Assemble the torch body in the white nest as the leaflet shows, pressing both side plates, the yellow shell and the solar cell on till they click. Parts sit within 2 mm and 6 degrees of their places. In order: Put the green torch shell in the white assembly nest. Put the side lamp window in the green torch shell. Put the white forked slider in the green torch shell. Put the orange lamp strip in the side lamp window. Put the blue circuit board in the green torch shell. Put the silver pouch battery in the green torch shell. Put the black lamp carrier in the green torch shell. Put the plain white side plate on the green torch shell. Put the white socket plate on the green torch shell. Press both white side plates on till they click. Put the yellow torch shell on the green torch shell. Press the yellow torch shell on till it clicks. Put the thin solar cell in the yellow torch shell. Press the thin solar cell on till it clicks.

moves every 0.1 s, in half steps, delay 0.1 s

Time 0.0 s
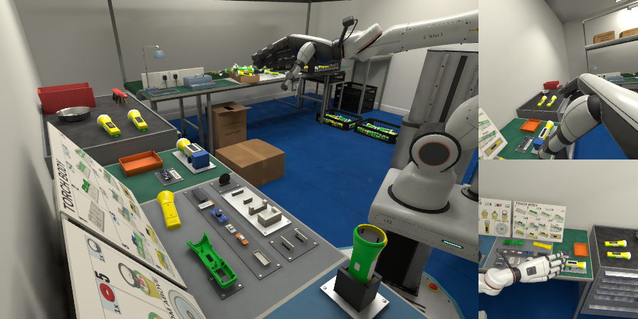C527 R525534473420557479452462579136t521485675i530648677m506649678r482650673l460647646e677504404

hold
Ri499500500m500498500
Ri497500500m500473498r500485502l500497502
Ri494500500m501437479r501441491l502469509
Ri493500499m502422446r502416458l509424494
Rm503444439r503429424l511413454
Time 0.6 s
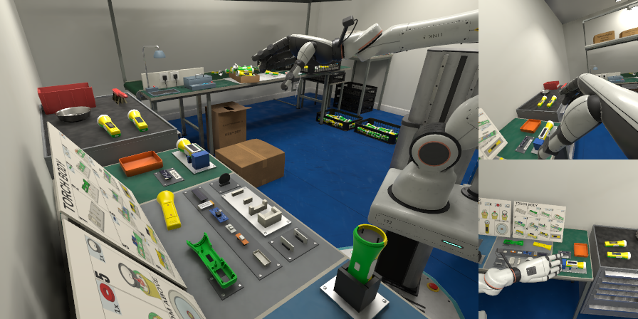C527 R525534473420557479452462579118t521485675i525648677m506601667r483608670l461627654e677504404

Rm502477456r501467433l506445432
Rm501495483r501494465l502484452
Rm500498491r501500492l499503479
Ri499501500m500500494r501501498l501501494
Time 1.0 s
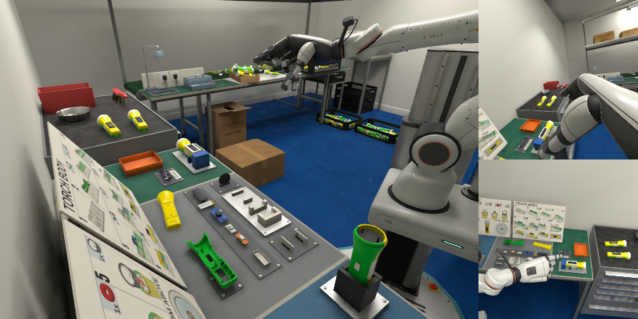C527 R525534473420557479452462579097t521484675i522643678m509562612r485557596l469554590e677504404

R495500497502498500500t500506501i499496500m500500495l501501495
R486500492506496497500t500511501i500490500
R475500486511494496500t500513501i500488500
R465500478515490493500t500513500i500489500
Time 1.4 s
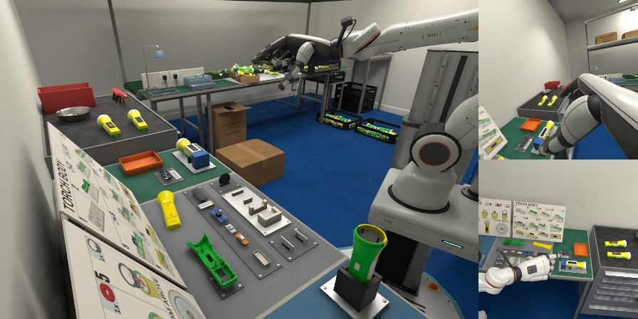C527 R523534472422559479450461577084t522493676i521635678m509562606r486557594l470555585e677503405

R454500474521486490500t500512500i500488500
R445500467524484489500t500513500i500488500
R440500462526482489500t500513500i500489500
R440500462528480489500t500512500i500488495
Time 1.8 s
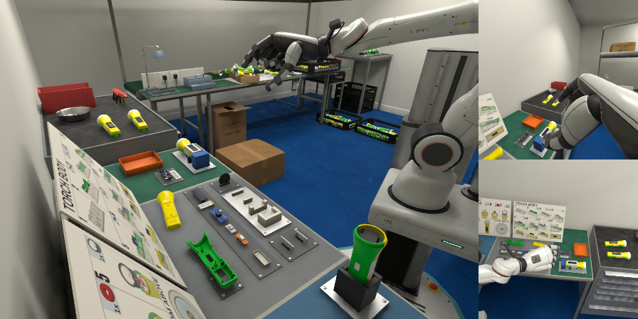C527 R513535467429568481439453564061t522509677i521620678m509562606r486557594l470555585e672499413

R440498462529480491500t500510499i500488489
R440498462527482491500t500509494i501488482
R440498460526482489500t500510486i502491483
R442498460526482489500t501509484i501497491
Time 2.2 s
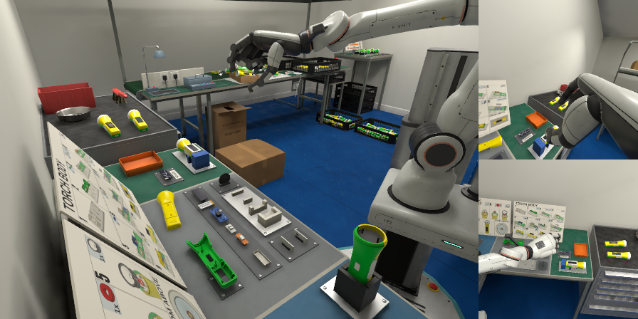C527 R500536459438577488427448544038t522523673i522603663m509562606r486557594l470555585e663495421

R445498455527482491500t500503491i501498496
R450498450527482491500t501505490
R453498444528482489500t500504498i501497499m500500499r500500499l500500499
R459498441526482489500t501501496i499500500m500501500l501500500
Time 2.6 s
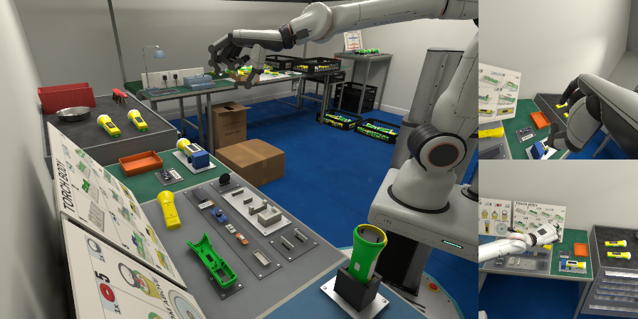C527 R489536450447584497417448522028t523531658i524600656m509562606r486557594l470555585e652493427

R463500434527480491500t500501502i500498500m500500499
R470502428527480491500t501500497i500501500m500500501
R478502423526482489500t500501498i500501500
R482500416526482489500
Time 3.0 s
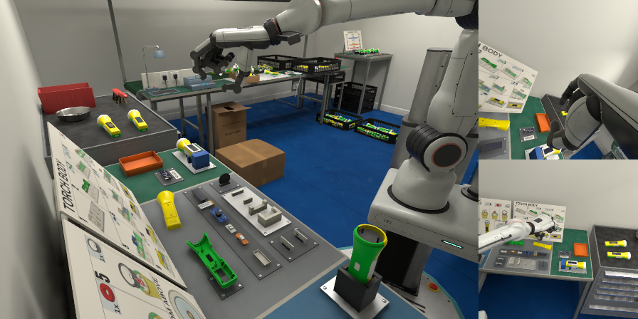C527 R481537437454589508411454499026t523533656i524599656m509562605r486557593l470555585e644492430

R487500409526482489500
R494502403526482489500
R500504400524482489500
R506502401523482490500
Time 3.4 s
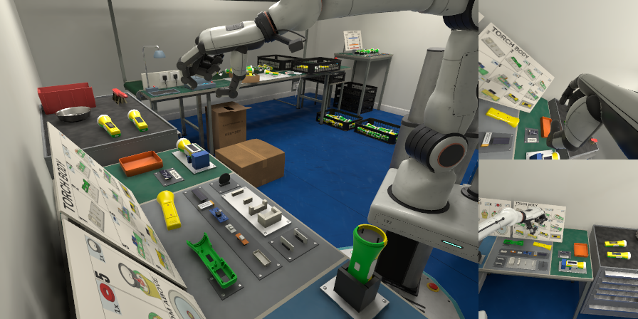C527 R479538417461589521409465479027t523533655i523600656m509562606r486557593l470555585e636492429

R510502399523482490500
R512502400523484490500
R512504398523484490500
R512504400523482490500
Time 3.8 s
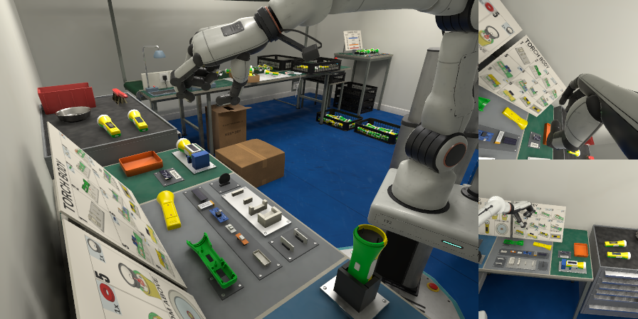C527 R481538396465587533410478462027t523533655i523600656m509562606r486557593l470555585e630493426

R511504404521484490500
R509504407519486490500
R510502421517486491500
R509502437513488494500
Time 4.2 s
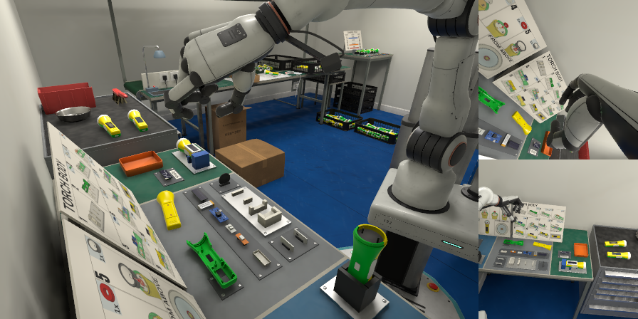C527 R483539375467584543414492450027t523533655i523600656m509562606r486557593l470555585e621495419

R507500458509492496500
R504500475506496497500
R502498489
hold
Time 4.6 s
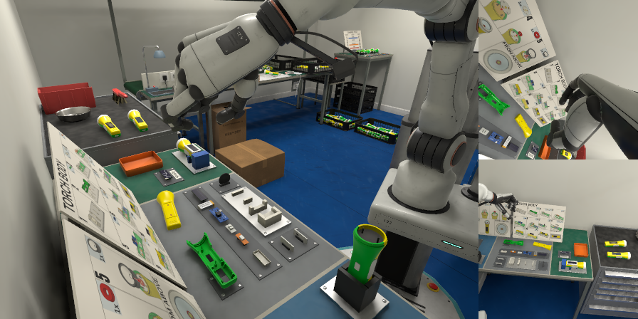C527 R483540367467581548416498445027t523533655i523600656m509562606r486557593l470555585e616497414

hold
hold
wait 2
R503498504
hold
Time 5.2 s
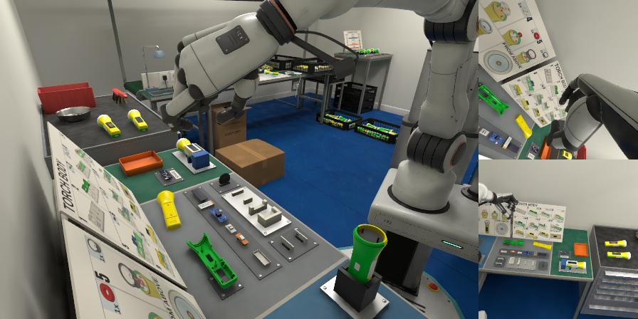C527 R483540367467582547416498445027t523533655i523600656m509562606r486557593l470555585e616497414

R503496504
hold
hold
R502500502
R502506502e500506500
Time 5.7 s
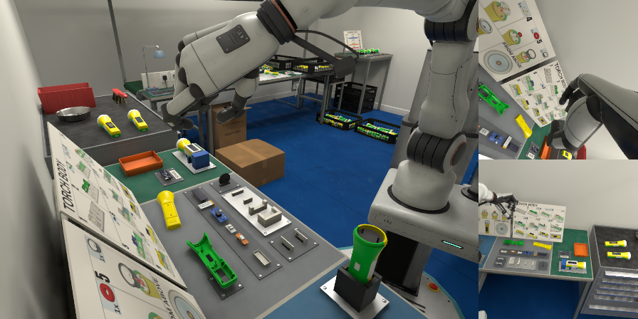C527 R484539367467582547416498445027t523533655i523600656m509562606r486557593l470555585e616497414

R502514502e500518500
R502526502e500528500
R500536502e500536500
R500544502e500540500
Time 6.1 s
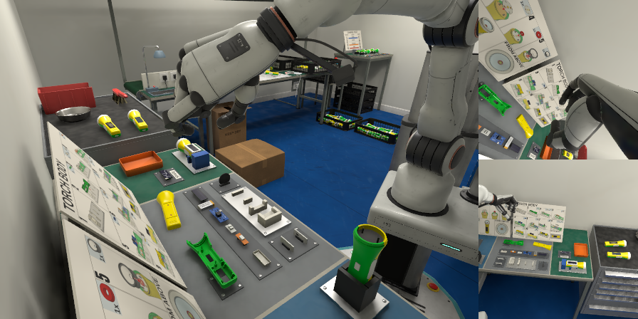C527 R484543367467582547416498445027t523533655i523600656m509562606r486557593l470555585e616500414

R502550502e500542500
R502548502e500542500
R502538502e500540500
R502536502e500540500
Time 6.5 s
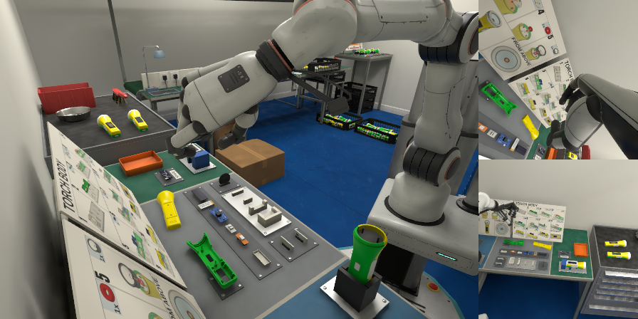C527 R484554367467582547416498445027t523533655i523600656m509562606r486557593l470555585e616509414

R502536502e500542500
R502538502e500542500
R502540502e500542500
R502542500e500542500
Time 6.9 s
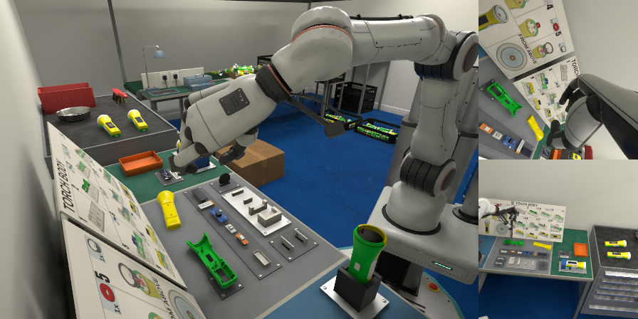C527 R484562367467582547416498445027t523533655i523600656m509562606r486557593l470555585e617518414

R500540500e500542500
R500538502e500542500
R502536502e500542500
R502538502e500542500
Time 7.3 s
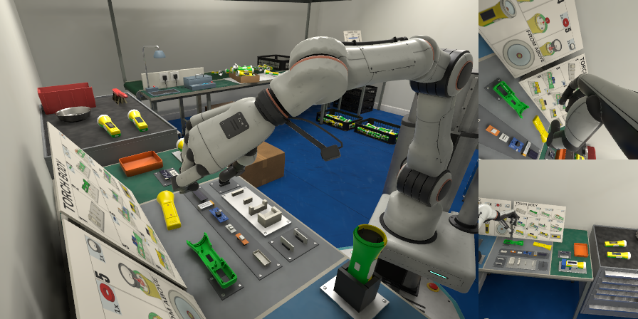C527 R484572367467582547416498445027t523533655i523600656m509562606r486557593l470555585e616527414

R502542502e500542500
R500540502e500542500
R500538502e500542500
R502538502e500542500
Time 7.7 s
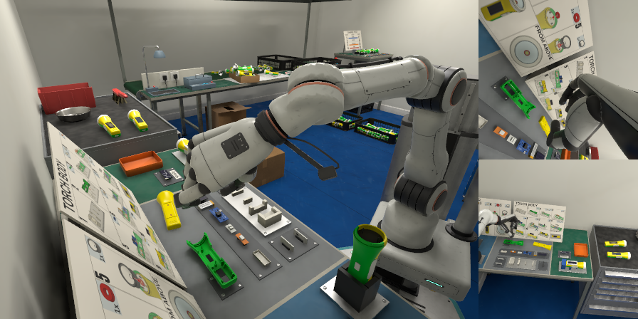C527 R484581367467582547416498445027t523533655i523600656m509562606r486557593l470555585e616537414

R502536502e500542500
R502526502e498542498
R502516502e498528498
hold
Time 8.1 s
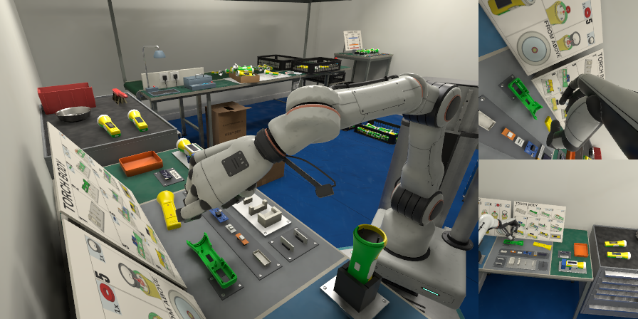C527 R484588367467582547416498445027t523533655i523600656m509562606r486557593l470555585e616546414

hold
hold
hold
hold
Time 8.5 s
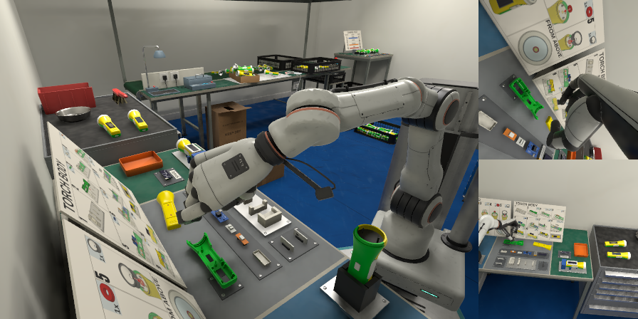C527 R484589367467582547416498445027t523533655i523600656m509562606r486557593l470555585e616547414

R503506493
R505516483
R509530472500498500500
R513538461
R516546452
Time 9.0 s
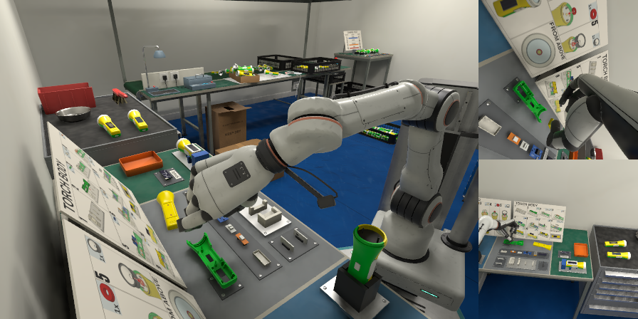C527 R485593364467582547417498445027t523533655i523600656m509562606r486557593l470555585e616547413

R515550450498498500500
R514546457
R512536467
R507524482
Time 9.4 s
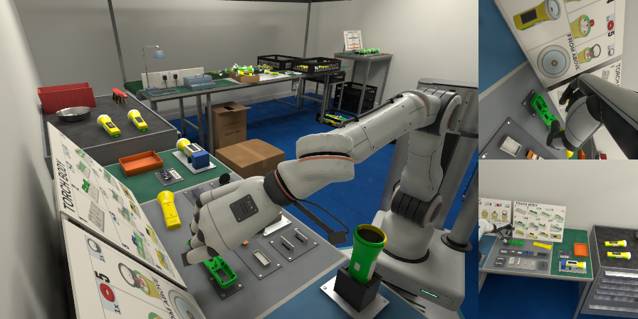C527 R487603353466582546417498444027t523533655i523600656m509562606r486557593l470555585e615548409

R503512495
hold
R502500502
hold
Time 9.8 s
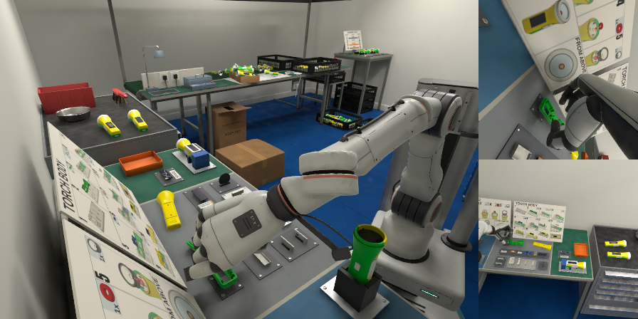C527 R488607351466582546417498444027t523533655i523600656m509562606r486557593l470555585e615549408

hold
R500506502
R500512502
R502516502
R502516502
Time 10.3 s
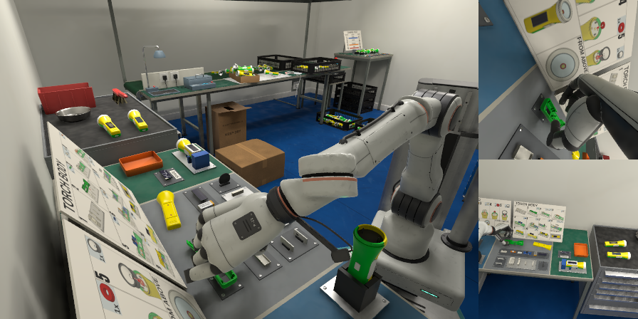C527 R488609351466582546417498444027t523533655i523600656m509562606r486557593l470555585e615549408

R502514502
R500514502
R500510502
R500508502
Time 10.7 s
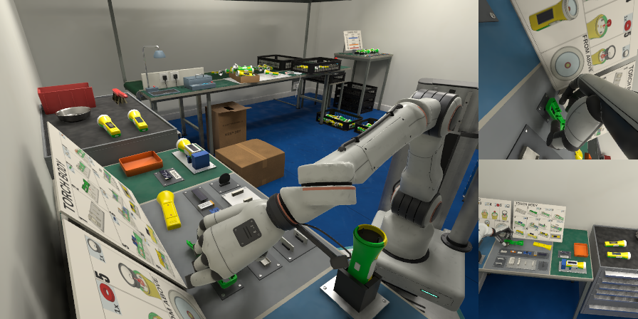C527 R488612351466582546417498444027t523533655i523600656m509562606r486557593l470555585e614549408

R502504500
R502502500
R502500502
hold
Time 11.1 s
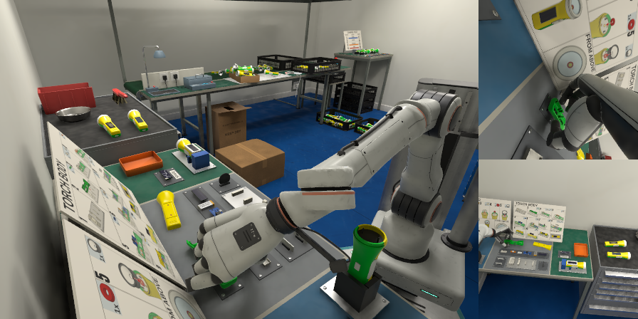C527 R488614351466582546417498444027t523533655i523600656m509562606r486557593l470555585e614549408

Rt501507500i500495500
hold
Ri501495500
Ri500495500
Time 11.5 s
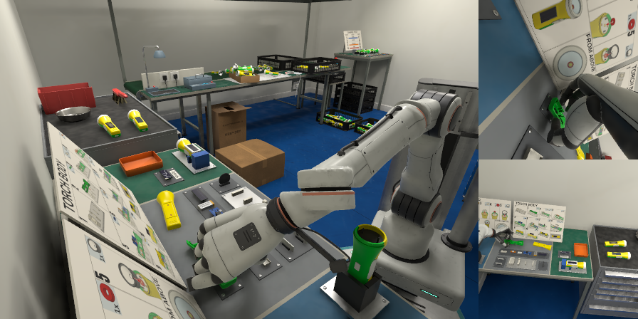C527 R488614351466582546417498444019t524539655i524596656m509562606r486557593l470555585e614549408

Rt500501500i500495500
Rt500497500i500499500
Rt500500499i500499499m500500499l500500499
Rt500503498i501496498m500500495r500500496l500500497
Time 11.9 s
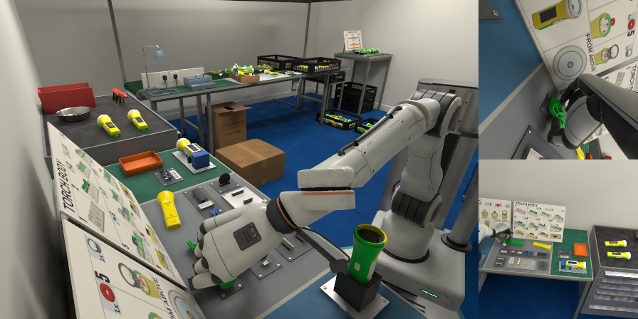C527 R488614351466582546417498444018t524538655i524594657m509562606r486557593l470555585e614549408

Rt500507497i501492497l501500496
Ri501493498m500500495r500500496l501501496
Rt501506498m500500495r500500496l501501496
Rr500500496l501501496
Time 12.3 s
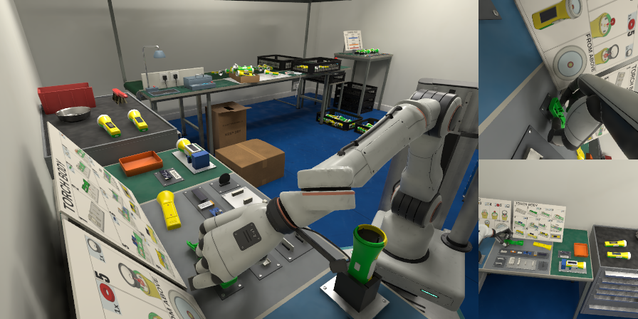C527 R488614351466582546417498444016t524539654i525592656m509562600r486557589l470556580e614549408

Rt501506499m500500496r500501496
Rm500500496r500501496l500501497
hold
R500494502i501494498m500500496r499501496l500501497
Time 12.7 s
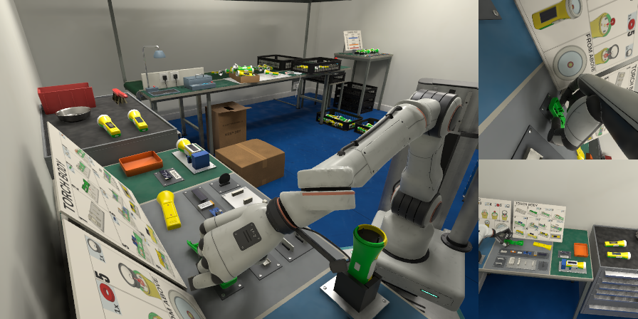C527 R488614351466582546417498444016t524540654i524592656m509562594r486558584l470557576e614549408

R500488502m500501496l500501497
R500474502
R502458502m500502498r500502498l500501498
R496456521
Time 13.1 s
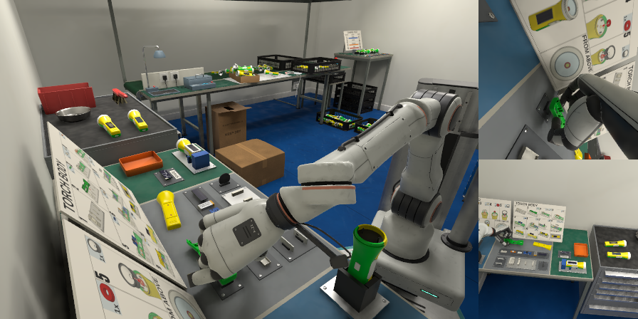C527 R488611351466582546417498444016t524540654i524592656m509563590r486558581l469558573e614549408

R485468552
R484480580502500500500
R495490596502500502500
R519496594503500504500
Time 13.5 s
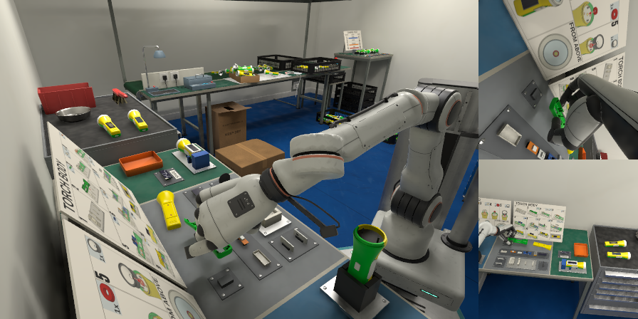C527 R486604363466582547417498444017t524540654i524592656m509564589r486560580l469559572e617547413

R549498587503500504500
R567498579505500503500
R571498578505502503500
R571498576504502501500
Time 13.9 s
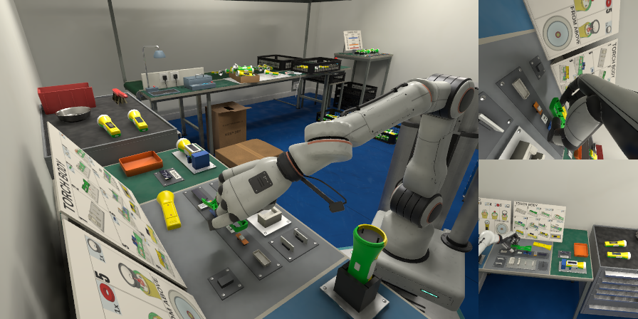C527 R496604382463580548418496443017t524540654i524592656m509564589r486560580l469559572e631543424

R566498571504502501500
R559498564
R548500552504502499500
R533504535
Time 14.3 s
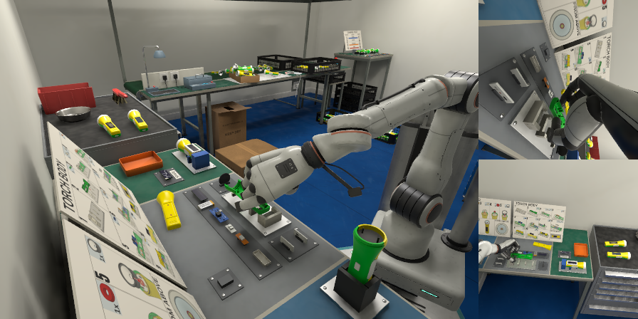C527 R510604397461578549418495443017t524540654i524592656m509564589r486560580l469559572e649542434

R515508517
R505506507
hold
hold
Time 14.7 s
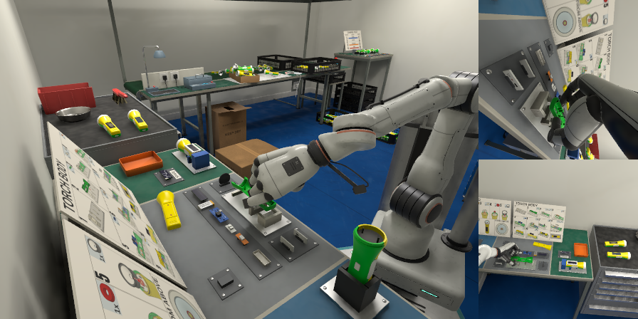C527 R513606400462577550418496444017t524540654i524592656m509564589r486560580l469559572e654543436

R500500500
hold
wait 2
R500500498
hold
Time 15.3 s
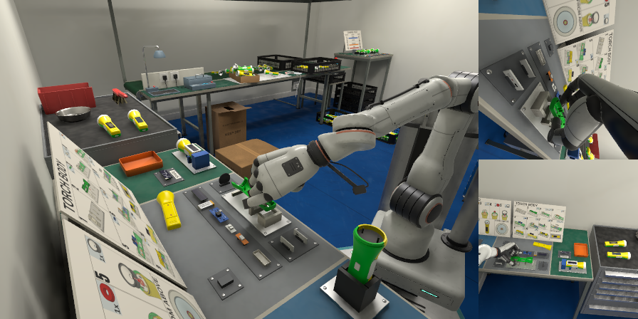C527 R513606400462578551417497444017t524540654i524592656m509564589r486560580l469559572e653543436

R500500500
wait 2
R500504500502500502500
R502508500
R502510500500500502500
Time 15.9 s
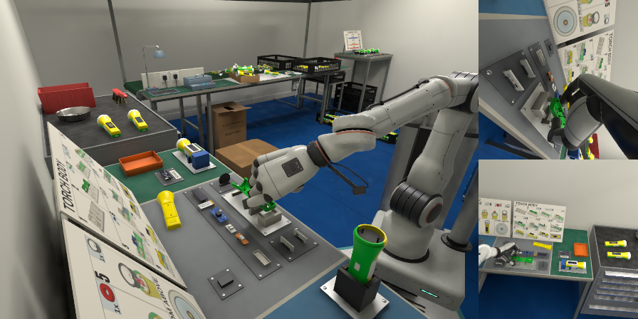C527 R513606400462577551417497444017t524540654i524592656m509564589r486560580l469559572e653543436

R502508502
R502506500
R500504500
R500506500
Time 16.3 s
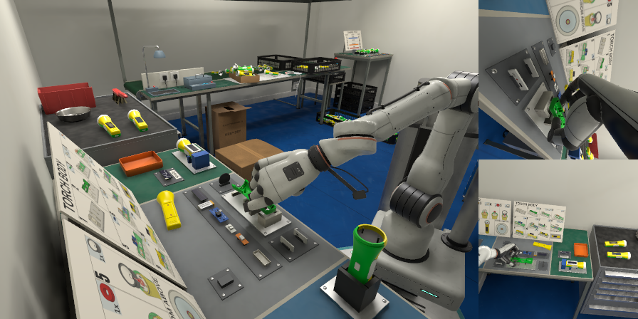C527 R513608400461577551417496444017t524540654i524592656m509564589r486560580l469559572e653543436

R502508500
R502508498
R502506498
R502504500
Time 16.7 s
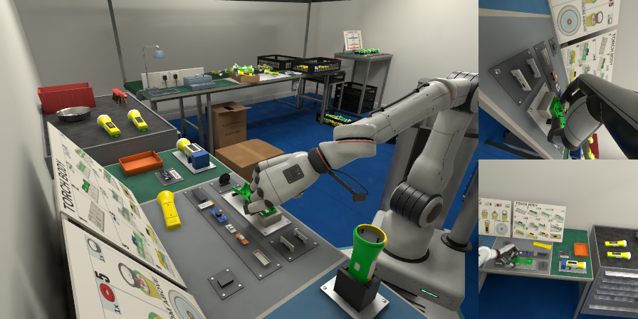C527 R513610400461577551417496444017t524540654i524592656m509564589r486560580l469559572e653543436

R500504500498500498500
R500504502495500497500
R498502502493500495500
R498500502
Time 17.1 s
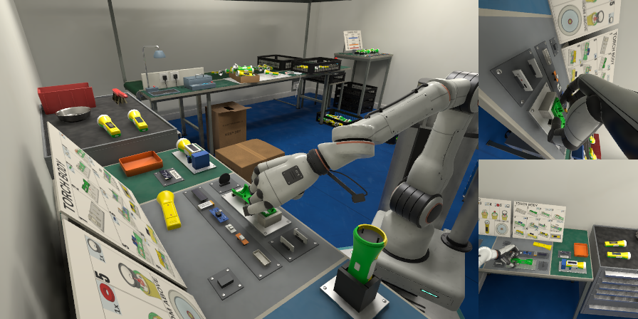C527 R513611400462578550417496444017t524540654i524592656m509564589r486560580l469559572e653543436

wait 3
Rt500503499i500497499
Rt499500500i500499500
Rt500499500i500501500
Rt500498500i500502500
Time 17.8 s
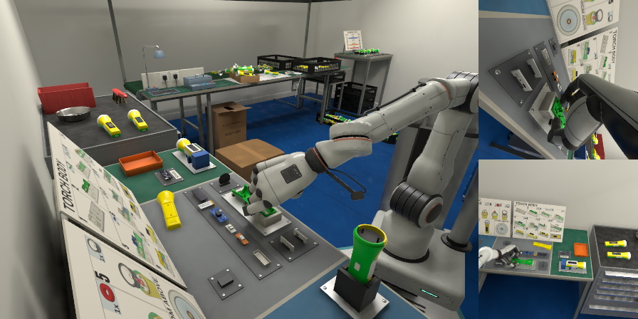C527 R513611400463579548417496444018t524538654i524592656m509564589r486560580l469559572e653543436

Rt500498500i500502500
Rt500497500i500503500
Rt500497500
Rt500499500i499503500m500498506r500497504l500499502
Rm500497510r500498509l501497507
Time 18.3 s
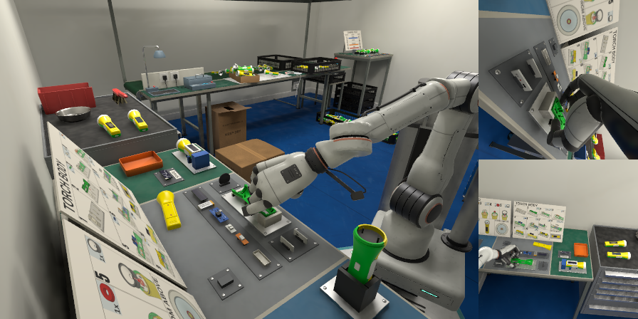C527 R513611400463579548417496444023t524535654i524596656m509564589r486560580l469559572e653543436

Rm500498511r500500507l501498505
R502492500m500500509r500499504l501498508
R502480500m500501506r500500503
R499470492495500497500l501499506
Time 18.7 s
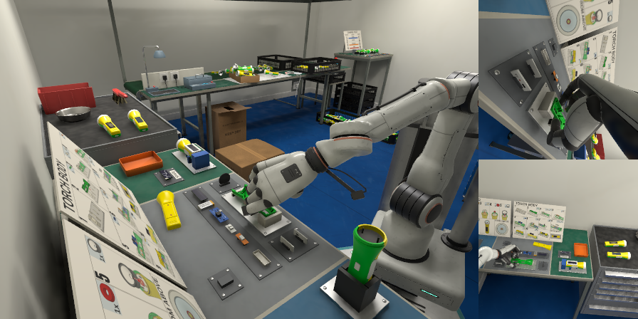C527 R513609400463579549417496444023t524535654i524598656m509562603r486557588l469556581e653543436

R496468476488500492500m500500502r500501504l501500503
R494476456481502487500t501505500i501495500r500499504
R495490440475502484500l500500501
R494498432470502481500i501495500
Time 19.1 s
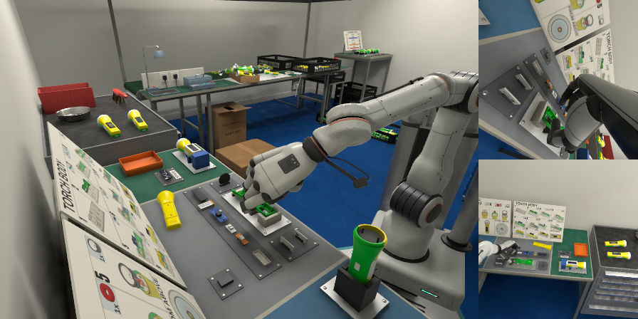C527 R513605392469586540417496445019t524538654i524595657m509562605r486557593l470555584e651543435

R491498430468502480500t500502500i500495500
R491498430468502480500t500502500
R493500430468502481500
R494500432468502481500t500503500
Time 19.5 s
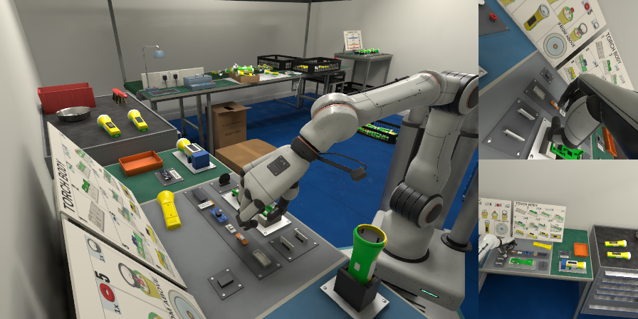C527 R512605376484597520415497447013t525541654i525590657m509561605r486557593l470555585e641542430

R492502436468502481500t500500499i501497499m500500499l500500499
R493510448473502485500t499500500i500499500m500500501l501500500
R496524466482502491500t499500500i500498499m500501500
R499530482489500496500t500501501i500501500m500501501
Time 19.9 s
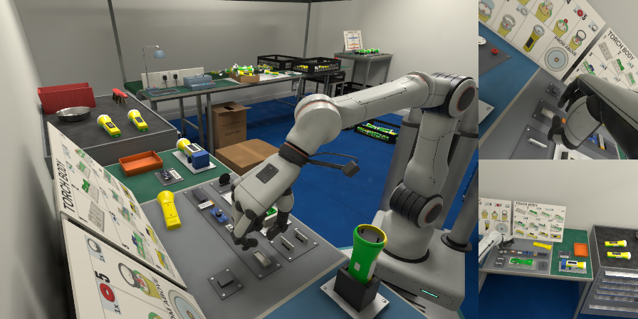C527 R511607362496600501414497449011t524542654i525589656m509561605r486557593l470555584e633542426

R501524494i500501500
R502514502
R502504502
hold
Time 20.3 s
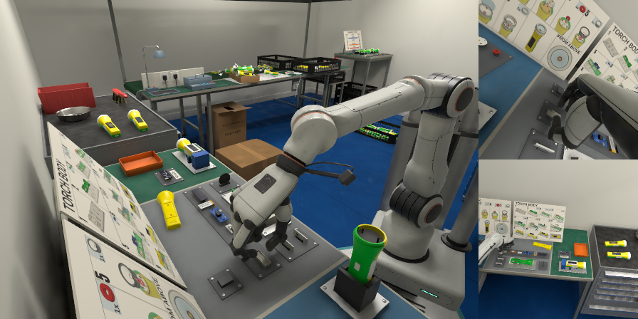C527 R511612360497600498414496449011t524543655i525590656m509562605r486557593l470555585e632543426

hold
R500504502500502500500
R500508500500504500500
R500510500500504502500
R502510500
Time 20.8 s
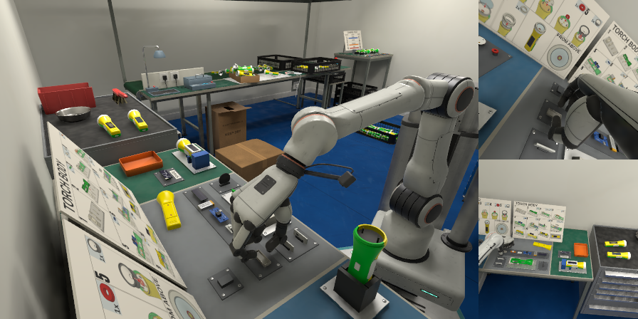C527 R511613360497600498414496450011t524543655i525590656m509562605r486557593l470555585e632543426

R502510500
R500508500
R500506502
R502504502
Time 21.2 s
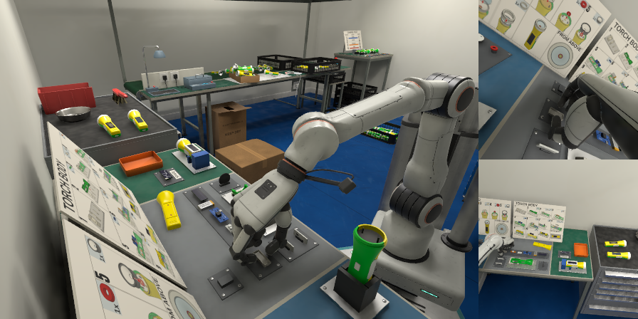C527 R511615360496600498413496451011t524543655i525590656m509562605r486557593l470555585e632543426

hold
hold
hold
Rt500505500i500495500
hold
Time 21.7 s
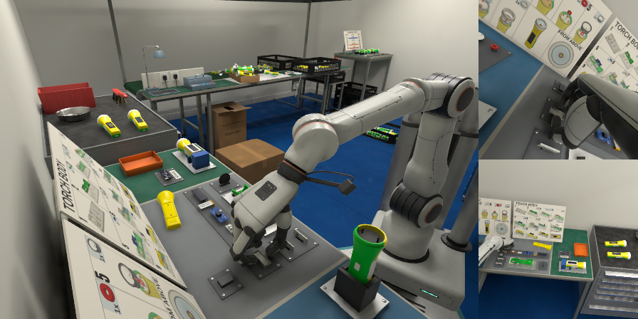C527 R511616360496600498413496451011t524543655i525590656m509562605r486557593l470555585e632543426

Ri500495500
Rt500503500i501495500
Ri501495500
Rt500503500i501495500
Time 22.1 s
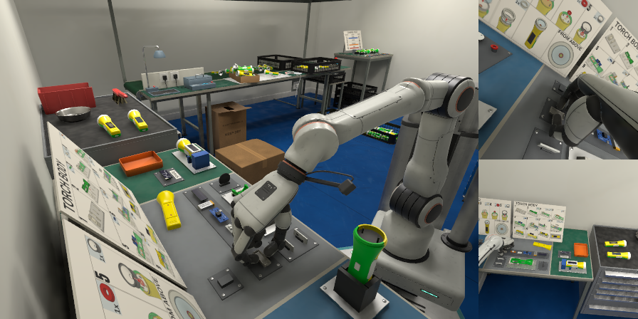C527 R511616360496600498413496451003t524549655i526584657m509562605r486557593l470555585e632543426

Rt500503500i500495500
Rt500501499i500498499m500500499l500500499
Rt500502498i500497498m500500496r500501497l500501497
Rm500499495r500500496l501500496
Rt501505498i501495498m500500495r500500496l501500496
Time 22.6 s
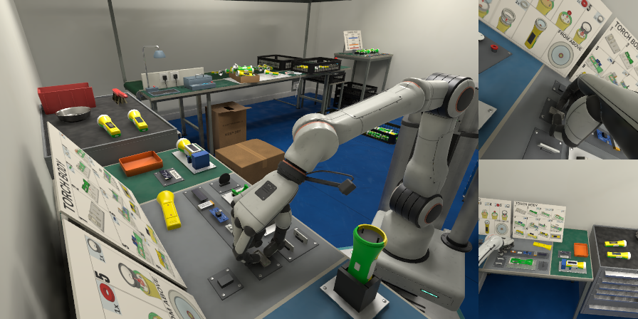C527 R511616360496600498413496451002t524549655i526581657m509562603r486557592l470556583e632543426

Ri501496498m500500495r500500496l500501496
Rm500500496r500500496l500501497
Rm500500496r499501497l500501497
hold
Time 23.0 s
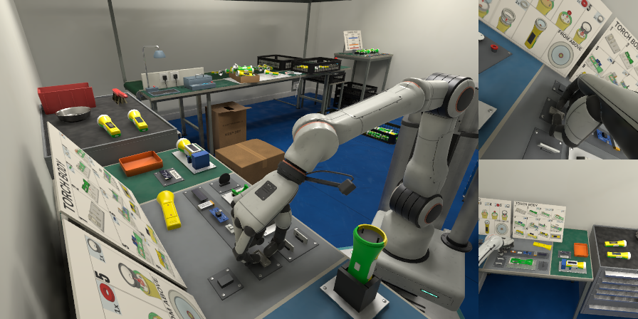C527 R511616360496600498413496451001t524549655i526581657m509562597r486557587l470557578e632543426

R500496500m500501498r499502498l500501498
R500488500
R500476502
R502462502
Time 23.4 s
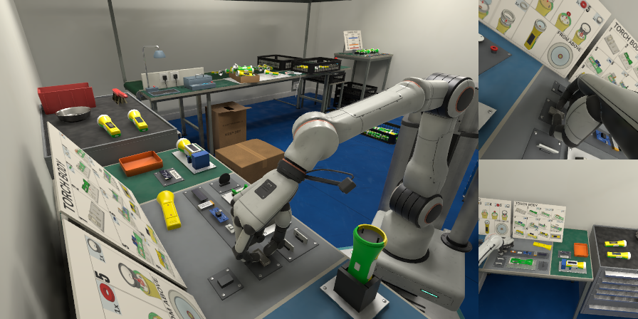C527 R511614360496600498413496451002t524549655i526581657m509563595r486558584l469558576e632543426

R502454512504500501500
R505450528511500506500
R511462547516500511500
R514480563523500516500
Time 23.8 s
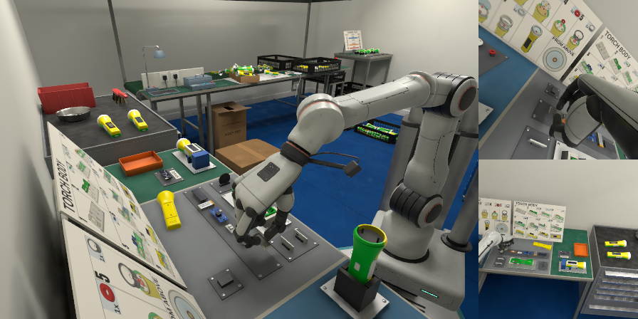C527 R511605365493600503413495450002t524549655i526581657m509563594r486559584l469558576e634542427

R515494572528500519500
R516498574530500519500
R515498572530500517500
R513500571530500517500
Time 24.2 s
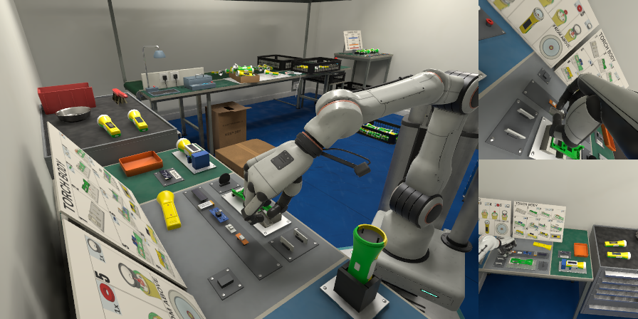C527 R514603381479595522414493449002t524549655i526581657m509563594r486559584l469558576e645542432

R512500563525500516500
R511502551521500512500
R507504535516500509500
R503508518
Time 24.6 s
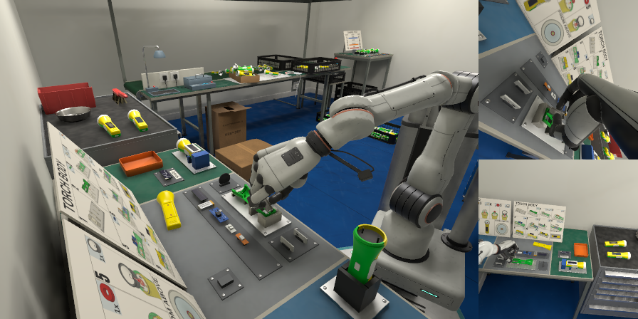C527 R516603394470588536415492448002t524549655i526581657m509563594r486559584l469558576e653543436

R501508506504502501500
R500504502
hold
hold
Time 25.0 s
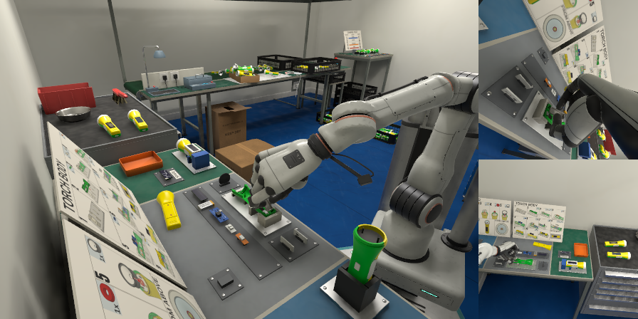C527 R516604396469587539415492449002t524549655i526581657m509563594r486559584l469558576e655543436

R500506500
R500512500
R500514500500498500500
R500510502
R500508502
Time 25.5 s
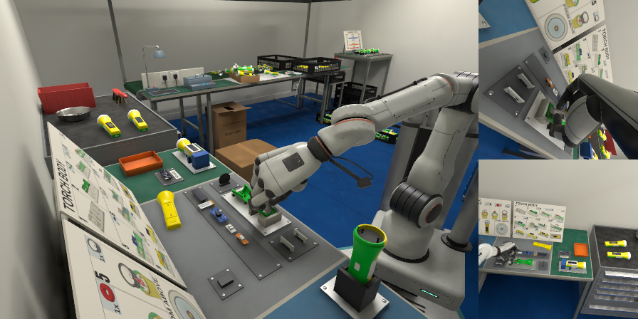C527 R516606396469586539415492448002t524549655i526581657m509563594r486559584l469558576e654543436

R500504500
R500502500
R502502500
R502502498
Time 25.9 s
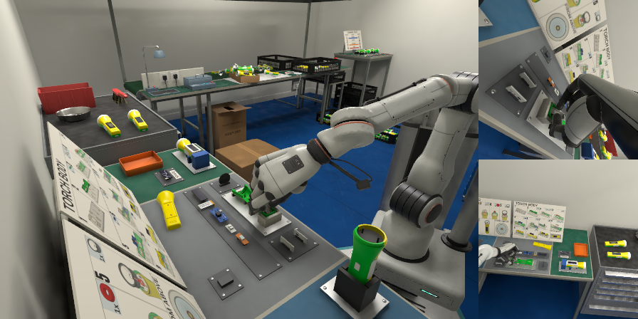C527 R516608396468586539415493448002t524549655i526581657m509563594r486559584l469558576e654543436

R502502498
R502502498
R502502498
hold
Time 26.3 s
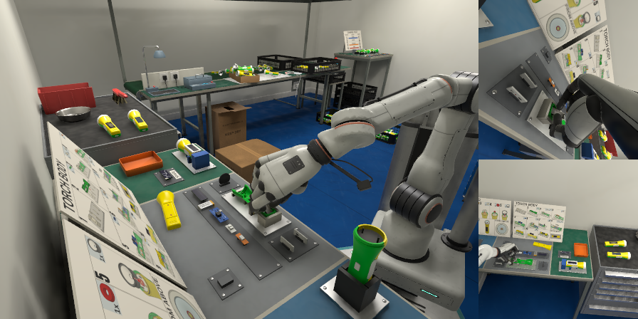C527 R516608395468586539415492448002t524549655i526582657m509563594r486559584l469558576e654543436

R502502500
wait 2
Rt501503499r500501499
Rt500501500i500499500r500500499
Rt500499500i500501500r500499500
Rt500498500i500502500r500500501
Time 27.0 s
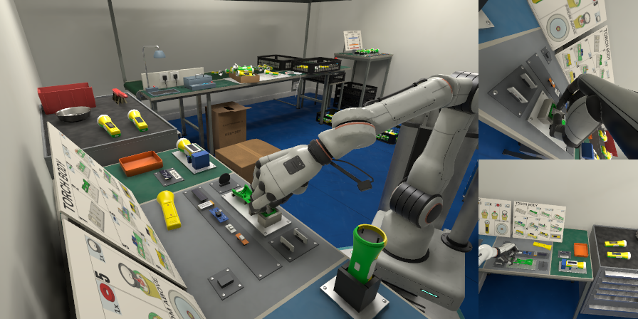C527 R516608395468587539415492448002t524549655i526582657m509563594r486559584l469558576e654543436

Rt500497500i500503500
hold
R500500500
R498488498500500498500
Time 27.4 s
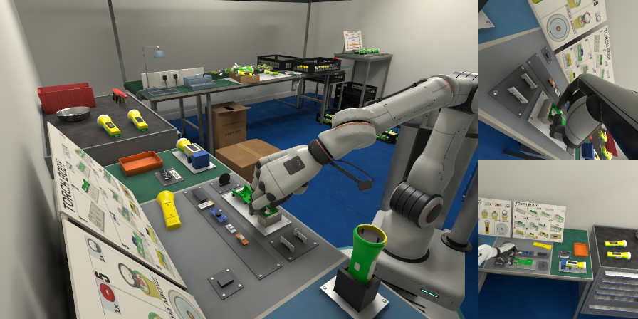C527 R516608395468587539415492448004t523548654i526584657m509563594r486559585l469558576e654543436

R493478497497500496500t501498501
R481480495491500494500t501500500i500501500m500499504r500499503l500499502
R466490490481500487500i499503499m500499507r500498504
R450496485474500482500t500497499i499505499m500499508r500498505l500499502
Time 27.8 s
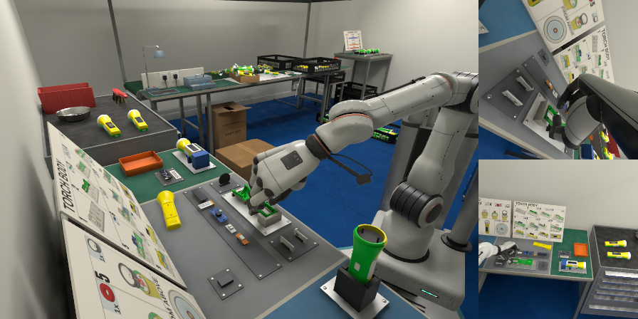C527 R515605394471589536415493448006t524546655i526585657m509563595r486558585l469557576e652543435

R442498482470498481500t500497500m500500506r500499504l500500502
R440500483470498481500r500500503l501500502
R440500483468500481500m500500502r500500503l501500502
R440504483468500481500l500500502
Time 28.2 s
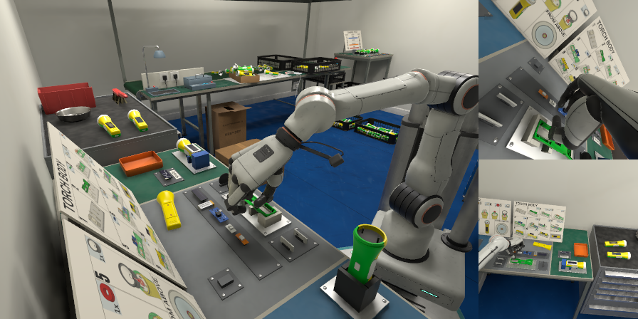C527 R504605390484597518414495448011t524543655i525590656m509562604r486556591l469557579e638542429

R448512485472500483500m500500501r500501502l500500502
R468528490482500489500l500500502
R487540494491500496500l501500502
R498534498l501500502
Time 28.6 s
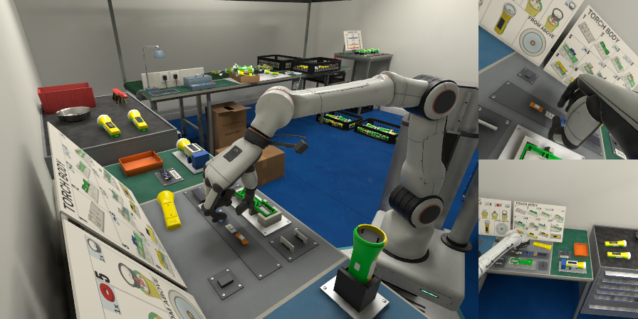C527 R493608385497600499414497449011t524543655i525590657m509562605r486557593l469556582e622544426

R502522500
Rl500499501
Rl500499501
R502500500
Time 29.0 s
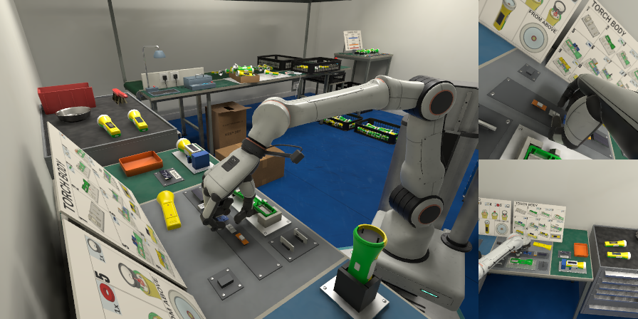C527 R493613385497600498414497449011t524543655i525590657m509562605r486557594l470556584e621544426

hold
hold
R502502500
R502506500500500502500
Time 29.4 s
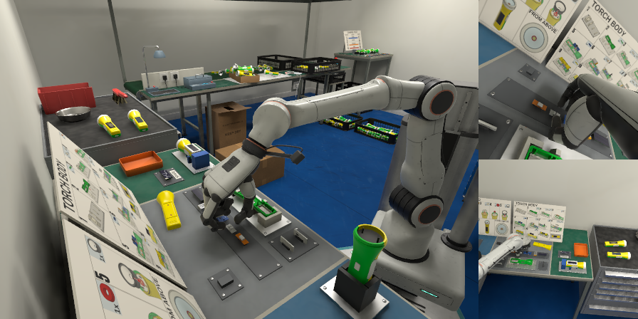C527 R493614385497600498414497449011t524543655i525590657m509562605r486557594l470555584e622544426

R500510500
R502512502
R502512502
R502508500
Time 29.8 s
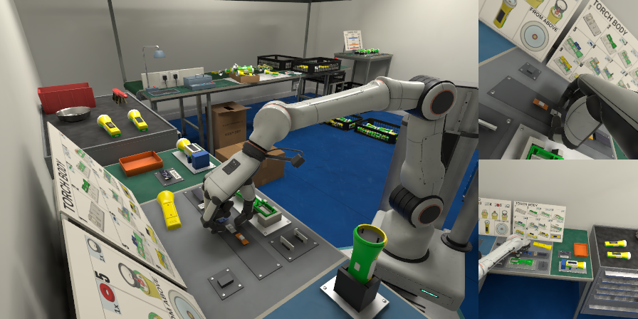C527 R493616385497600498414496449011t524543655i525590657m509562605r486557594l470555584e622544426

R500504500
R502504500
hold
hold
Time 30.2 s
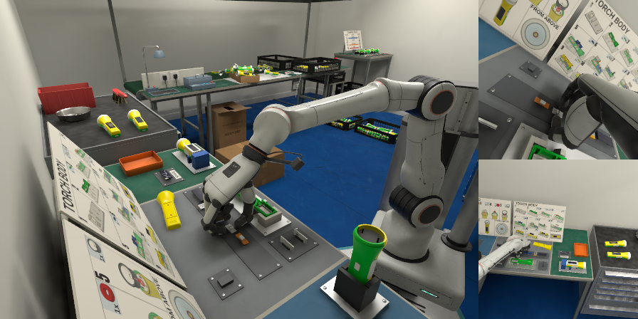C527 R493617385496600498414496449011t524543655i525590656m509562605r486557594l470555584e622544426

Rt500502500i500497500
Rt500505500i500495500
hold
Ri500495500
Rt500502500i500495500
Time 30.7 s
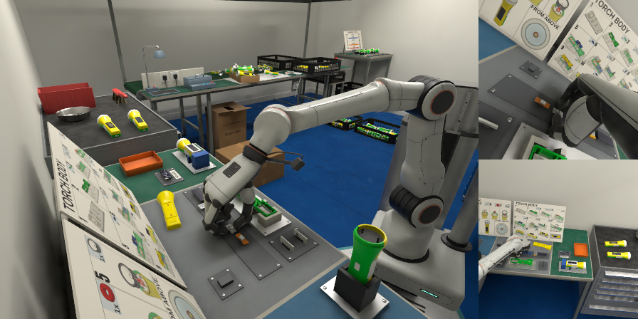C527 R493617385496600498414496449004t524548655i525586656m509562605r486557594l470555584e622544426

Rt500502500
Rt500503500i500495500
Rt500503500i500495500
Rt500500499i500499500
Rt501502498i501499498m500500497r500500497l501500498
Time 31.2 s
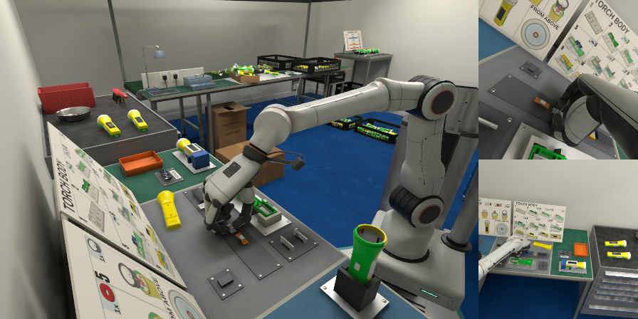C527 R493617385496600498414496449000t524550655i526580657m509562605r486557594l470555584e622544426

Rm500499495r500500496l501501496
Rt500504499i500497499r500500496
Rt500503500m500500495r500500496l501501496
Rm500500496r500500496l500501497
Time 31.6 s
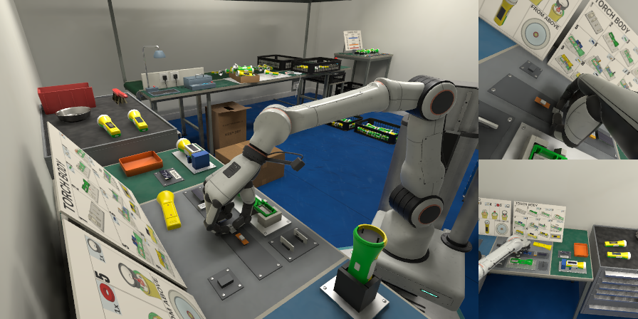C527 R493617385496600498414496449000t524550654i526581656m509561600r486557590l470556581e622544426

Rm500500496r500500496l500501497
R500500502m500501497r500501497l500501497
R500494502
R500484500r499502498
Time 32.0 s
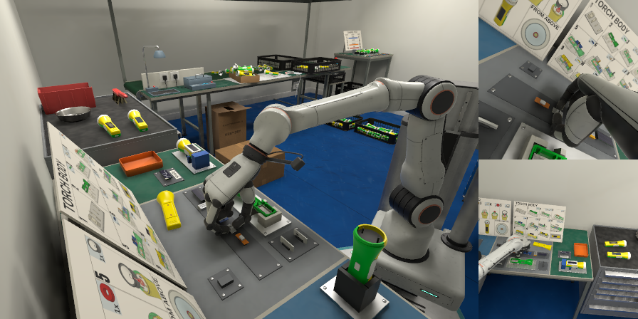C527 R493617385496600498414496449000t524550654i526580656m509562595r486558585l470558577e622544426

R502472500m500501499
R503460504t500502499i500498499
R511454516500502500500
R520456531
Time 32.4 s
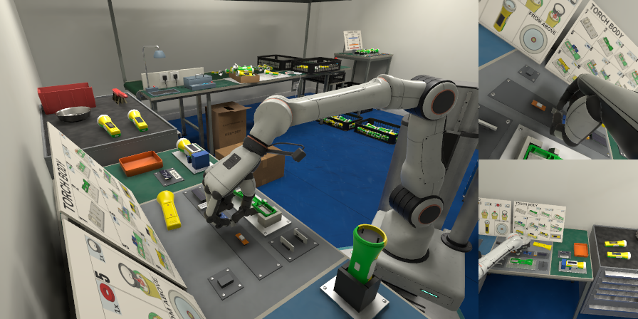C527 R493611386496600498414496449000t524552654i526579656m509563594r486559584l470558576e622544426

R532470551
R541488566
R543496569
R541498566
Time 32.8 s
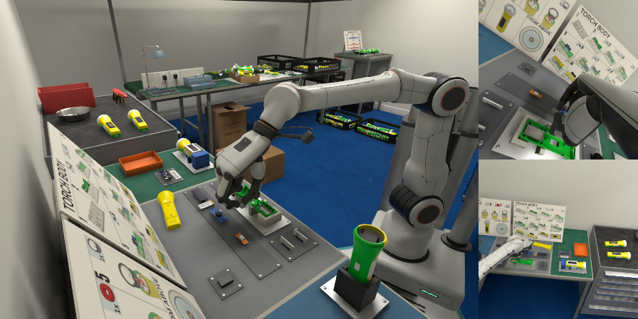C527 R501606397496600498414495450000t524552654i526579656m509563594r486559584l470558576e630543429

R534500555
R526502540
R514506522
R506508509
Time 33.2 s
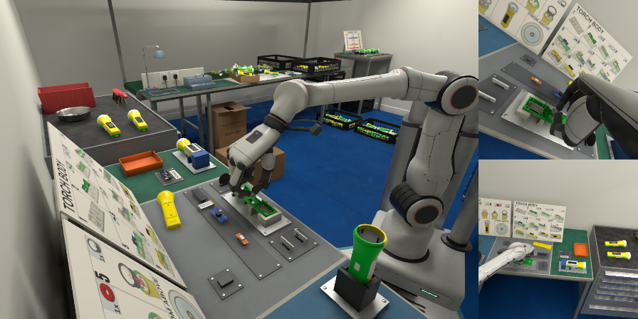C527 R507606408495600498414495450000t524552654i526579656m509563594r486559584l470558576e638542430

hold
hold
hold
hold
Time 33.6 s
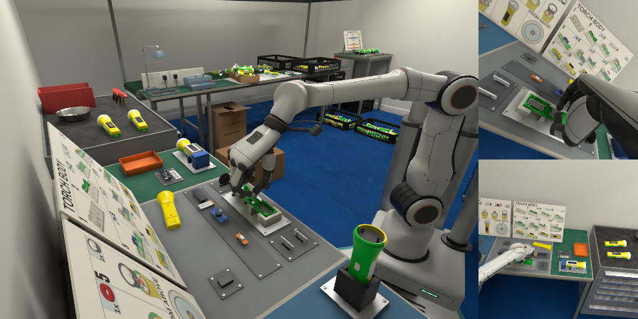C527 R508607408496600498414496450000t524552654i526579656m509563594r486559584l470558576e639542430

R500504500
R500506500
R502510500
R502512500
R502510500
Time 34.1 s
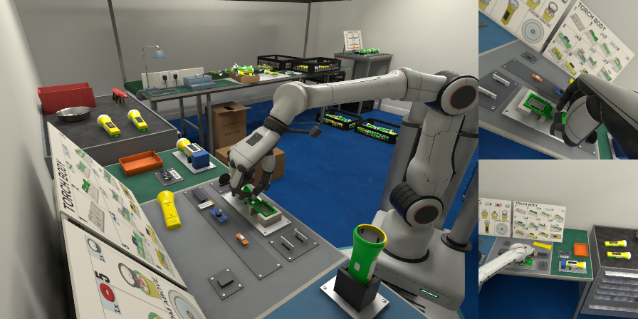C527 R507608408497600498414496450000t524552654i526579656m509563594r486559584l470558576e638542430

R500508500
R500506500
R502506500
hold
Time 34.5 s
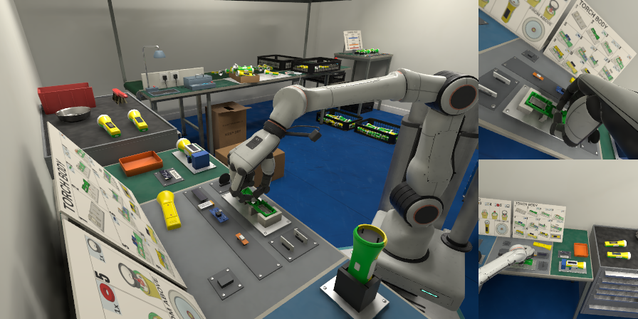C527 R507611408496600498414496450000t524552654i526579656m509563594r486559584l470558576e638542430

hold
hold
Rt500501500
Ri500499500
Rt500499500i500501500
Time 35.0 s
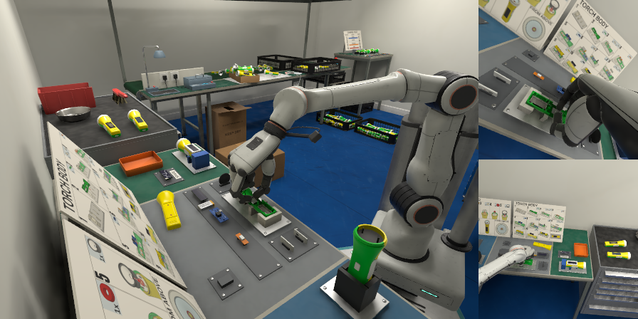C527 R508611408496600498414496450000t524552654i526579656m509563594r486559584l470558576e638542430

Rt500498500i500502500
Rt500497500i500503500
Rt500497500
Rt500499500i499503500m500500503r500499502l500499502
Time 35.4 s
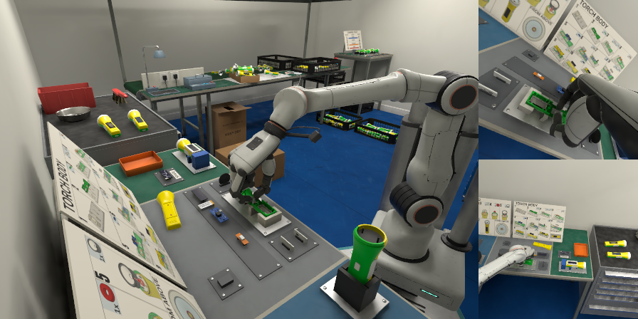C527 R508611408496600498414496450000t524550654i526581656m509563594r486559584l470558576e638542430

hold
R500498500m500499504r500500503l500499502
R500488500m500500503r500500503l501500502
R500478498m500499504l501500502
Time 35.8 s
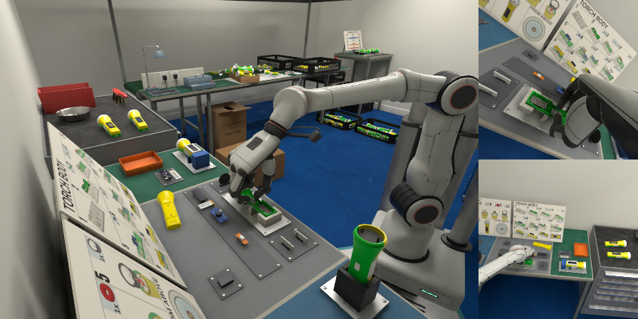C527 R508611408496600498414496450003t524549654i525584656m510563597r486558586l469557578e638542430

R497474482m499499505r500500503l500500502
R493478461t500498500i500502500m499499505r500500503l500500502
R489488439500502500500r500500503l500500502
R485496421i500501500m500501503r500500503l501500502
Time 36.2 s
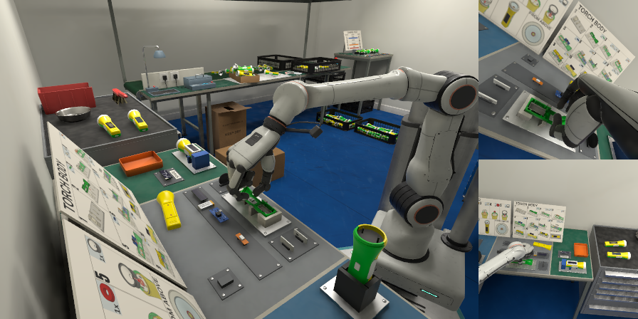C527 R507606404496600498414496450002t524549654i525585656m509561602r486558590l469557580e638542430

R482498416500502502500l501500502
R483498420500504502500r500499502
R485498421l500499502
R487502427r500499501
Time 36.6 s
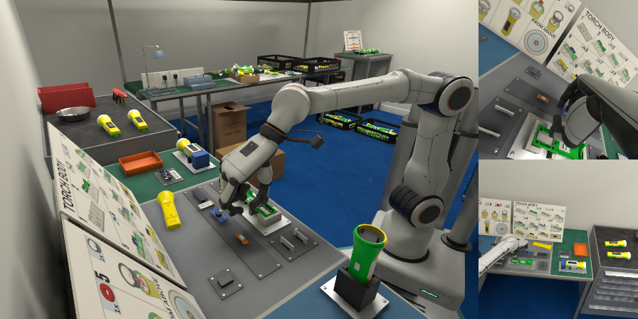C527 R503606387497600499412497452005t524547654i525586657m509562605r486558593l470557583e632542428

R490512447
R494522469498502502500l501500501
R497520486
R500514498498500500500
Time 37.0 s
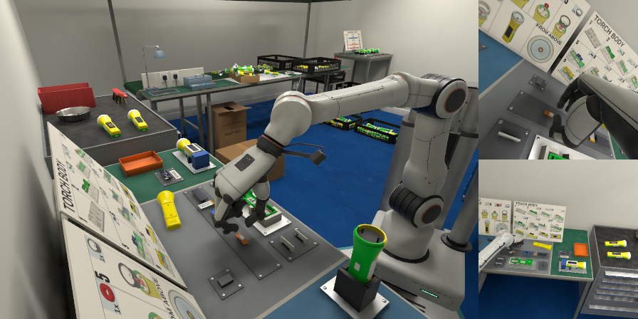C527 R500608375496600499412496453005t524547654i525586657m509562605r486557594l469556584e628543426

hold
hold
hold
hold
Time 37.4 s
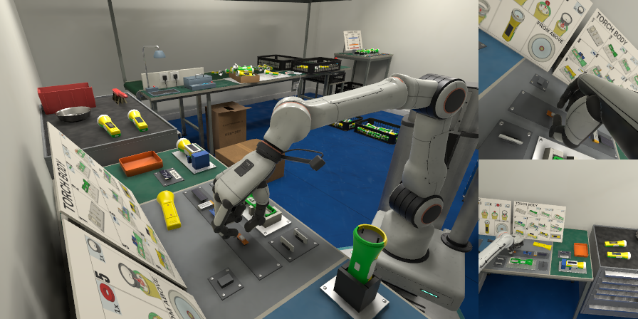C527 R500610375496600498412496453005t524547654i525586657m509562605r486557594l470556585e627543426

R502504500
R502510500
R502512500
R502512502
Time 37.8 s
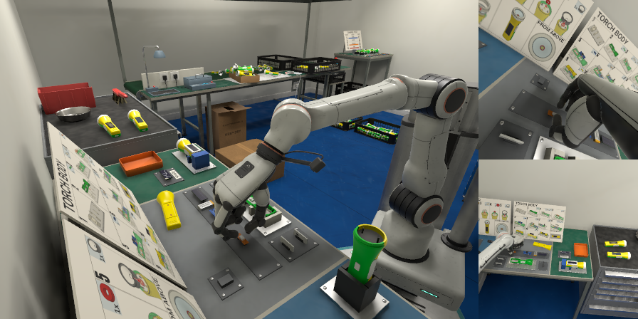C527 R500612374496600498412496453005t524547654i525586657m509562605r486557594l470556585e627543426

R502510502498502500500
R500508500
R500506500
hold
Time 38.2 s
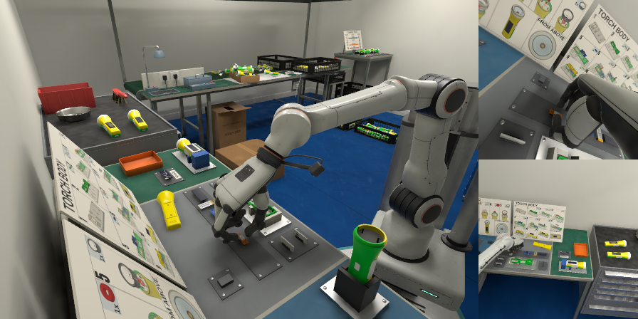C527 R500614374496600497412495454005t524547654i525586657m509562605r486557594l470556585e628543426

R502502500
Rt500502500i500497500
Rt500505500i500495500
hold
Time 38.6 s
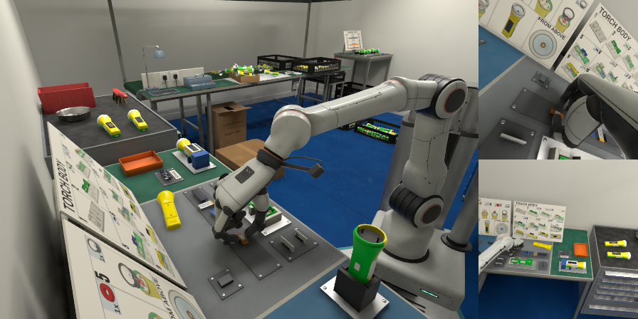C527 R500615374496600497412495454004t524548654i525585657m509562605r486557594l470556585e627543426

Ri500495500
Rt500502501i501495500
Rt500502501i501495500
Rt500503500i501495500
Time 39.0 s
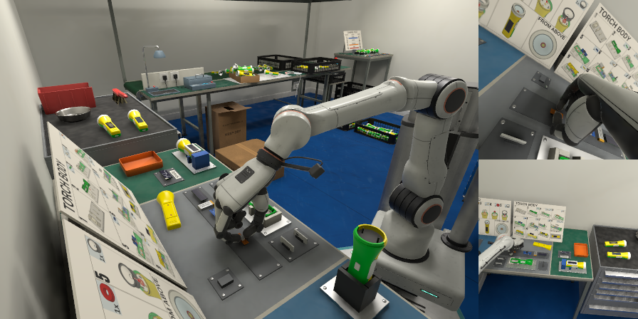C527 R500615374496600497412495454000t524552655i526579657m509562605r486557594l470556585e627543426

Rt500504500i500495500
Rt500501499i500499499
Rt501502498i500498498m500500497r500500497l500500497
Rm500500495r500500496
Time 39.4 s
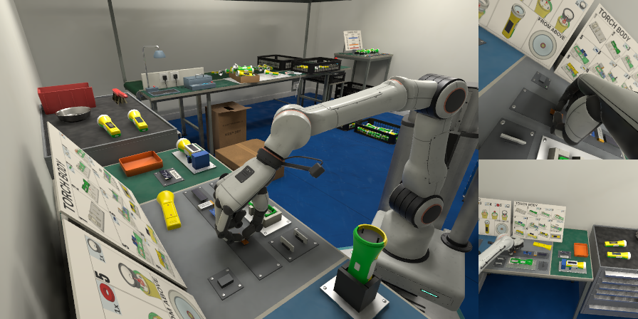C527 R500615374496600497412495454000t524554655i526577657m509562605r486557594l470556585e628543426

Rt501504498i501496498r500500496l501500496
Rm500500495r500500496l501501496
Rm500500496r500500496
Rt500504499m500500496r500501496l500501497
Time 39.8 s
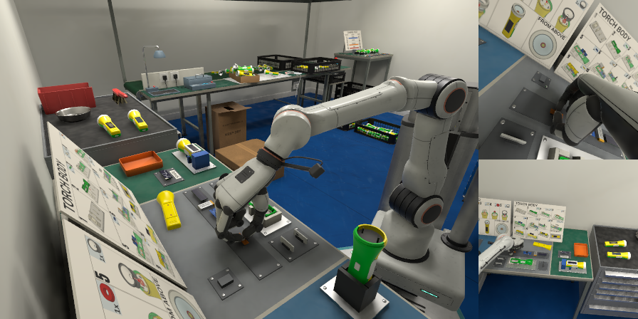C527 R500615374496600497412495454000t524553654i527577657m509562598r486557588l470557579e627543426

R500496502m500501496r500501497l500501497
R500490502
R502482500r499502498
R502472500
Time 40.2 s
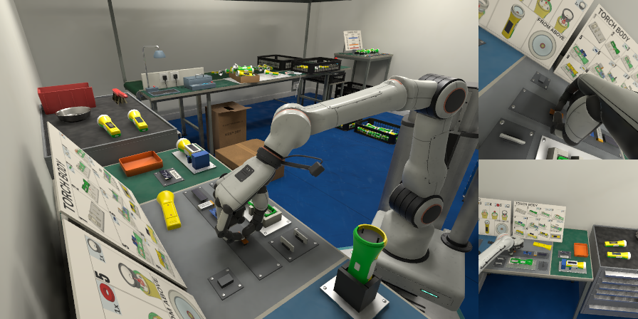C527 R500614374496600497412495454000t524554655i527577657m509563594r486558585l470558576e627543426

R503464504
R511460518
R525464534
R536474550
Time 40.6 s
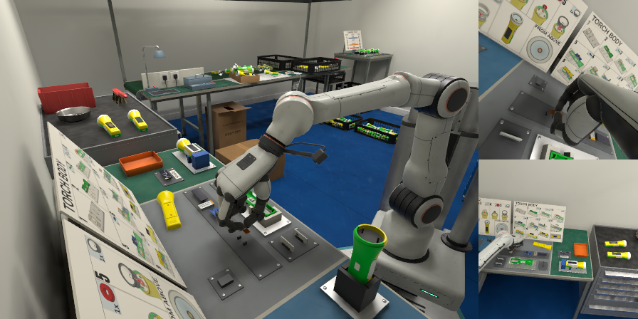C527 R502606377496600497412495454000t524554655i527577657m509563594r486559584l469558576e629543426

R544490561
R545498565
R541498557
R535500548
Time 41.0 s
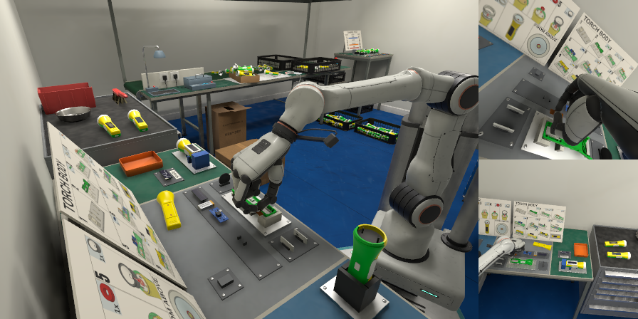C527 R511604389495600497412494454000t524554655i527577657m509563594r486559584l469558576e640542430

R527502538
R516506521
R506508509
R500506502
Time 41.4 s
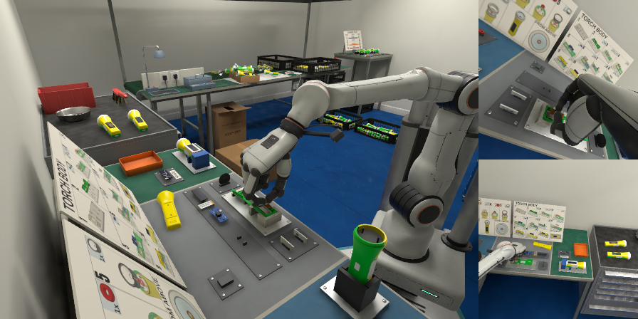C527 R516605396496600497412495454000t524554655i527577657m509563594r486559584l469558576e647542431

hold
hold
R502508498
R502516500
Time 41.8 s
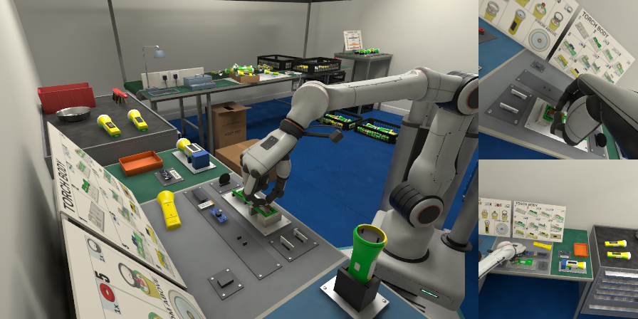C527 R516606396496600497412495454000t524554655i527577657m509563594r486559584l469558576e647542431

R500516500500502500500
R500510500
R500506500
R502504500
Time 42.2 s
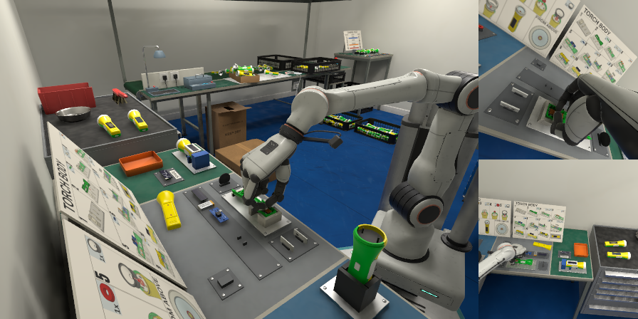C527 R516609396496600497411495454000t524554655i527577657m509563594r486559584l469558576e647542431

hold
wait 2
Rt501502499i500498499
Rt500500501i500499500
Rt500499500i500501500
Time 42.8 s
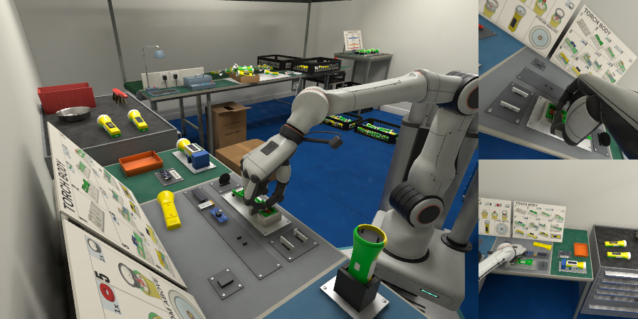C527 R516609396496600497411495454000t524554655i527577657m509563594r486559584l469558576e647542431

Rt500498500i500502500
Rt500497500i500503500
Rt500496500i500503500
hold
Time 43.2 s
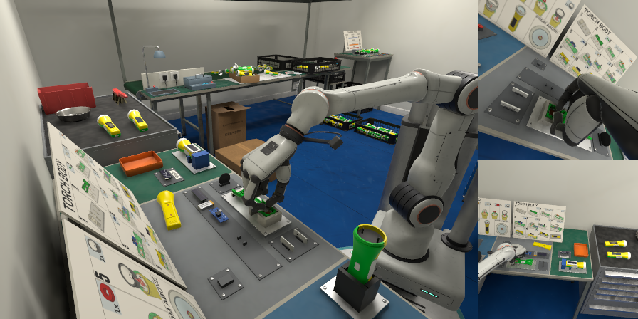C527 R516609396496600497411495454000t524553654i527579656m509563594r486559584l469558576e647542431

Rt500496501i499502501
R498494500i499502501
R496484501
R480480502t500500501i500502500m500500502r500500502l500499501
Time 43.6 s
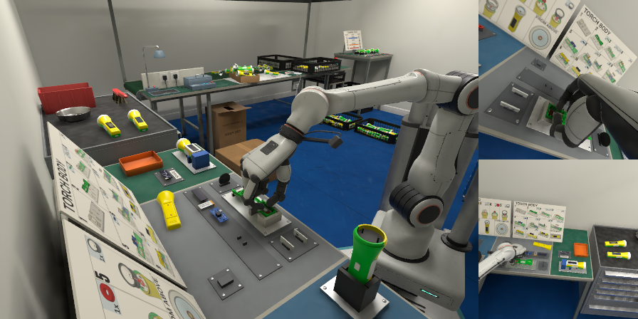C527 R515608396496600497411496454001t524549655i526581657m509563594r486559584l469558576e647542431

R454482502500498502500t500502500i500501500m500498505r500498504l500499502
R429492501500496500500t500497499i499506499m500499507r500498507
R413498502500496500500t500491499i498510499m500500507r500499507l500500502
R405500503498496502500t500489500i498511499m500501506r500501504l501500502
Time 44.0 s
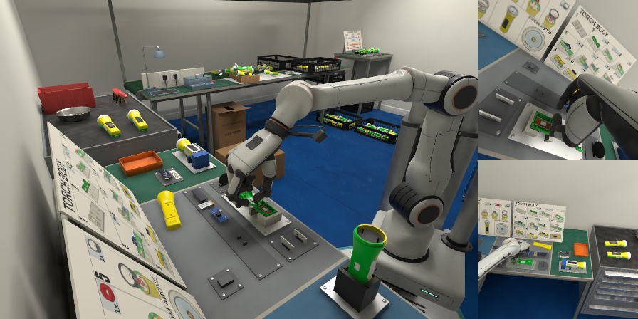C527 R504605397497600498412496453004t524548655i526585657m509561600r486557589l469557578e638542429

R405502503499496504500i499507500r500500503l501500502
R423514502t500497500l501500502
R455530500m500500501l500500502
R482532501499500504500l500500502
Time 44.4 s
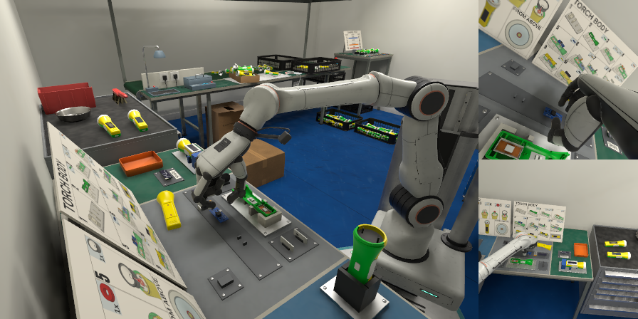C527 R486608397496600498413496450018t524539655i524594656m509562605r486557593l469557581e618545428

R496522501l500500502
R502512500
R502504500l501499502
hold
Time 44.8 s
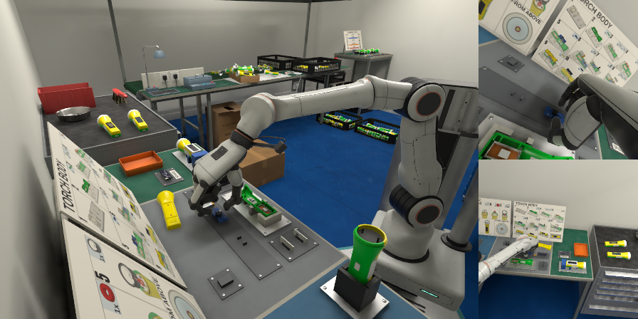C527 R484612397495600497413494450018t524539654i524594656m509562605r486557594l469557583e616546428

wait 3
R502498500
R504498499
hold
hold
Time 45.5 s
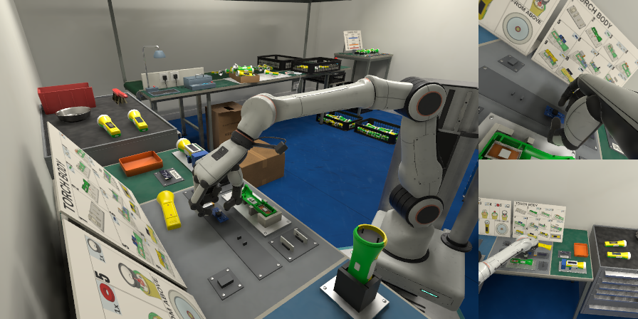C527 R485613397495600497413494450018t524539654i524594656m509562605r486557594l470556584e617545428

hold
R500506500
R500514500
R502518500
R502514500
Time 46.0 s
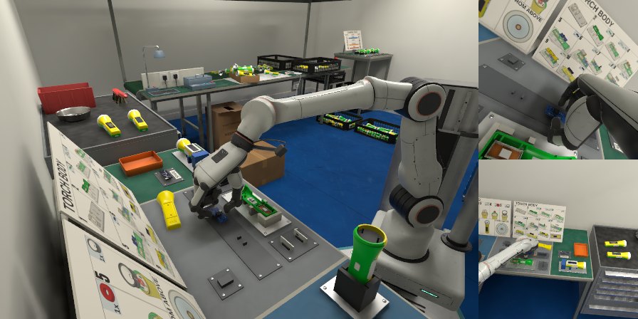C527 R485615397495600497413494450018t524539654i524594656m509562605r486557594l470556584e616546428

R502510500
R502508500
R502506500
hold
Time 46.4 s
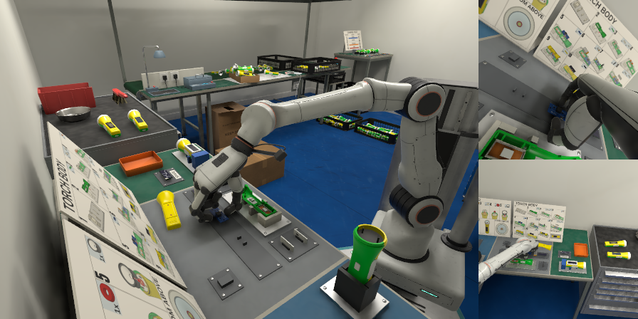C527 R485617397495600497413494450018t524539654i524594656m509562605r486557594l470556584e616546428

R500502502t500502500i500497500
Rt501505500i501495500
hold
Ri500495500
Ri500495500
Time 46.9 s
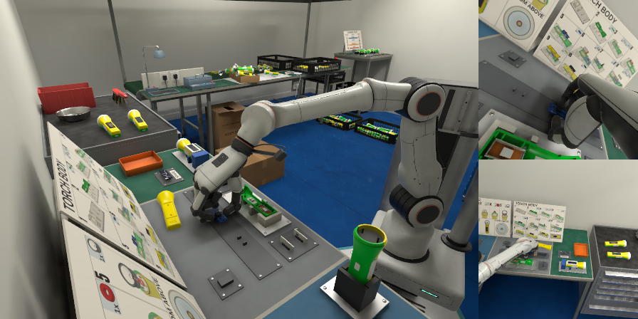C527 R485617397495600497413494450012t525543654i525590656m509562605r486557594l470556584e616546428

hold
Rt500499500i500499499
R502502500t500500499i500499498m500500496r500501496l500500497
Ri500499499r500500496
Rt500502500i500497499m500500495r500500496l501501496
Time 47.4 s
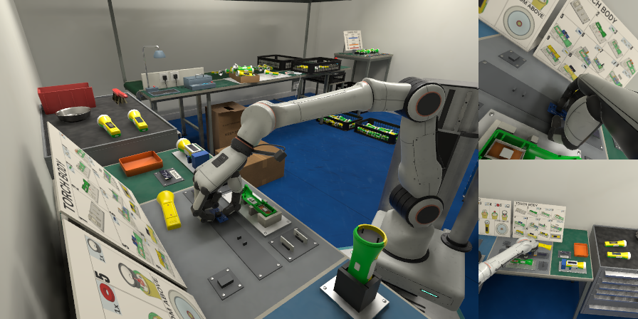C527 R484618397495600497413494450010t524543653i525588656m509562603r486557592l470556583e616546428

Rm500500495r500500496l501501496
Rr500500496
Rm500500496r500501496l500501497
Rm500500497l500501498
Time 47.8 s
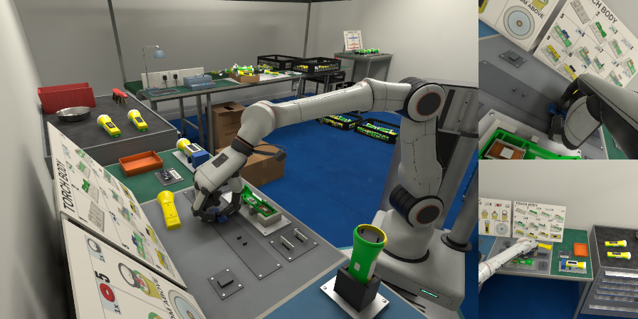C527 R485617397495600497413494450010t524543654i525587656m509562597r486557587l470557578e616546428

R502492500r500502498
R502484500
R500472500
R502462502t501503499r499501499
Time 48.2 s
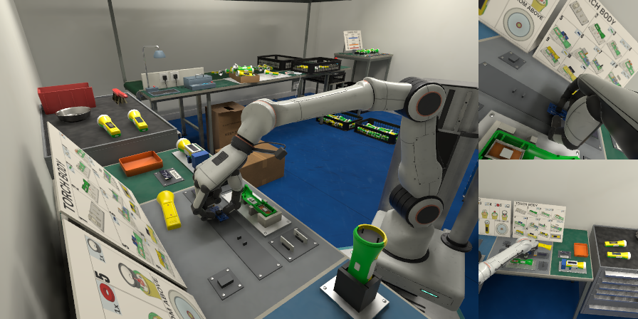C527 R485615397495600497413494450010t524543654i525587656m509562595r486559584l469558576e616546428

R516454507
R531454515
R551470523
R565490531
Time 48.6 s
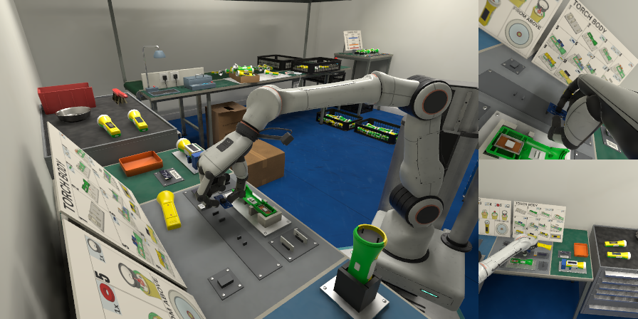C527 R489607399494600497413493450010t525543654i525587656m509562595r486559584l469558576e620544428

R571498534
R567498530
R556500526
R542504519
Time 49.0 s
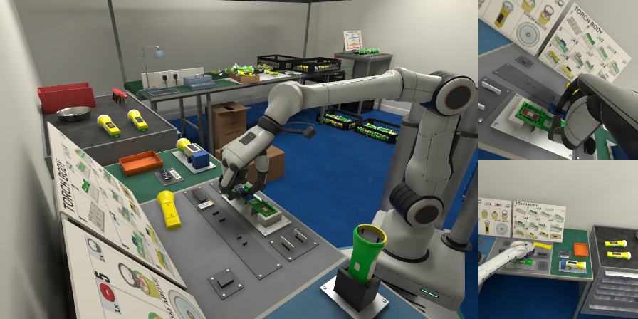C527 R503606406493600497413493451010t525543654i525587656m509562595r486559584l469558576e635542430

R525508512
R509508504
hold
R500502500
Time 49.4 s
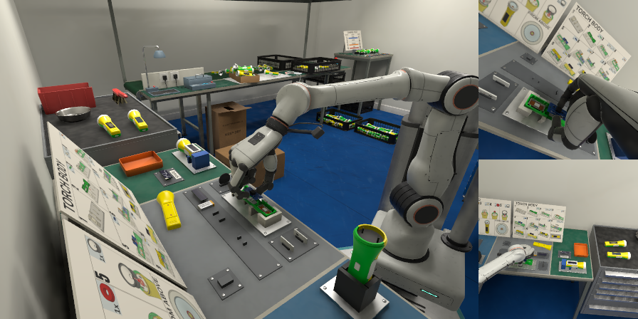C527 R508608408494600497413493451010t525543654i525587656m509562595r486559584l469558576e640542430

hold
hold
R502504500500500498500
R500510500502500498500
R500512500502500498500
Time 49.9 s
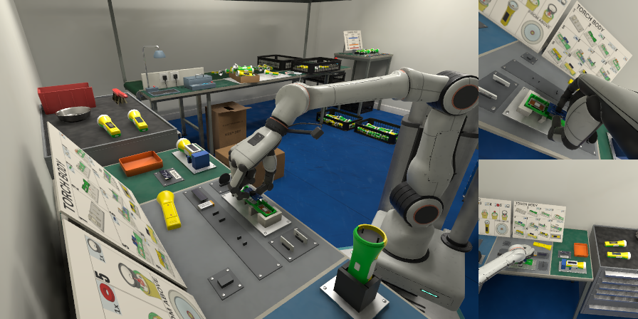C527 R508608408495600497413494450010t525543654i525587656m509562595r486559584l469558576e640542430

R500508500
R500506500
R500504500
hold
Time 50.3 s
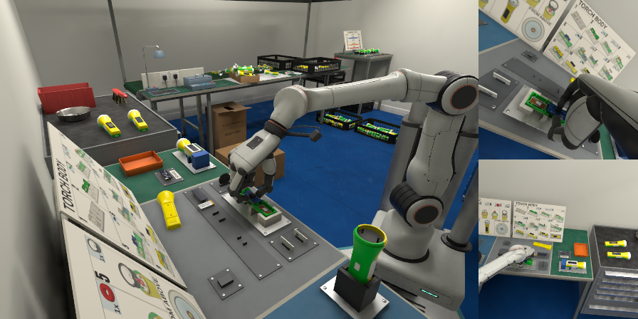C527 R508611408496600498413496450010t525543654i525587656m509562595r486559584l469558576e639542430

hold
Ri500498500
Rt500501500i500499500
Rt500499500i500501500
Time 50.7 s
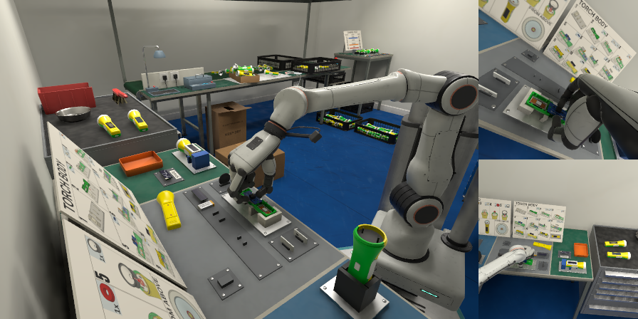C527 R508611408496600498413496450010t525543654i525587656m509562595r486559584l469558576e639542430

Rt500498500
Rt500498500i500502500
Rt500497500i500503500
Rt500498500m500500501r500500501
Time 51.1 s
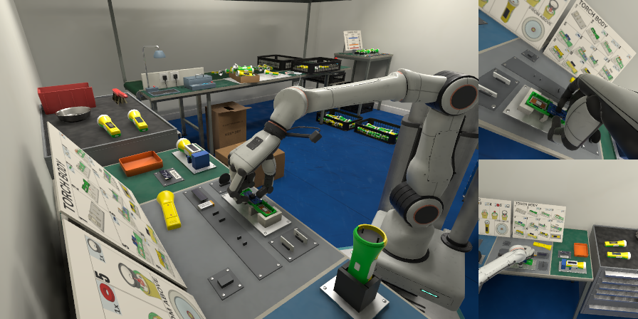C527 R508611408496600498413496450012t525541654i525588656m509562595r486559584l469558576e639542430

Rt500499500i500503500m500499505r500499503l500499502
R502498500t500501500m500499508r500501505l500500504
R502486500m499500508r500501505l500500504
R500474500r500501504l500500502
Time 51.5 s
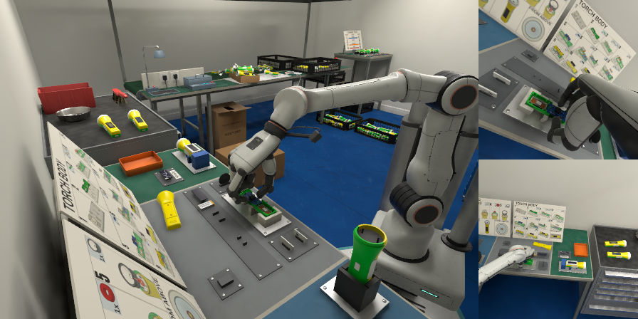C527 R508611408496600498413496450015t525540654i525592656m509561599r486559587l469557578e639542430

R494472499500510500500i499500500m500501503r500500503l500500502
R486482499500522500500t500503500i500498500m500500502r500497504l501498504
R480490500502530500500t500502500i500498499m500500501r500498502l502498503
R476496500502534498500i500498500m500500501r500498502l501498502
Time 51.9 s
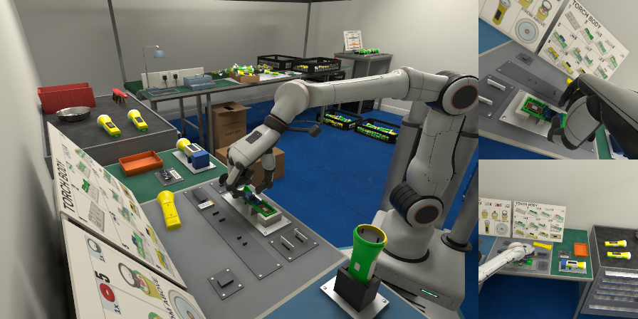C527 R506606408496600498410496458014t525541654i524592657m509562605r486559592l469557582e639542430

R473500499500536500500m500500499l501500500
R473500497500536502500t499502499i500497499m500500496r500500497l500501497
R473498499502536502500t499499500i500499500m500500501r500500501l500500501
R473498499502536500500t500502500i501497499m500500499r500500498l500500499
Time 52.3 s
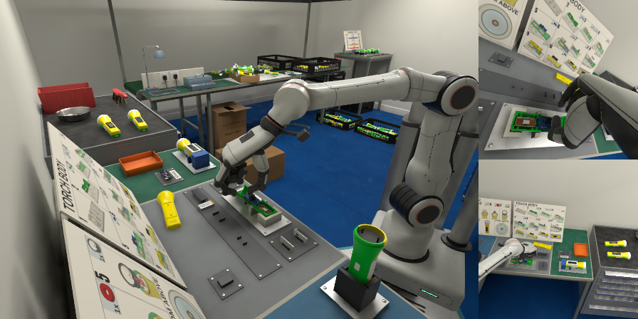C527 R500606408497600498402497483011t525543654i525590656m509562604r486557593l470556583e636542429

R473500499502536500500t500500501i500501501m500500503r500500502l501500502
R473500497502538502500l501500501
R473500497502536502500
R475498498500536500500
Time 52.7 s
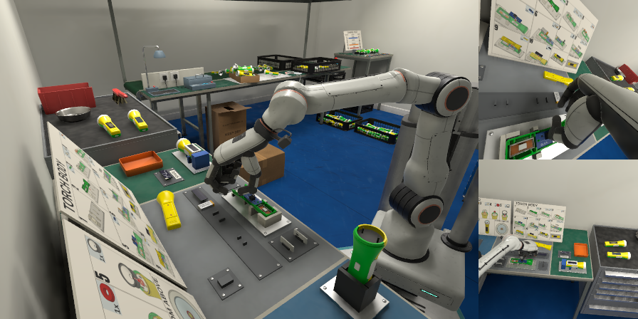C527 R494606408497600499401497511010t524544655i525590657m509561605r486557593l470556584e631543428

R475498498500536500500
R473498497502536502500
R473500497502536502500
R473500497502536500500
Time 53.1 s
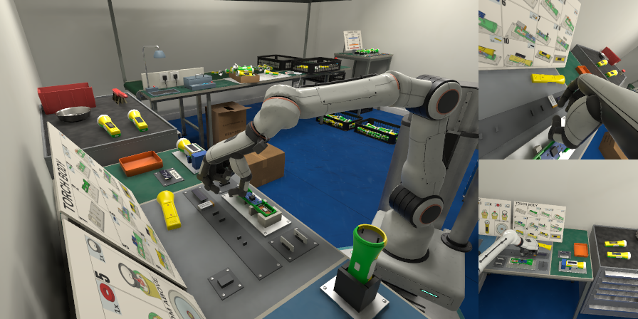C527 R488605407497600499407497538010t524544655i525590657m509561605r486557594l470555584e623544425

R473500499502536498500
R475500498502536498500
R475500498502536500500
R475500496500536500500
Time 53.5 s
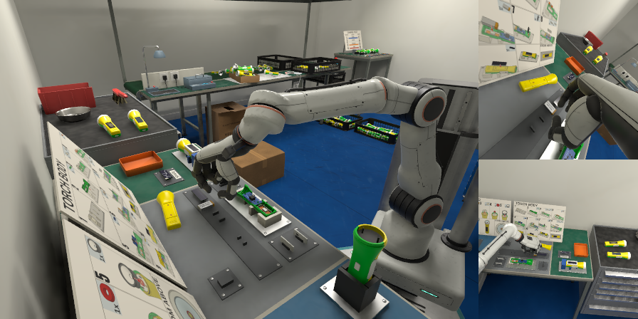C527 R482605407498600500422498562010t524544655i525590657m509561605r486557594l470555584e612548421

R475502496500534498500
R477504498502530498500
R484518499502522498500
R492530499500514500500
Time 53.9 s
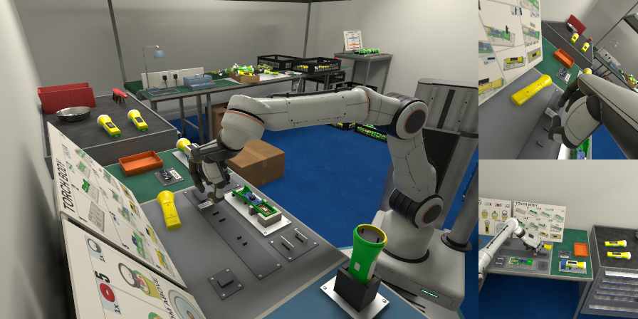C527 R477606407498600501440498580010t524544655i525590657m509561605r486557594l470555584e599554416

R498528500500506500500
R502516500
R502508500
R502502500500500500500
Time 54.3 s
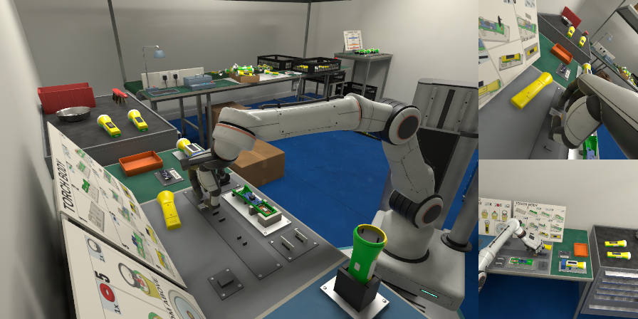C527 R475611406498600501446498584010t524544655i525590657m509561605r486557594l470555584e596556414

hold
hold
R494502503
R489508506
R491512506
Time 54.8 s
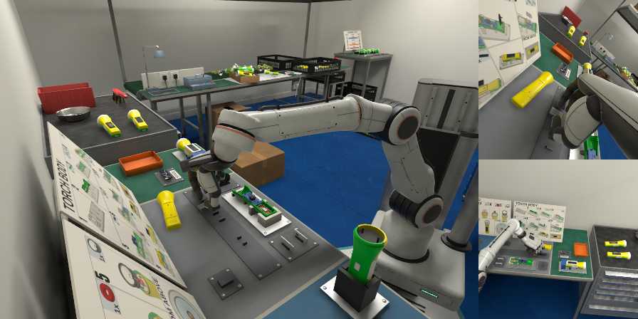C527 R475612406498600501446498584010t524544655i525590657m509561605r486557594l470555584e595556414

R494510503
R498508502
R500508502
R502504502
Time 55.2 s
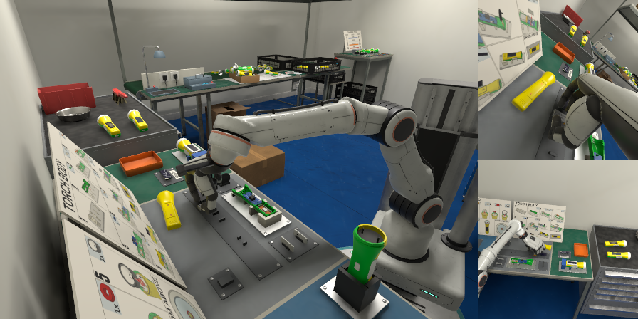C527 R473615407499600501446498584010t524544655i525590657m509561605r486557594l470555584e594557414

R502502502
hold
hold
Rt500502500i500497500
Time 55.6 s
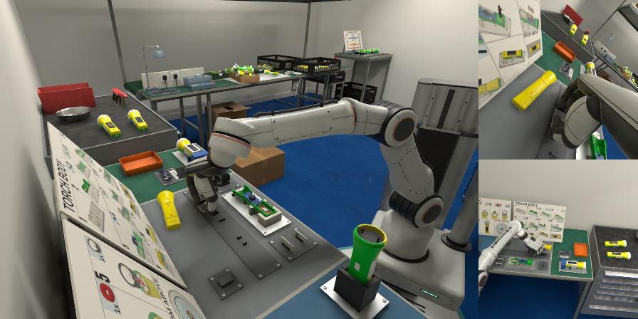C527 R473616407498600501446498584010t524544655i525590657m509561605r486557594l470555584e594557414

Rt500505500i500495500
Ri500495500
Ri501494500
Rt500502500i501494500
Rt500499499i500498498
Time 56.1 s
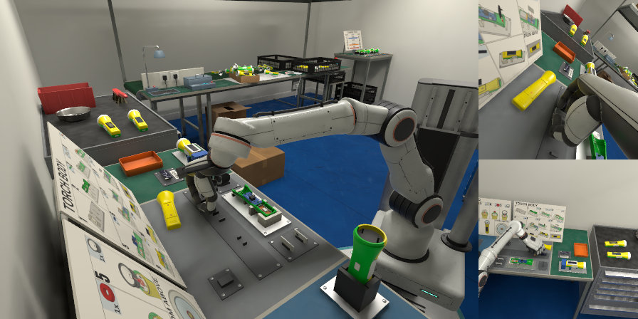C527 R473616407498600501446498584004t524548655i525586657m509561605r486557594l470555584e594557414

Rt501503498i501496497m500500497r500500497l500500498
Rt501507496i501494496m500499495r500500496l501500496
Rr500500496
Rt501509497i501492497m500500495r500500496l501501496
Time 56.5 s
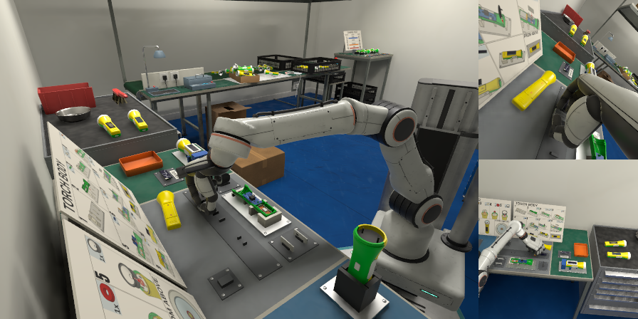C527 R473616407498600501446498584004t524547654i526584656m509561603r486557591l470556582e594557414

Rm500500495r500500496l501501496
Rr500501496
Rt501509496m500500496r500501496l500501497
Rm500500496r500501496l500501497
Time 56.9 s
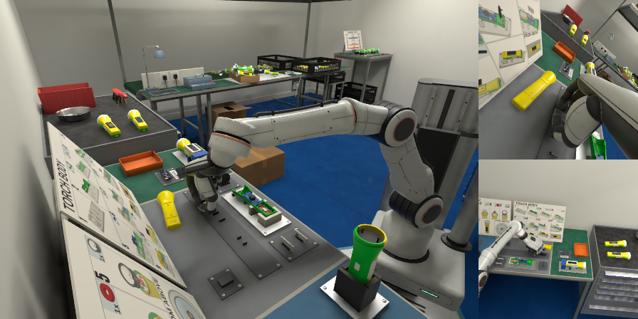C527 R473616407498600501446498584004t524547655i525584657m509561597r486557587l470557578e594557414

R502492500
R502482500m500501496r499501496l500501497
R502466502
R504454501
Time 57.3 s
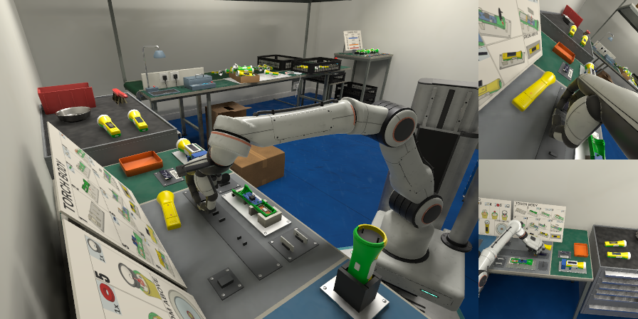C527 R473614407498600501446498584004t524547655i525584657m509561592r486558582l470558574e594557414

R512448498500490500500m500502498r500502499l500501499
R521452494502480500500
R531468492504472499500
R537488491504466499500r499502499
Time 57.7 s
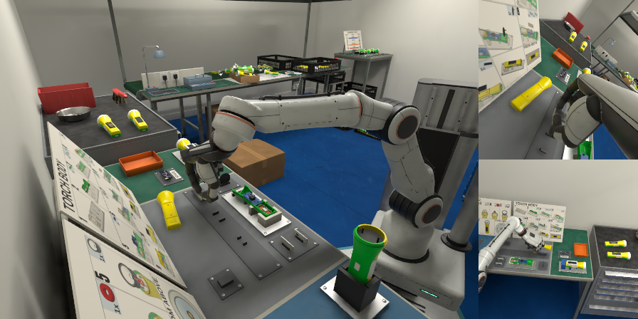C527 R475605407498600502440498580005t524547655i525584657m509564589r486560580l469559572e597555415

R541496490504462499500
R541496488502464500500
R541496488502464500500
R539498489504464499500
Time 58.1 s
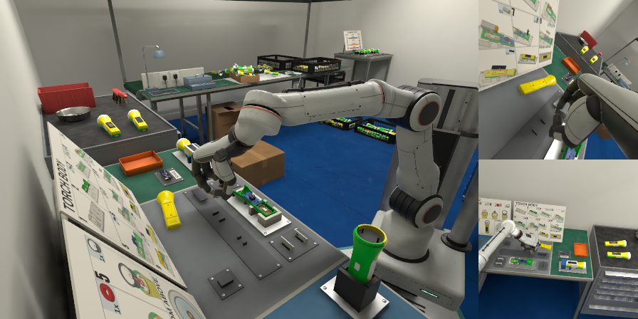C527 R483603405498600505421496561005t524547655i525584657m509564589r485561580l469559572e610548419

R539496489504462501500
R539498489502464500500
R539496491502464500500
R539498491502464500500
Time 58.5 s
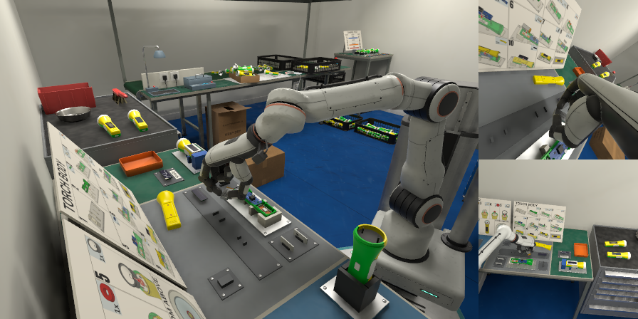C527 R492603402497600508406494533005t524547655i525584657m509564589r485561580l469559572e626544425

R539496491502464500500
R537498491502464500500
R539498489502464500500
R539498489502464498500
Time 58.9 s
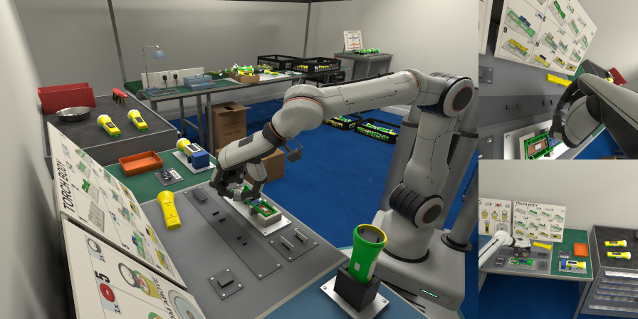C527 R499603400495599510401494508005t524547655i525584657m509564589r485561580l469559572e634542427

R539498489504464497500
R537498489504464499500
R539498489502464500500
R539498491502464498500
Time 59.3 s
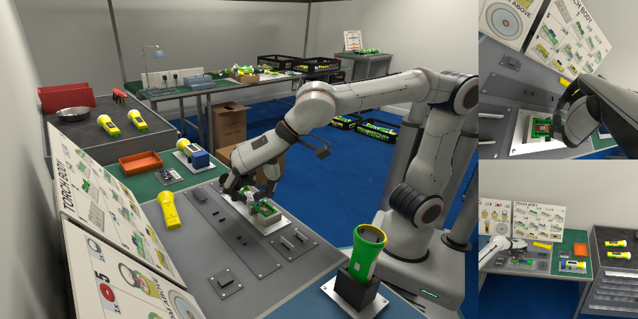C527 R507603397492599512402494480005t524547655i525584657m509564589r485561580l469559572e642542430

R535498490502466498500
R533498490502468498500
R529500493502472498500
R521500494502478498500
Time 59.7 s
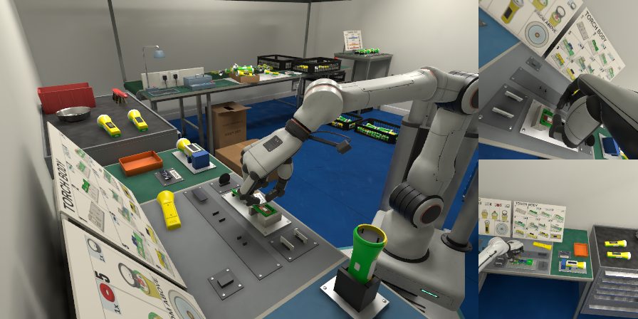C527 R514603395489599512410496456005t524547655i525584657m509564589r485561580l469559572e648542432

R513504495500488498500
R506508499500496498500
R502506502
R500502500500500498500
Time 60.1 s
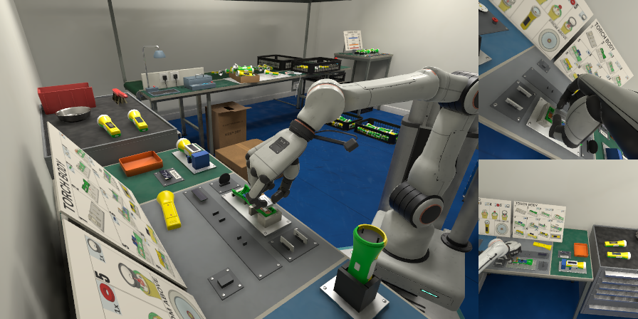C527 R518604394488599512416496446005t524547655i525584657m509564589r485561580l469559572e650542432

hold
hold
R502506500
R502512500
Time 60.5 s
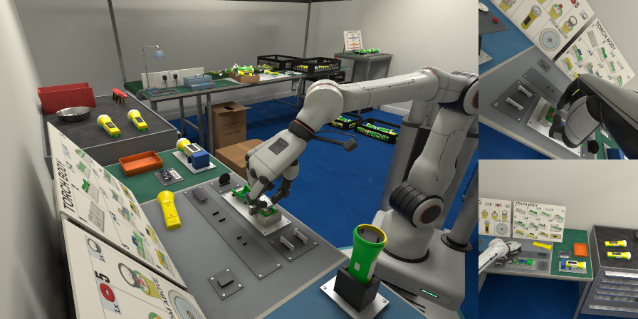C527 R517604394489599512416497446005t524547655i525584657m509564589r485561580l469559572e650542432

R500512500498500500500
R500508500
R500506500
R500504500
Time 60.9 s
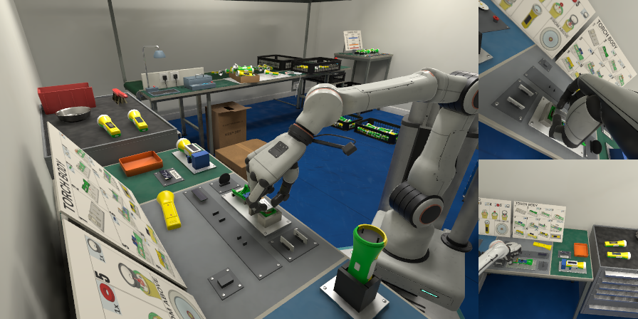C527 R518607394489599511416497446005t524547655i525584657m509564589r485561580l469559572e650542432

R502502498
R502502498
R502500498500500498500
R502500500497500496500
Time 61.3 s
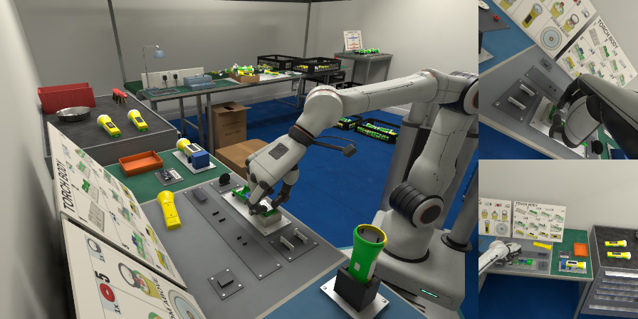C527 R518607393489599511416496446005t524547655i525584657m509564589r485561580l469559572e650542432

R500500502491500494500
R499502504486500492500
R499502504486500490500
R498502502488500492500
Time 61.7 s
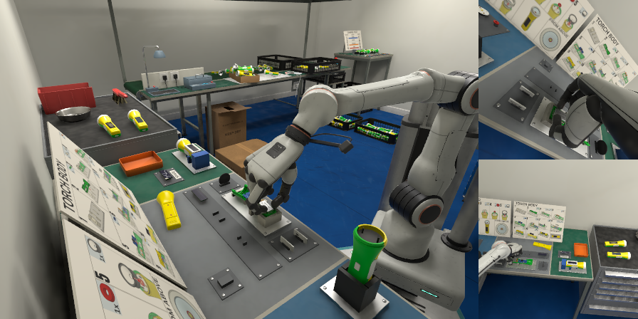C527 R518608393493600505416497446005t524547655i525584657m509564589r485561580l469559572e648542431

R498500502493500495500
hold
hold
hold
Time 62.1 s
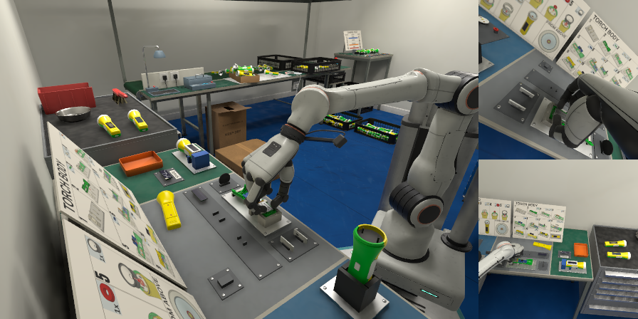C527 R518608393497600500416497446005t524547655i525584657m509564589r485561580l469559572e646542431

Rt501505498i501496498
Rt500499500i500499500
Ri500501500
Rt500498500i500502500
Rt500498500
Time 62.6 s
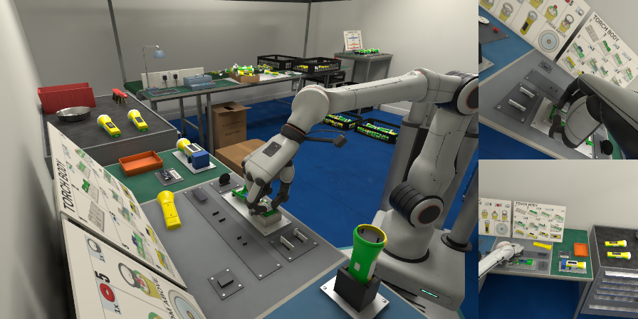C527 R518608393497600500416497447006t524547655i525585657m509564589r485561580l469559572e646542431

Rt500499500i500502500m500498507r501497504l501498505
R500492500t500501500m500499508r501496506l500498504
R500482502500502500500t500501500m500501510r500499507l501497508
R498480509500508500500m500500509r500499505l500499505
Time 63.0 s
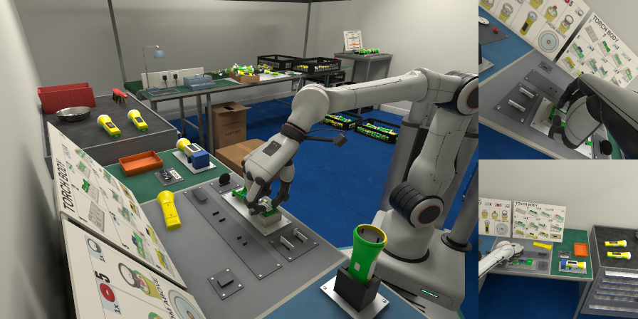C527 R518607393497600500415497447007t524546655i525587657m509562596r486558584l469557576e646542431

R491486516500516502500m500499507l501500504
R484492523500524502500t500502499i500498499m500499505r500499506l501499504
R481496530500532502500t500504499i500495498m500500499r500500503l501499502
R478498535501536504500t500501500i500498499m500500501r500500504l501499503
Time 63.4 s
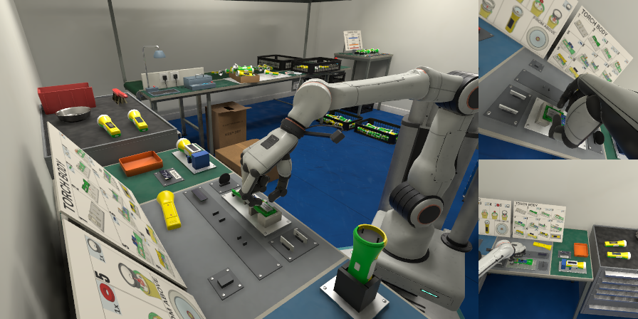C527 R515605397496600500409497459006t525547654i525586657m509562604r486557591l470556583e647542431

R478498535501534504500t500502499i500497499m500500499r500500501l501500500
R478498535503534504500t500499501i500501501m499500503r500500502l500500501
R478500535503536504500i500501501l500500501
R478500535503536504500
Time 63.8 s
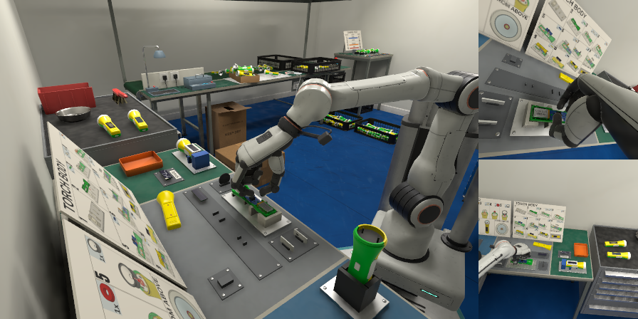C527 R510604405495600500401495485003t525549654i525584656m509562604r486557593l470555584e647542431

R478498535503536504500
R478498535503536504500
R478500535502536502500
R480500534502536502500
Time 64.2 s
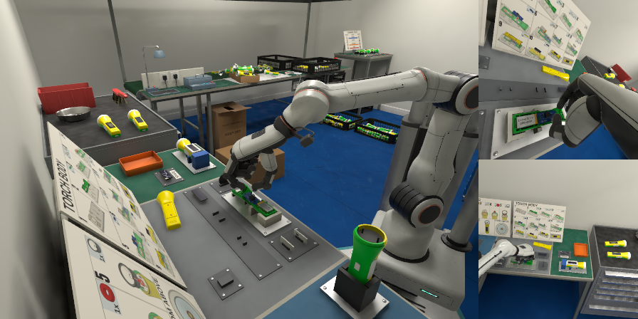C527 R505604413493600502401493512004t525548655i526586657m508562606r486557594l470555585e645542430

R480500534505536503500
R480498534505534503500
R478500535502536502500
R478500535502536502500
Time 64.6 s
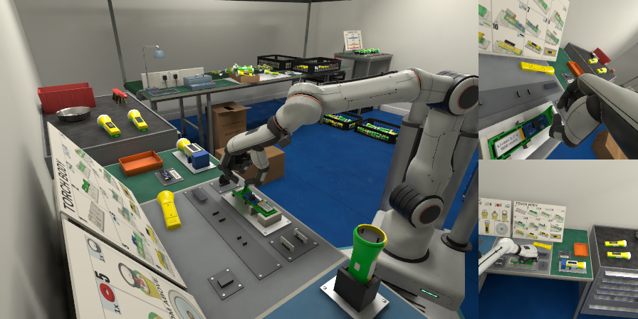C527 R501604420493600504408492538004t525548655i526586657m508562606r486557594l470555585e640542430

R478500533502536502500
R478500535502536502500
R478500535502536502500
R480500534502536502500
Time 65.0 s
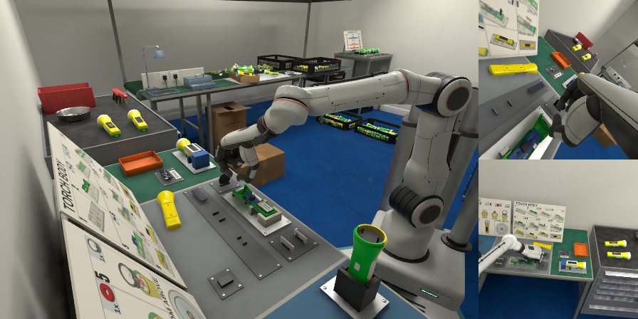C527 R496604428493600505421491561004t525548655i526586657m508562606r486557594l470555585e632543428

R480500532502536502500
R480500532502534502500
R480500532502532502500
R483502528502530502500
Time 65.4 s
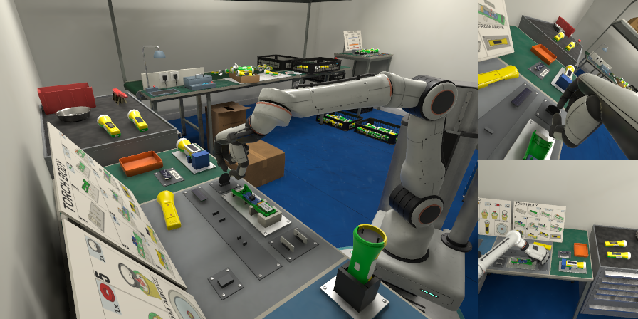C527 R491604435493599507440490579004t525548655i526586657m508562606r486557594l470555585e622544426

R486504521502524502500
R490506514502516500500
R498508509
R500508502502502500500
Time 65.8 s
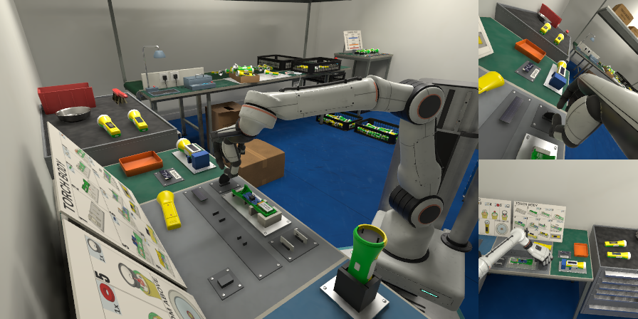C527 R488605439494599509453489588004t525548655i526586657m508562606r486557594l470555585e614546425

hold
hold
hold
R502506500
R500512500500498500500
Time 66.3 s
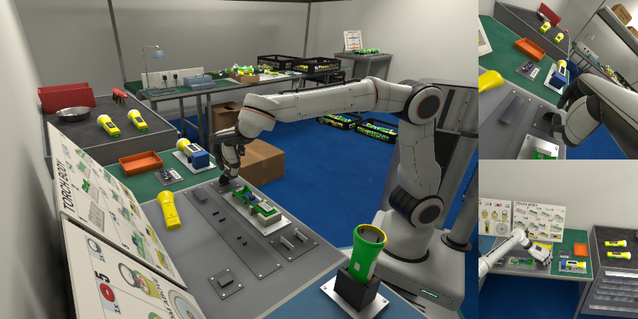C527 R488607439494599510454489588004t525548655i526586657m508562606r486557594l470555585e613547425

R500514500
R502512500
R502510500
R502508500
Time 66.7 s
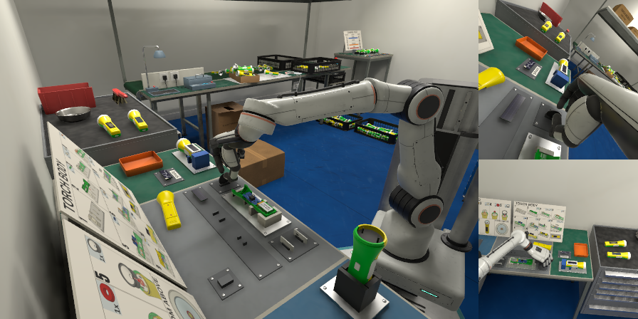C527 R488610439494599510453489588004t525548655i526586657m508562606r486557594l470555585e613547425

R502506500
hold
hold
Rt500503500i500497500
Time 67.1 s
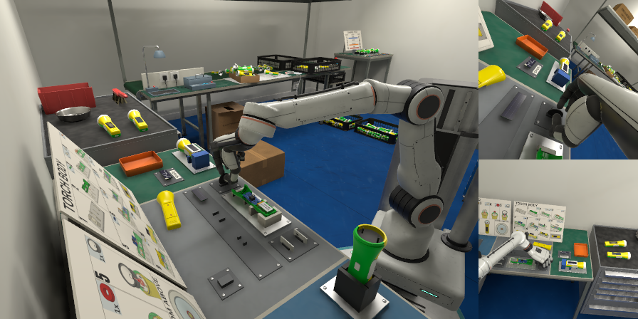C527 R488611439494599510453489588004t525548655i526586657m508562606r486557594l470555585e613547425

Rt500505500i500495500
R500500502t500505500i501494500
Rt500504500i501494500
Rt500503500i501494500
R502498500t500503500i500494500
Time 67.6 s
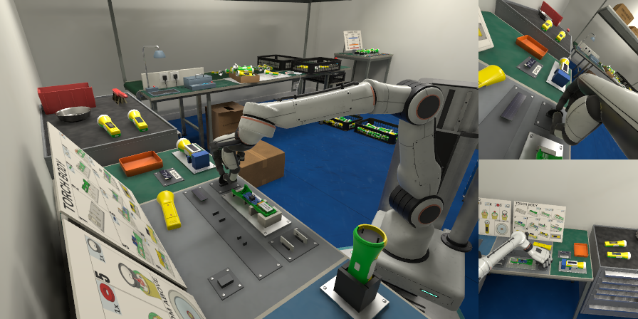C527 R488611440494599510453489588000t525553655i526580657m508562606r486557594l470555585e613547425

Rt500504499
Rt500500499i500499499
R502498500t500501498i500497497m500500499r500500499l500500499
Rt500503498i501495497m500499495r500500496l501500496
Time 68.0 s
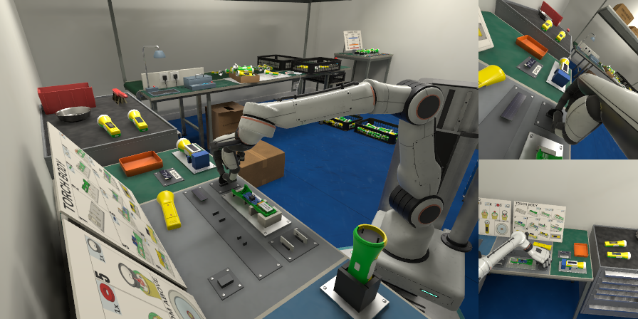C527 R488611440494599510453489588000t524555655i526576658m508562606r486557594l470555585e613547425

Rl501501496
Rm500500495r500500496l502501496
Rt501504498m500500495r500500496l501501496
Rr500500496
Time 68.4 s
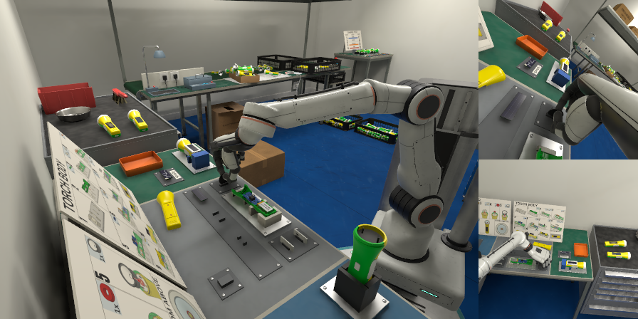C527 R488611440494599510453489588000t524555654i527575656m509561601r486557589l470556581e613547425

Rm500500496r500501496l500500497
R502498500m500500496r499501496l500501497
R502490500
R502482500t500504499m500500496r499501496l500501497
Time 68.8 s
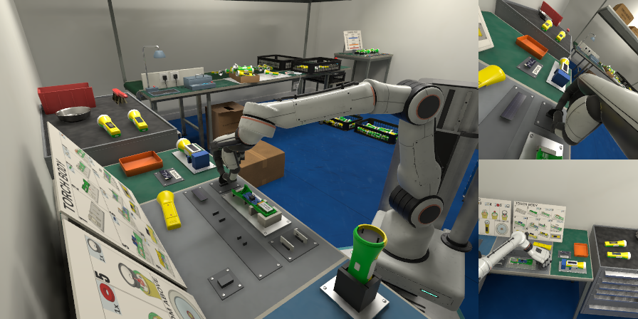C527 R488611440494599510453489588000t525555654i527575656m509561595r486558584l470557576e613547425

R502470500
R506460497m500501497r500502497l500501498
R518460478
R530468456m500502498r500502499l500501499
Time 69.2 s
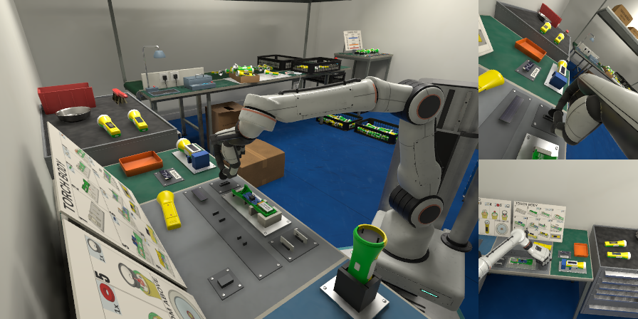C527 R488606439494599510453489588000t524556654i527575657m509562591r486559581l469558573e614546425

R540482442500500500500
R543492437
R539498446
R531502458
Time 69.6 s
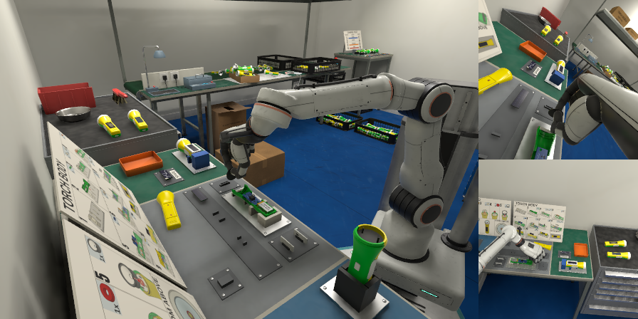C527 R496601428493599510453488588000t524556654i527575657m509564589r486560580l469559573e619545423

R520506474
R508508490
hold
hold
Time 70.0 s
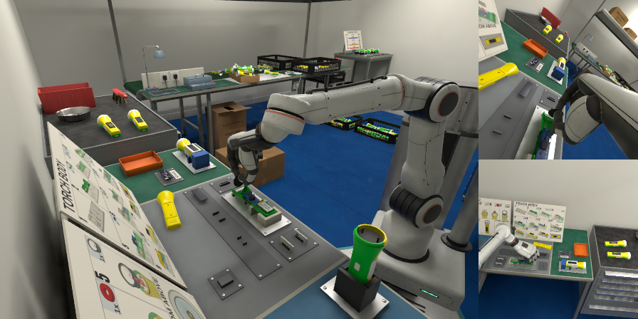C527 R500602422494599510453488588000t524556654i527575657m509564589r486560580l469559573e622544423

hold
hold
R502504500
R502510498
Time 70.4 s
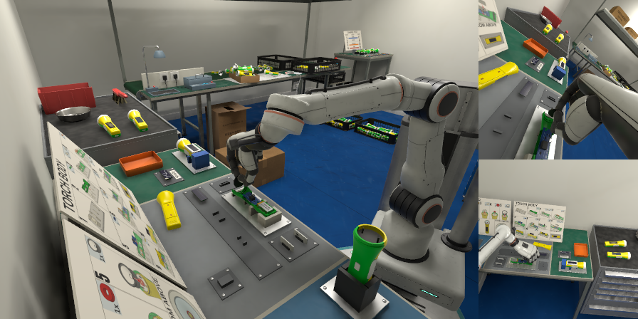C527 R500603422494599509453489588000t524556654i527575657m509564589r486560580l469559573e621544423

R500512498
R500510500
R502506502
R502504502
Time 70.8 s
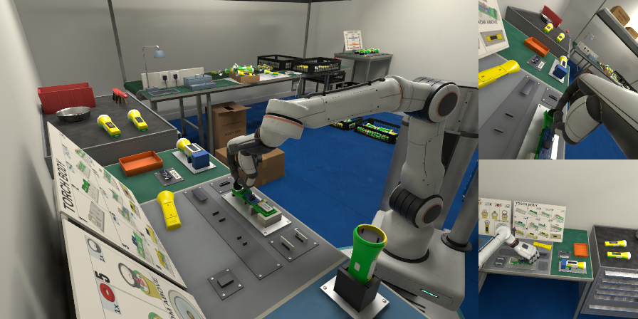C527 R500605421494599509453489588000t524556654i527575657m509564589r486560580l469559573e621545423

R502502500
hold
R502500498
R504500497
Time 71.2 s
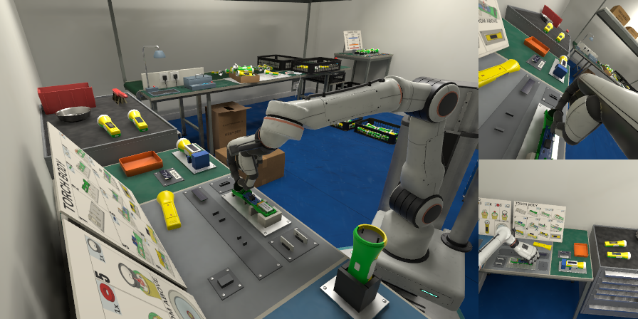C527 R500606421494599509453489588000t524556654i527575657m509564589r486560580l469559573e621545423

R504500497
R504498497
R504498497
R504498497
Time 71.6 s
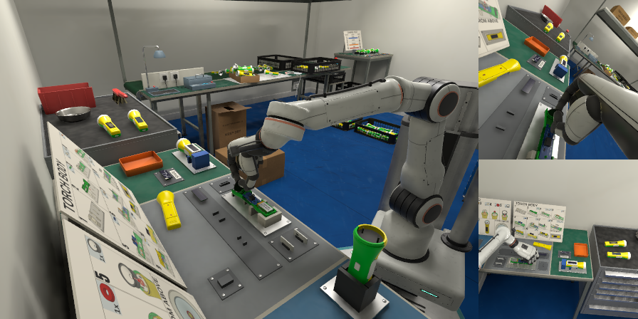C527 R501606421494599509453489588000t524556654i527575657m509564589r486560580l469559573e621544423

R502500500
R500500502
R499500504
R499502504
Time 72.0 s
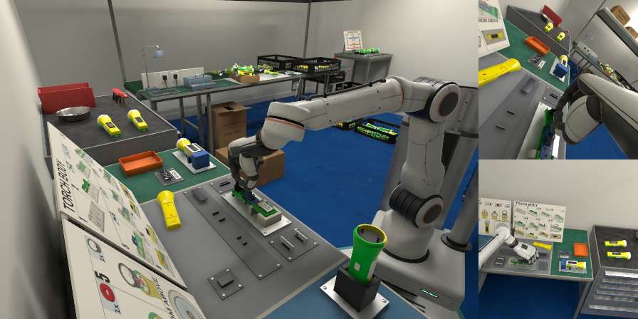C527 R501606421494599509453489588000t524556654i527575657m509564589r486560580l469559573e621544423

R500504502
R500506502
R500506500
R502504500
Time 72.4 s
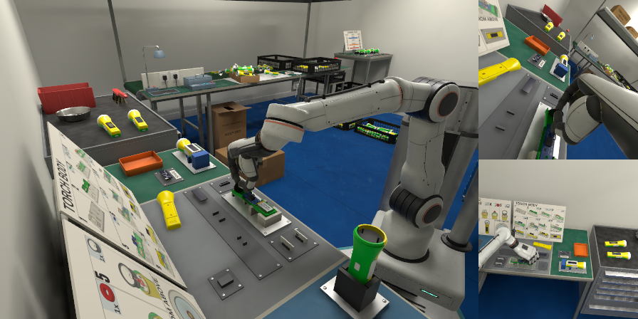C527 R500607421494599509453489588000t524555654i527575657m509564589r486560580l469559573e621544423

R502502500
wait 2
Rt500502499i500498499
Rt500501500i500499500
Rt500499500i500501500
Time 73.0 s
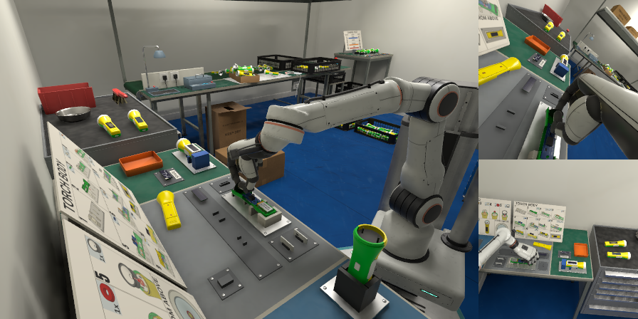C527 R500608421494599509453489588000t524555654i527575657m509564589r486560580l469559573e621545423

Rt500498500i500502500
Rt500497500i500502500
Rt500497500i500503500
Rt500495500i499507500m500499506r500499502l501498503
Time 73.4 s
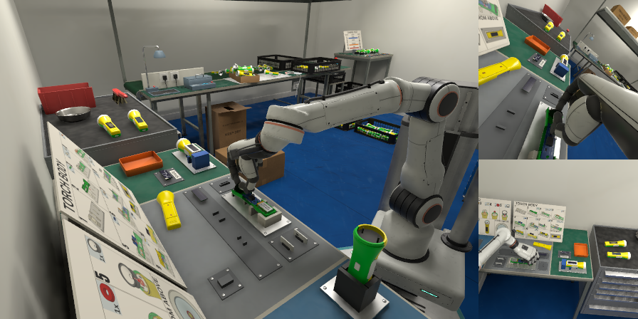C527 R500608421494599509453489588000t524553655i526577657m509564589r486560580l469559573e621545423

Rt500497500m500498510r500497509l501496505
Rm500497511l501498508
Rm500497506r500499505l501499505
R502492500m500499504r500500503
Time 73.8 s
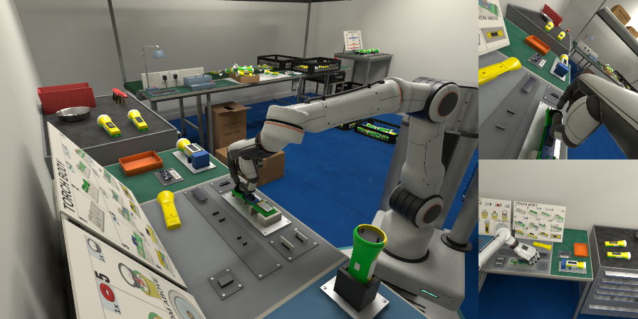C527 R500608421494599509453489588001t524549655i526584657m509561600r486557588l469556579e621544423

R502480500m500502505r500500503l500500502
R508474490l500500502
R517474470498498498500m500501502r500500503l500500503
R529480448t500495500i499505499m500500501r500500503
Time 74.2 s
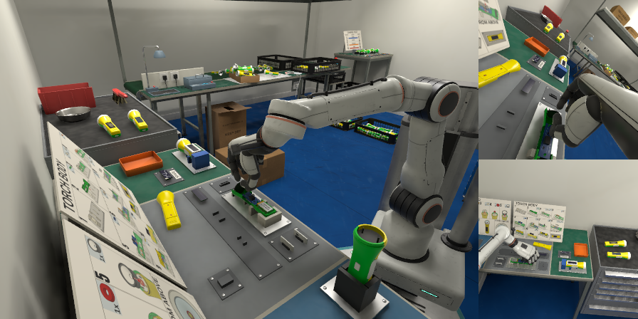C527 R502604419494599509453489588002t524549655i526584657m509562605r486557591l469556582e622544423

R540490430498498498500t500489500i499510499l501500502
R544496419495498497500t499484502i498515499
R546500416495498497500
R546500416495496497500t500494500i499506500
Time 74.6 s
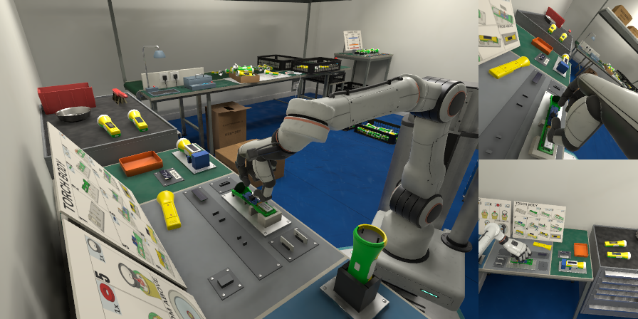C527 R510602404495600507451492587021t524536656i524596656m509561605r486557594l470556584e624544421

R546500416495496495500
R546500416495496495500
R546500416495496495500t500500499
R544502419493498497500
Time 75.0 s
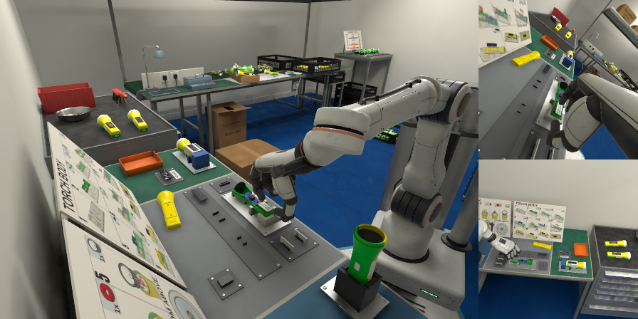C527 R520602385496600504449494586026t524533655i523600656m509561605r486557594l470556584e625544419

R541508425495498497500
R532520441495496497500
R517536470
R506538491
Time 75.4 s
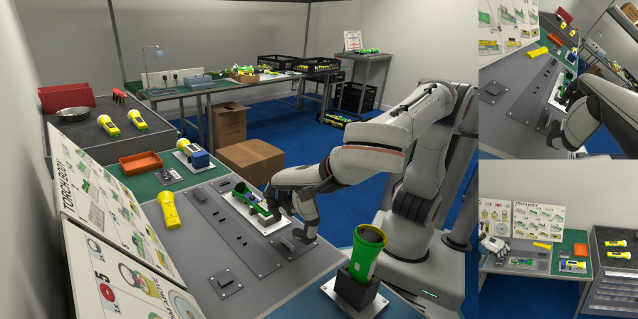C527 R527605370497600502447497585026t524533654i523600656m509561605r486557594l470556584e625545415

R500528500
R500512502
R500504502
hold
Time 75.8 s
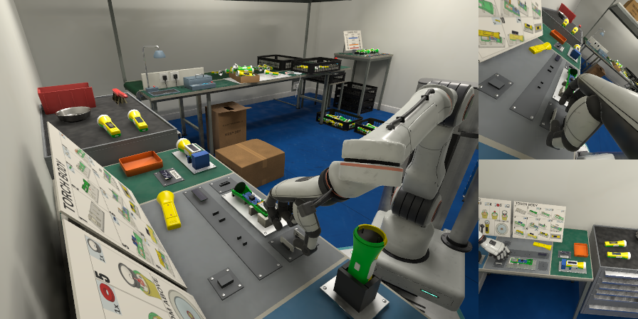C527 R527610370498600501447498585026t524533654i523600656m509561605r486557594l470556584e625545415

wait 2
R500504502
R500508502
R500510502500502498500
R500510502
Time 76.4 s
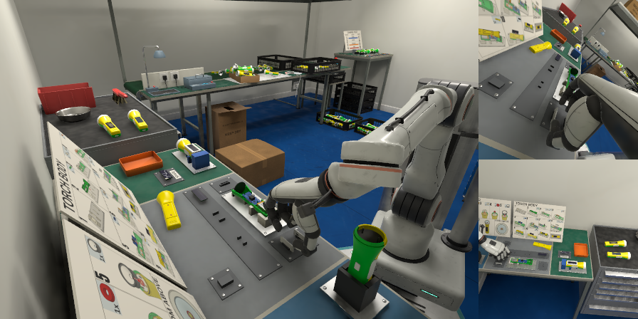C527 R527611370498600501447498585026t524533654i523600656m509561605r486557594l470556584e625545415

R500510502
R500508502
R500506502
R500504502
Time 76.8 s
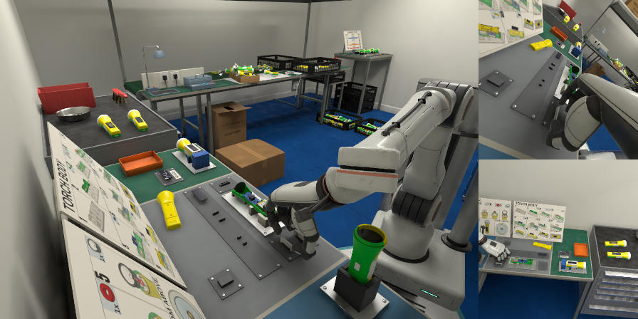C527 R527614370499600501448499585026t524533654i523600656m509561605r486557594l470556584e624545414

hold
R502500500
Rt500504500i500497500
Rt501507500i501495500
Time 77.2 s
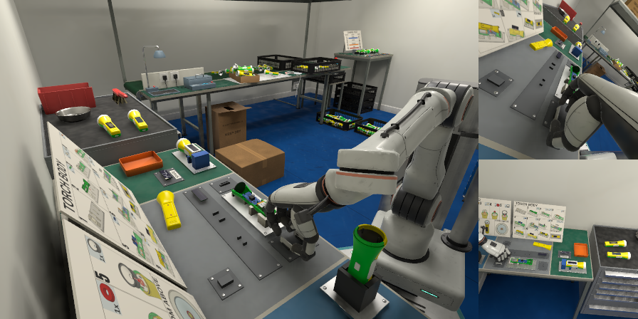C527 R527615370499600501448499585026t524533654i523600656m509561605r486557594l470556584e624545414

R500498502
Ri500495500
Rt500499499i500499499r500500499
Rt499502498i500497498m500500496r500500496l500500497
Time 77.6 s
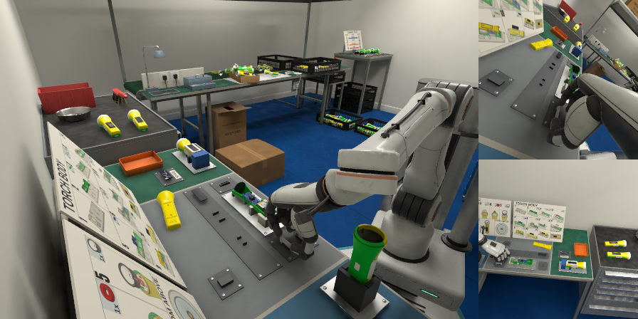C527 R527614370499600501448499585019t524538655i524596657m509561605r486557594l470556584e624545414

Rm500499495l501500496
Rt500504499i500497499r500500496
Rm500500495r500500496l501501496
Rm500500495r500500496
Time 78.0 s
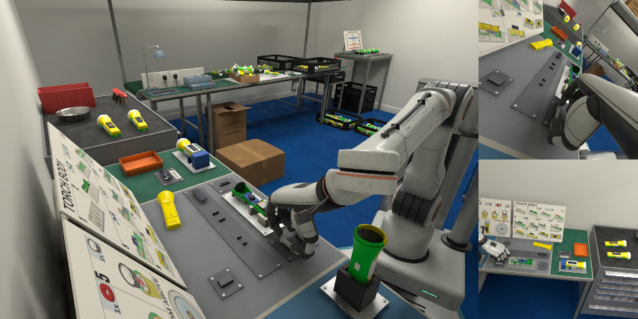C527 R527615370499600501448499585019t524537654i524596656m509561601r486557590l470556581e624545414

Rr500501496l500501497
Rm500500496r500501496l500501497
hold
Rm500501497r499501497l500501497
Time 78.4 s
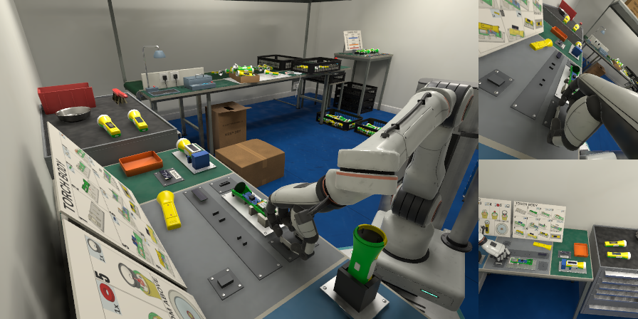C527 R527615370499600501448499585019t524537654i524596656m509561595r486558585l470557577e624545414

R500500502
Rm500502498r499502498
hold
hold
R500492502
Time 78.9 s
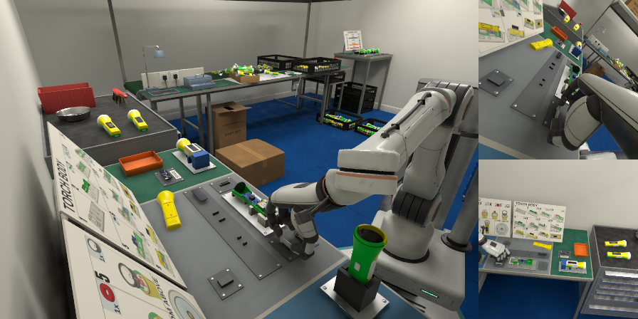C527 R527615370499600501448499585020t524537654i524596656m509563592r486560582l469558574e624545414

R500482502
R500466502
R499454504
R491446516
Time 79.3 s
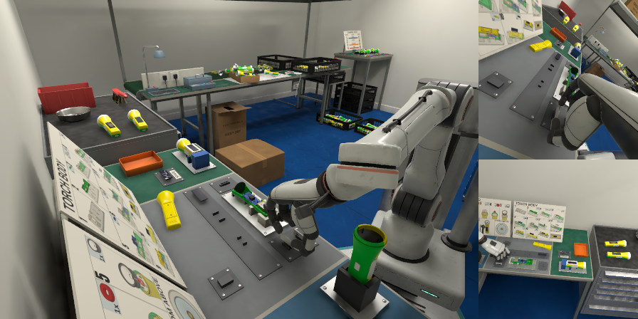C527 R527611370499600501448499585020t524537654i524596656m509563591r486560581l469558574e625545414

R480444532498500498500
R464462558
R451486578498498498500
R447500587495498497500
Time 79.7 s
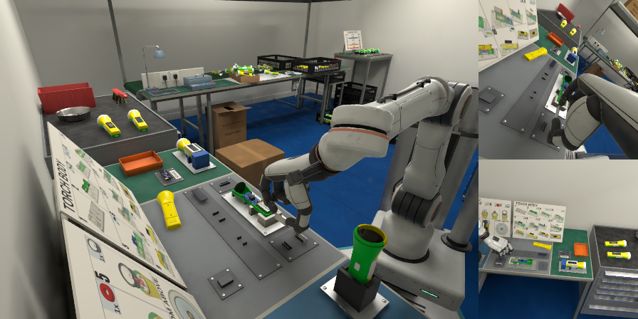C527 R523600377500600500447500585020t524537654i524596656m509563591r486560581l469558574e624545416

R449500585
R448498583498500500500
R451498576498500500500
R463502562498500500500
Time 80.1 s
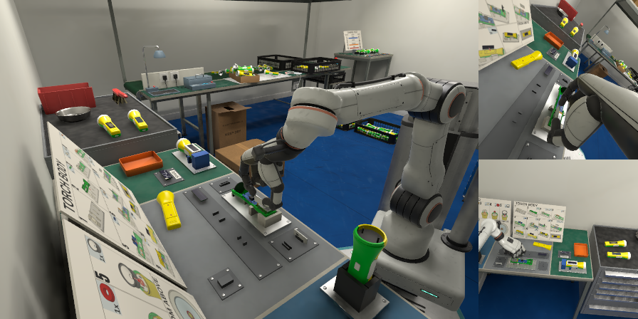C527 R511601395502600497447504584020t524537654i524596656m509563591r486560581l469558574e622545420

R472506546
R484510525500500502500
R496512509
R502508500
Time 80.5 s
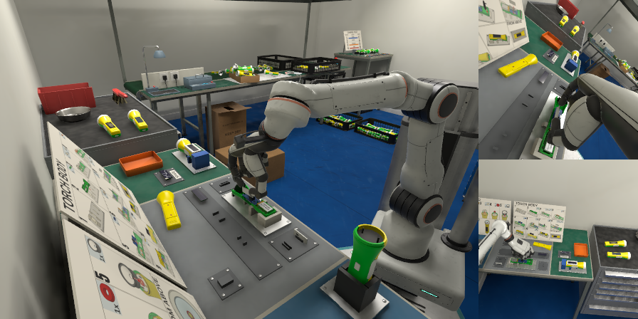C527 R505602405503600495446506584020t524537654i524596656m509563591r486560581l469558574e620545421

hold
hold
hold
R502504500500502502500
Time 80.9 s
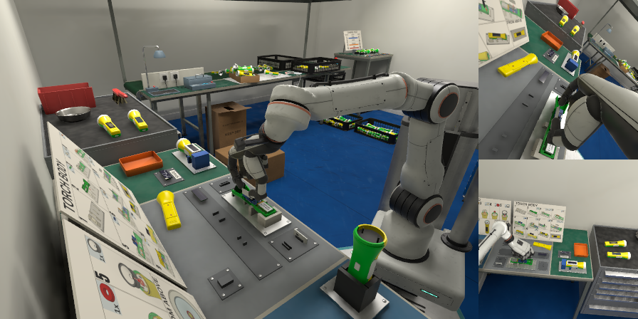C527 R505603405503600496446505584020t524537654i524596656m509563591r486560581l469558574e620545421

R502510500500504502500
R500510498
R500508498
R502506500
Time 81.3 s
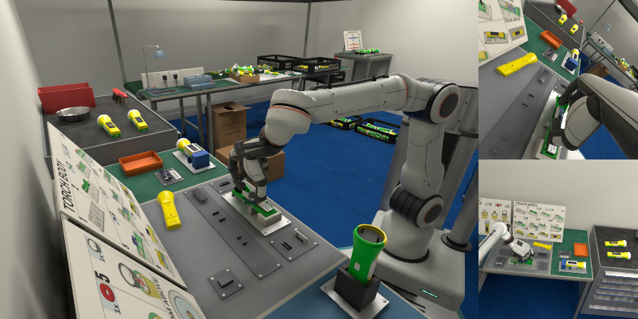C527 R505605405502600496448504585020t524537654i524596656m509563591r486560581l469558574e620545421

R502504502
R500500502498502502500
R500500502
R501500504502500502500
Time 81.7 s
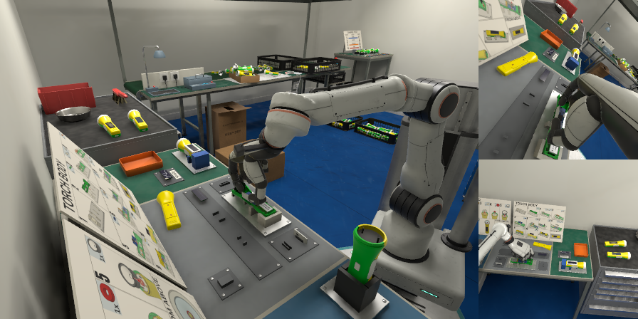C527 R505606405501600495448504585020t524537654i524596656m509563591r486560581l469558574e621545421

R500500502505500503500
R502500498509500506500
R503500495514500510500
R503502495
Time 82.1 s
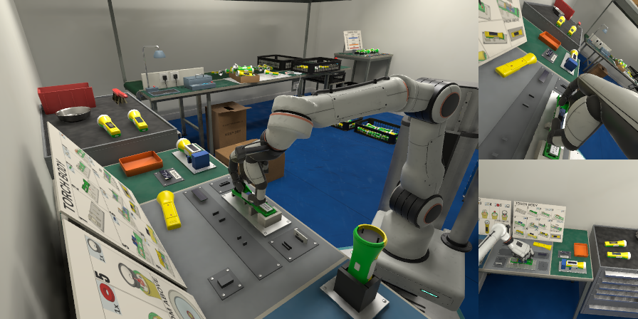C527 R504606406498600499448500586020t524537654i524596656m509563591r486560581l469558574e621545421

R502502500
R502504502497500496500
R502504502495500497500
R500502502
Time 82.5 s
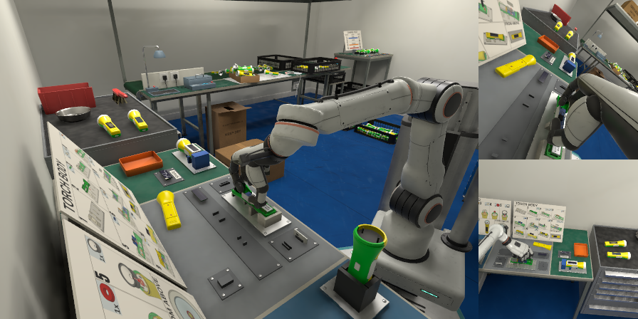C527 R505607405497600502449496586020t524537654i524596656m509563591r486560581l469558574e622545421

hold
hold
Rt500502500i500498500
Rt500499500i500499500
R502492500i500501500
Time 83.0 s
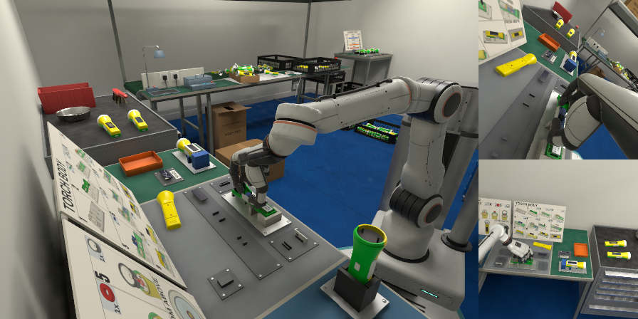C527 R505608405497600501449497586020t524537655i524596656m509563591r486560581l469558574e622545421

R502482500t500498500i500502500
R509476492m500499502r500499502l500499502
R525476479m500499507
R542482464t500497500i500502500m500500509r501496505l501498508
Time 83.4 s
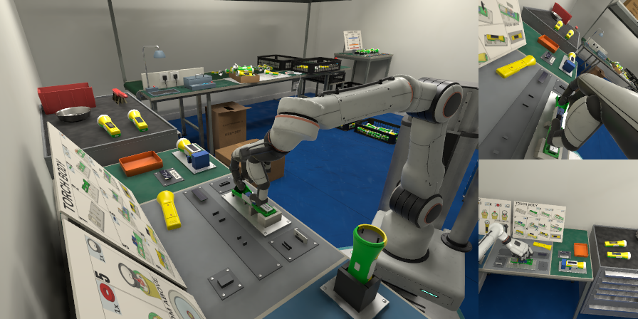C527 R506604404497600501449498586023t524536655i524597656m509563593r486559583l469558575e622544421

R556490451500498498500m500500509r500499508
R564498441m500500507r500499507l500500505
R566498441r500501505l500500503
R566500441r500500503
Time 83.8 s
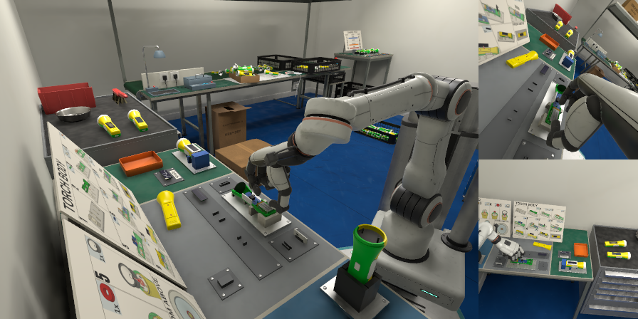C527 R518602393497600501448497585026t524533654i524599656m509562604r486557591l469556582e628543422

R566500441m500500501r500500503
R563504444499498496500l501499501
R560510448
R546522461
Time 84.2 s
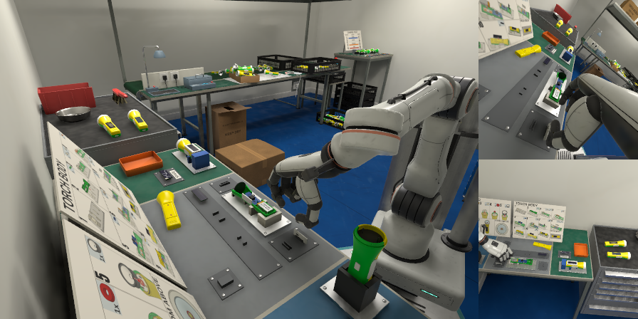C527 R532603380497600501447497585026t524533655i524599656m509562605r486557594l470556584e632543422

R523536480
R505538495499500496500
R500526500
R500510500
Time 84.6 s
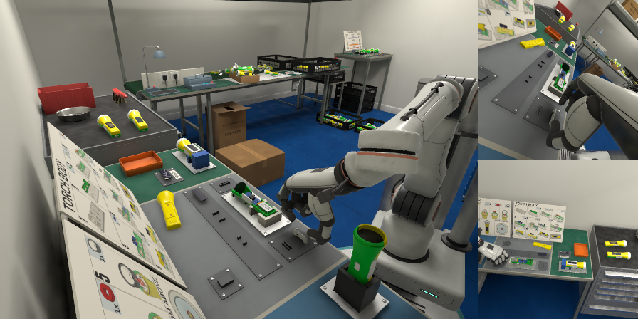C527 R536610376498600501447498585026t524533655i524599656m509562605r486557594l470555584e633543422

hold
R500500502
hold
hold
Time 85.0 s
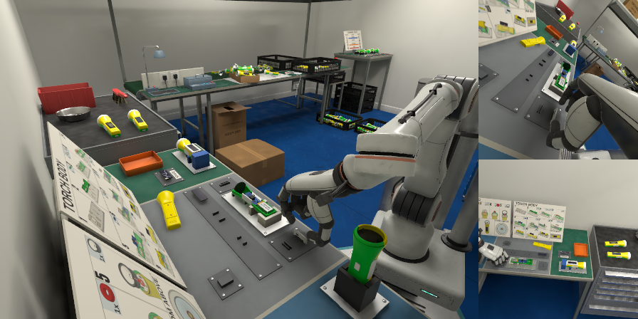C527 R536611376499600501447499585026t524533655i524599656m509562605r486557594l470555584e632543422

R502502502
R502506502
R500510502
R500512502
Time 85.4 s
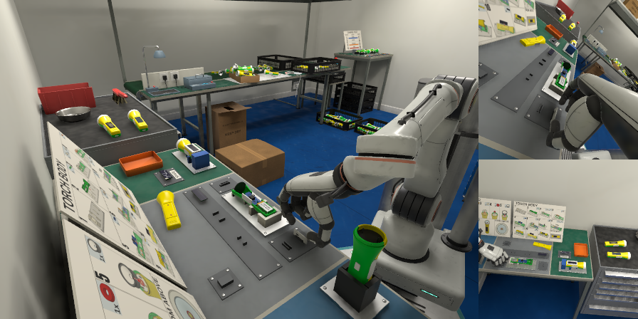C527 R536612376499600501447499585026t524533655i524599656m509562605r486557594l470555584e633543422

R500512502
R500510500
R500506500
R500504500
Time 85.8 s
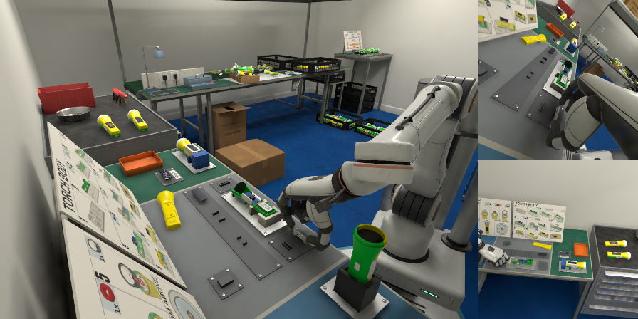C527 R536614376499600501447499585026t524533655i524599656m509562605r486557594l470555584e632543422

hold
hold
Rt500505500i500497500
Rt500507500i500495500
hold
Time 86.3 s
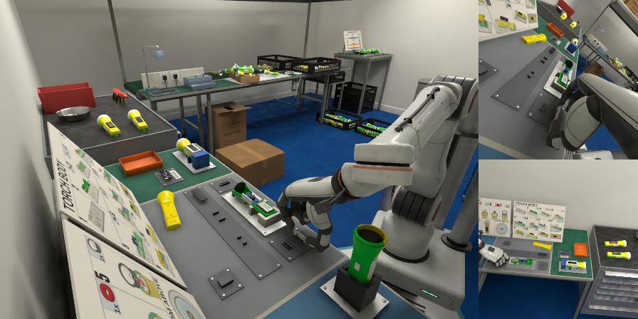C527 R536615376499600501447499585025t524534655i524599656m509562605r486557594l470555584e632543421

Ri500495500
Rt500500499i500498499r500500499
Rt500502498i500497498m500500496r500500496l500501497
Rl501500496
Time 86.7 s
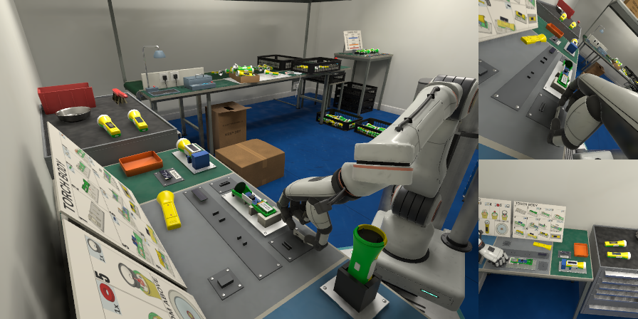C527 R536615376499600501447499585020t524537655i524595657m509562605r486557594l470555584e632543421

Rt501504499i501496499m500500495r500500496l501501496
Rm500500495r500500496l501501496
Rr500500496
Rm500500496r500501496l500501497
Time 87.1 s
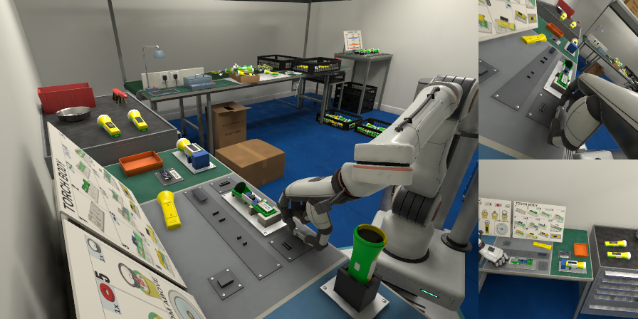C527 R536615376499600501447499585020t524537654i524595656m509562599r486557589l470556580e632543421

R502498502i500497499m500500496r500501496l500501497
R502492502
R500482502m500501496r499501497l500501498
R500468500
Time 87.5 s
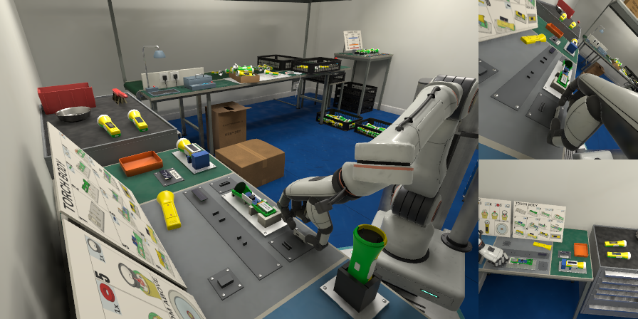C527 R536614376499600501447499585020t524537655i524595656m509562594r486558584l470558576e633543422

R498456502
R491446516r500502499l500500499
R478444533498500498500
R460462556
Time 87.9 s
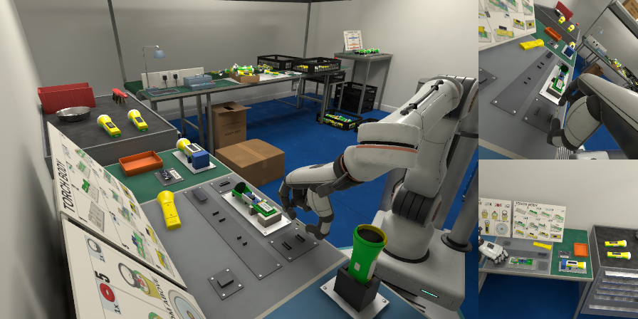C527 R536605377499600501447499585021t524537655i524595656m509563591r486558582l469559574e633543422

R447486575497500496500
R440500582497500496500
R440500582496500499500
R442500580
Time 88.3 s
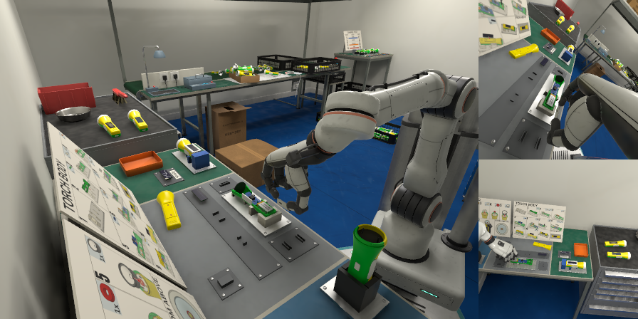C527 R525600392502600498447502585021t524537655i524595656m509563591r486560582l469558574e632543424

R447500575498500500500
R458504561498500500500
R468506547
R484510523
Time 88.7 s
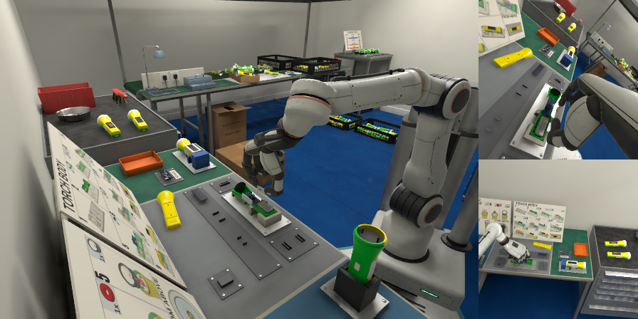C527 R514601407503600495447506584021t524537655i524595656m509563591r486560582l469558574e628543425

R495512507
R500510500
hold
hold
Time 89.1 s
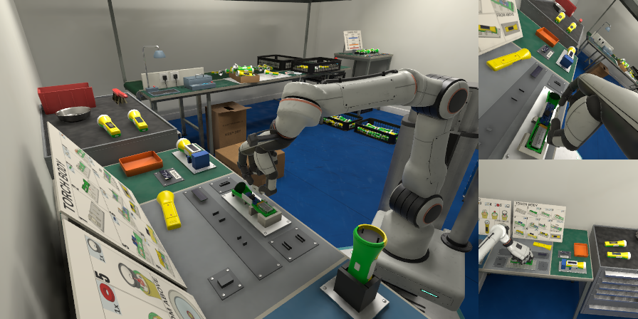C527 R512603410503600496447505585021t524537655i524595656m509563591r486560582l469558574e628543425

R502498500500500500500
hold
hold
R502504500500502500500
R502508500
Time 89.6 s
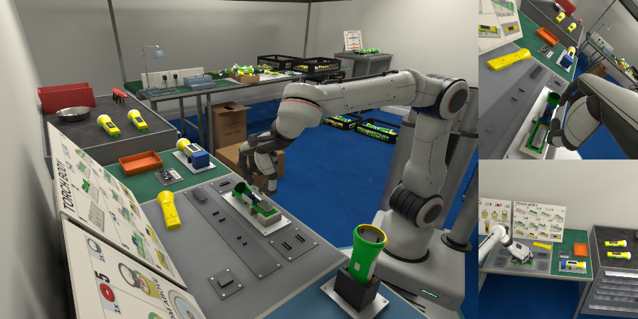C527 R512603410502600496447505585021t524537655i524595656m509563591r486560582l469558574e628543425

R502510500502502500500
R502508500
R500506500500502500500
R500504502
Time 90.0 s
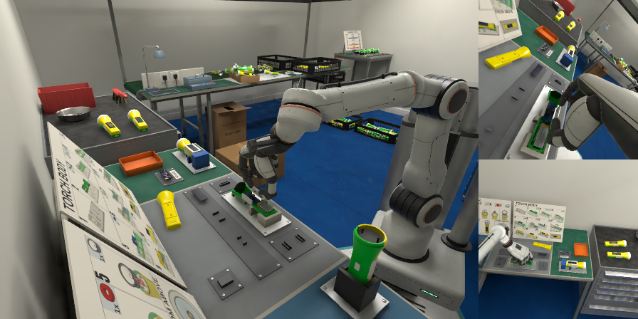C527 R512605410503600497448504585021t524537655i524595656m509563591r486560582l469558574e627543424

hold
R500500502
R498500502502500502500
R500500502505500503500
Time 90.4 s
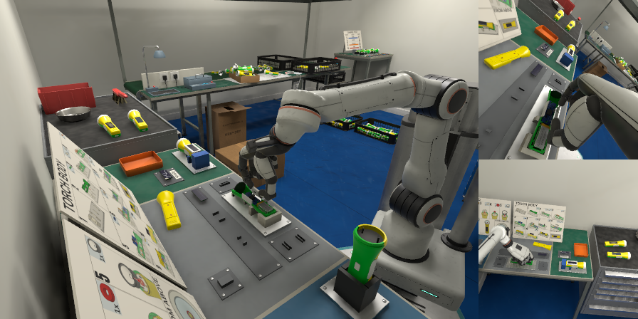C527 R512606410502600496449504586021t524537655i524595656m509563591r486560582l469558574e627543424

R504500497510500508500
R503498495514500512500
R503502495
R502504500500500500500
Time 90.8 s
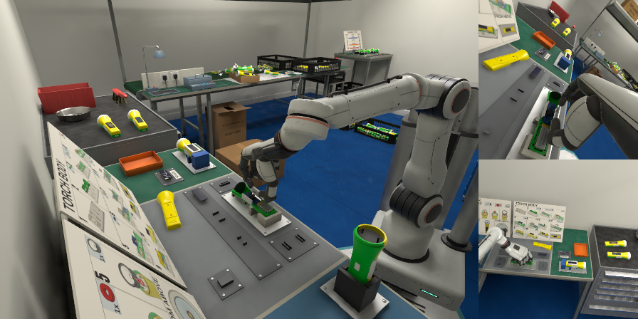C527 R512606410496600504449495586021t524537655i524595656m509563591r486560582l469558574e629543424

R500506502497500496500
R500504502497500496500
R500502502498500498500
hold
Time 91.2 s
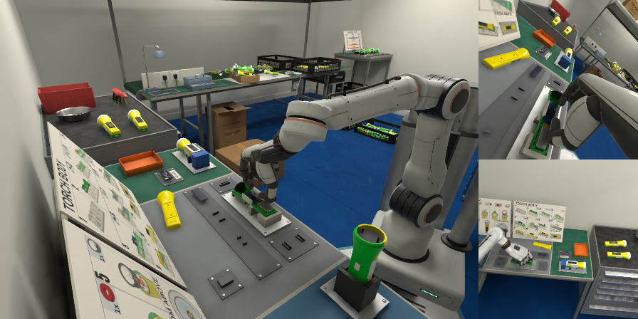C527 R512607410499600502449497586021t524537655i524595656m509563591r486560582l469558574e628543424

R502500500
hold
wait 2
Rt500502500i500498500
Rt499500500i500499500
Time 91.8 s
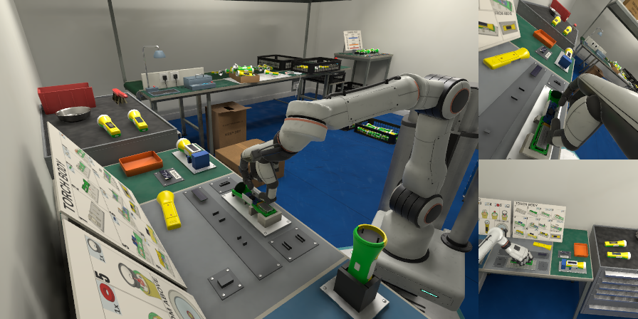C527 R512607410498600502449497586021t524537655i524595656m509563591r486560582l469558574e628543424

Rt500499500i500501500
Rt500498500i500502500
hold
Ri500502500m500499505r500498503l501498503
Rm500499508r500496505l501498505
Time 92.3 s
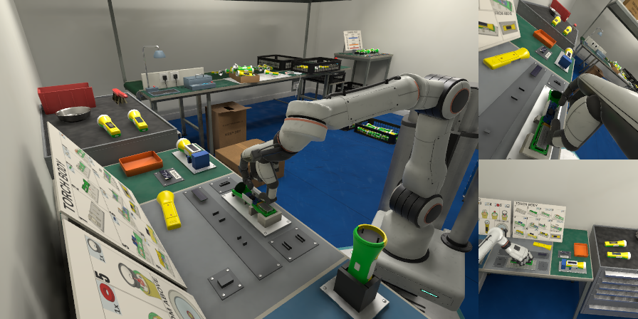C527 R512607410498600502449497586023t524535655i524597656m509563591r486560582l469558574e628543424

Rm500499510r500498509l500499504
Rm500500508l500499502
Rm500500506r500501505l500500502
Rr500500503l501500502
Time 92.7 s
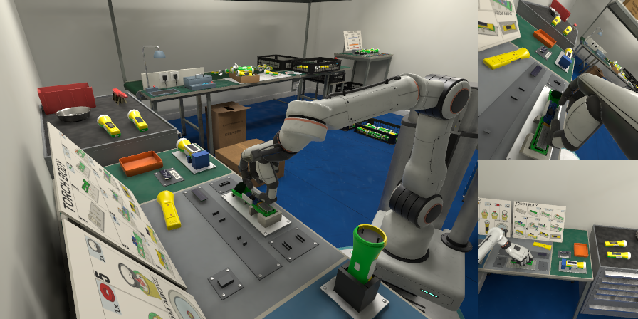C527 R512607410498600502449497586024t524535655i524598656m509562602r486557590l469557579e628543424

R500494502r500500503l501500502
R500484502l500500502
R500482500500494500500t500506500i500495500l500499504
R500486500500486500500
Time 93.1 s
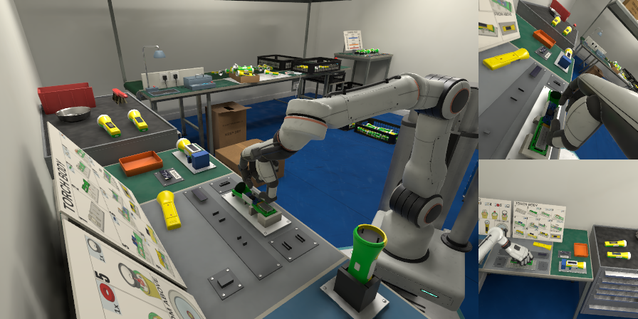C527 R512606410498600502449497586024t524535655i524598656m509562605r486557594l470556581e628543424

R500492500500478500500i500495500
R498494500500470502500i501495500
R498498500498466502500t500501500
R498498500498464502500t500502500i500497500
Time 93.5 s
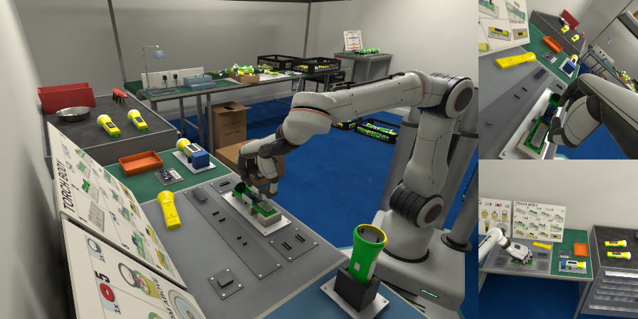C527 R511604410498600502436497576015t524540655i524592657m509562605r486557594l469555584e632542426

R498498500500462502500t501503500
R498498498500462502500t500499500
R498498498498464502500t500501499i500497499m500500499r500500498l501500499
R498498500498464502500t500501500i500499500m499500500r499500500l501500500
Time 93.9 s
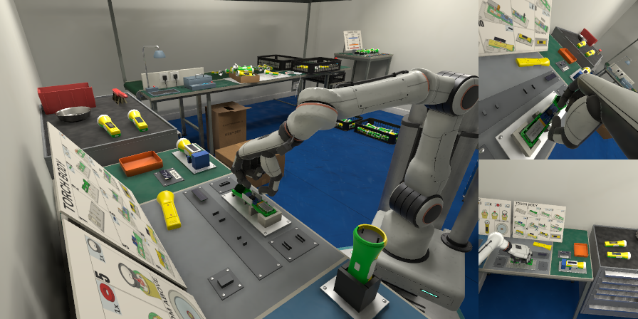C527 R510604410497600502417497556011t524543655i525589657m509562605r486557594l469555584e639542429

R498498500498464502500t500502499i500499499
R498500500498464500500t501504499i501497499m500500497r500501497l500501498
R498498500498464500500t500502500i500501500m500500501r501500500l500500501
R498498498498464502500i500501501r500500501
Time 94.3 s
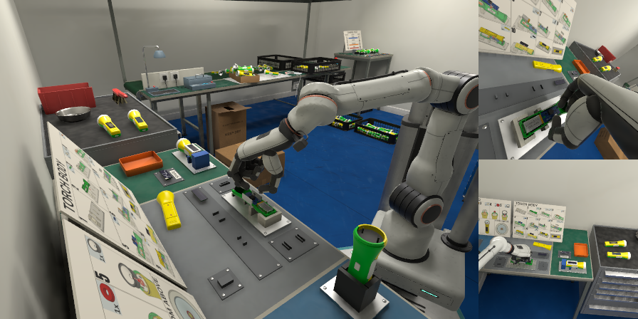C527 R510604410497600501405497531009t524544654i525588656m509562604r485557593l470556584e644542431

R498498498498464502500
R498498498498464502500
R498500498498462502500
R498500500498462502500
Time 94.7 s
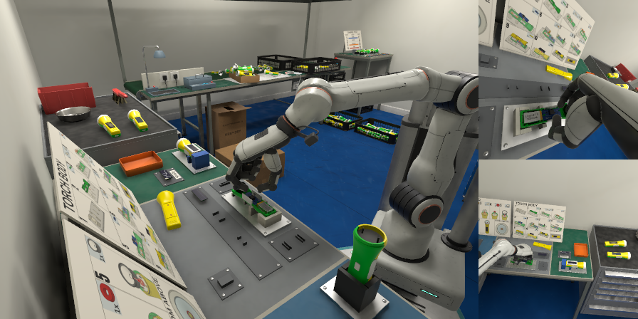C527 R509604409496600500400496503008t524545655i525589657m509562605r486557594l469555585e646542431

R498500500498464500500
R498498498496464501500
R496498499496464501500
R496498499498468500500
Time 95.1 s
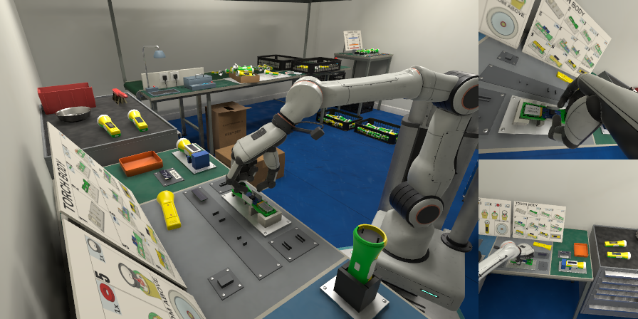C527 R508604409496600499403495475008t524545655i525589657m509562605r486557594l469555585e644542430

R498502498498472500500
R500508498498478500500
R500512498498484500500
R500512500
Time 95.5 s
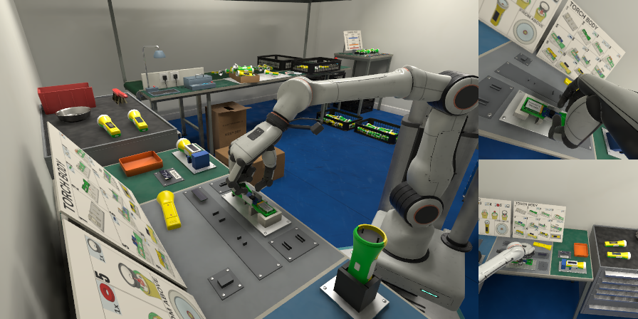C527 R507605409495600498411495455008t524545655i525589657m509562605r486557594l469555585e640542430

R500512500
R500512500
R502518500t500499500
R502524500t500499501i499500500
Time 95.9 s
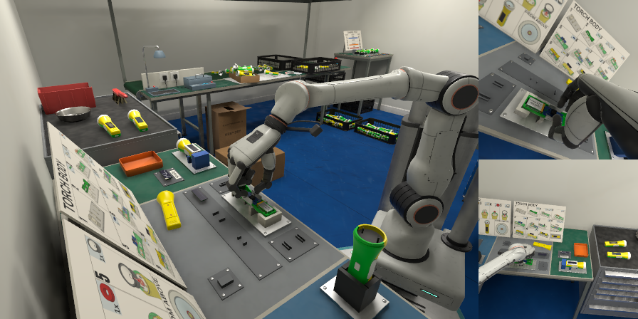C527 R507607408495600497412494452008t524545654i525589656m509562605r486557594l469555585e639542430

R502530500i499500501
R502536500
R502538500t500499503
Ri499500503
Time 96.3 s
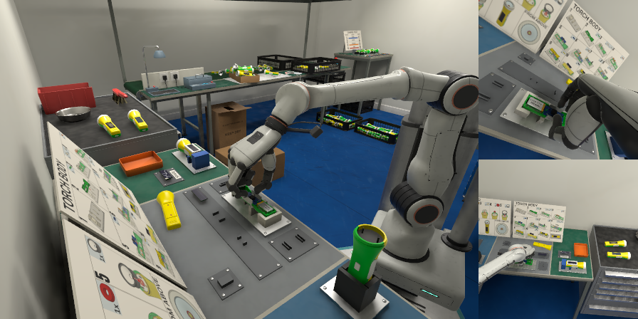C527 R507607408494600496412493453008t524545652i525588655m509562605r486557594l469555585e640542430

hold
Rt501498504i499501504
Rt501498505
R500528500
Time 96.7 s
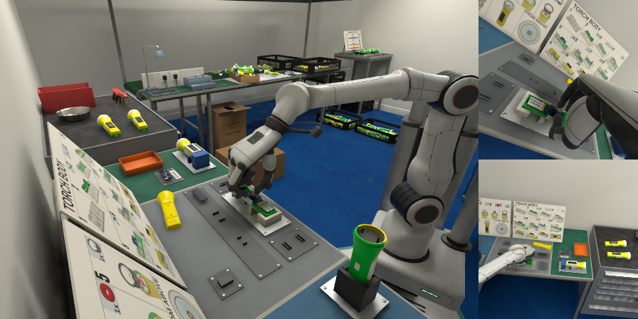C527 R507607408494600496412493453008t524546652i525588655m509562605r486557594l469555585e640542430

R500518500t501498505i499501504
R494500499504500499500t501497505
R483480497506502501500
R460470491511504504500t501492503i499507501
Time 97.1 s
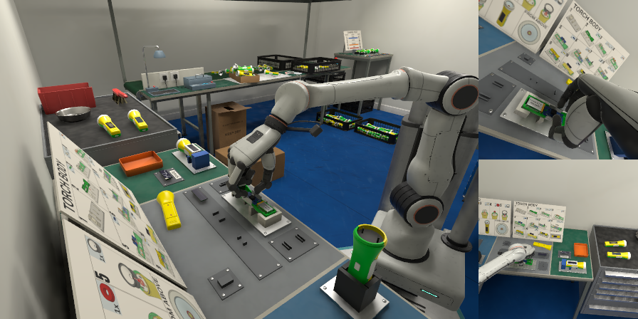C527 R507606409495600497412494452009t525545656i525588658m509562605r486557594l469555585e639542430

R430478484518504509500t499492498i499508498
R409492480525506512500t499494497
R402498477525506514500i500503498
R402496477525506514500t499500498
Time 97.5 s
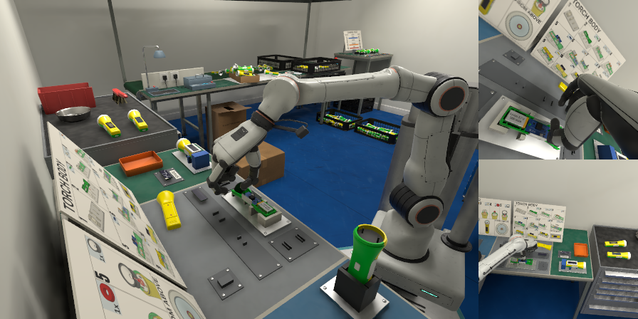C527 R490602406490599512411497455022t524536656i524597657m509562605r486557594l469555585e624544428

R403498479525506514500
R402498477525506516500
R405498479525506516500
R409504480525506516500
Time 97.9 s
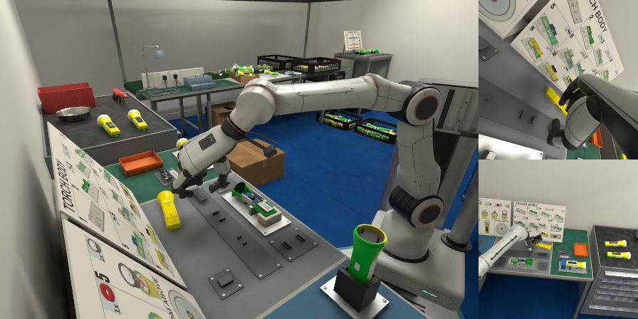C527 R471602403484595528409497459022t523536654i524597657m509562605r486557594l469555585e610548424

R417516481523504514500
R441526487516502511500
R470540493
R494538499503500506500
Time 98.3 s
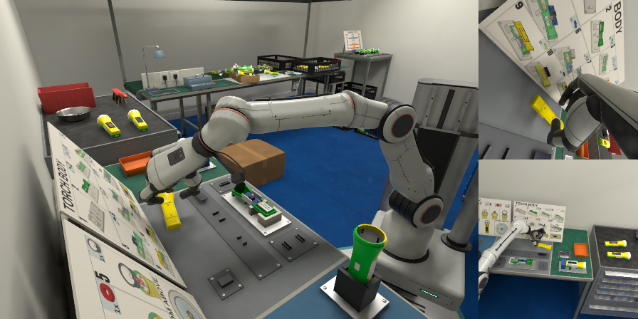C527 R453605400480588543408498462022t523536654i524597657m509562605r486557594l469555585e594557417

R502526502
R502510502
hold
hold
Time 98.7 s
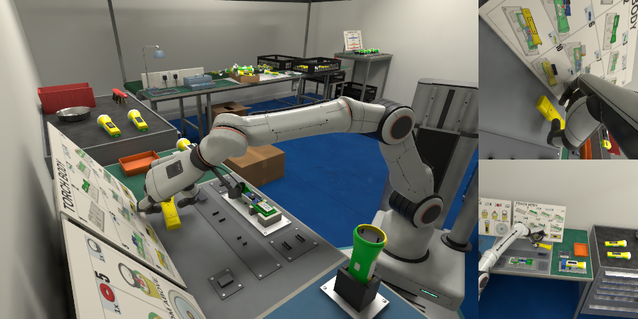C527 R452611400478587545408496462022t523536654i524597657m509562605r486557594l469555585e594557416

hold
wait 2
R504496499
hold
hold
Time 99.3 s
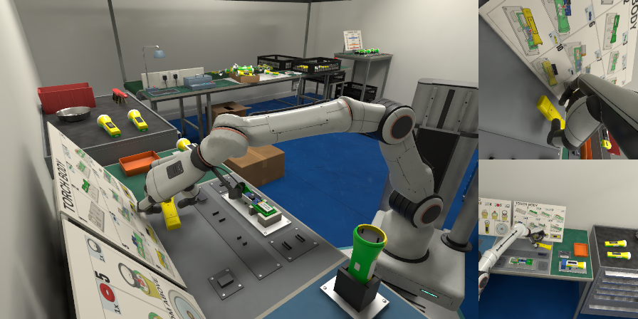C527 R452611400478587544408496462022t523536654i524597657m509562605r486557594l469555585e594556417

hold
R502504500
R502510500
R502512502500500502500
R502512502
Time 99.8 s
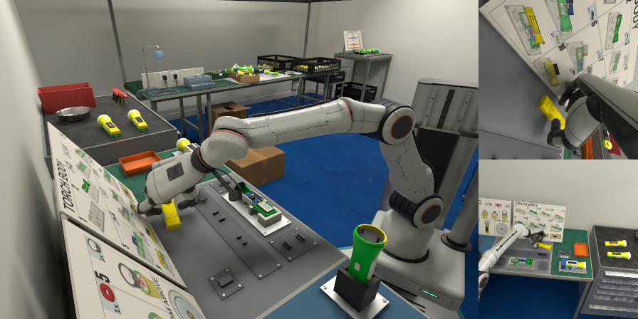C527 R452613400478587545408496462022t523536654i524597657m509562605r486557594l469555585e594556416

R502510500
R502508500
R502504502
R502502502
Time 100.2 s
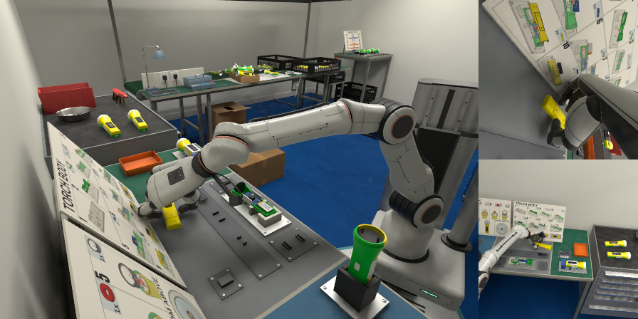C527 R452615400477587545408495462022t523536654i524597657m509562605r486557594l469555585e595556417

hold
hold
Rt501503500i501497499
Rt501505500i501495500
Rt501505500
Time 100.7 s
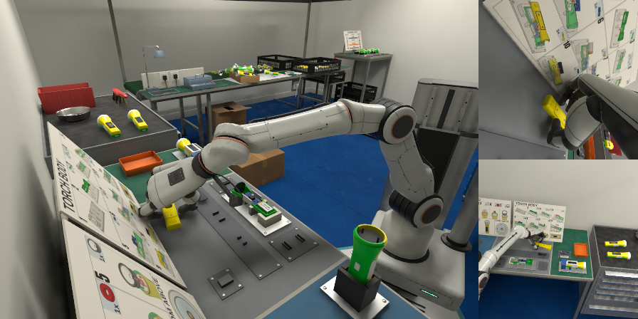C527 R452616400477586545408495462020t524538654i524596656m509562605r486557594l469555585e595556417

Ri500495500
Ri500495500
Rt500501500i500495500
Rt500498500i500499500
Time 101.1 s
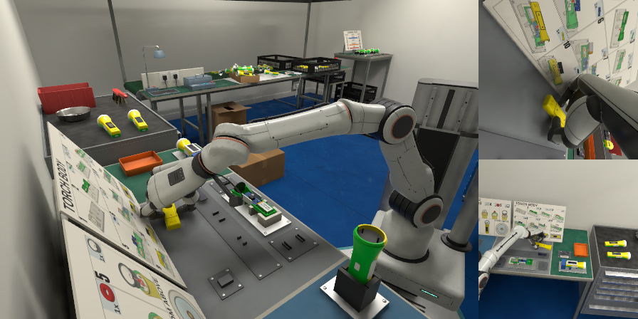C527 R452616400477586545408495462013t524541655i525591657m509562605r486557594l469555585e595556417

Rt500501499i500497498m500500498r500500498l501500498
Rt500505498i501495497m500499495r500500496l501501496
Rt500506498i501494497r500500496
Rm500500495r500500496l501501496
Rt501508497i501492497m500500495r500500496l501501496
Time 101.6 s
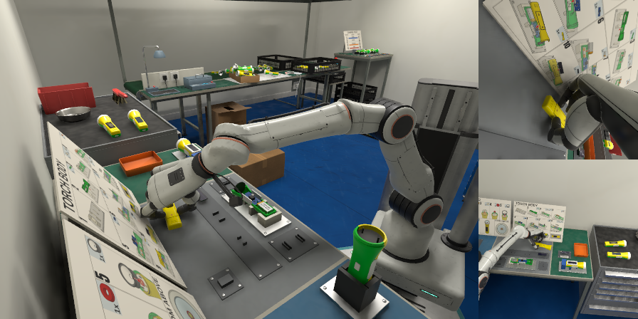C527 R452616400477586545408495462013t524540654i525590656m509561601r486557590l470556581e595556417

Rr500501496
Rm500500496r500501496l500501497
Rm500500496r500501496l500501497
hold
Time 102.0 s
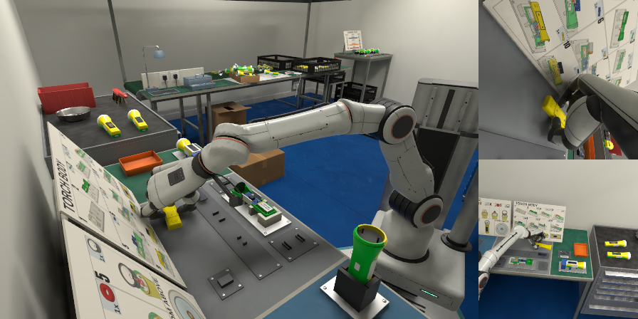C527 R452616400477586545408495462013t524540654i525589656m509561596r486558586l470557577e595556417

R502490502m500501496r500501496l500501497
R502480502
R502466502
R504454499m500502498r499502498l500501498
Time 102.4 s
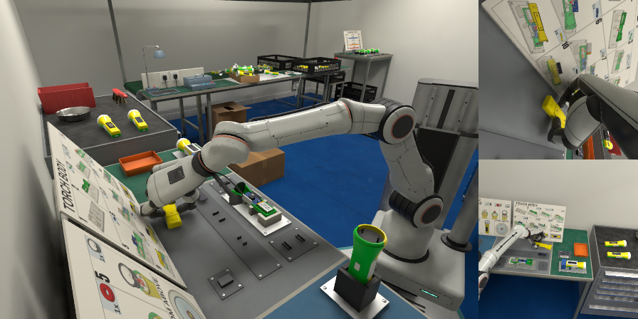C527 R452614400477586545408495462014t524540654i525589657m509562591r486559581l469559574e595556417

R512438500
R525430502500498500500
R553446502500494502500
R584474503502492502500
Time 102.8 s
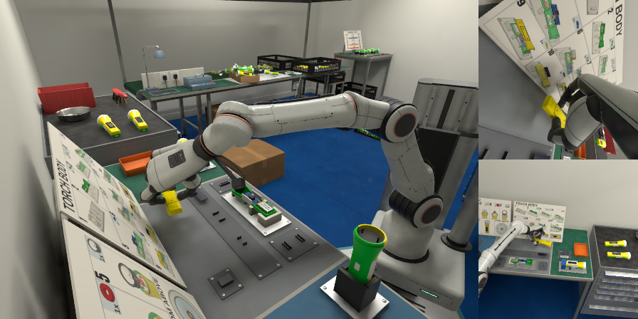C527 R454602400477586545408495461015t524540654i525589657m509564589r485560580l469560572e597555417

R598492504504492501500
R600496504502492502500
R602498503502490500500
R600498504504490499500
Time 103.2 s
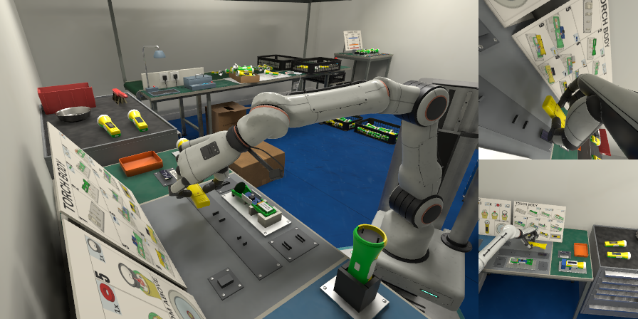C527 R473599401471585545411494455015t524540654i525589657m509564589r485560580l469560572e617545422

R602500503504492499500
R598500504502492498500
R596500503502492498500
R590500504502492498500
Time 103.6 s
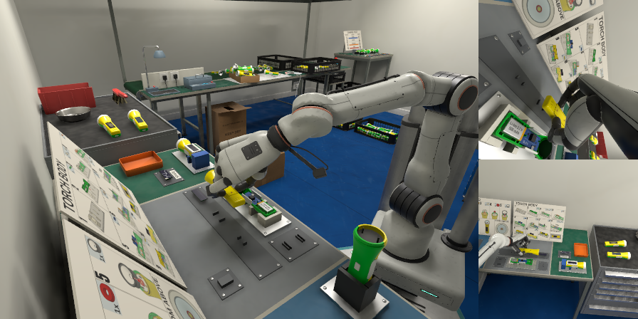C527 R495599401466583544415493448015t524540654i525589657m509564589r485560580l469560572e639542429

R574500503502494498500
R555502502502496498500
R533506500
R514510499
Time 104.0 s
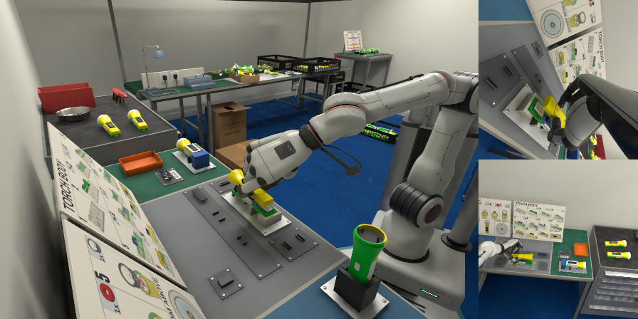C527 R511599401463582543418493443015t524540654i525589657m509564589r485560580l469560572e654543435

hold
hold
R500500500500500498500
hold
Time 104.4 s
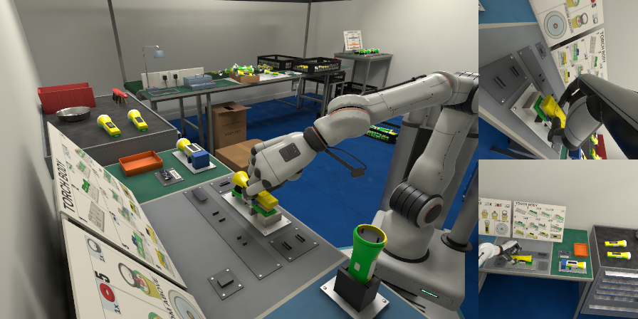C527 R512600401464583544418494443015t524540654i525589657m509564589r485560580l469560572e655543436

hold
R500498500
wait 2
R498500500
hold
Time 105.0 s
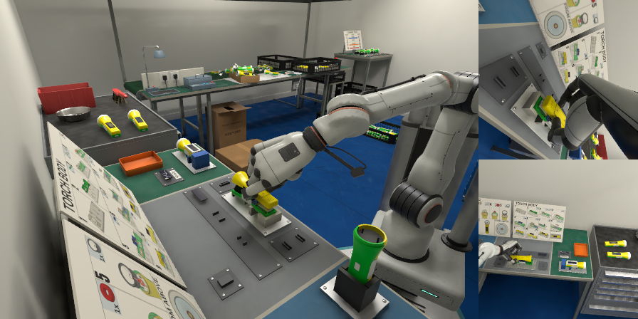C527 R512600401465583543418495443015t524540654i525589657m509564589r485560580l469560572e655543436

hold
hold
R500504500
R500510500500502500500
R500512500
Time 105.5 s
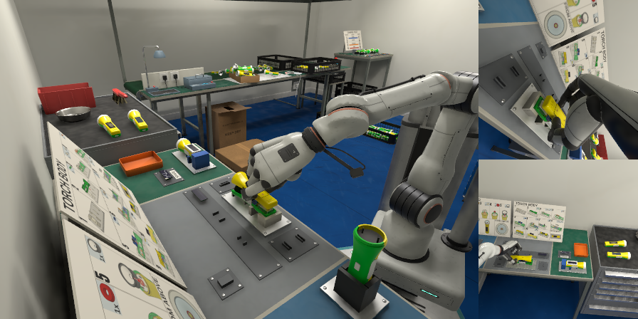C527 R512601401465583543418495444015t524540654i525589657m509564589r485560580l469560572e654543435

R500512500
R500512500
R500510500
R500506500
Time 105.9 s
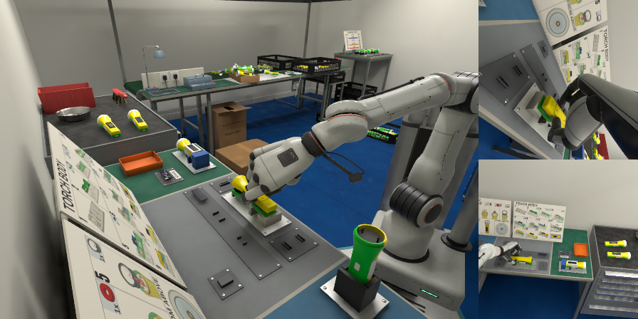C527 R512604401465583544417495444015t524540654i525589657m509564589r485560580l469560572e654543435

R502504500
R500502502
R499500504
R497500505
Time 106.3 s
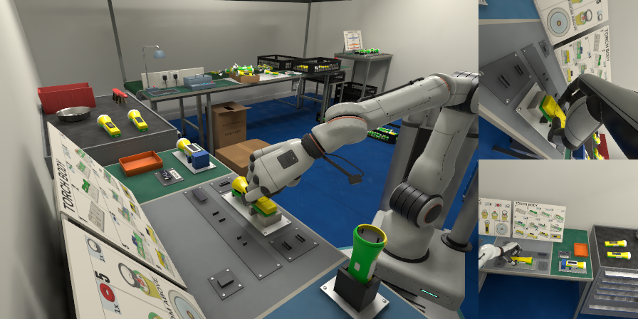C527 R512605401465583544417495444015t524540654i525589657m509564589r485560580l469560572e654543435

R497500505500500498500
R497500505497500496500
R498498502493500495500
R500500502493500495500
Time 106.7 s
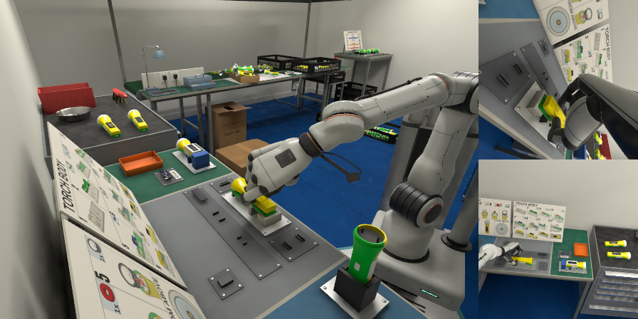C527 R512605402467584542417495444015t524540654i525589657m509564589r485560580l469560572e653543435

R500502500495500497500
R500504500498500498500
R502504500
hold
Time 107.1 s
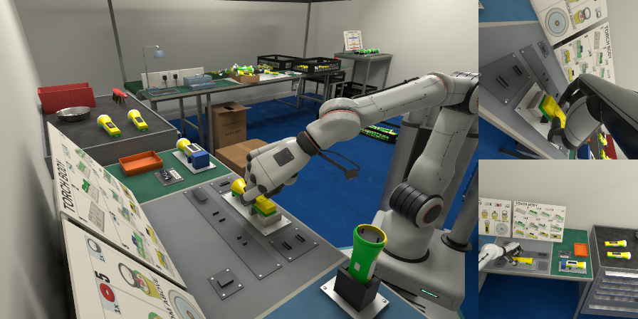C527 R512606402468586540417495444015t524540654i525589657m509564589r485560580l469560572e653543434

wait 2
Rt501504499i501496499
Rt499500500i500499500
Rt500499500i500501500
Rt500498500i500502500
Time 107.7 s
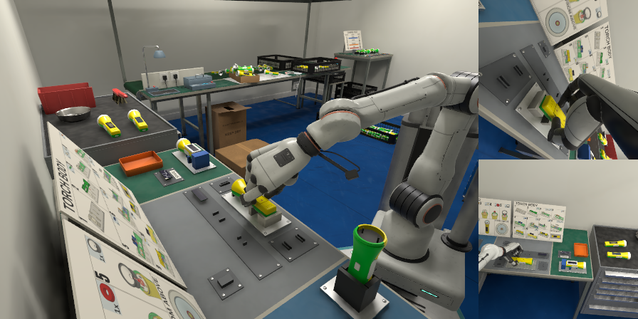C527 R512606402468586540417495444015t524540655i525589657m509564589r485560580l469560572e653543434

Rt500497500i500503500
Rt500496500i499506500m500499505r500498503l500499502
Rt500498500m500498510r500497509l501497507
R500500500m500497511r500500507l501498505
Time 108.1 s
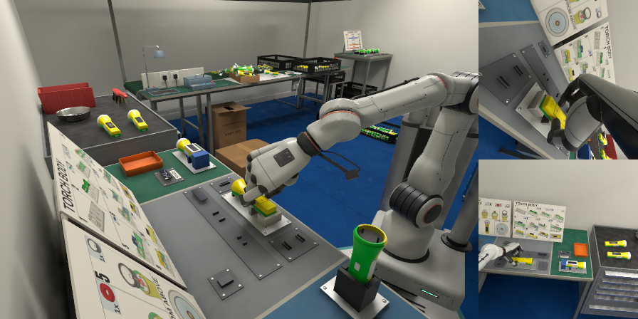C527 R512606402468586540417495444020t524536655i524594657m509563592r486559581l468559573e653543434

Rm500499510r500499504l501498508
Rm500500506r500500503l501499506
Rm500501504
Rr500500503
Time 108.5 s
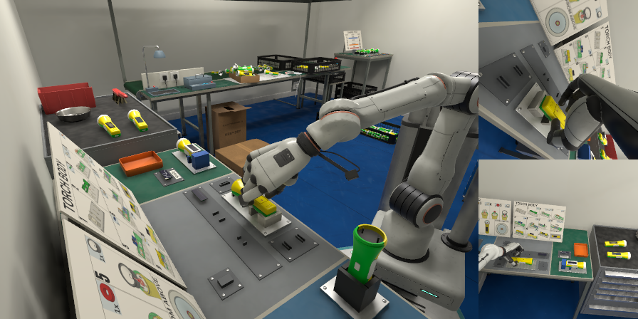C527 R512606402468586540417495444021t524536655i524596657m509561604r486558589l469556582e653543434

Rr500500503l501499502
Rm500500501r500500503
Rr500500503
R500494500
R500488500
R500482502498500498500t500506500i501494500
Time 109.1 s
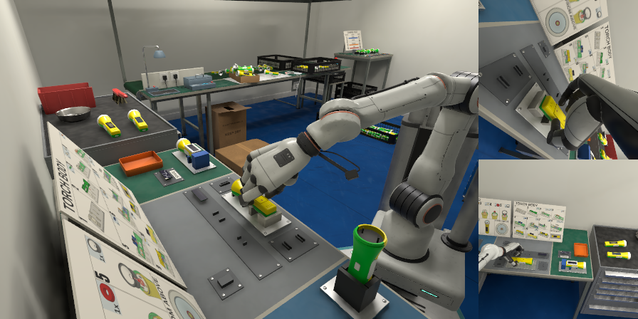C527 R512606402468586540417495444021t524536655i524596657m509562605r486557593l470555585e653543434

R499476506493502495500t500512500i501488500
R496478509486502492500i501488500
R492490512479504488500t500508500i501493500
R488498514475504486500t501505500i501494500
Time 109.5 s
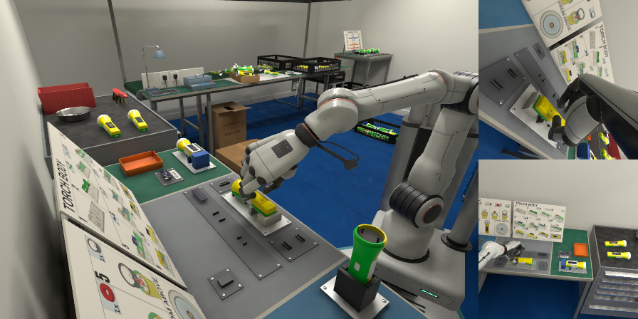C527 R511602402471589535417495445006t524546655i525586657m509562605r486557594l470555585e653543434

R488500514475504484500t500504500
R488498514475504484500t500495499i500496498l500501499
R490498514475504486500t500499498i501495497m500500497r500500498l500501497
R491500516475504486500t500502500i500499500m500501500r500499500l500501500
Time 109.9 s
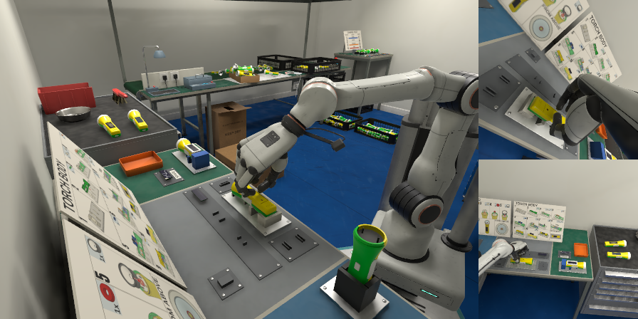C527 R510602404483597518414495449000t524550655i526581657m509562605r486557594l470555585e648542431

R490500514477504486500t500504500i500498500m500501500l501500500
R492504512479504488500t500505499i500497499m500500497r500500497l501500498
R494510509484502491500t500500501i500501500m500500501r500500501l500500501
R497512507491502496500t500501501
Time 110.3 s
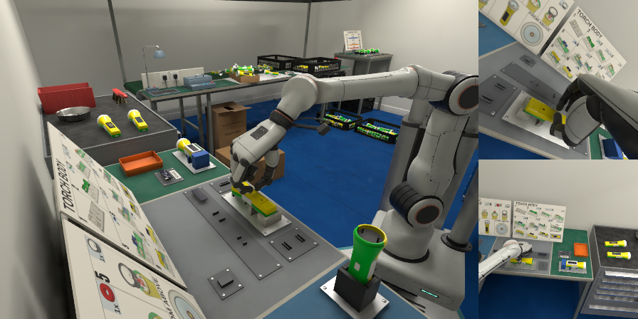C527 R508602406493600502413495452000t524552654i526578656m509562604r486557593l470556583e642542430

R500512502
R502510500
R500510500500500500500
R500516500
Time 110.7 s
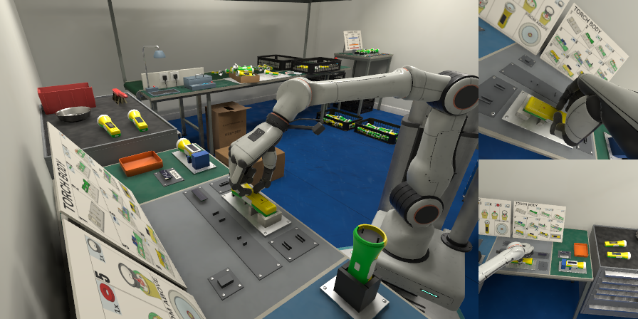C527 R508605407495600498412494453000t524553654i526580656m509562605r486557594l469556585e640542430

R500520500
R500524500i499501501
R500530500t500499501
R500532500t500501500i500499500m500500499r500501498l501500499
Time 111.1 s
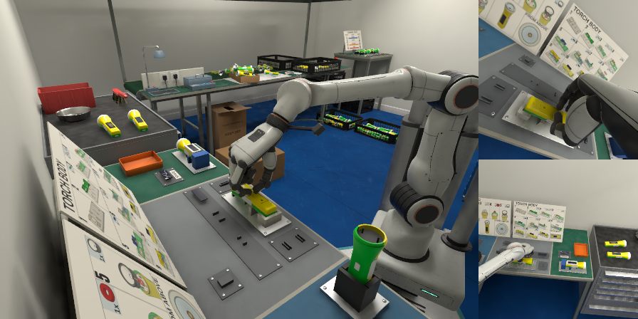C527 R508605407494600497412494453000t524553653i526580655m509562605r486557594l469556585e640542430

Rt501503500i501497500m500499495r500500496l501500496
Rt501505499i501495499r500500496
Rm500500495r500500496l501501496
Rm500500495r500500496l501501496
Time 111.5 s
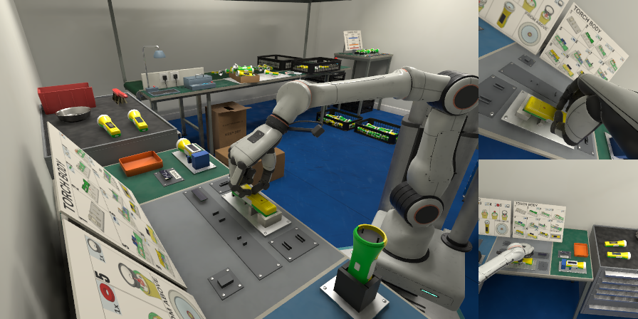C527 R507606407494600497412493453000t525557651i527578653m509561601r486557591l470556582e640542430

R506516499r500500496
R506506501m500500496r500501496l500501497
R498488502t500500501m500500496r500501496l500501497
R489466506500498498500t500500501i500499502m500500496r500501496l500501497
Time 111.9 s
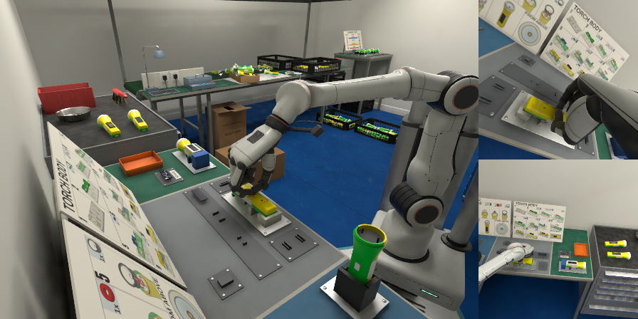C527 R507606407495600497412494453000t525558651i527577653m509562596r486557586l470557578e640542430

R464460513497498496500t500499501i499501501m500500498r500500498l500500499
R433476523495496495500t500493502i499507502m500500503r500499503l501498503
R414496530494496491500t500485504i498514502m500500507r500499506l500499505
R408500533492496491500t499484502i498515502l500499504
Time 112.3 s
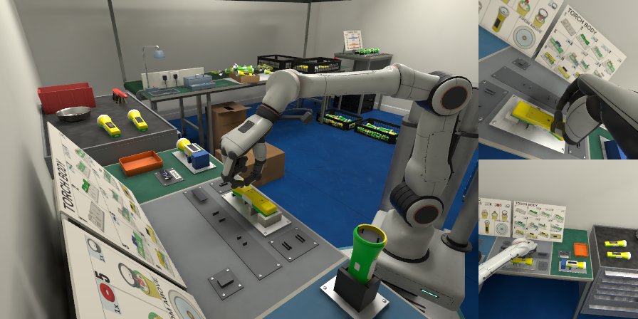C527 R500600409497600495413495451000t525556653i526578655m509562593r486557584l470557576e630543430

R408500531492496491500l500499502
R410500531493496493500i499504500m499500507r500500503l500500502
R416510530493498493500l500500502
R425526526493498495500r500500503l500500502
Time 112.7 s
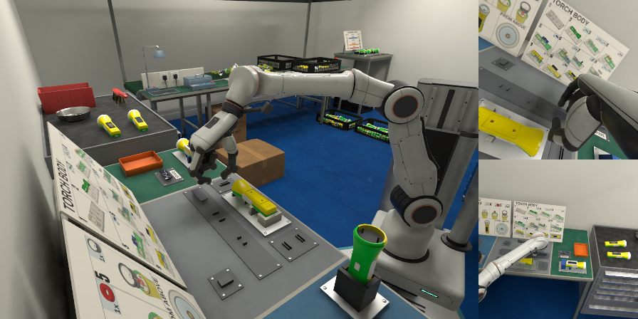C527 R480599416505599490414499448015t524540655i524593657m509561601r486556589l469556580e604550434

R448540518495498497500r499500503l500500502
R479544508l501500502
R498538500r500501502l501500502
R502524498
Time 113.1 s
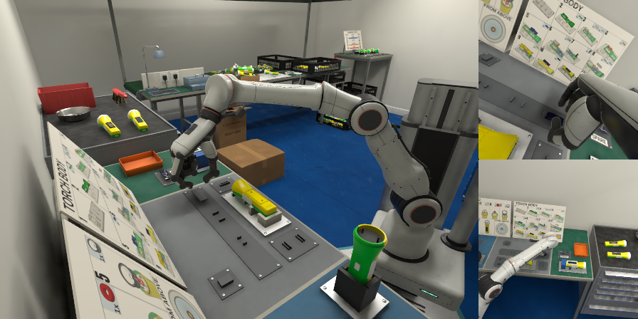C527 R469607420510599487415501447016t524540655i524593657m508561605r486556593l469556583e589559437

R502512498l500499501
hold
hold
hold
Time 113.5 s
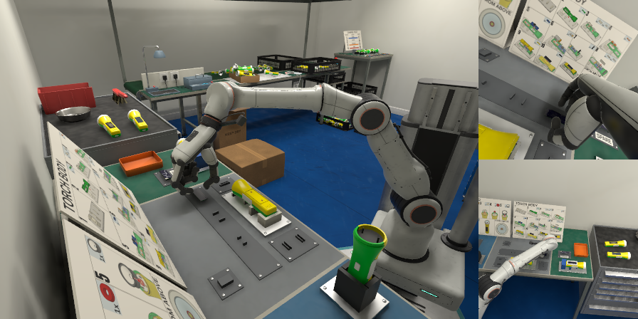C527 R469611420509599487415501447016t524540655i524593657m508561605r486557594l470555585e590558437

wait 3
R504498501
hold
R502498500
hold
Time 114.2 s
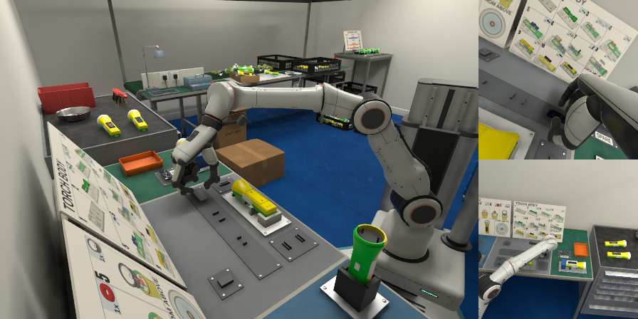C527 R469611420509599487415500447016t524540655i524593657m508561605r486557594l469555585e591558437

hold
R502502500
R502506500500502502500
R502510500
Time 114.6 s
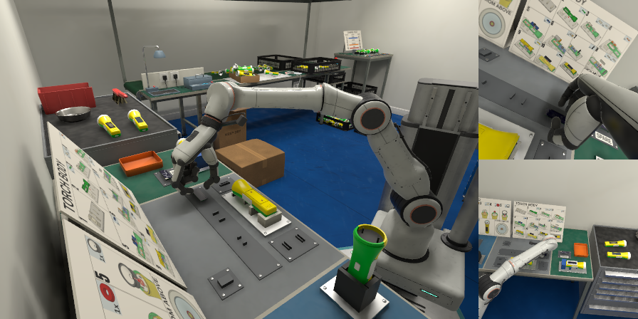C527 R469611420509599487415500447016t524540655i524593657m508561605r486557594l469555585e591558437

R504510497
R502512500
R502508500
R502504500
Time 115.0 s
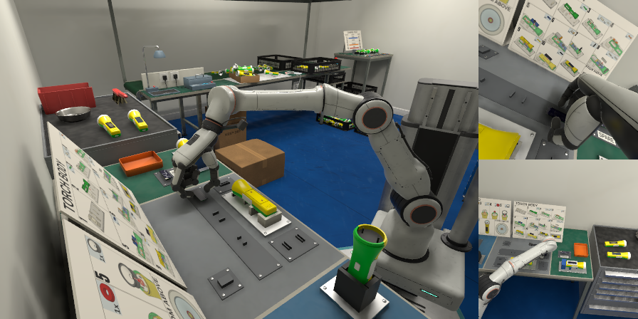C527 R469614420508599487415500448016t524540655i524593657m508561605r486557594l469555585e592557436

R502502500
hold
R502500500
Rt501503500i501497500
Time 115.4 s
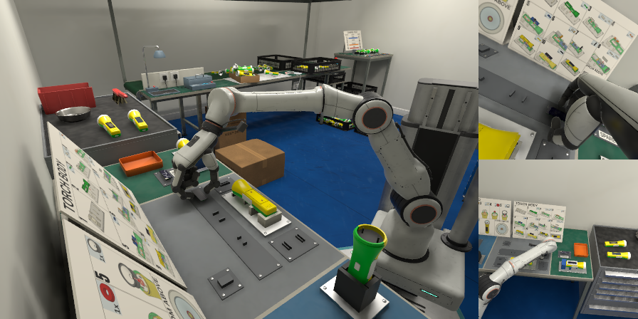C527 R469615420508599487415500448016t524540655i524593657m508561605r486557594l469555585e592557436

Rt501505500i501494500
hold
Ri500494500
Rt499502500i500494500
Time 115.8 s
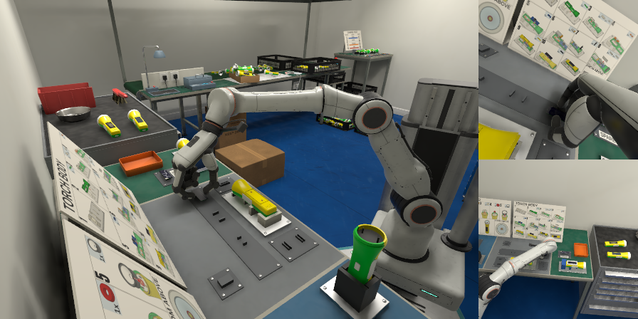C527 R469615420508599487415500448010t525544655i525589657m508561605r486557594l469555585e592557436

Ri500494500
Rt500503499i501494499
Rt500504499i501494499
Rt501501499i501498498m500501500
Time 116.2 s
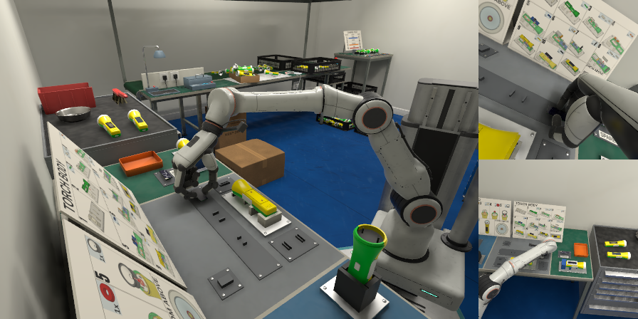C527 R469615420508599487415500448005t524546655i525584658m509561605r486557594l469555585e592557436

Rt501502498i501496497m500500496r500500496l501501497
Ri500497498m500500495l501501496
Rt501505498i500496499r500500496
Rm500500495r499500496l500501496
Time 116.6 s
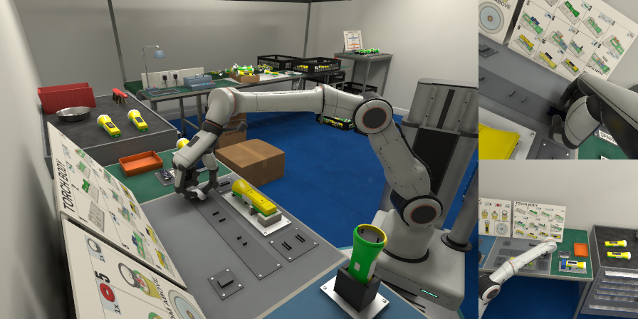C527 R469615420508599487415500448006t524545655i526582656m509561602r486557591l470556582e592557436

hold
Rt500504499m500500496r500500496l500501497
R504496499m500501497r500501497l500501497
R504490499
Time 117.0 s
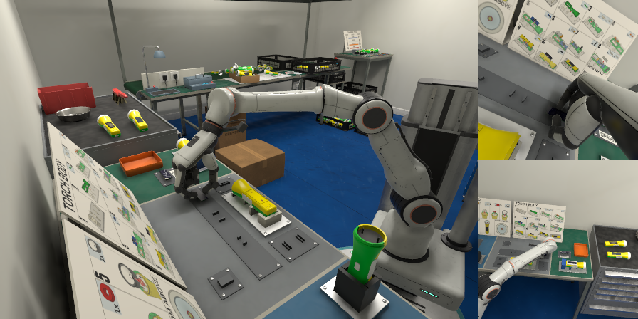C527 R469615420508599487415500448005t524545655i526583657m509561597r486557587l469557578e592557436

R502482500
R502468500t501505498r500502499
R504458499
R509442496
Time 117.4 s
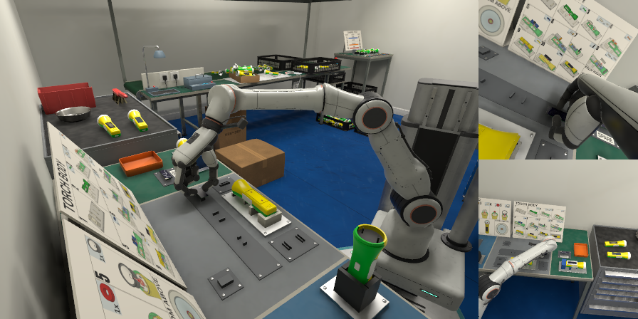C527 R469612420508599487415500448006t524545655i526582657m509562595r486558584l469558576e592557436

R521438492
R545454481
R570476473
R584492468
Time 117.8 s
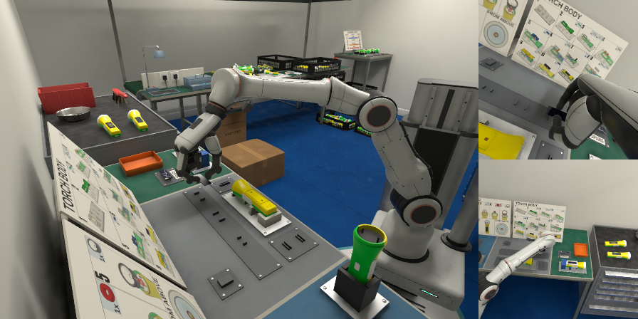C527 R474601418507599487415500448006t524545655i526582657m509562595r486560584l469558576e596555435

R586496468
R583498466
R585498466502498498500
R580498469
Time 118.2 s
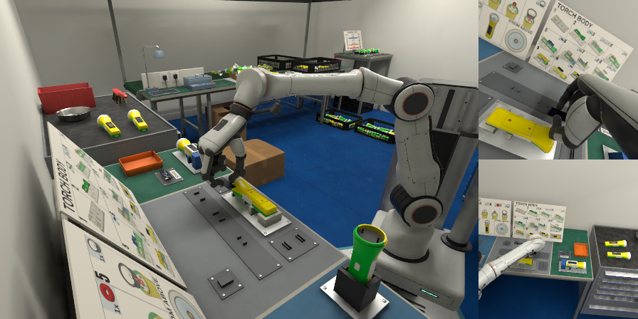C527 R492600411507599487415499448006t524545655i526582657m509562595r486560584l469558576e615546432

R574498470
R560500475500498498500
R547504479
R526508489
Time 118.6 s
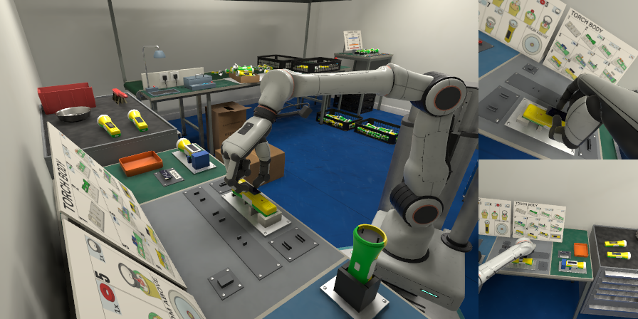C527 R508600404507599487415499448006t524545655i526582657m509562595r486560584l469558576e631543430

R509510496
hold
hold
hold
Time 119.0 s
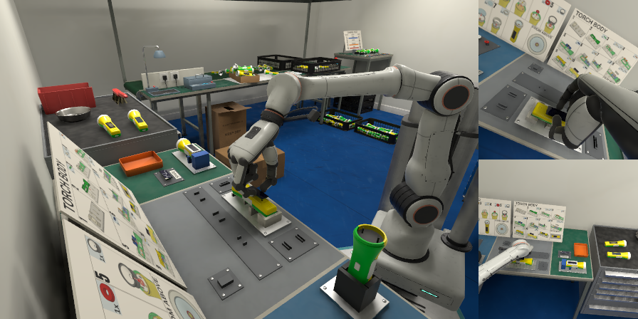C527 R511602403508599487415500447006t524545655i526582657m509562595r486560584l469558576e634542430

hold
R500504502500504498500
R500508502498508498500
R500510502498508498500
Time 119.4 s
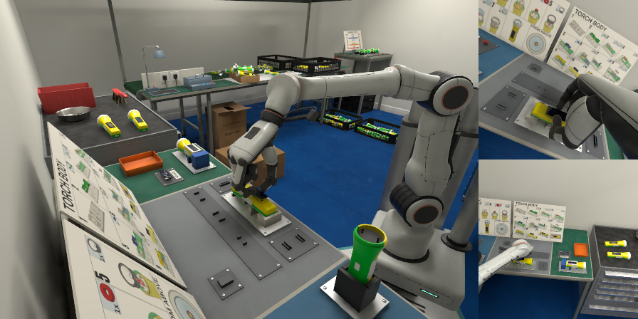C527 R511603403509599487414501449006t524545655i526582657m509562595r486560584l469558576e634542430

R500508502
R500506500500502500500
R500504500
hold
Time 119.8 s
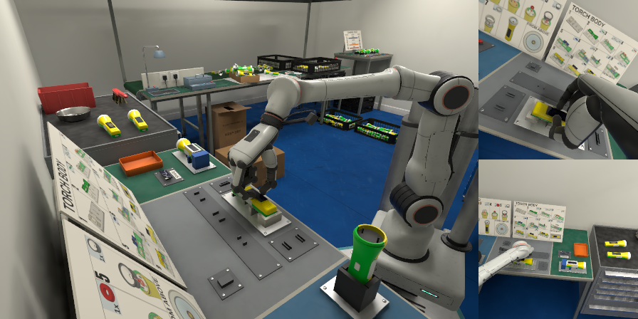C527 R511605403509599486413501452006t524545655i526582657m509562595r486560584l469558576e634542430

hold
hold
Rt501502499i500499500
Rt500499500i500499500
Ri500501500
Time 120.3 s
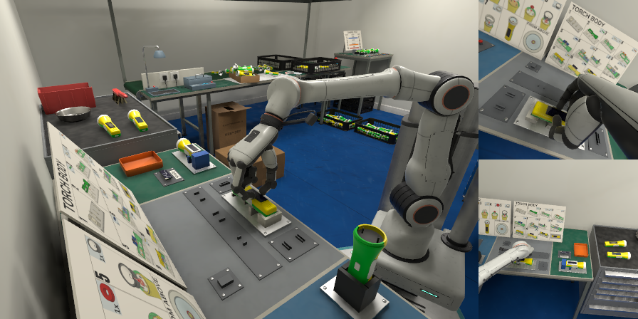C527 R511605403509599486413501452006t524545655i526582657m509562595r486560584l469558576e634542430

Rt500498500i500502500
Rt500497500i500503500
Rt500496500i499504500
Rt500496500
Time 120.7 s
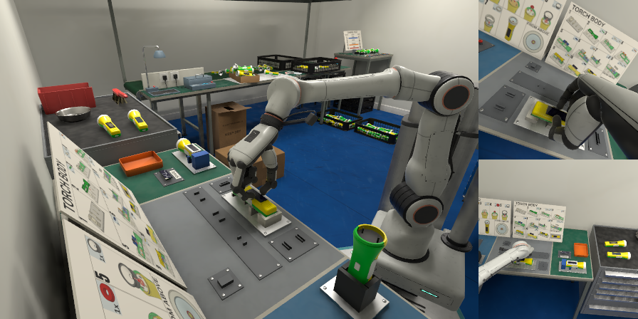C527 R511605403509599486413501452008t524543655i526584657m509562595r486560584l469558576e634542430

Rt500499500
Rt500502500i500502500m500500503r500499503l500499502
Rt501504500i500502499m500501505r500498506
Rm500502505r500498506l500499502
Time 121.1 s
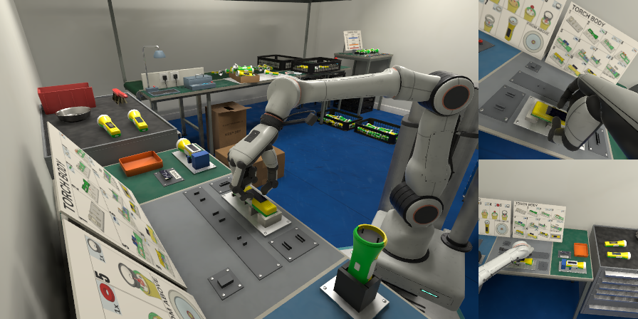C527 R511605403509599486413501452012t524541655i525587657m509562595r486559584l469558576e634542430

Rm500501505r500499506l500500502
Rr500500503l501500502
Rr500500502l501500502
Rm500499502l501500502
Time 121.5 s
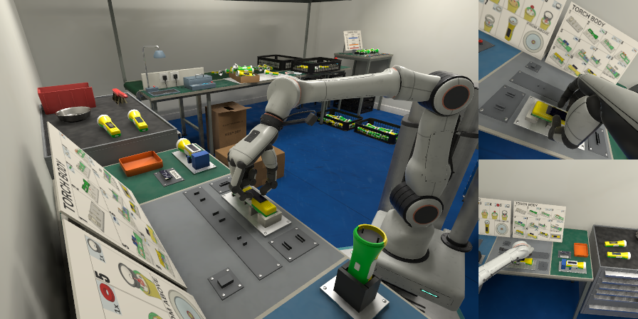C527 R511605403509599486413501452011t524544655i525589656m509563602r486557592l469557580e634542430

R502496500l500500502
R502490500m500499502l500500502
R500484500503500504500t500505500i500495500m500499503r500500501l501499504
R500484502507500507500m500500502
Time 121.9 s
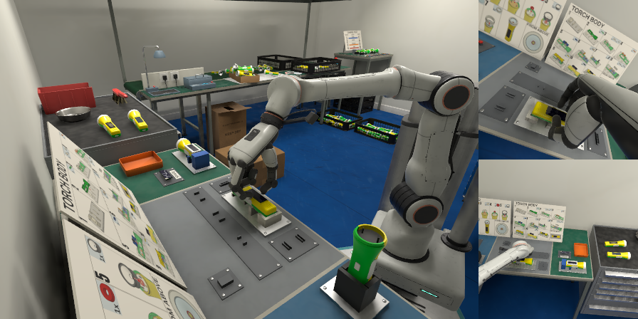C527 R511603403508599486413500452010t524544655i525589656m509562604r486557593l469557582e635542430

R500490502510502510500i501495500
R499496504513502516500t500503500i501495500
R499502504513502516500
R498506502510502510500t500503500i500497500
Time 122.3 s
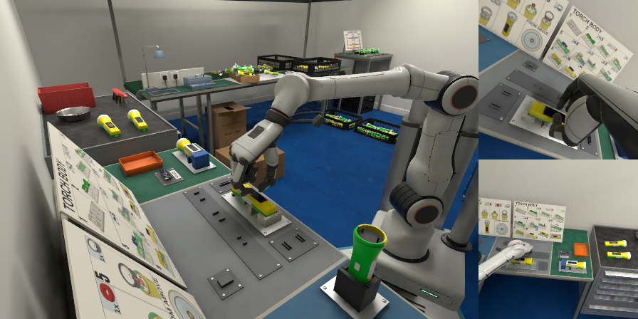C527 R510602404499600494412497452001t524549655i526583657m509562605r486557594l470556585e639542430

R498510500505500507500t500499499
R500510500t500502498i500497498m500500497r500500498l500500497
R502512500t500500499i500499500m500500501r499500500l500499500
R500514500t500502499i500498499m500500499r500500499l500500499
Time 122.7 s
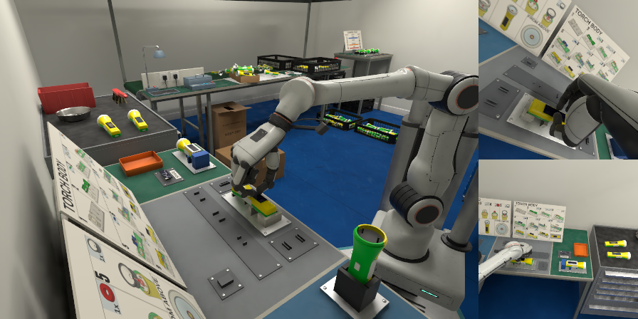C527 R509604405495600497412495453000t525551654i526580656m509562604r486557593l470556583e642542430

R500516500t500502500i500498500m500500496r500501496l500501497
R502522500r500500496l501501496
R502524500m500500495r500500496l501501496
R500522500m500500496r500500496l500501497
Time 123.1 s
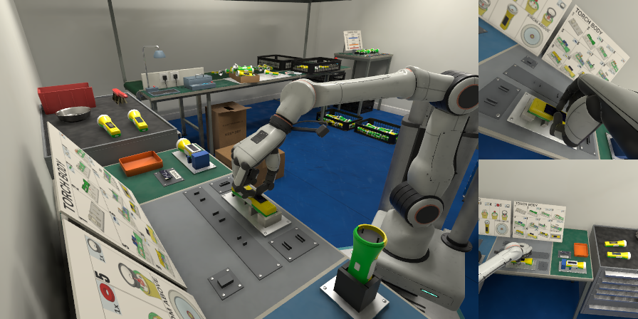C527 R509605405494600497412494453000t524552653i526578655m509562600r486557589l470556581e642542430

Rm500500496l500501497
Rm500501496r500501497l500501497
hold
R500514500t500500504i499502504m500500499l501500500
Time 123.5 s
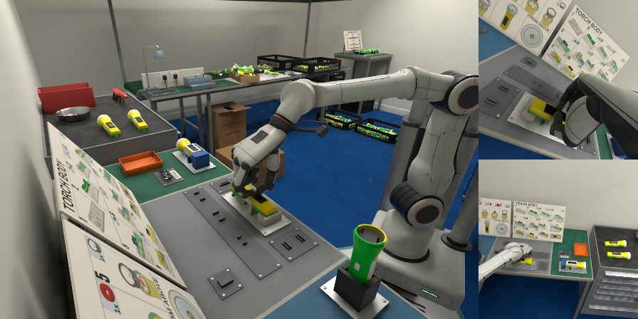C527 R509605405494600497412494453000t524552652i526578654m509563595r486558585l469558577e642542430

R500502500t499490514i498510509m500500503r500499503l500499502
R500480500502500500500t498477520i495528520r499500505
R498456500t497469520i495533519m500497507r499500506l501497505
R498446498511498504500t497468513m499500508r499501505
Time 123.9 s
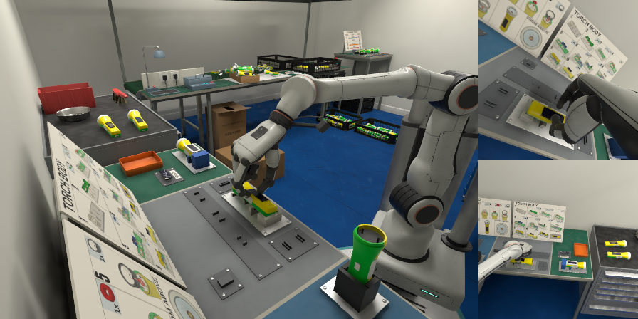C527 R509601405495600498412494453018t523540668i522597671m509563597r486558588l469557579e642542430

R493440495523498512500t499485504m499500507r500500503l501498504
R493442493530498517500r500500503l500500502
R491452494532498519500t500501500r500499502l500501502
R491458494534496518500t500503499
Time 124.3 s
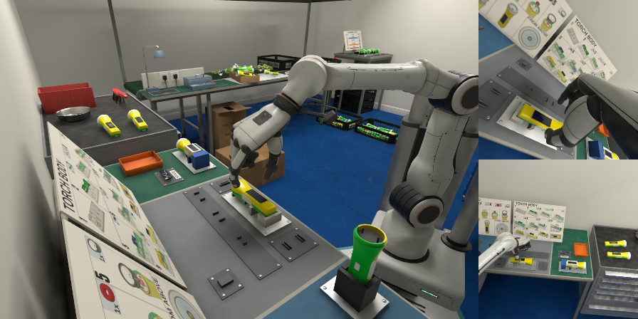C527 R507589405486598514413495451047t522518676i521612676m508562605r486558593l470555583e643542430

R491462494534496518500t500502499
R491460494534496518500
R491460494534496518500
R491460494534496518500
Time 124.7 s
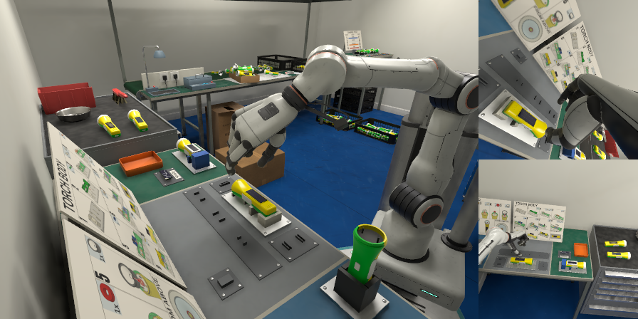C527 R504580405473589538415496448045t522521675i521612676m508562605r486557594l470555584e644542431

R491462494532496519500
R493466493530498517500
R493472495525498514500
R495478497520498511500
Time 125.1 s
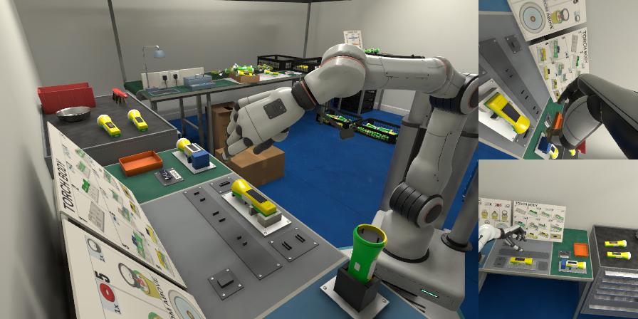C527 R502572405462574556416498445045t522521675i521612676m508562605r486557594l470555584e644542431

R498486498514498508500
R500492498507498505500
hold
hold
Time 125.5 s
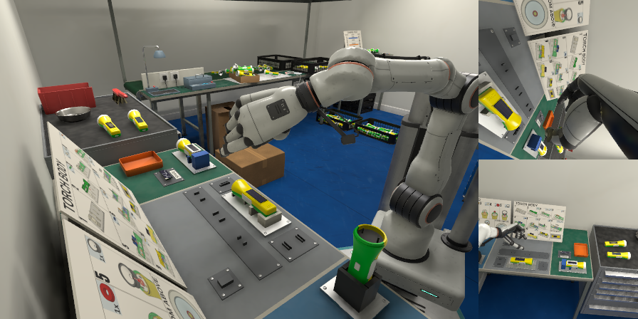C527 R501568404458567561417499444045t522521675i521612676m508562605r486557594l470555584e644542431

R500500502
hold
hold
hold
R500500502
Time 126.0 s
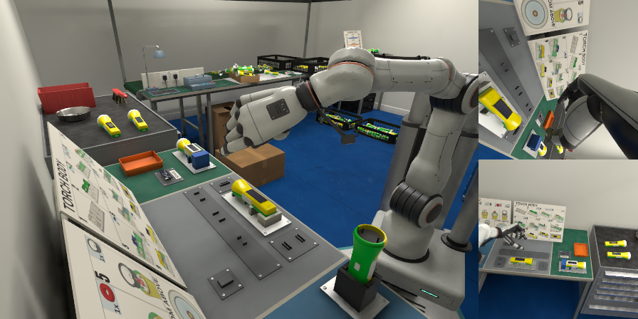C527 R501569405458567561417499444045t522521675i521612676m508562605r486557594l470555584e644542431

hold
hold
hold
R500500500
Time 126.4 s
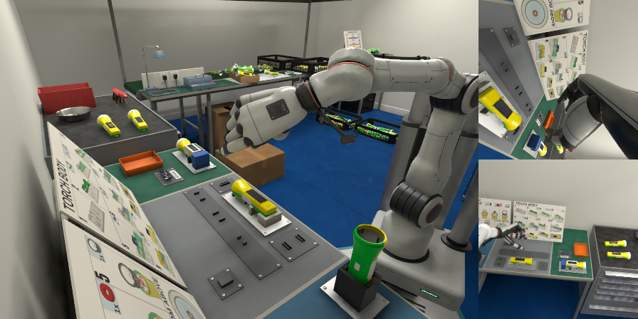C527 R501569405458567561417499444045t522521675i521612676m508562605r486557594l470555584e644542431

hold
hold
hold
hold
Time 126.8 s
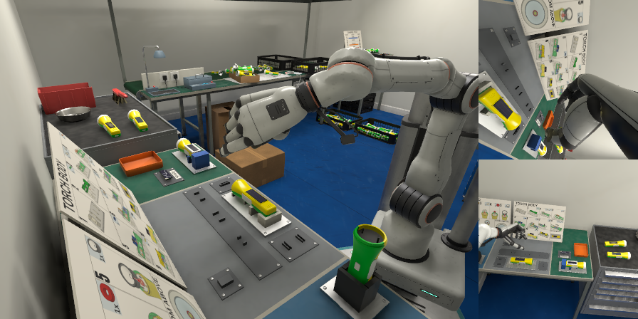C527 R501569405458567561417499444045t522521675i521612676m508562605r486557594l470555584e644542431

done
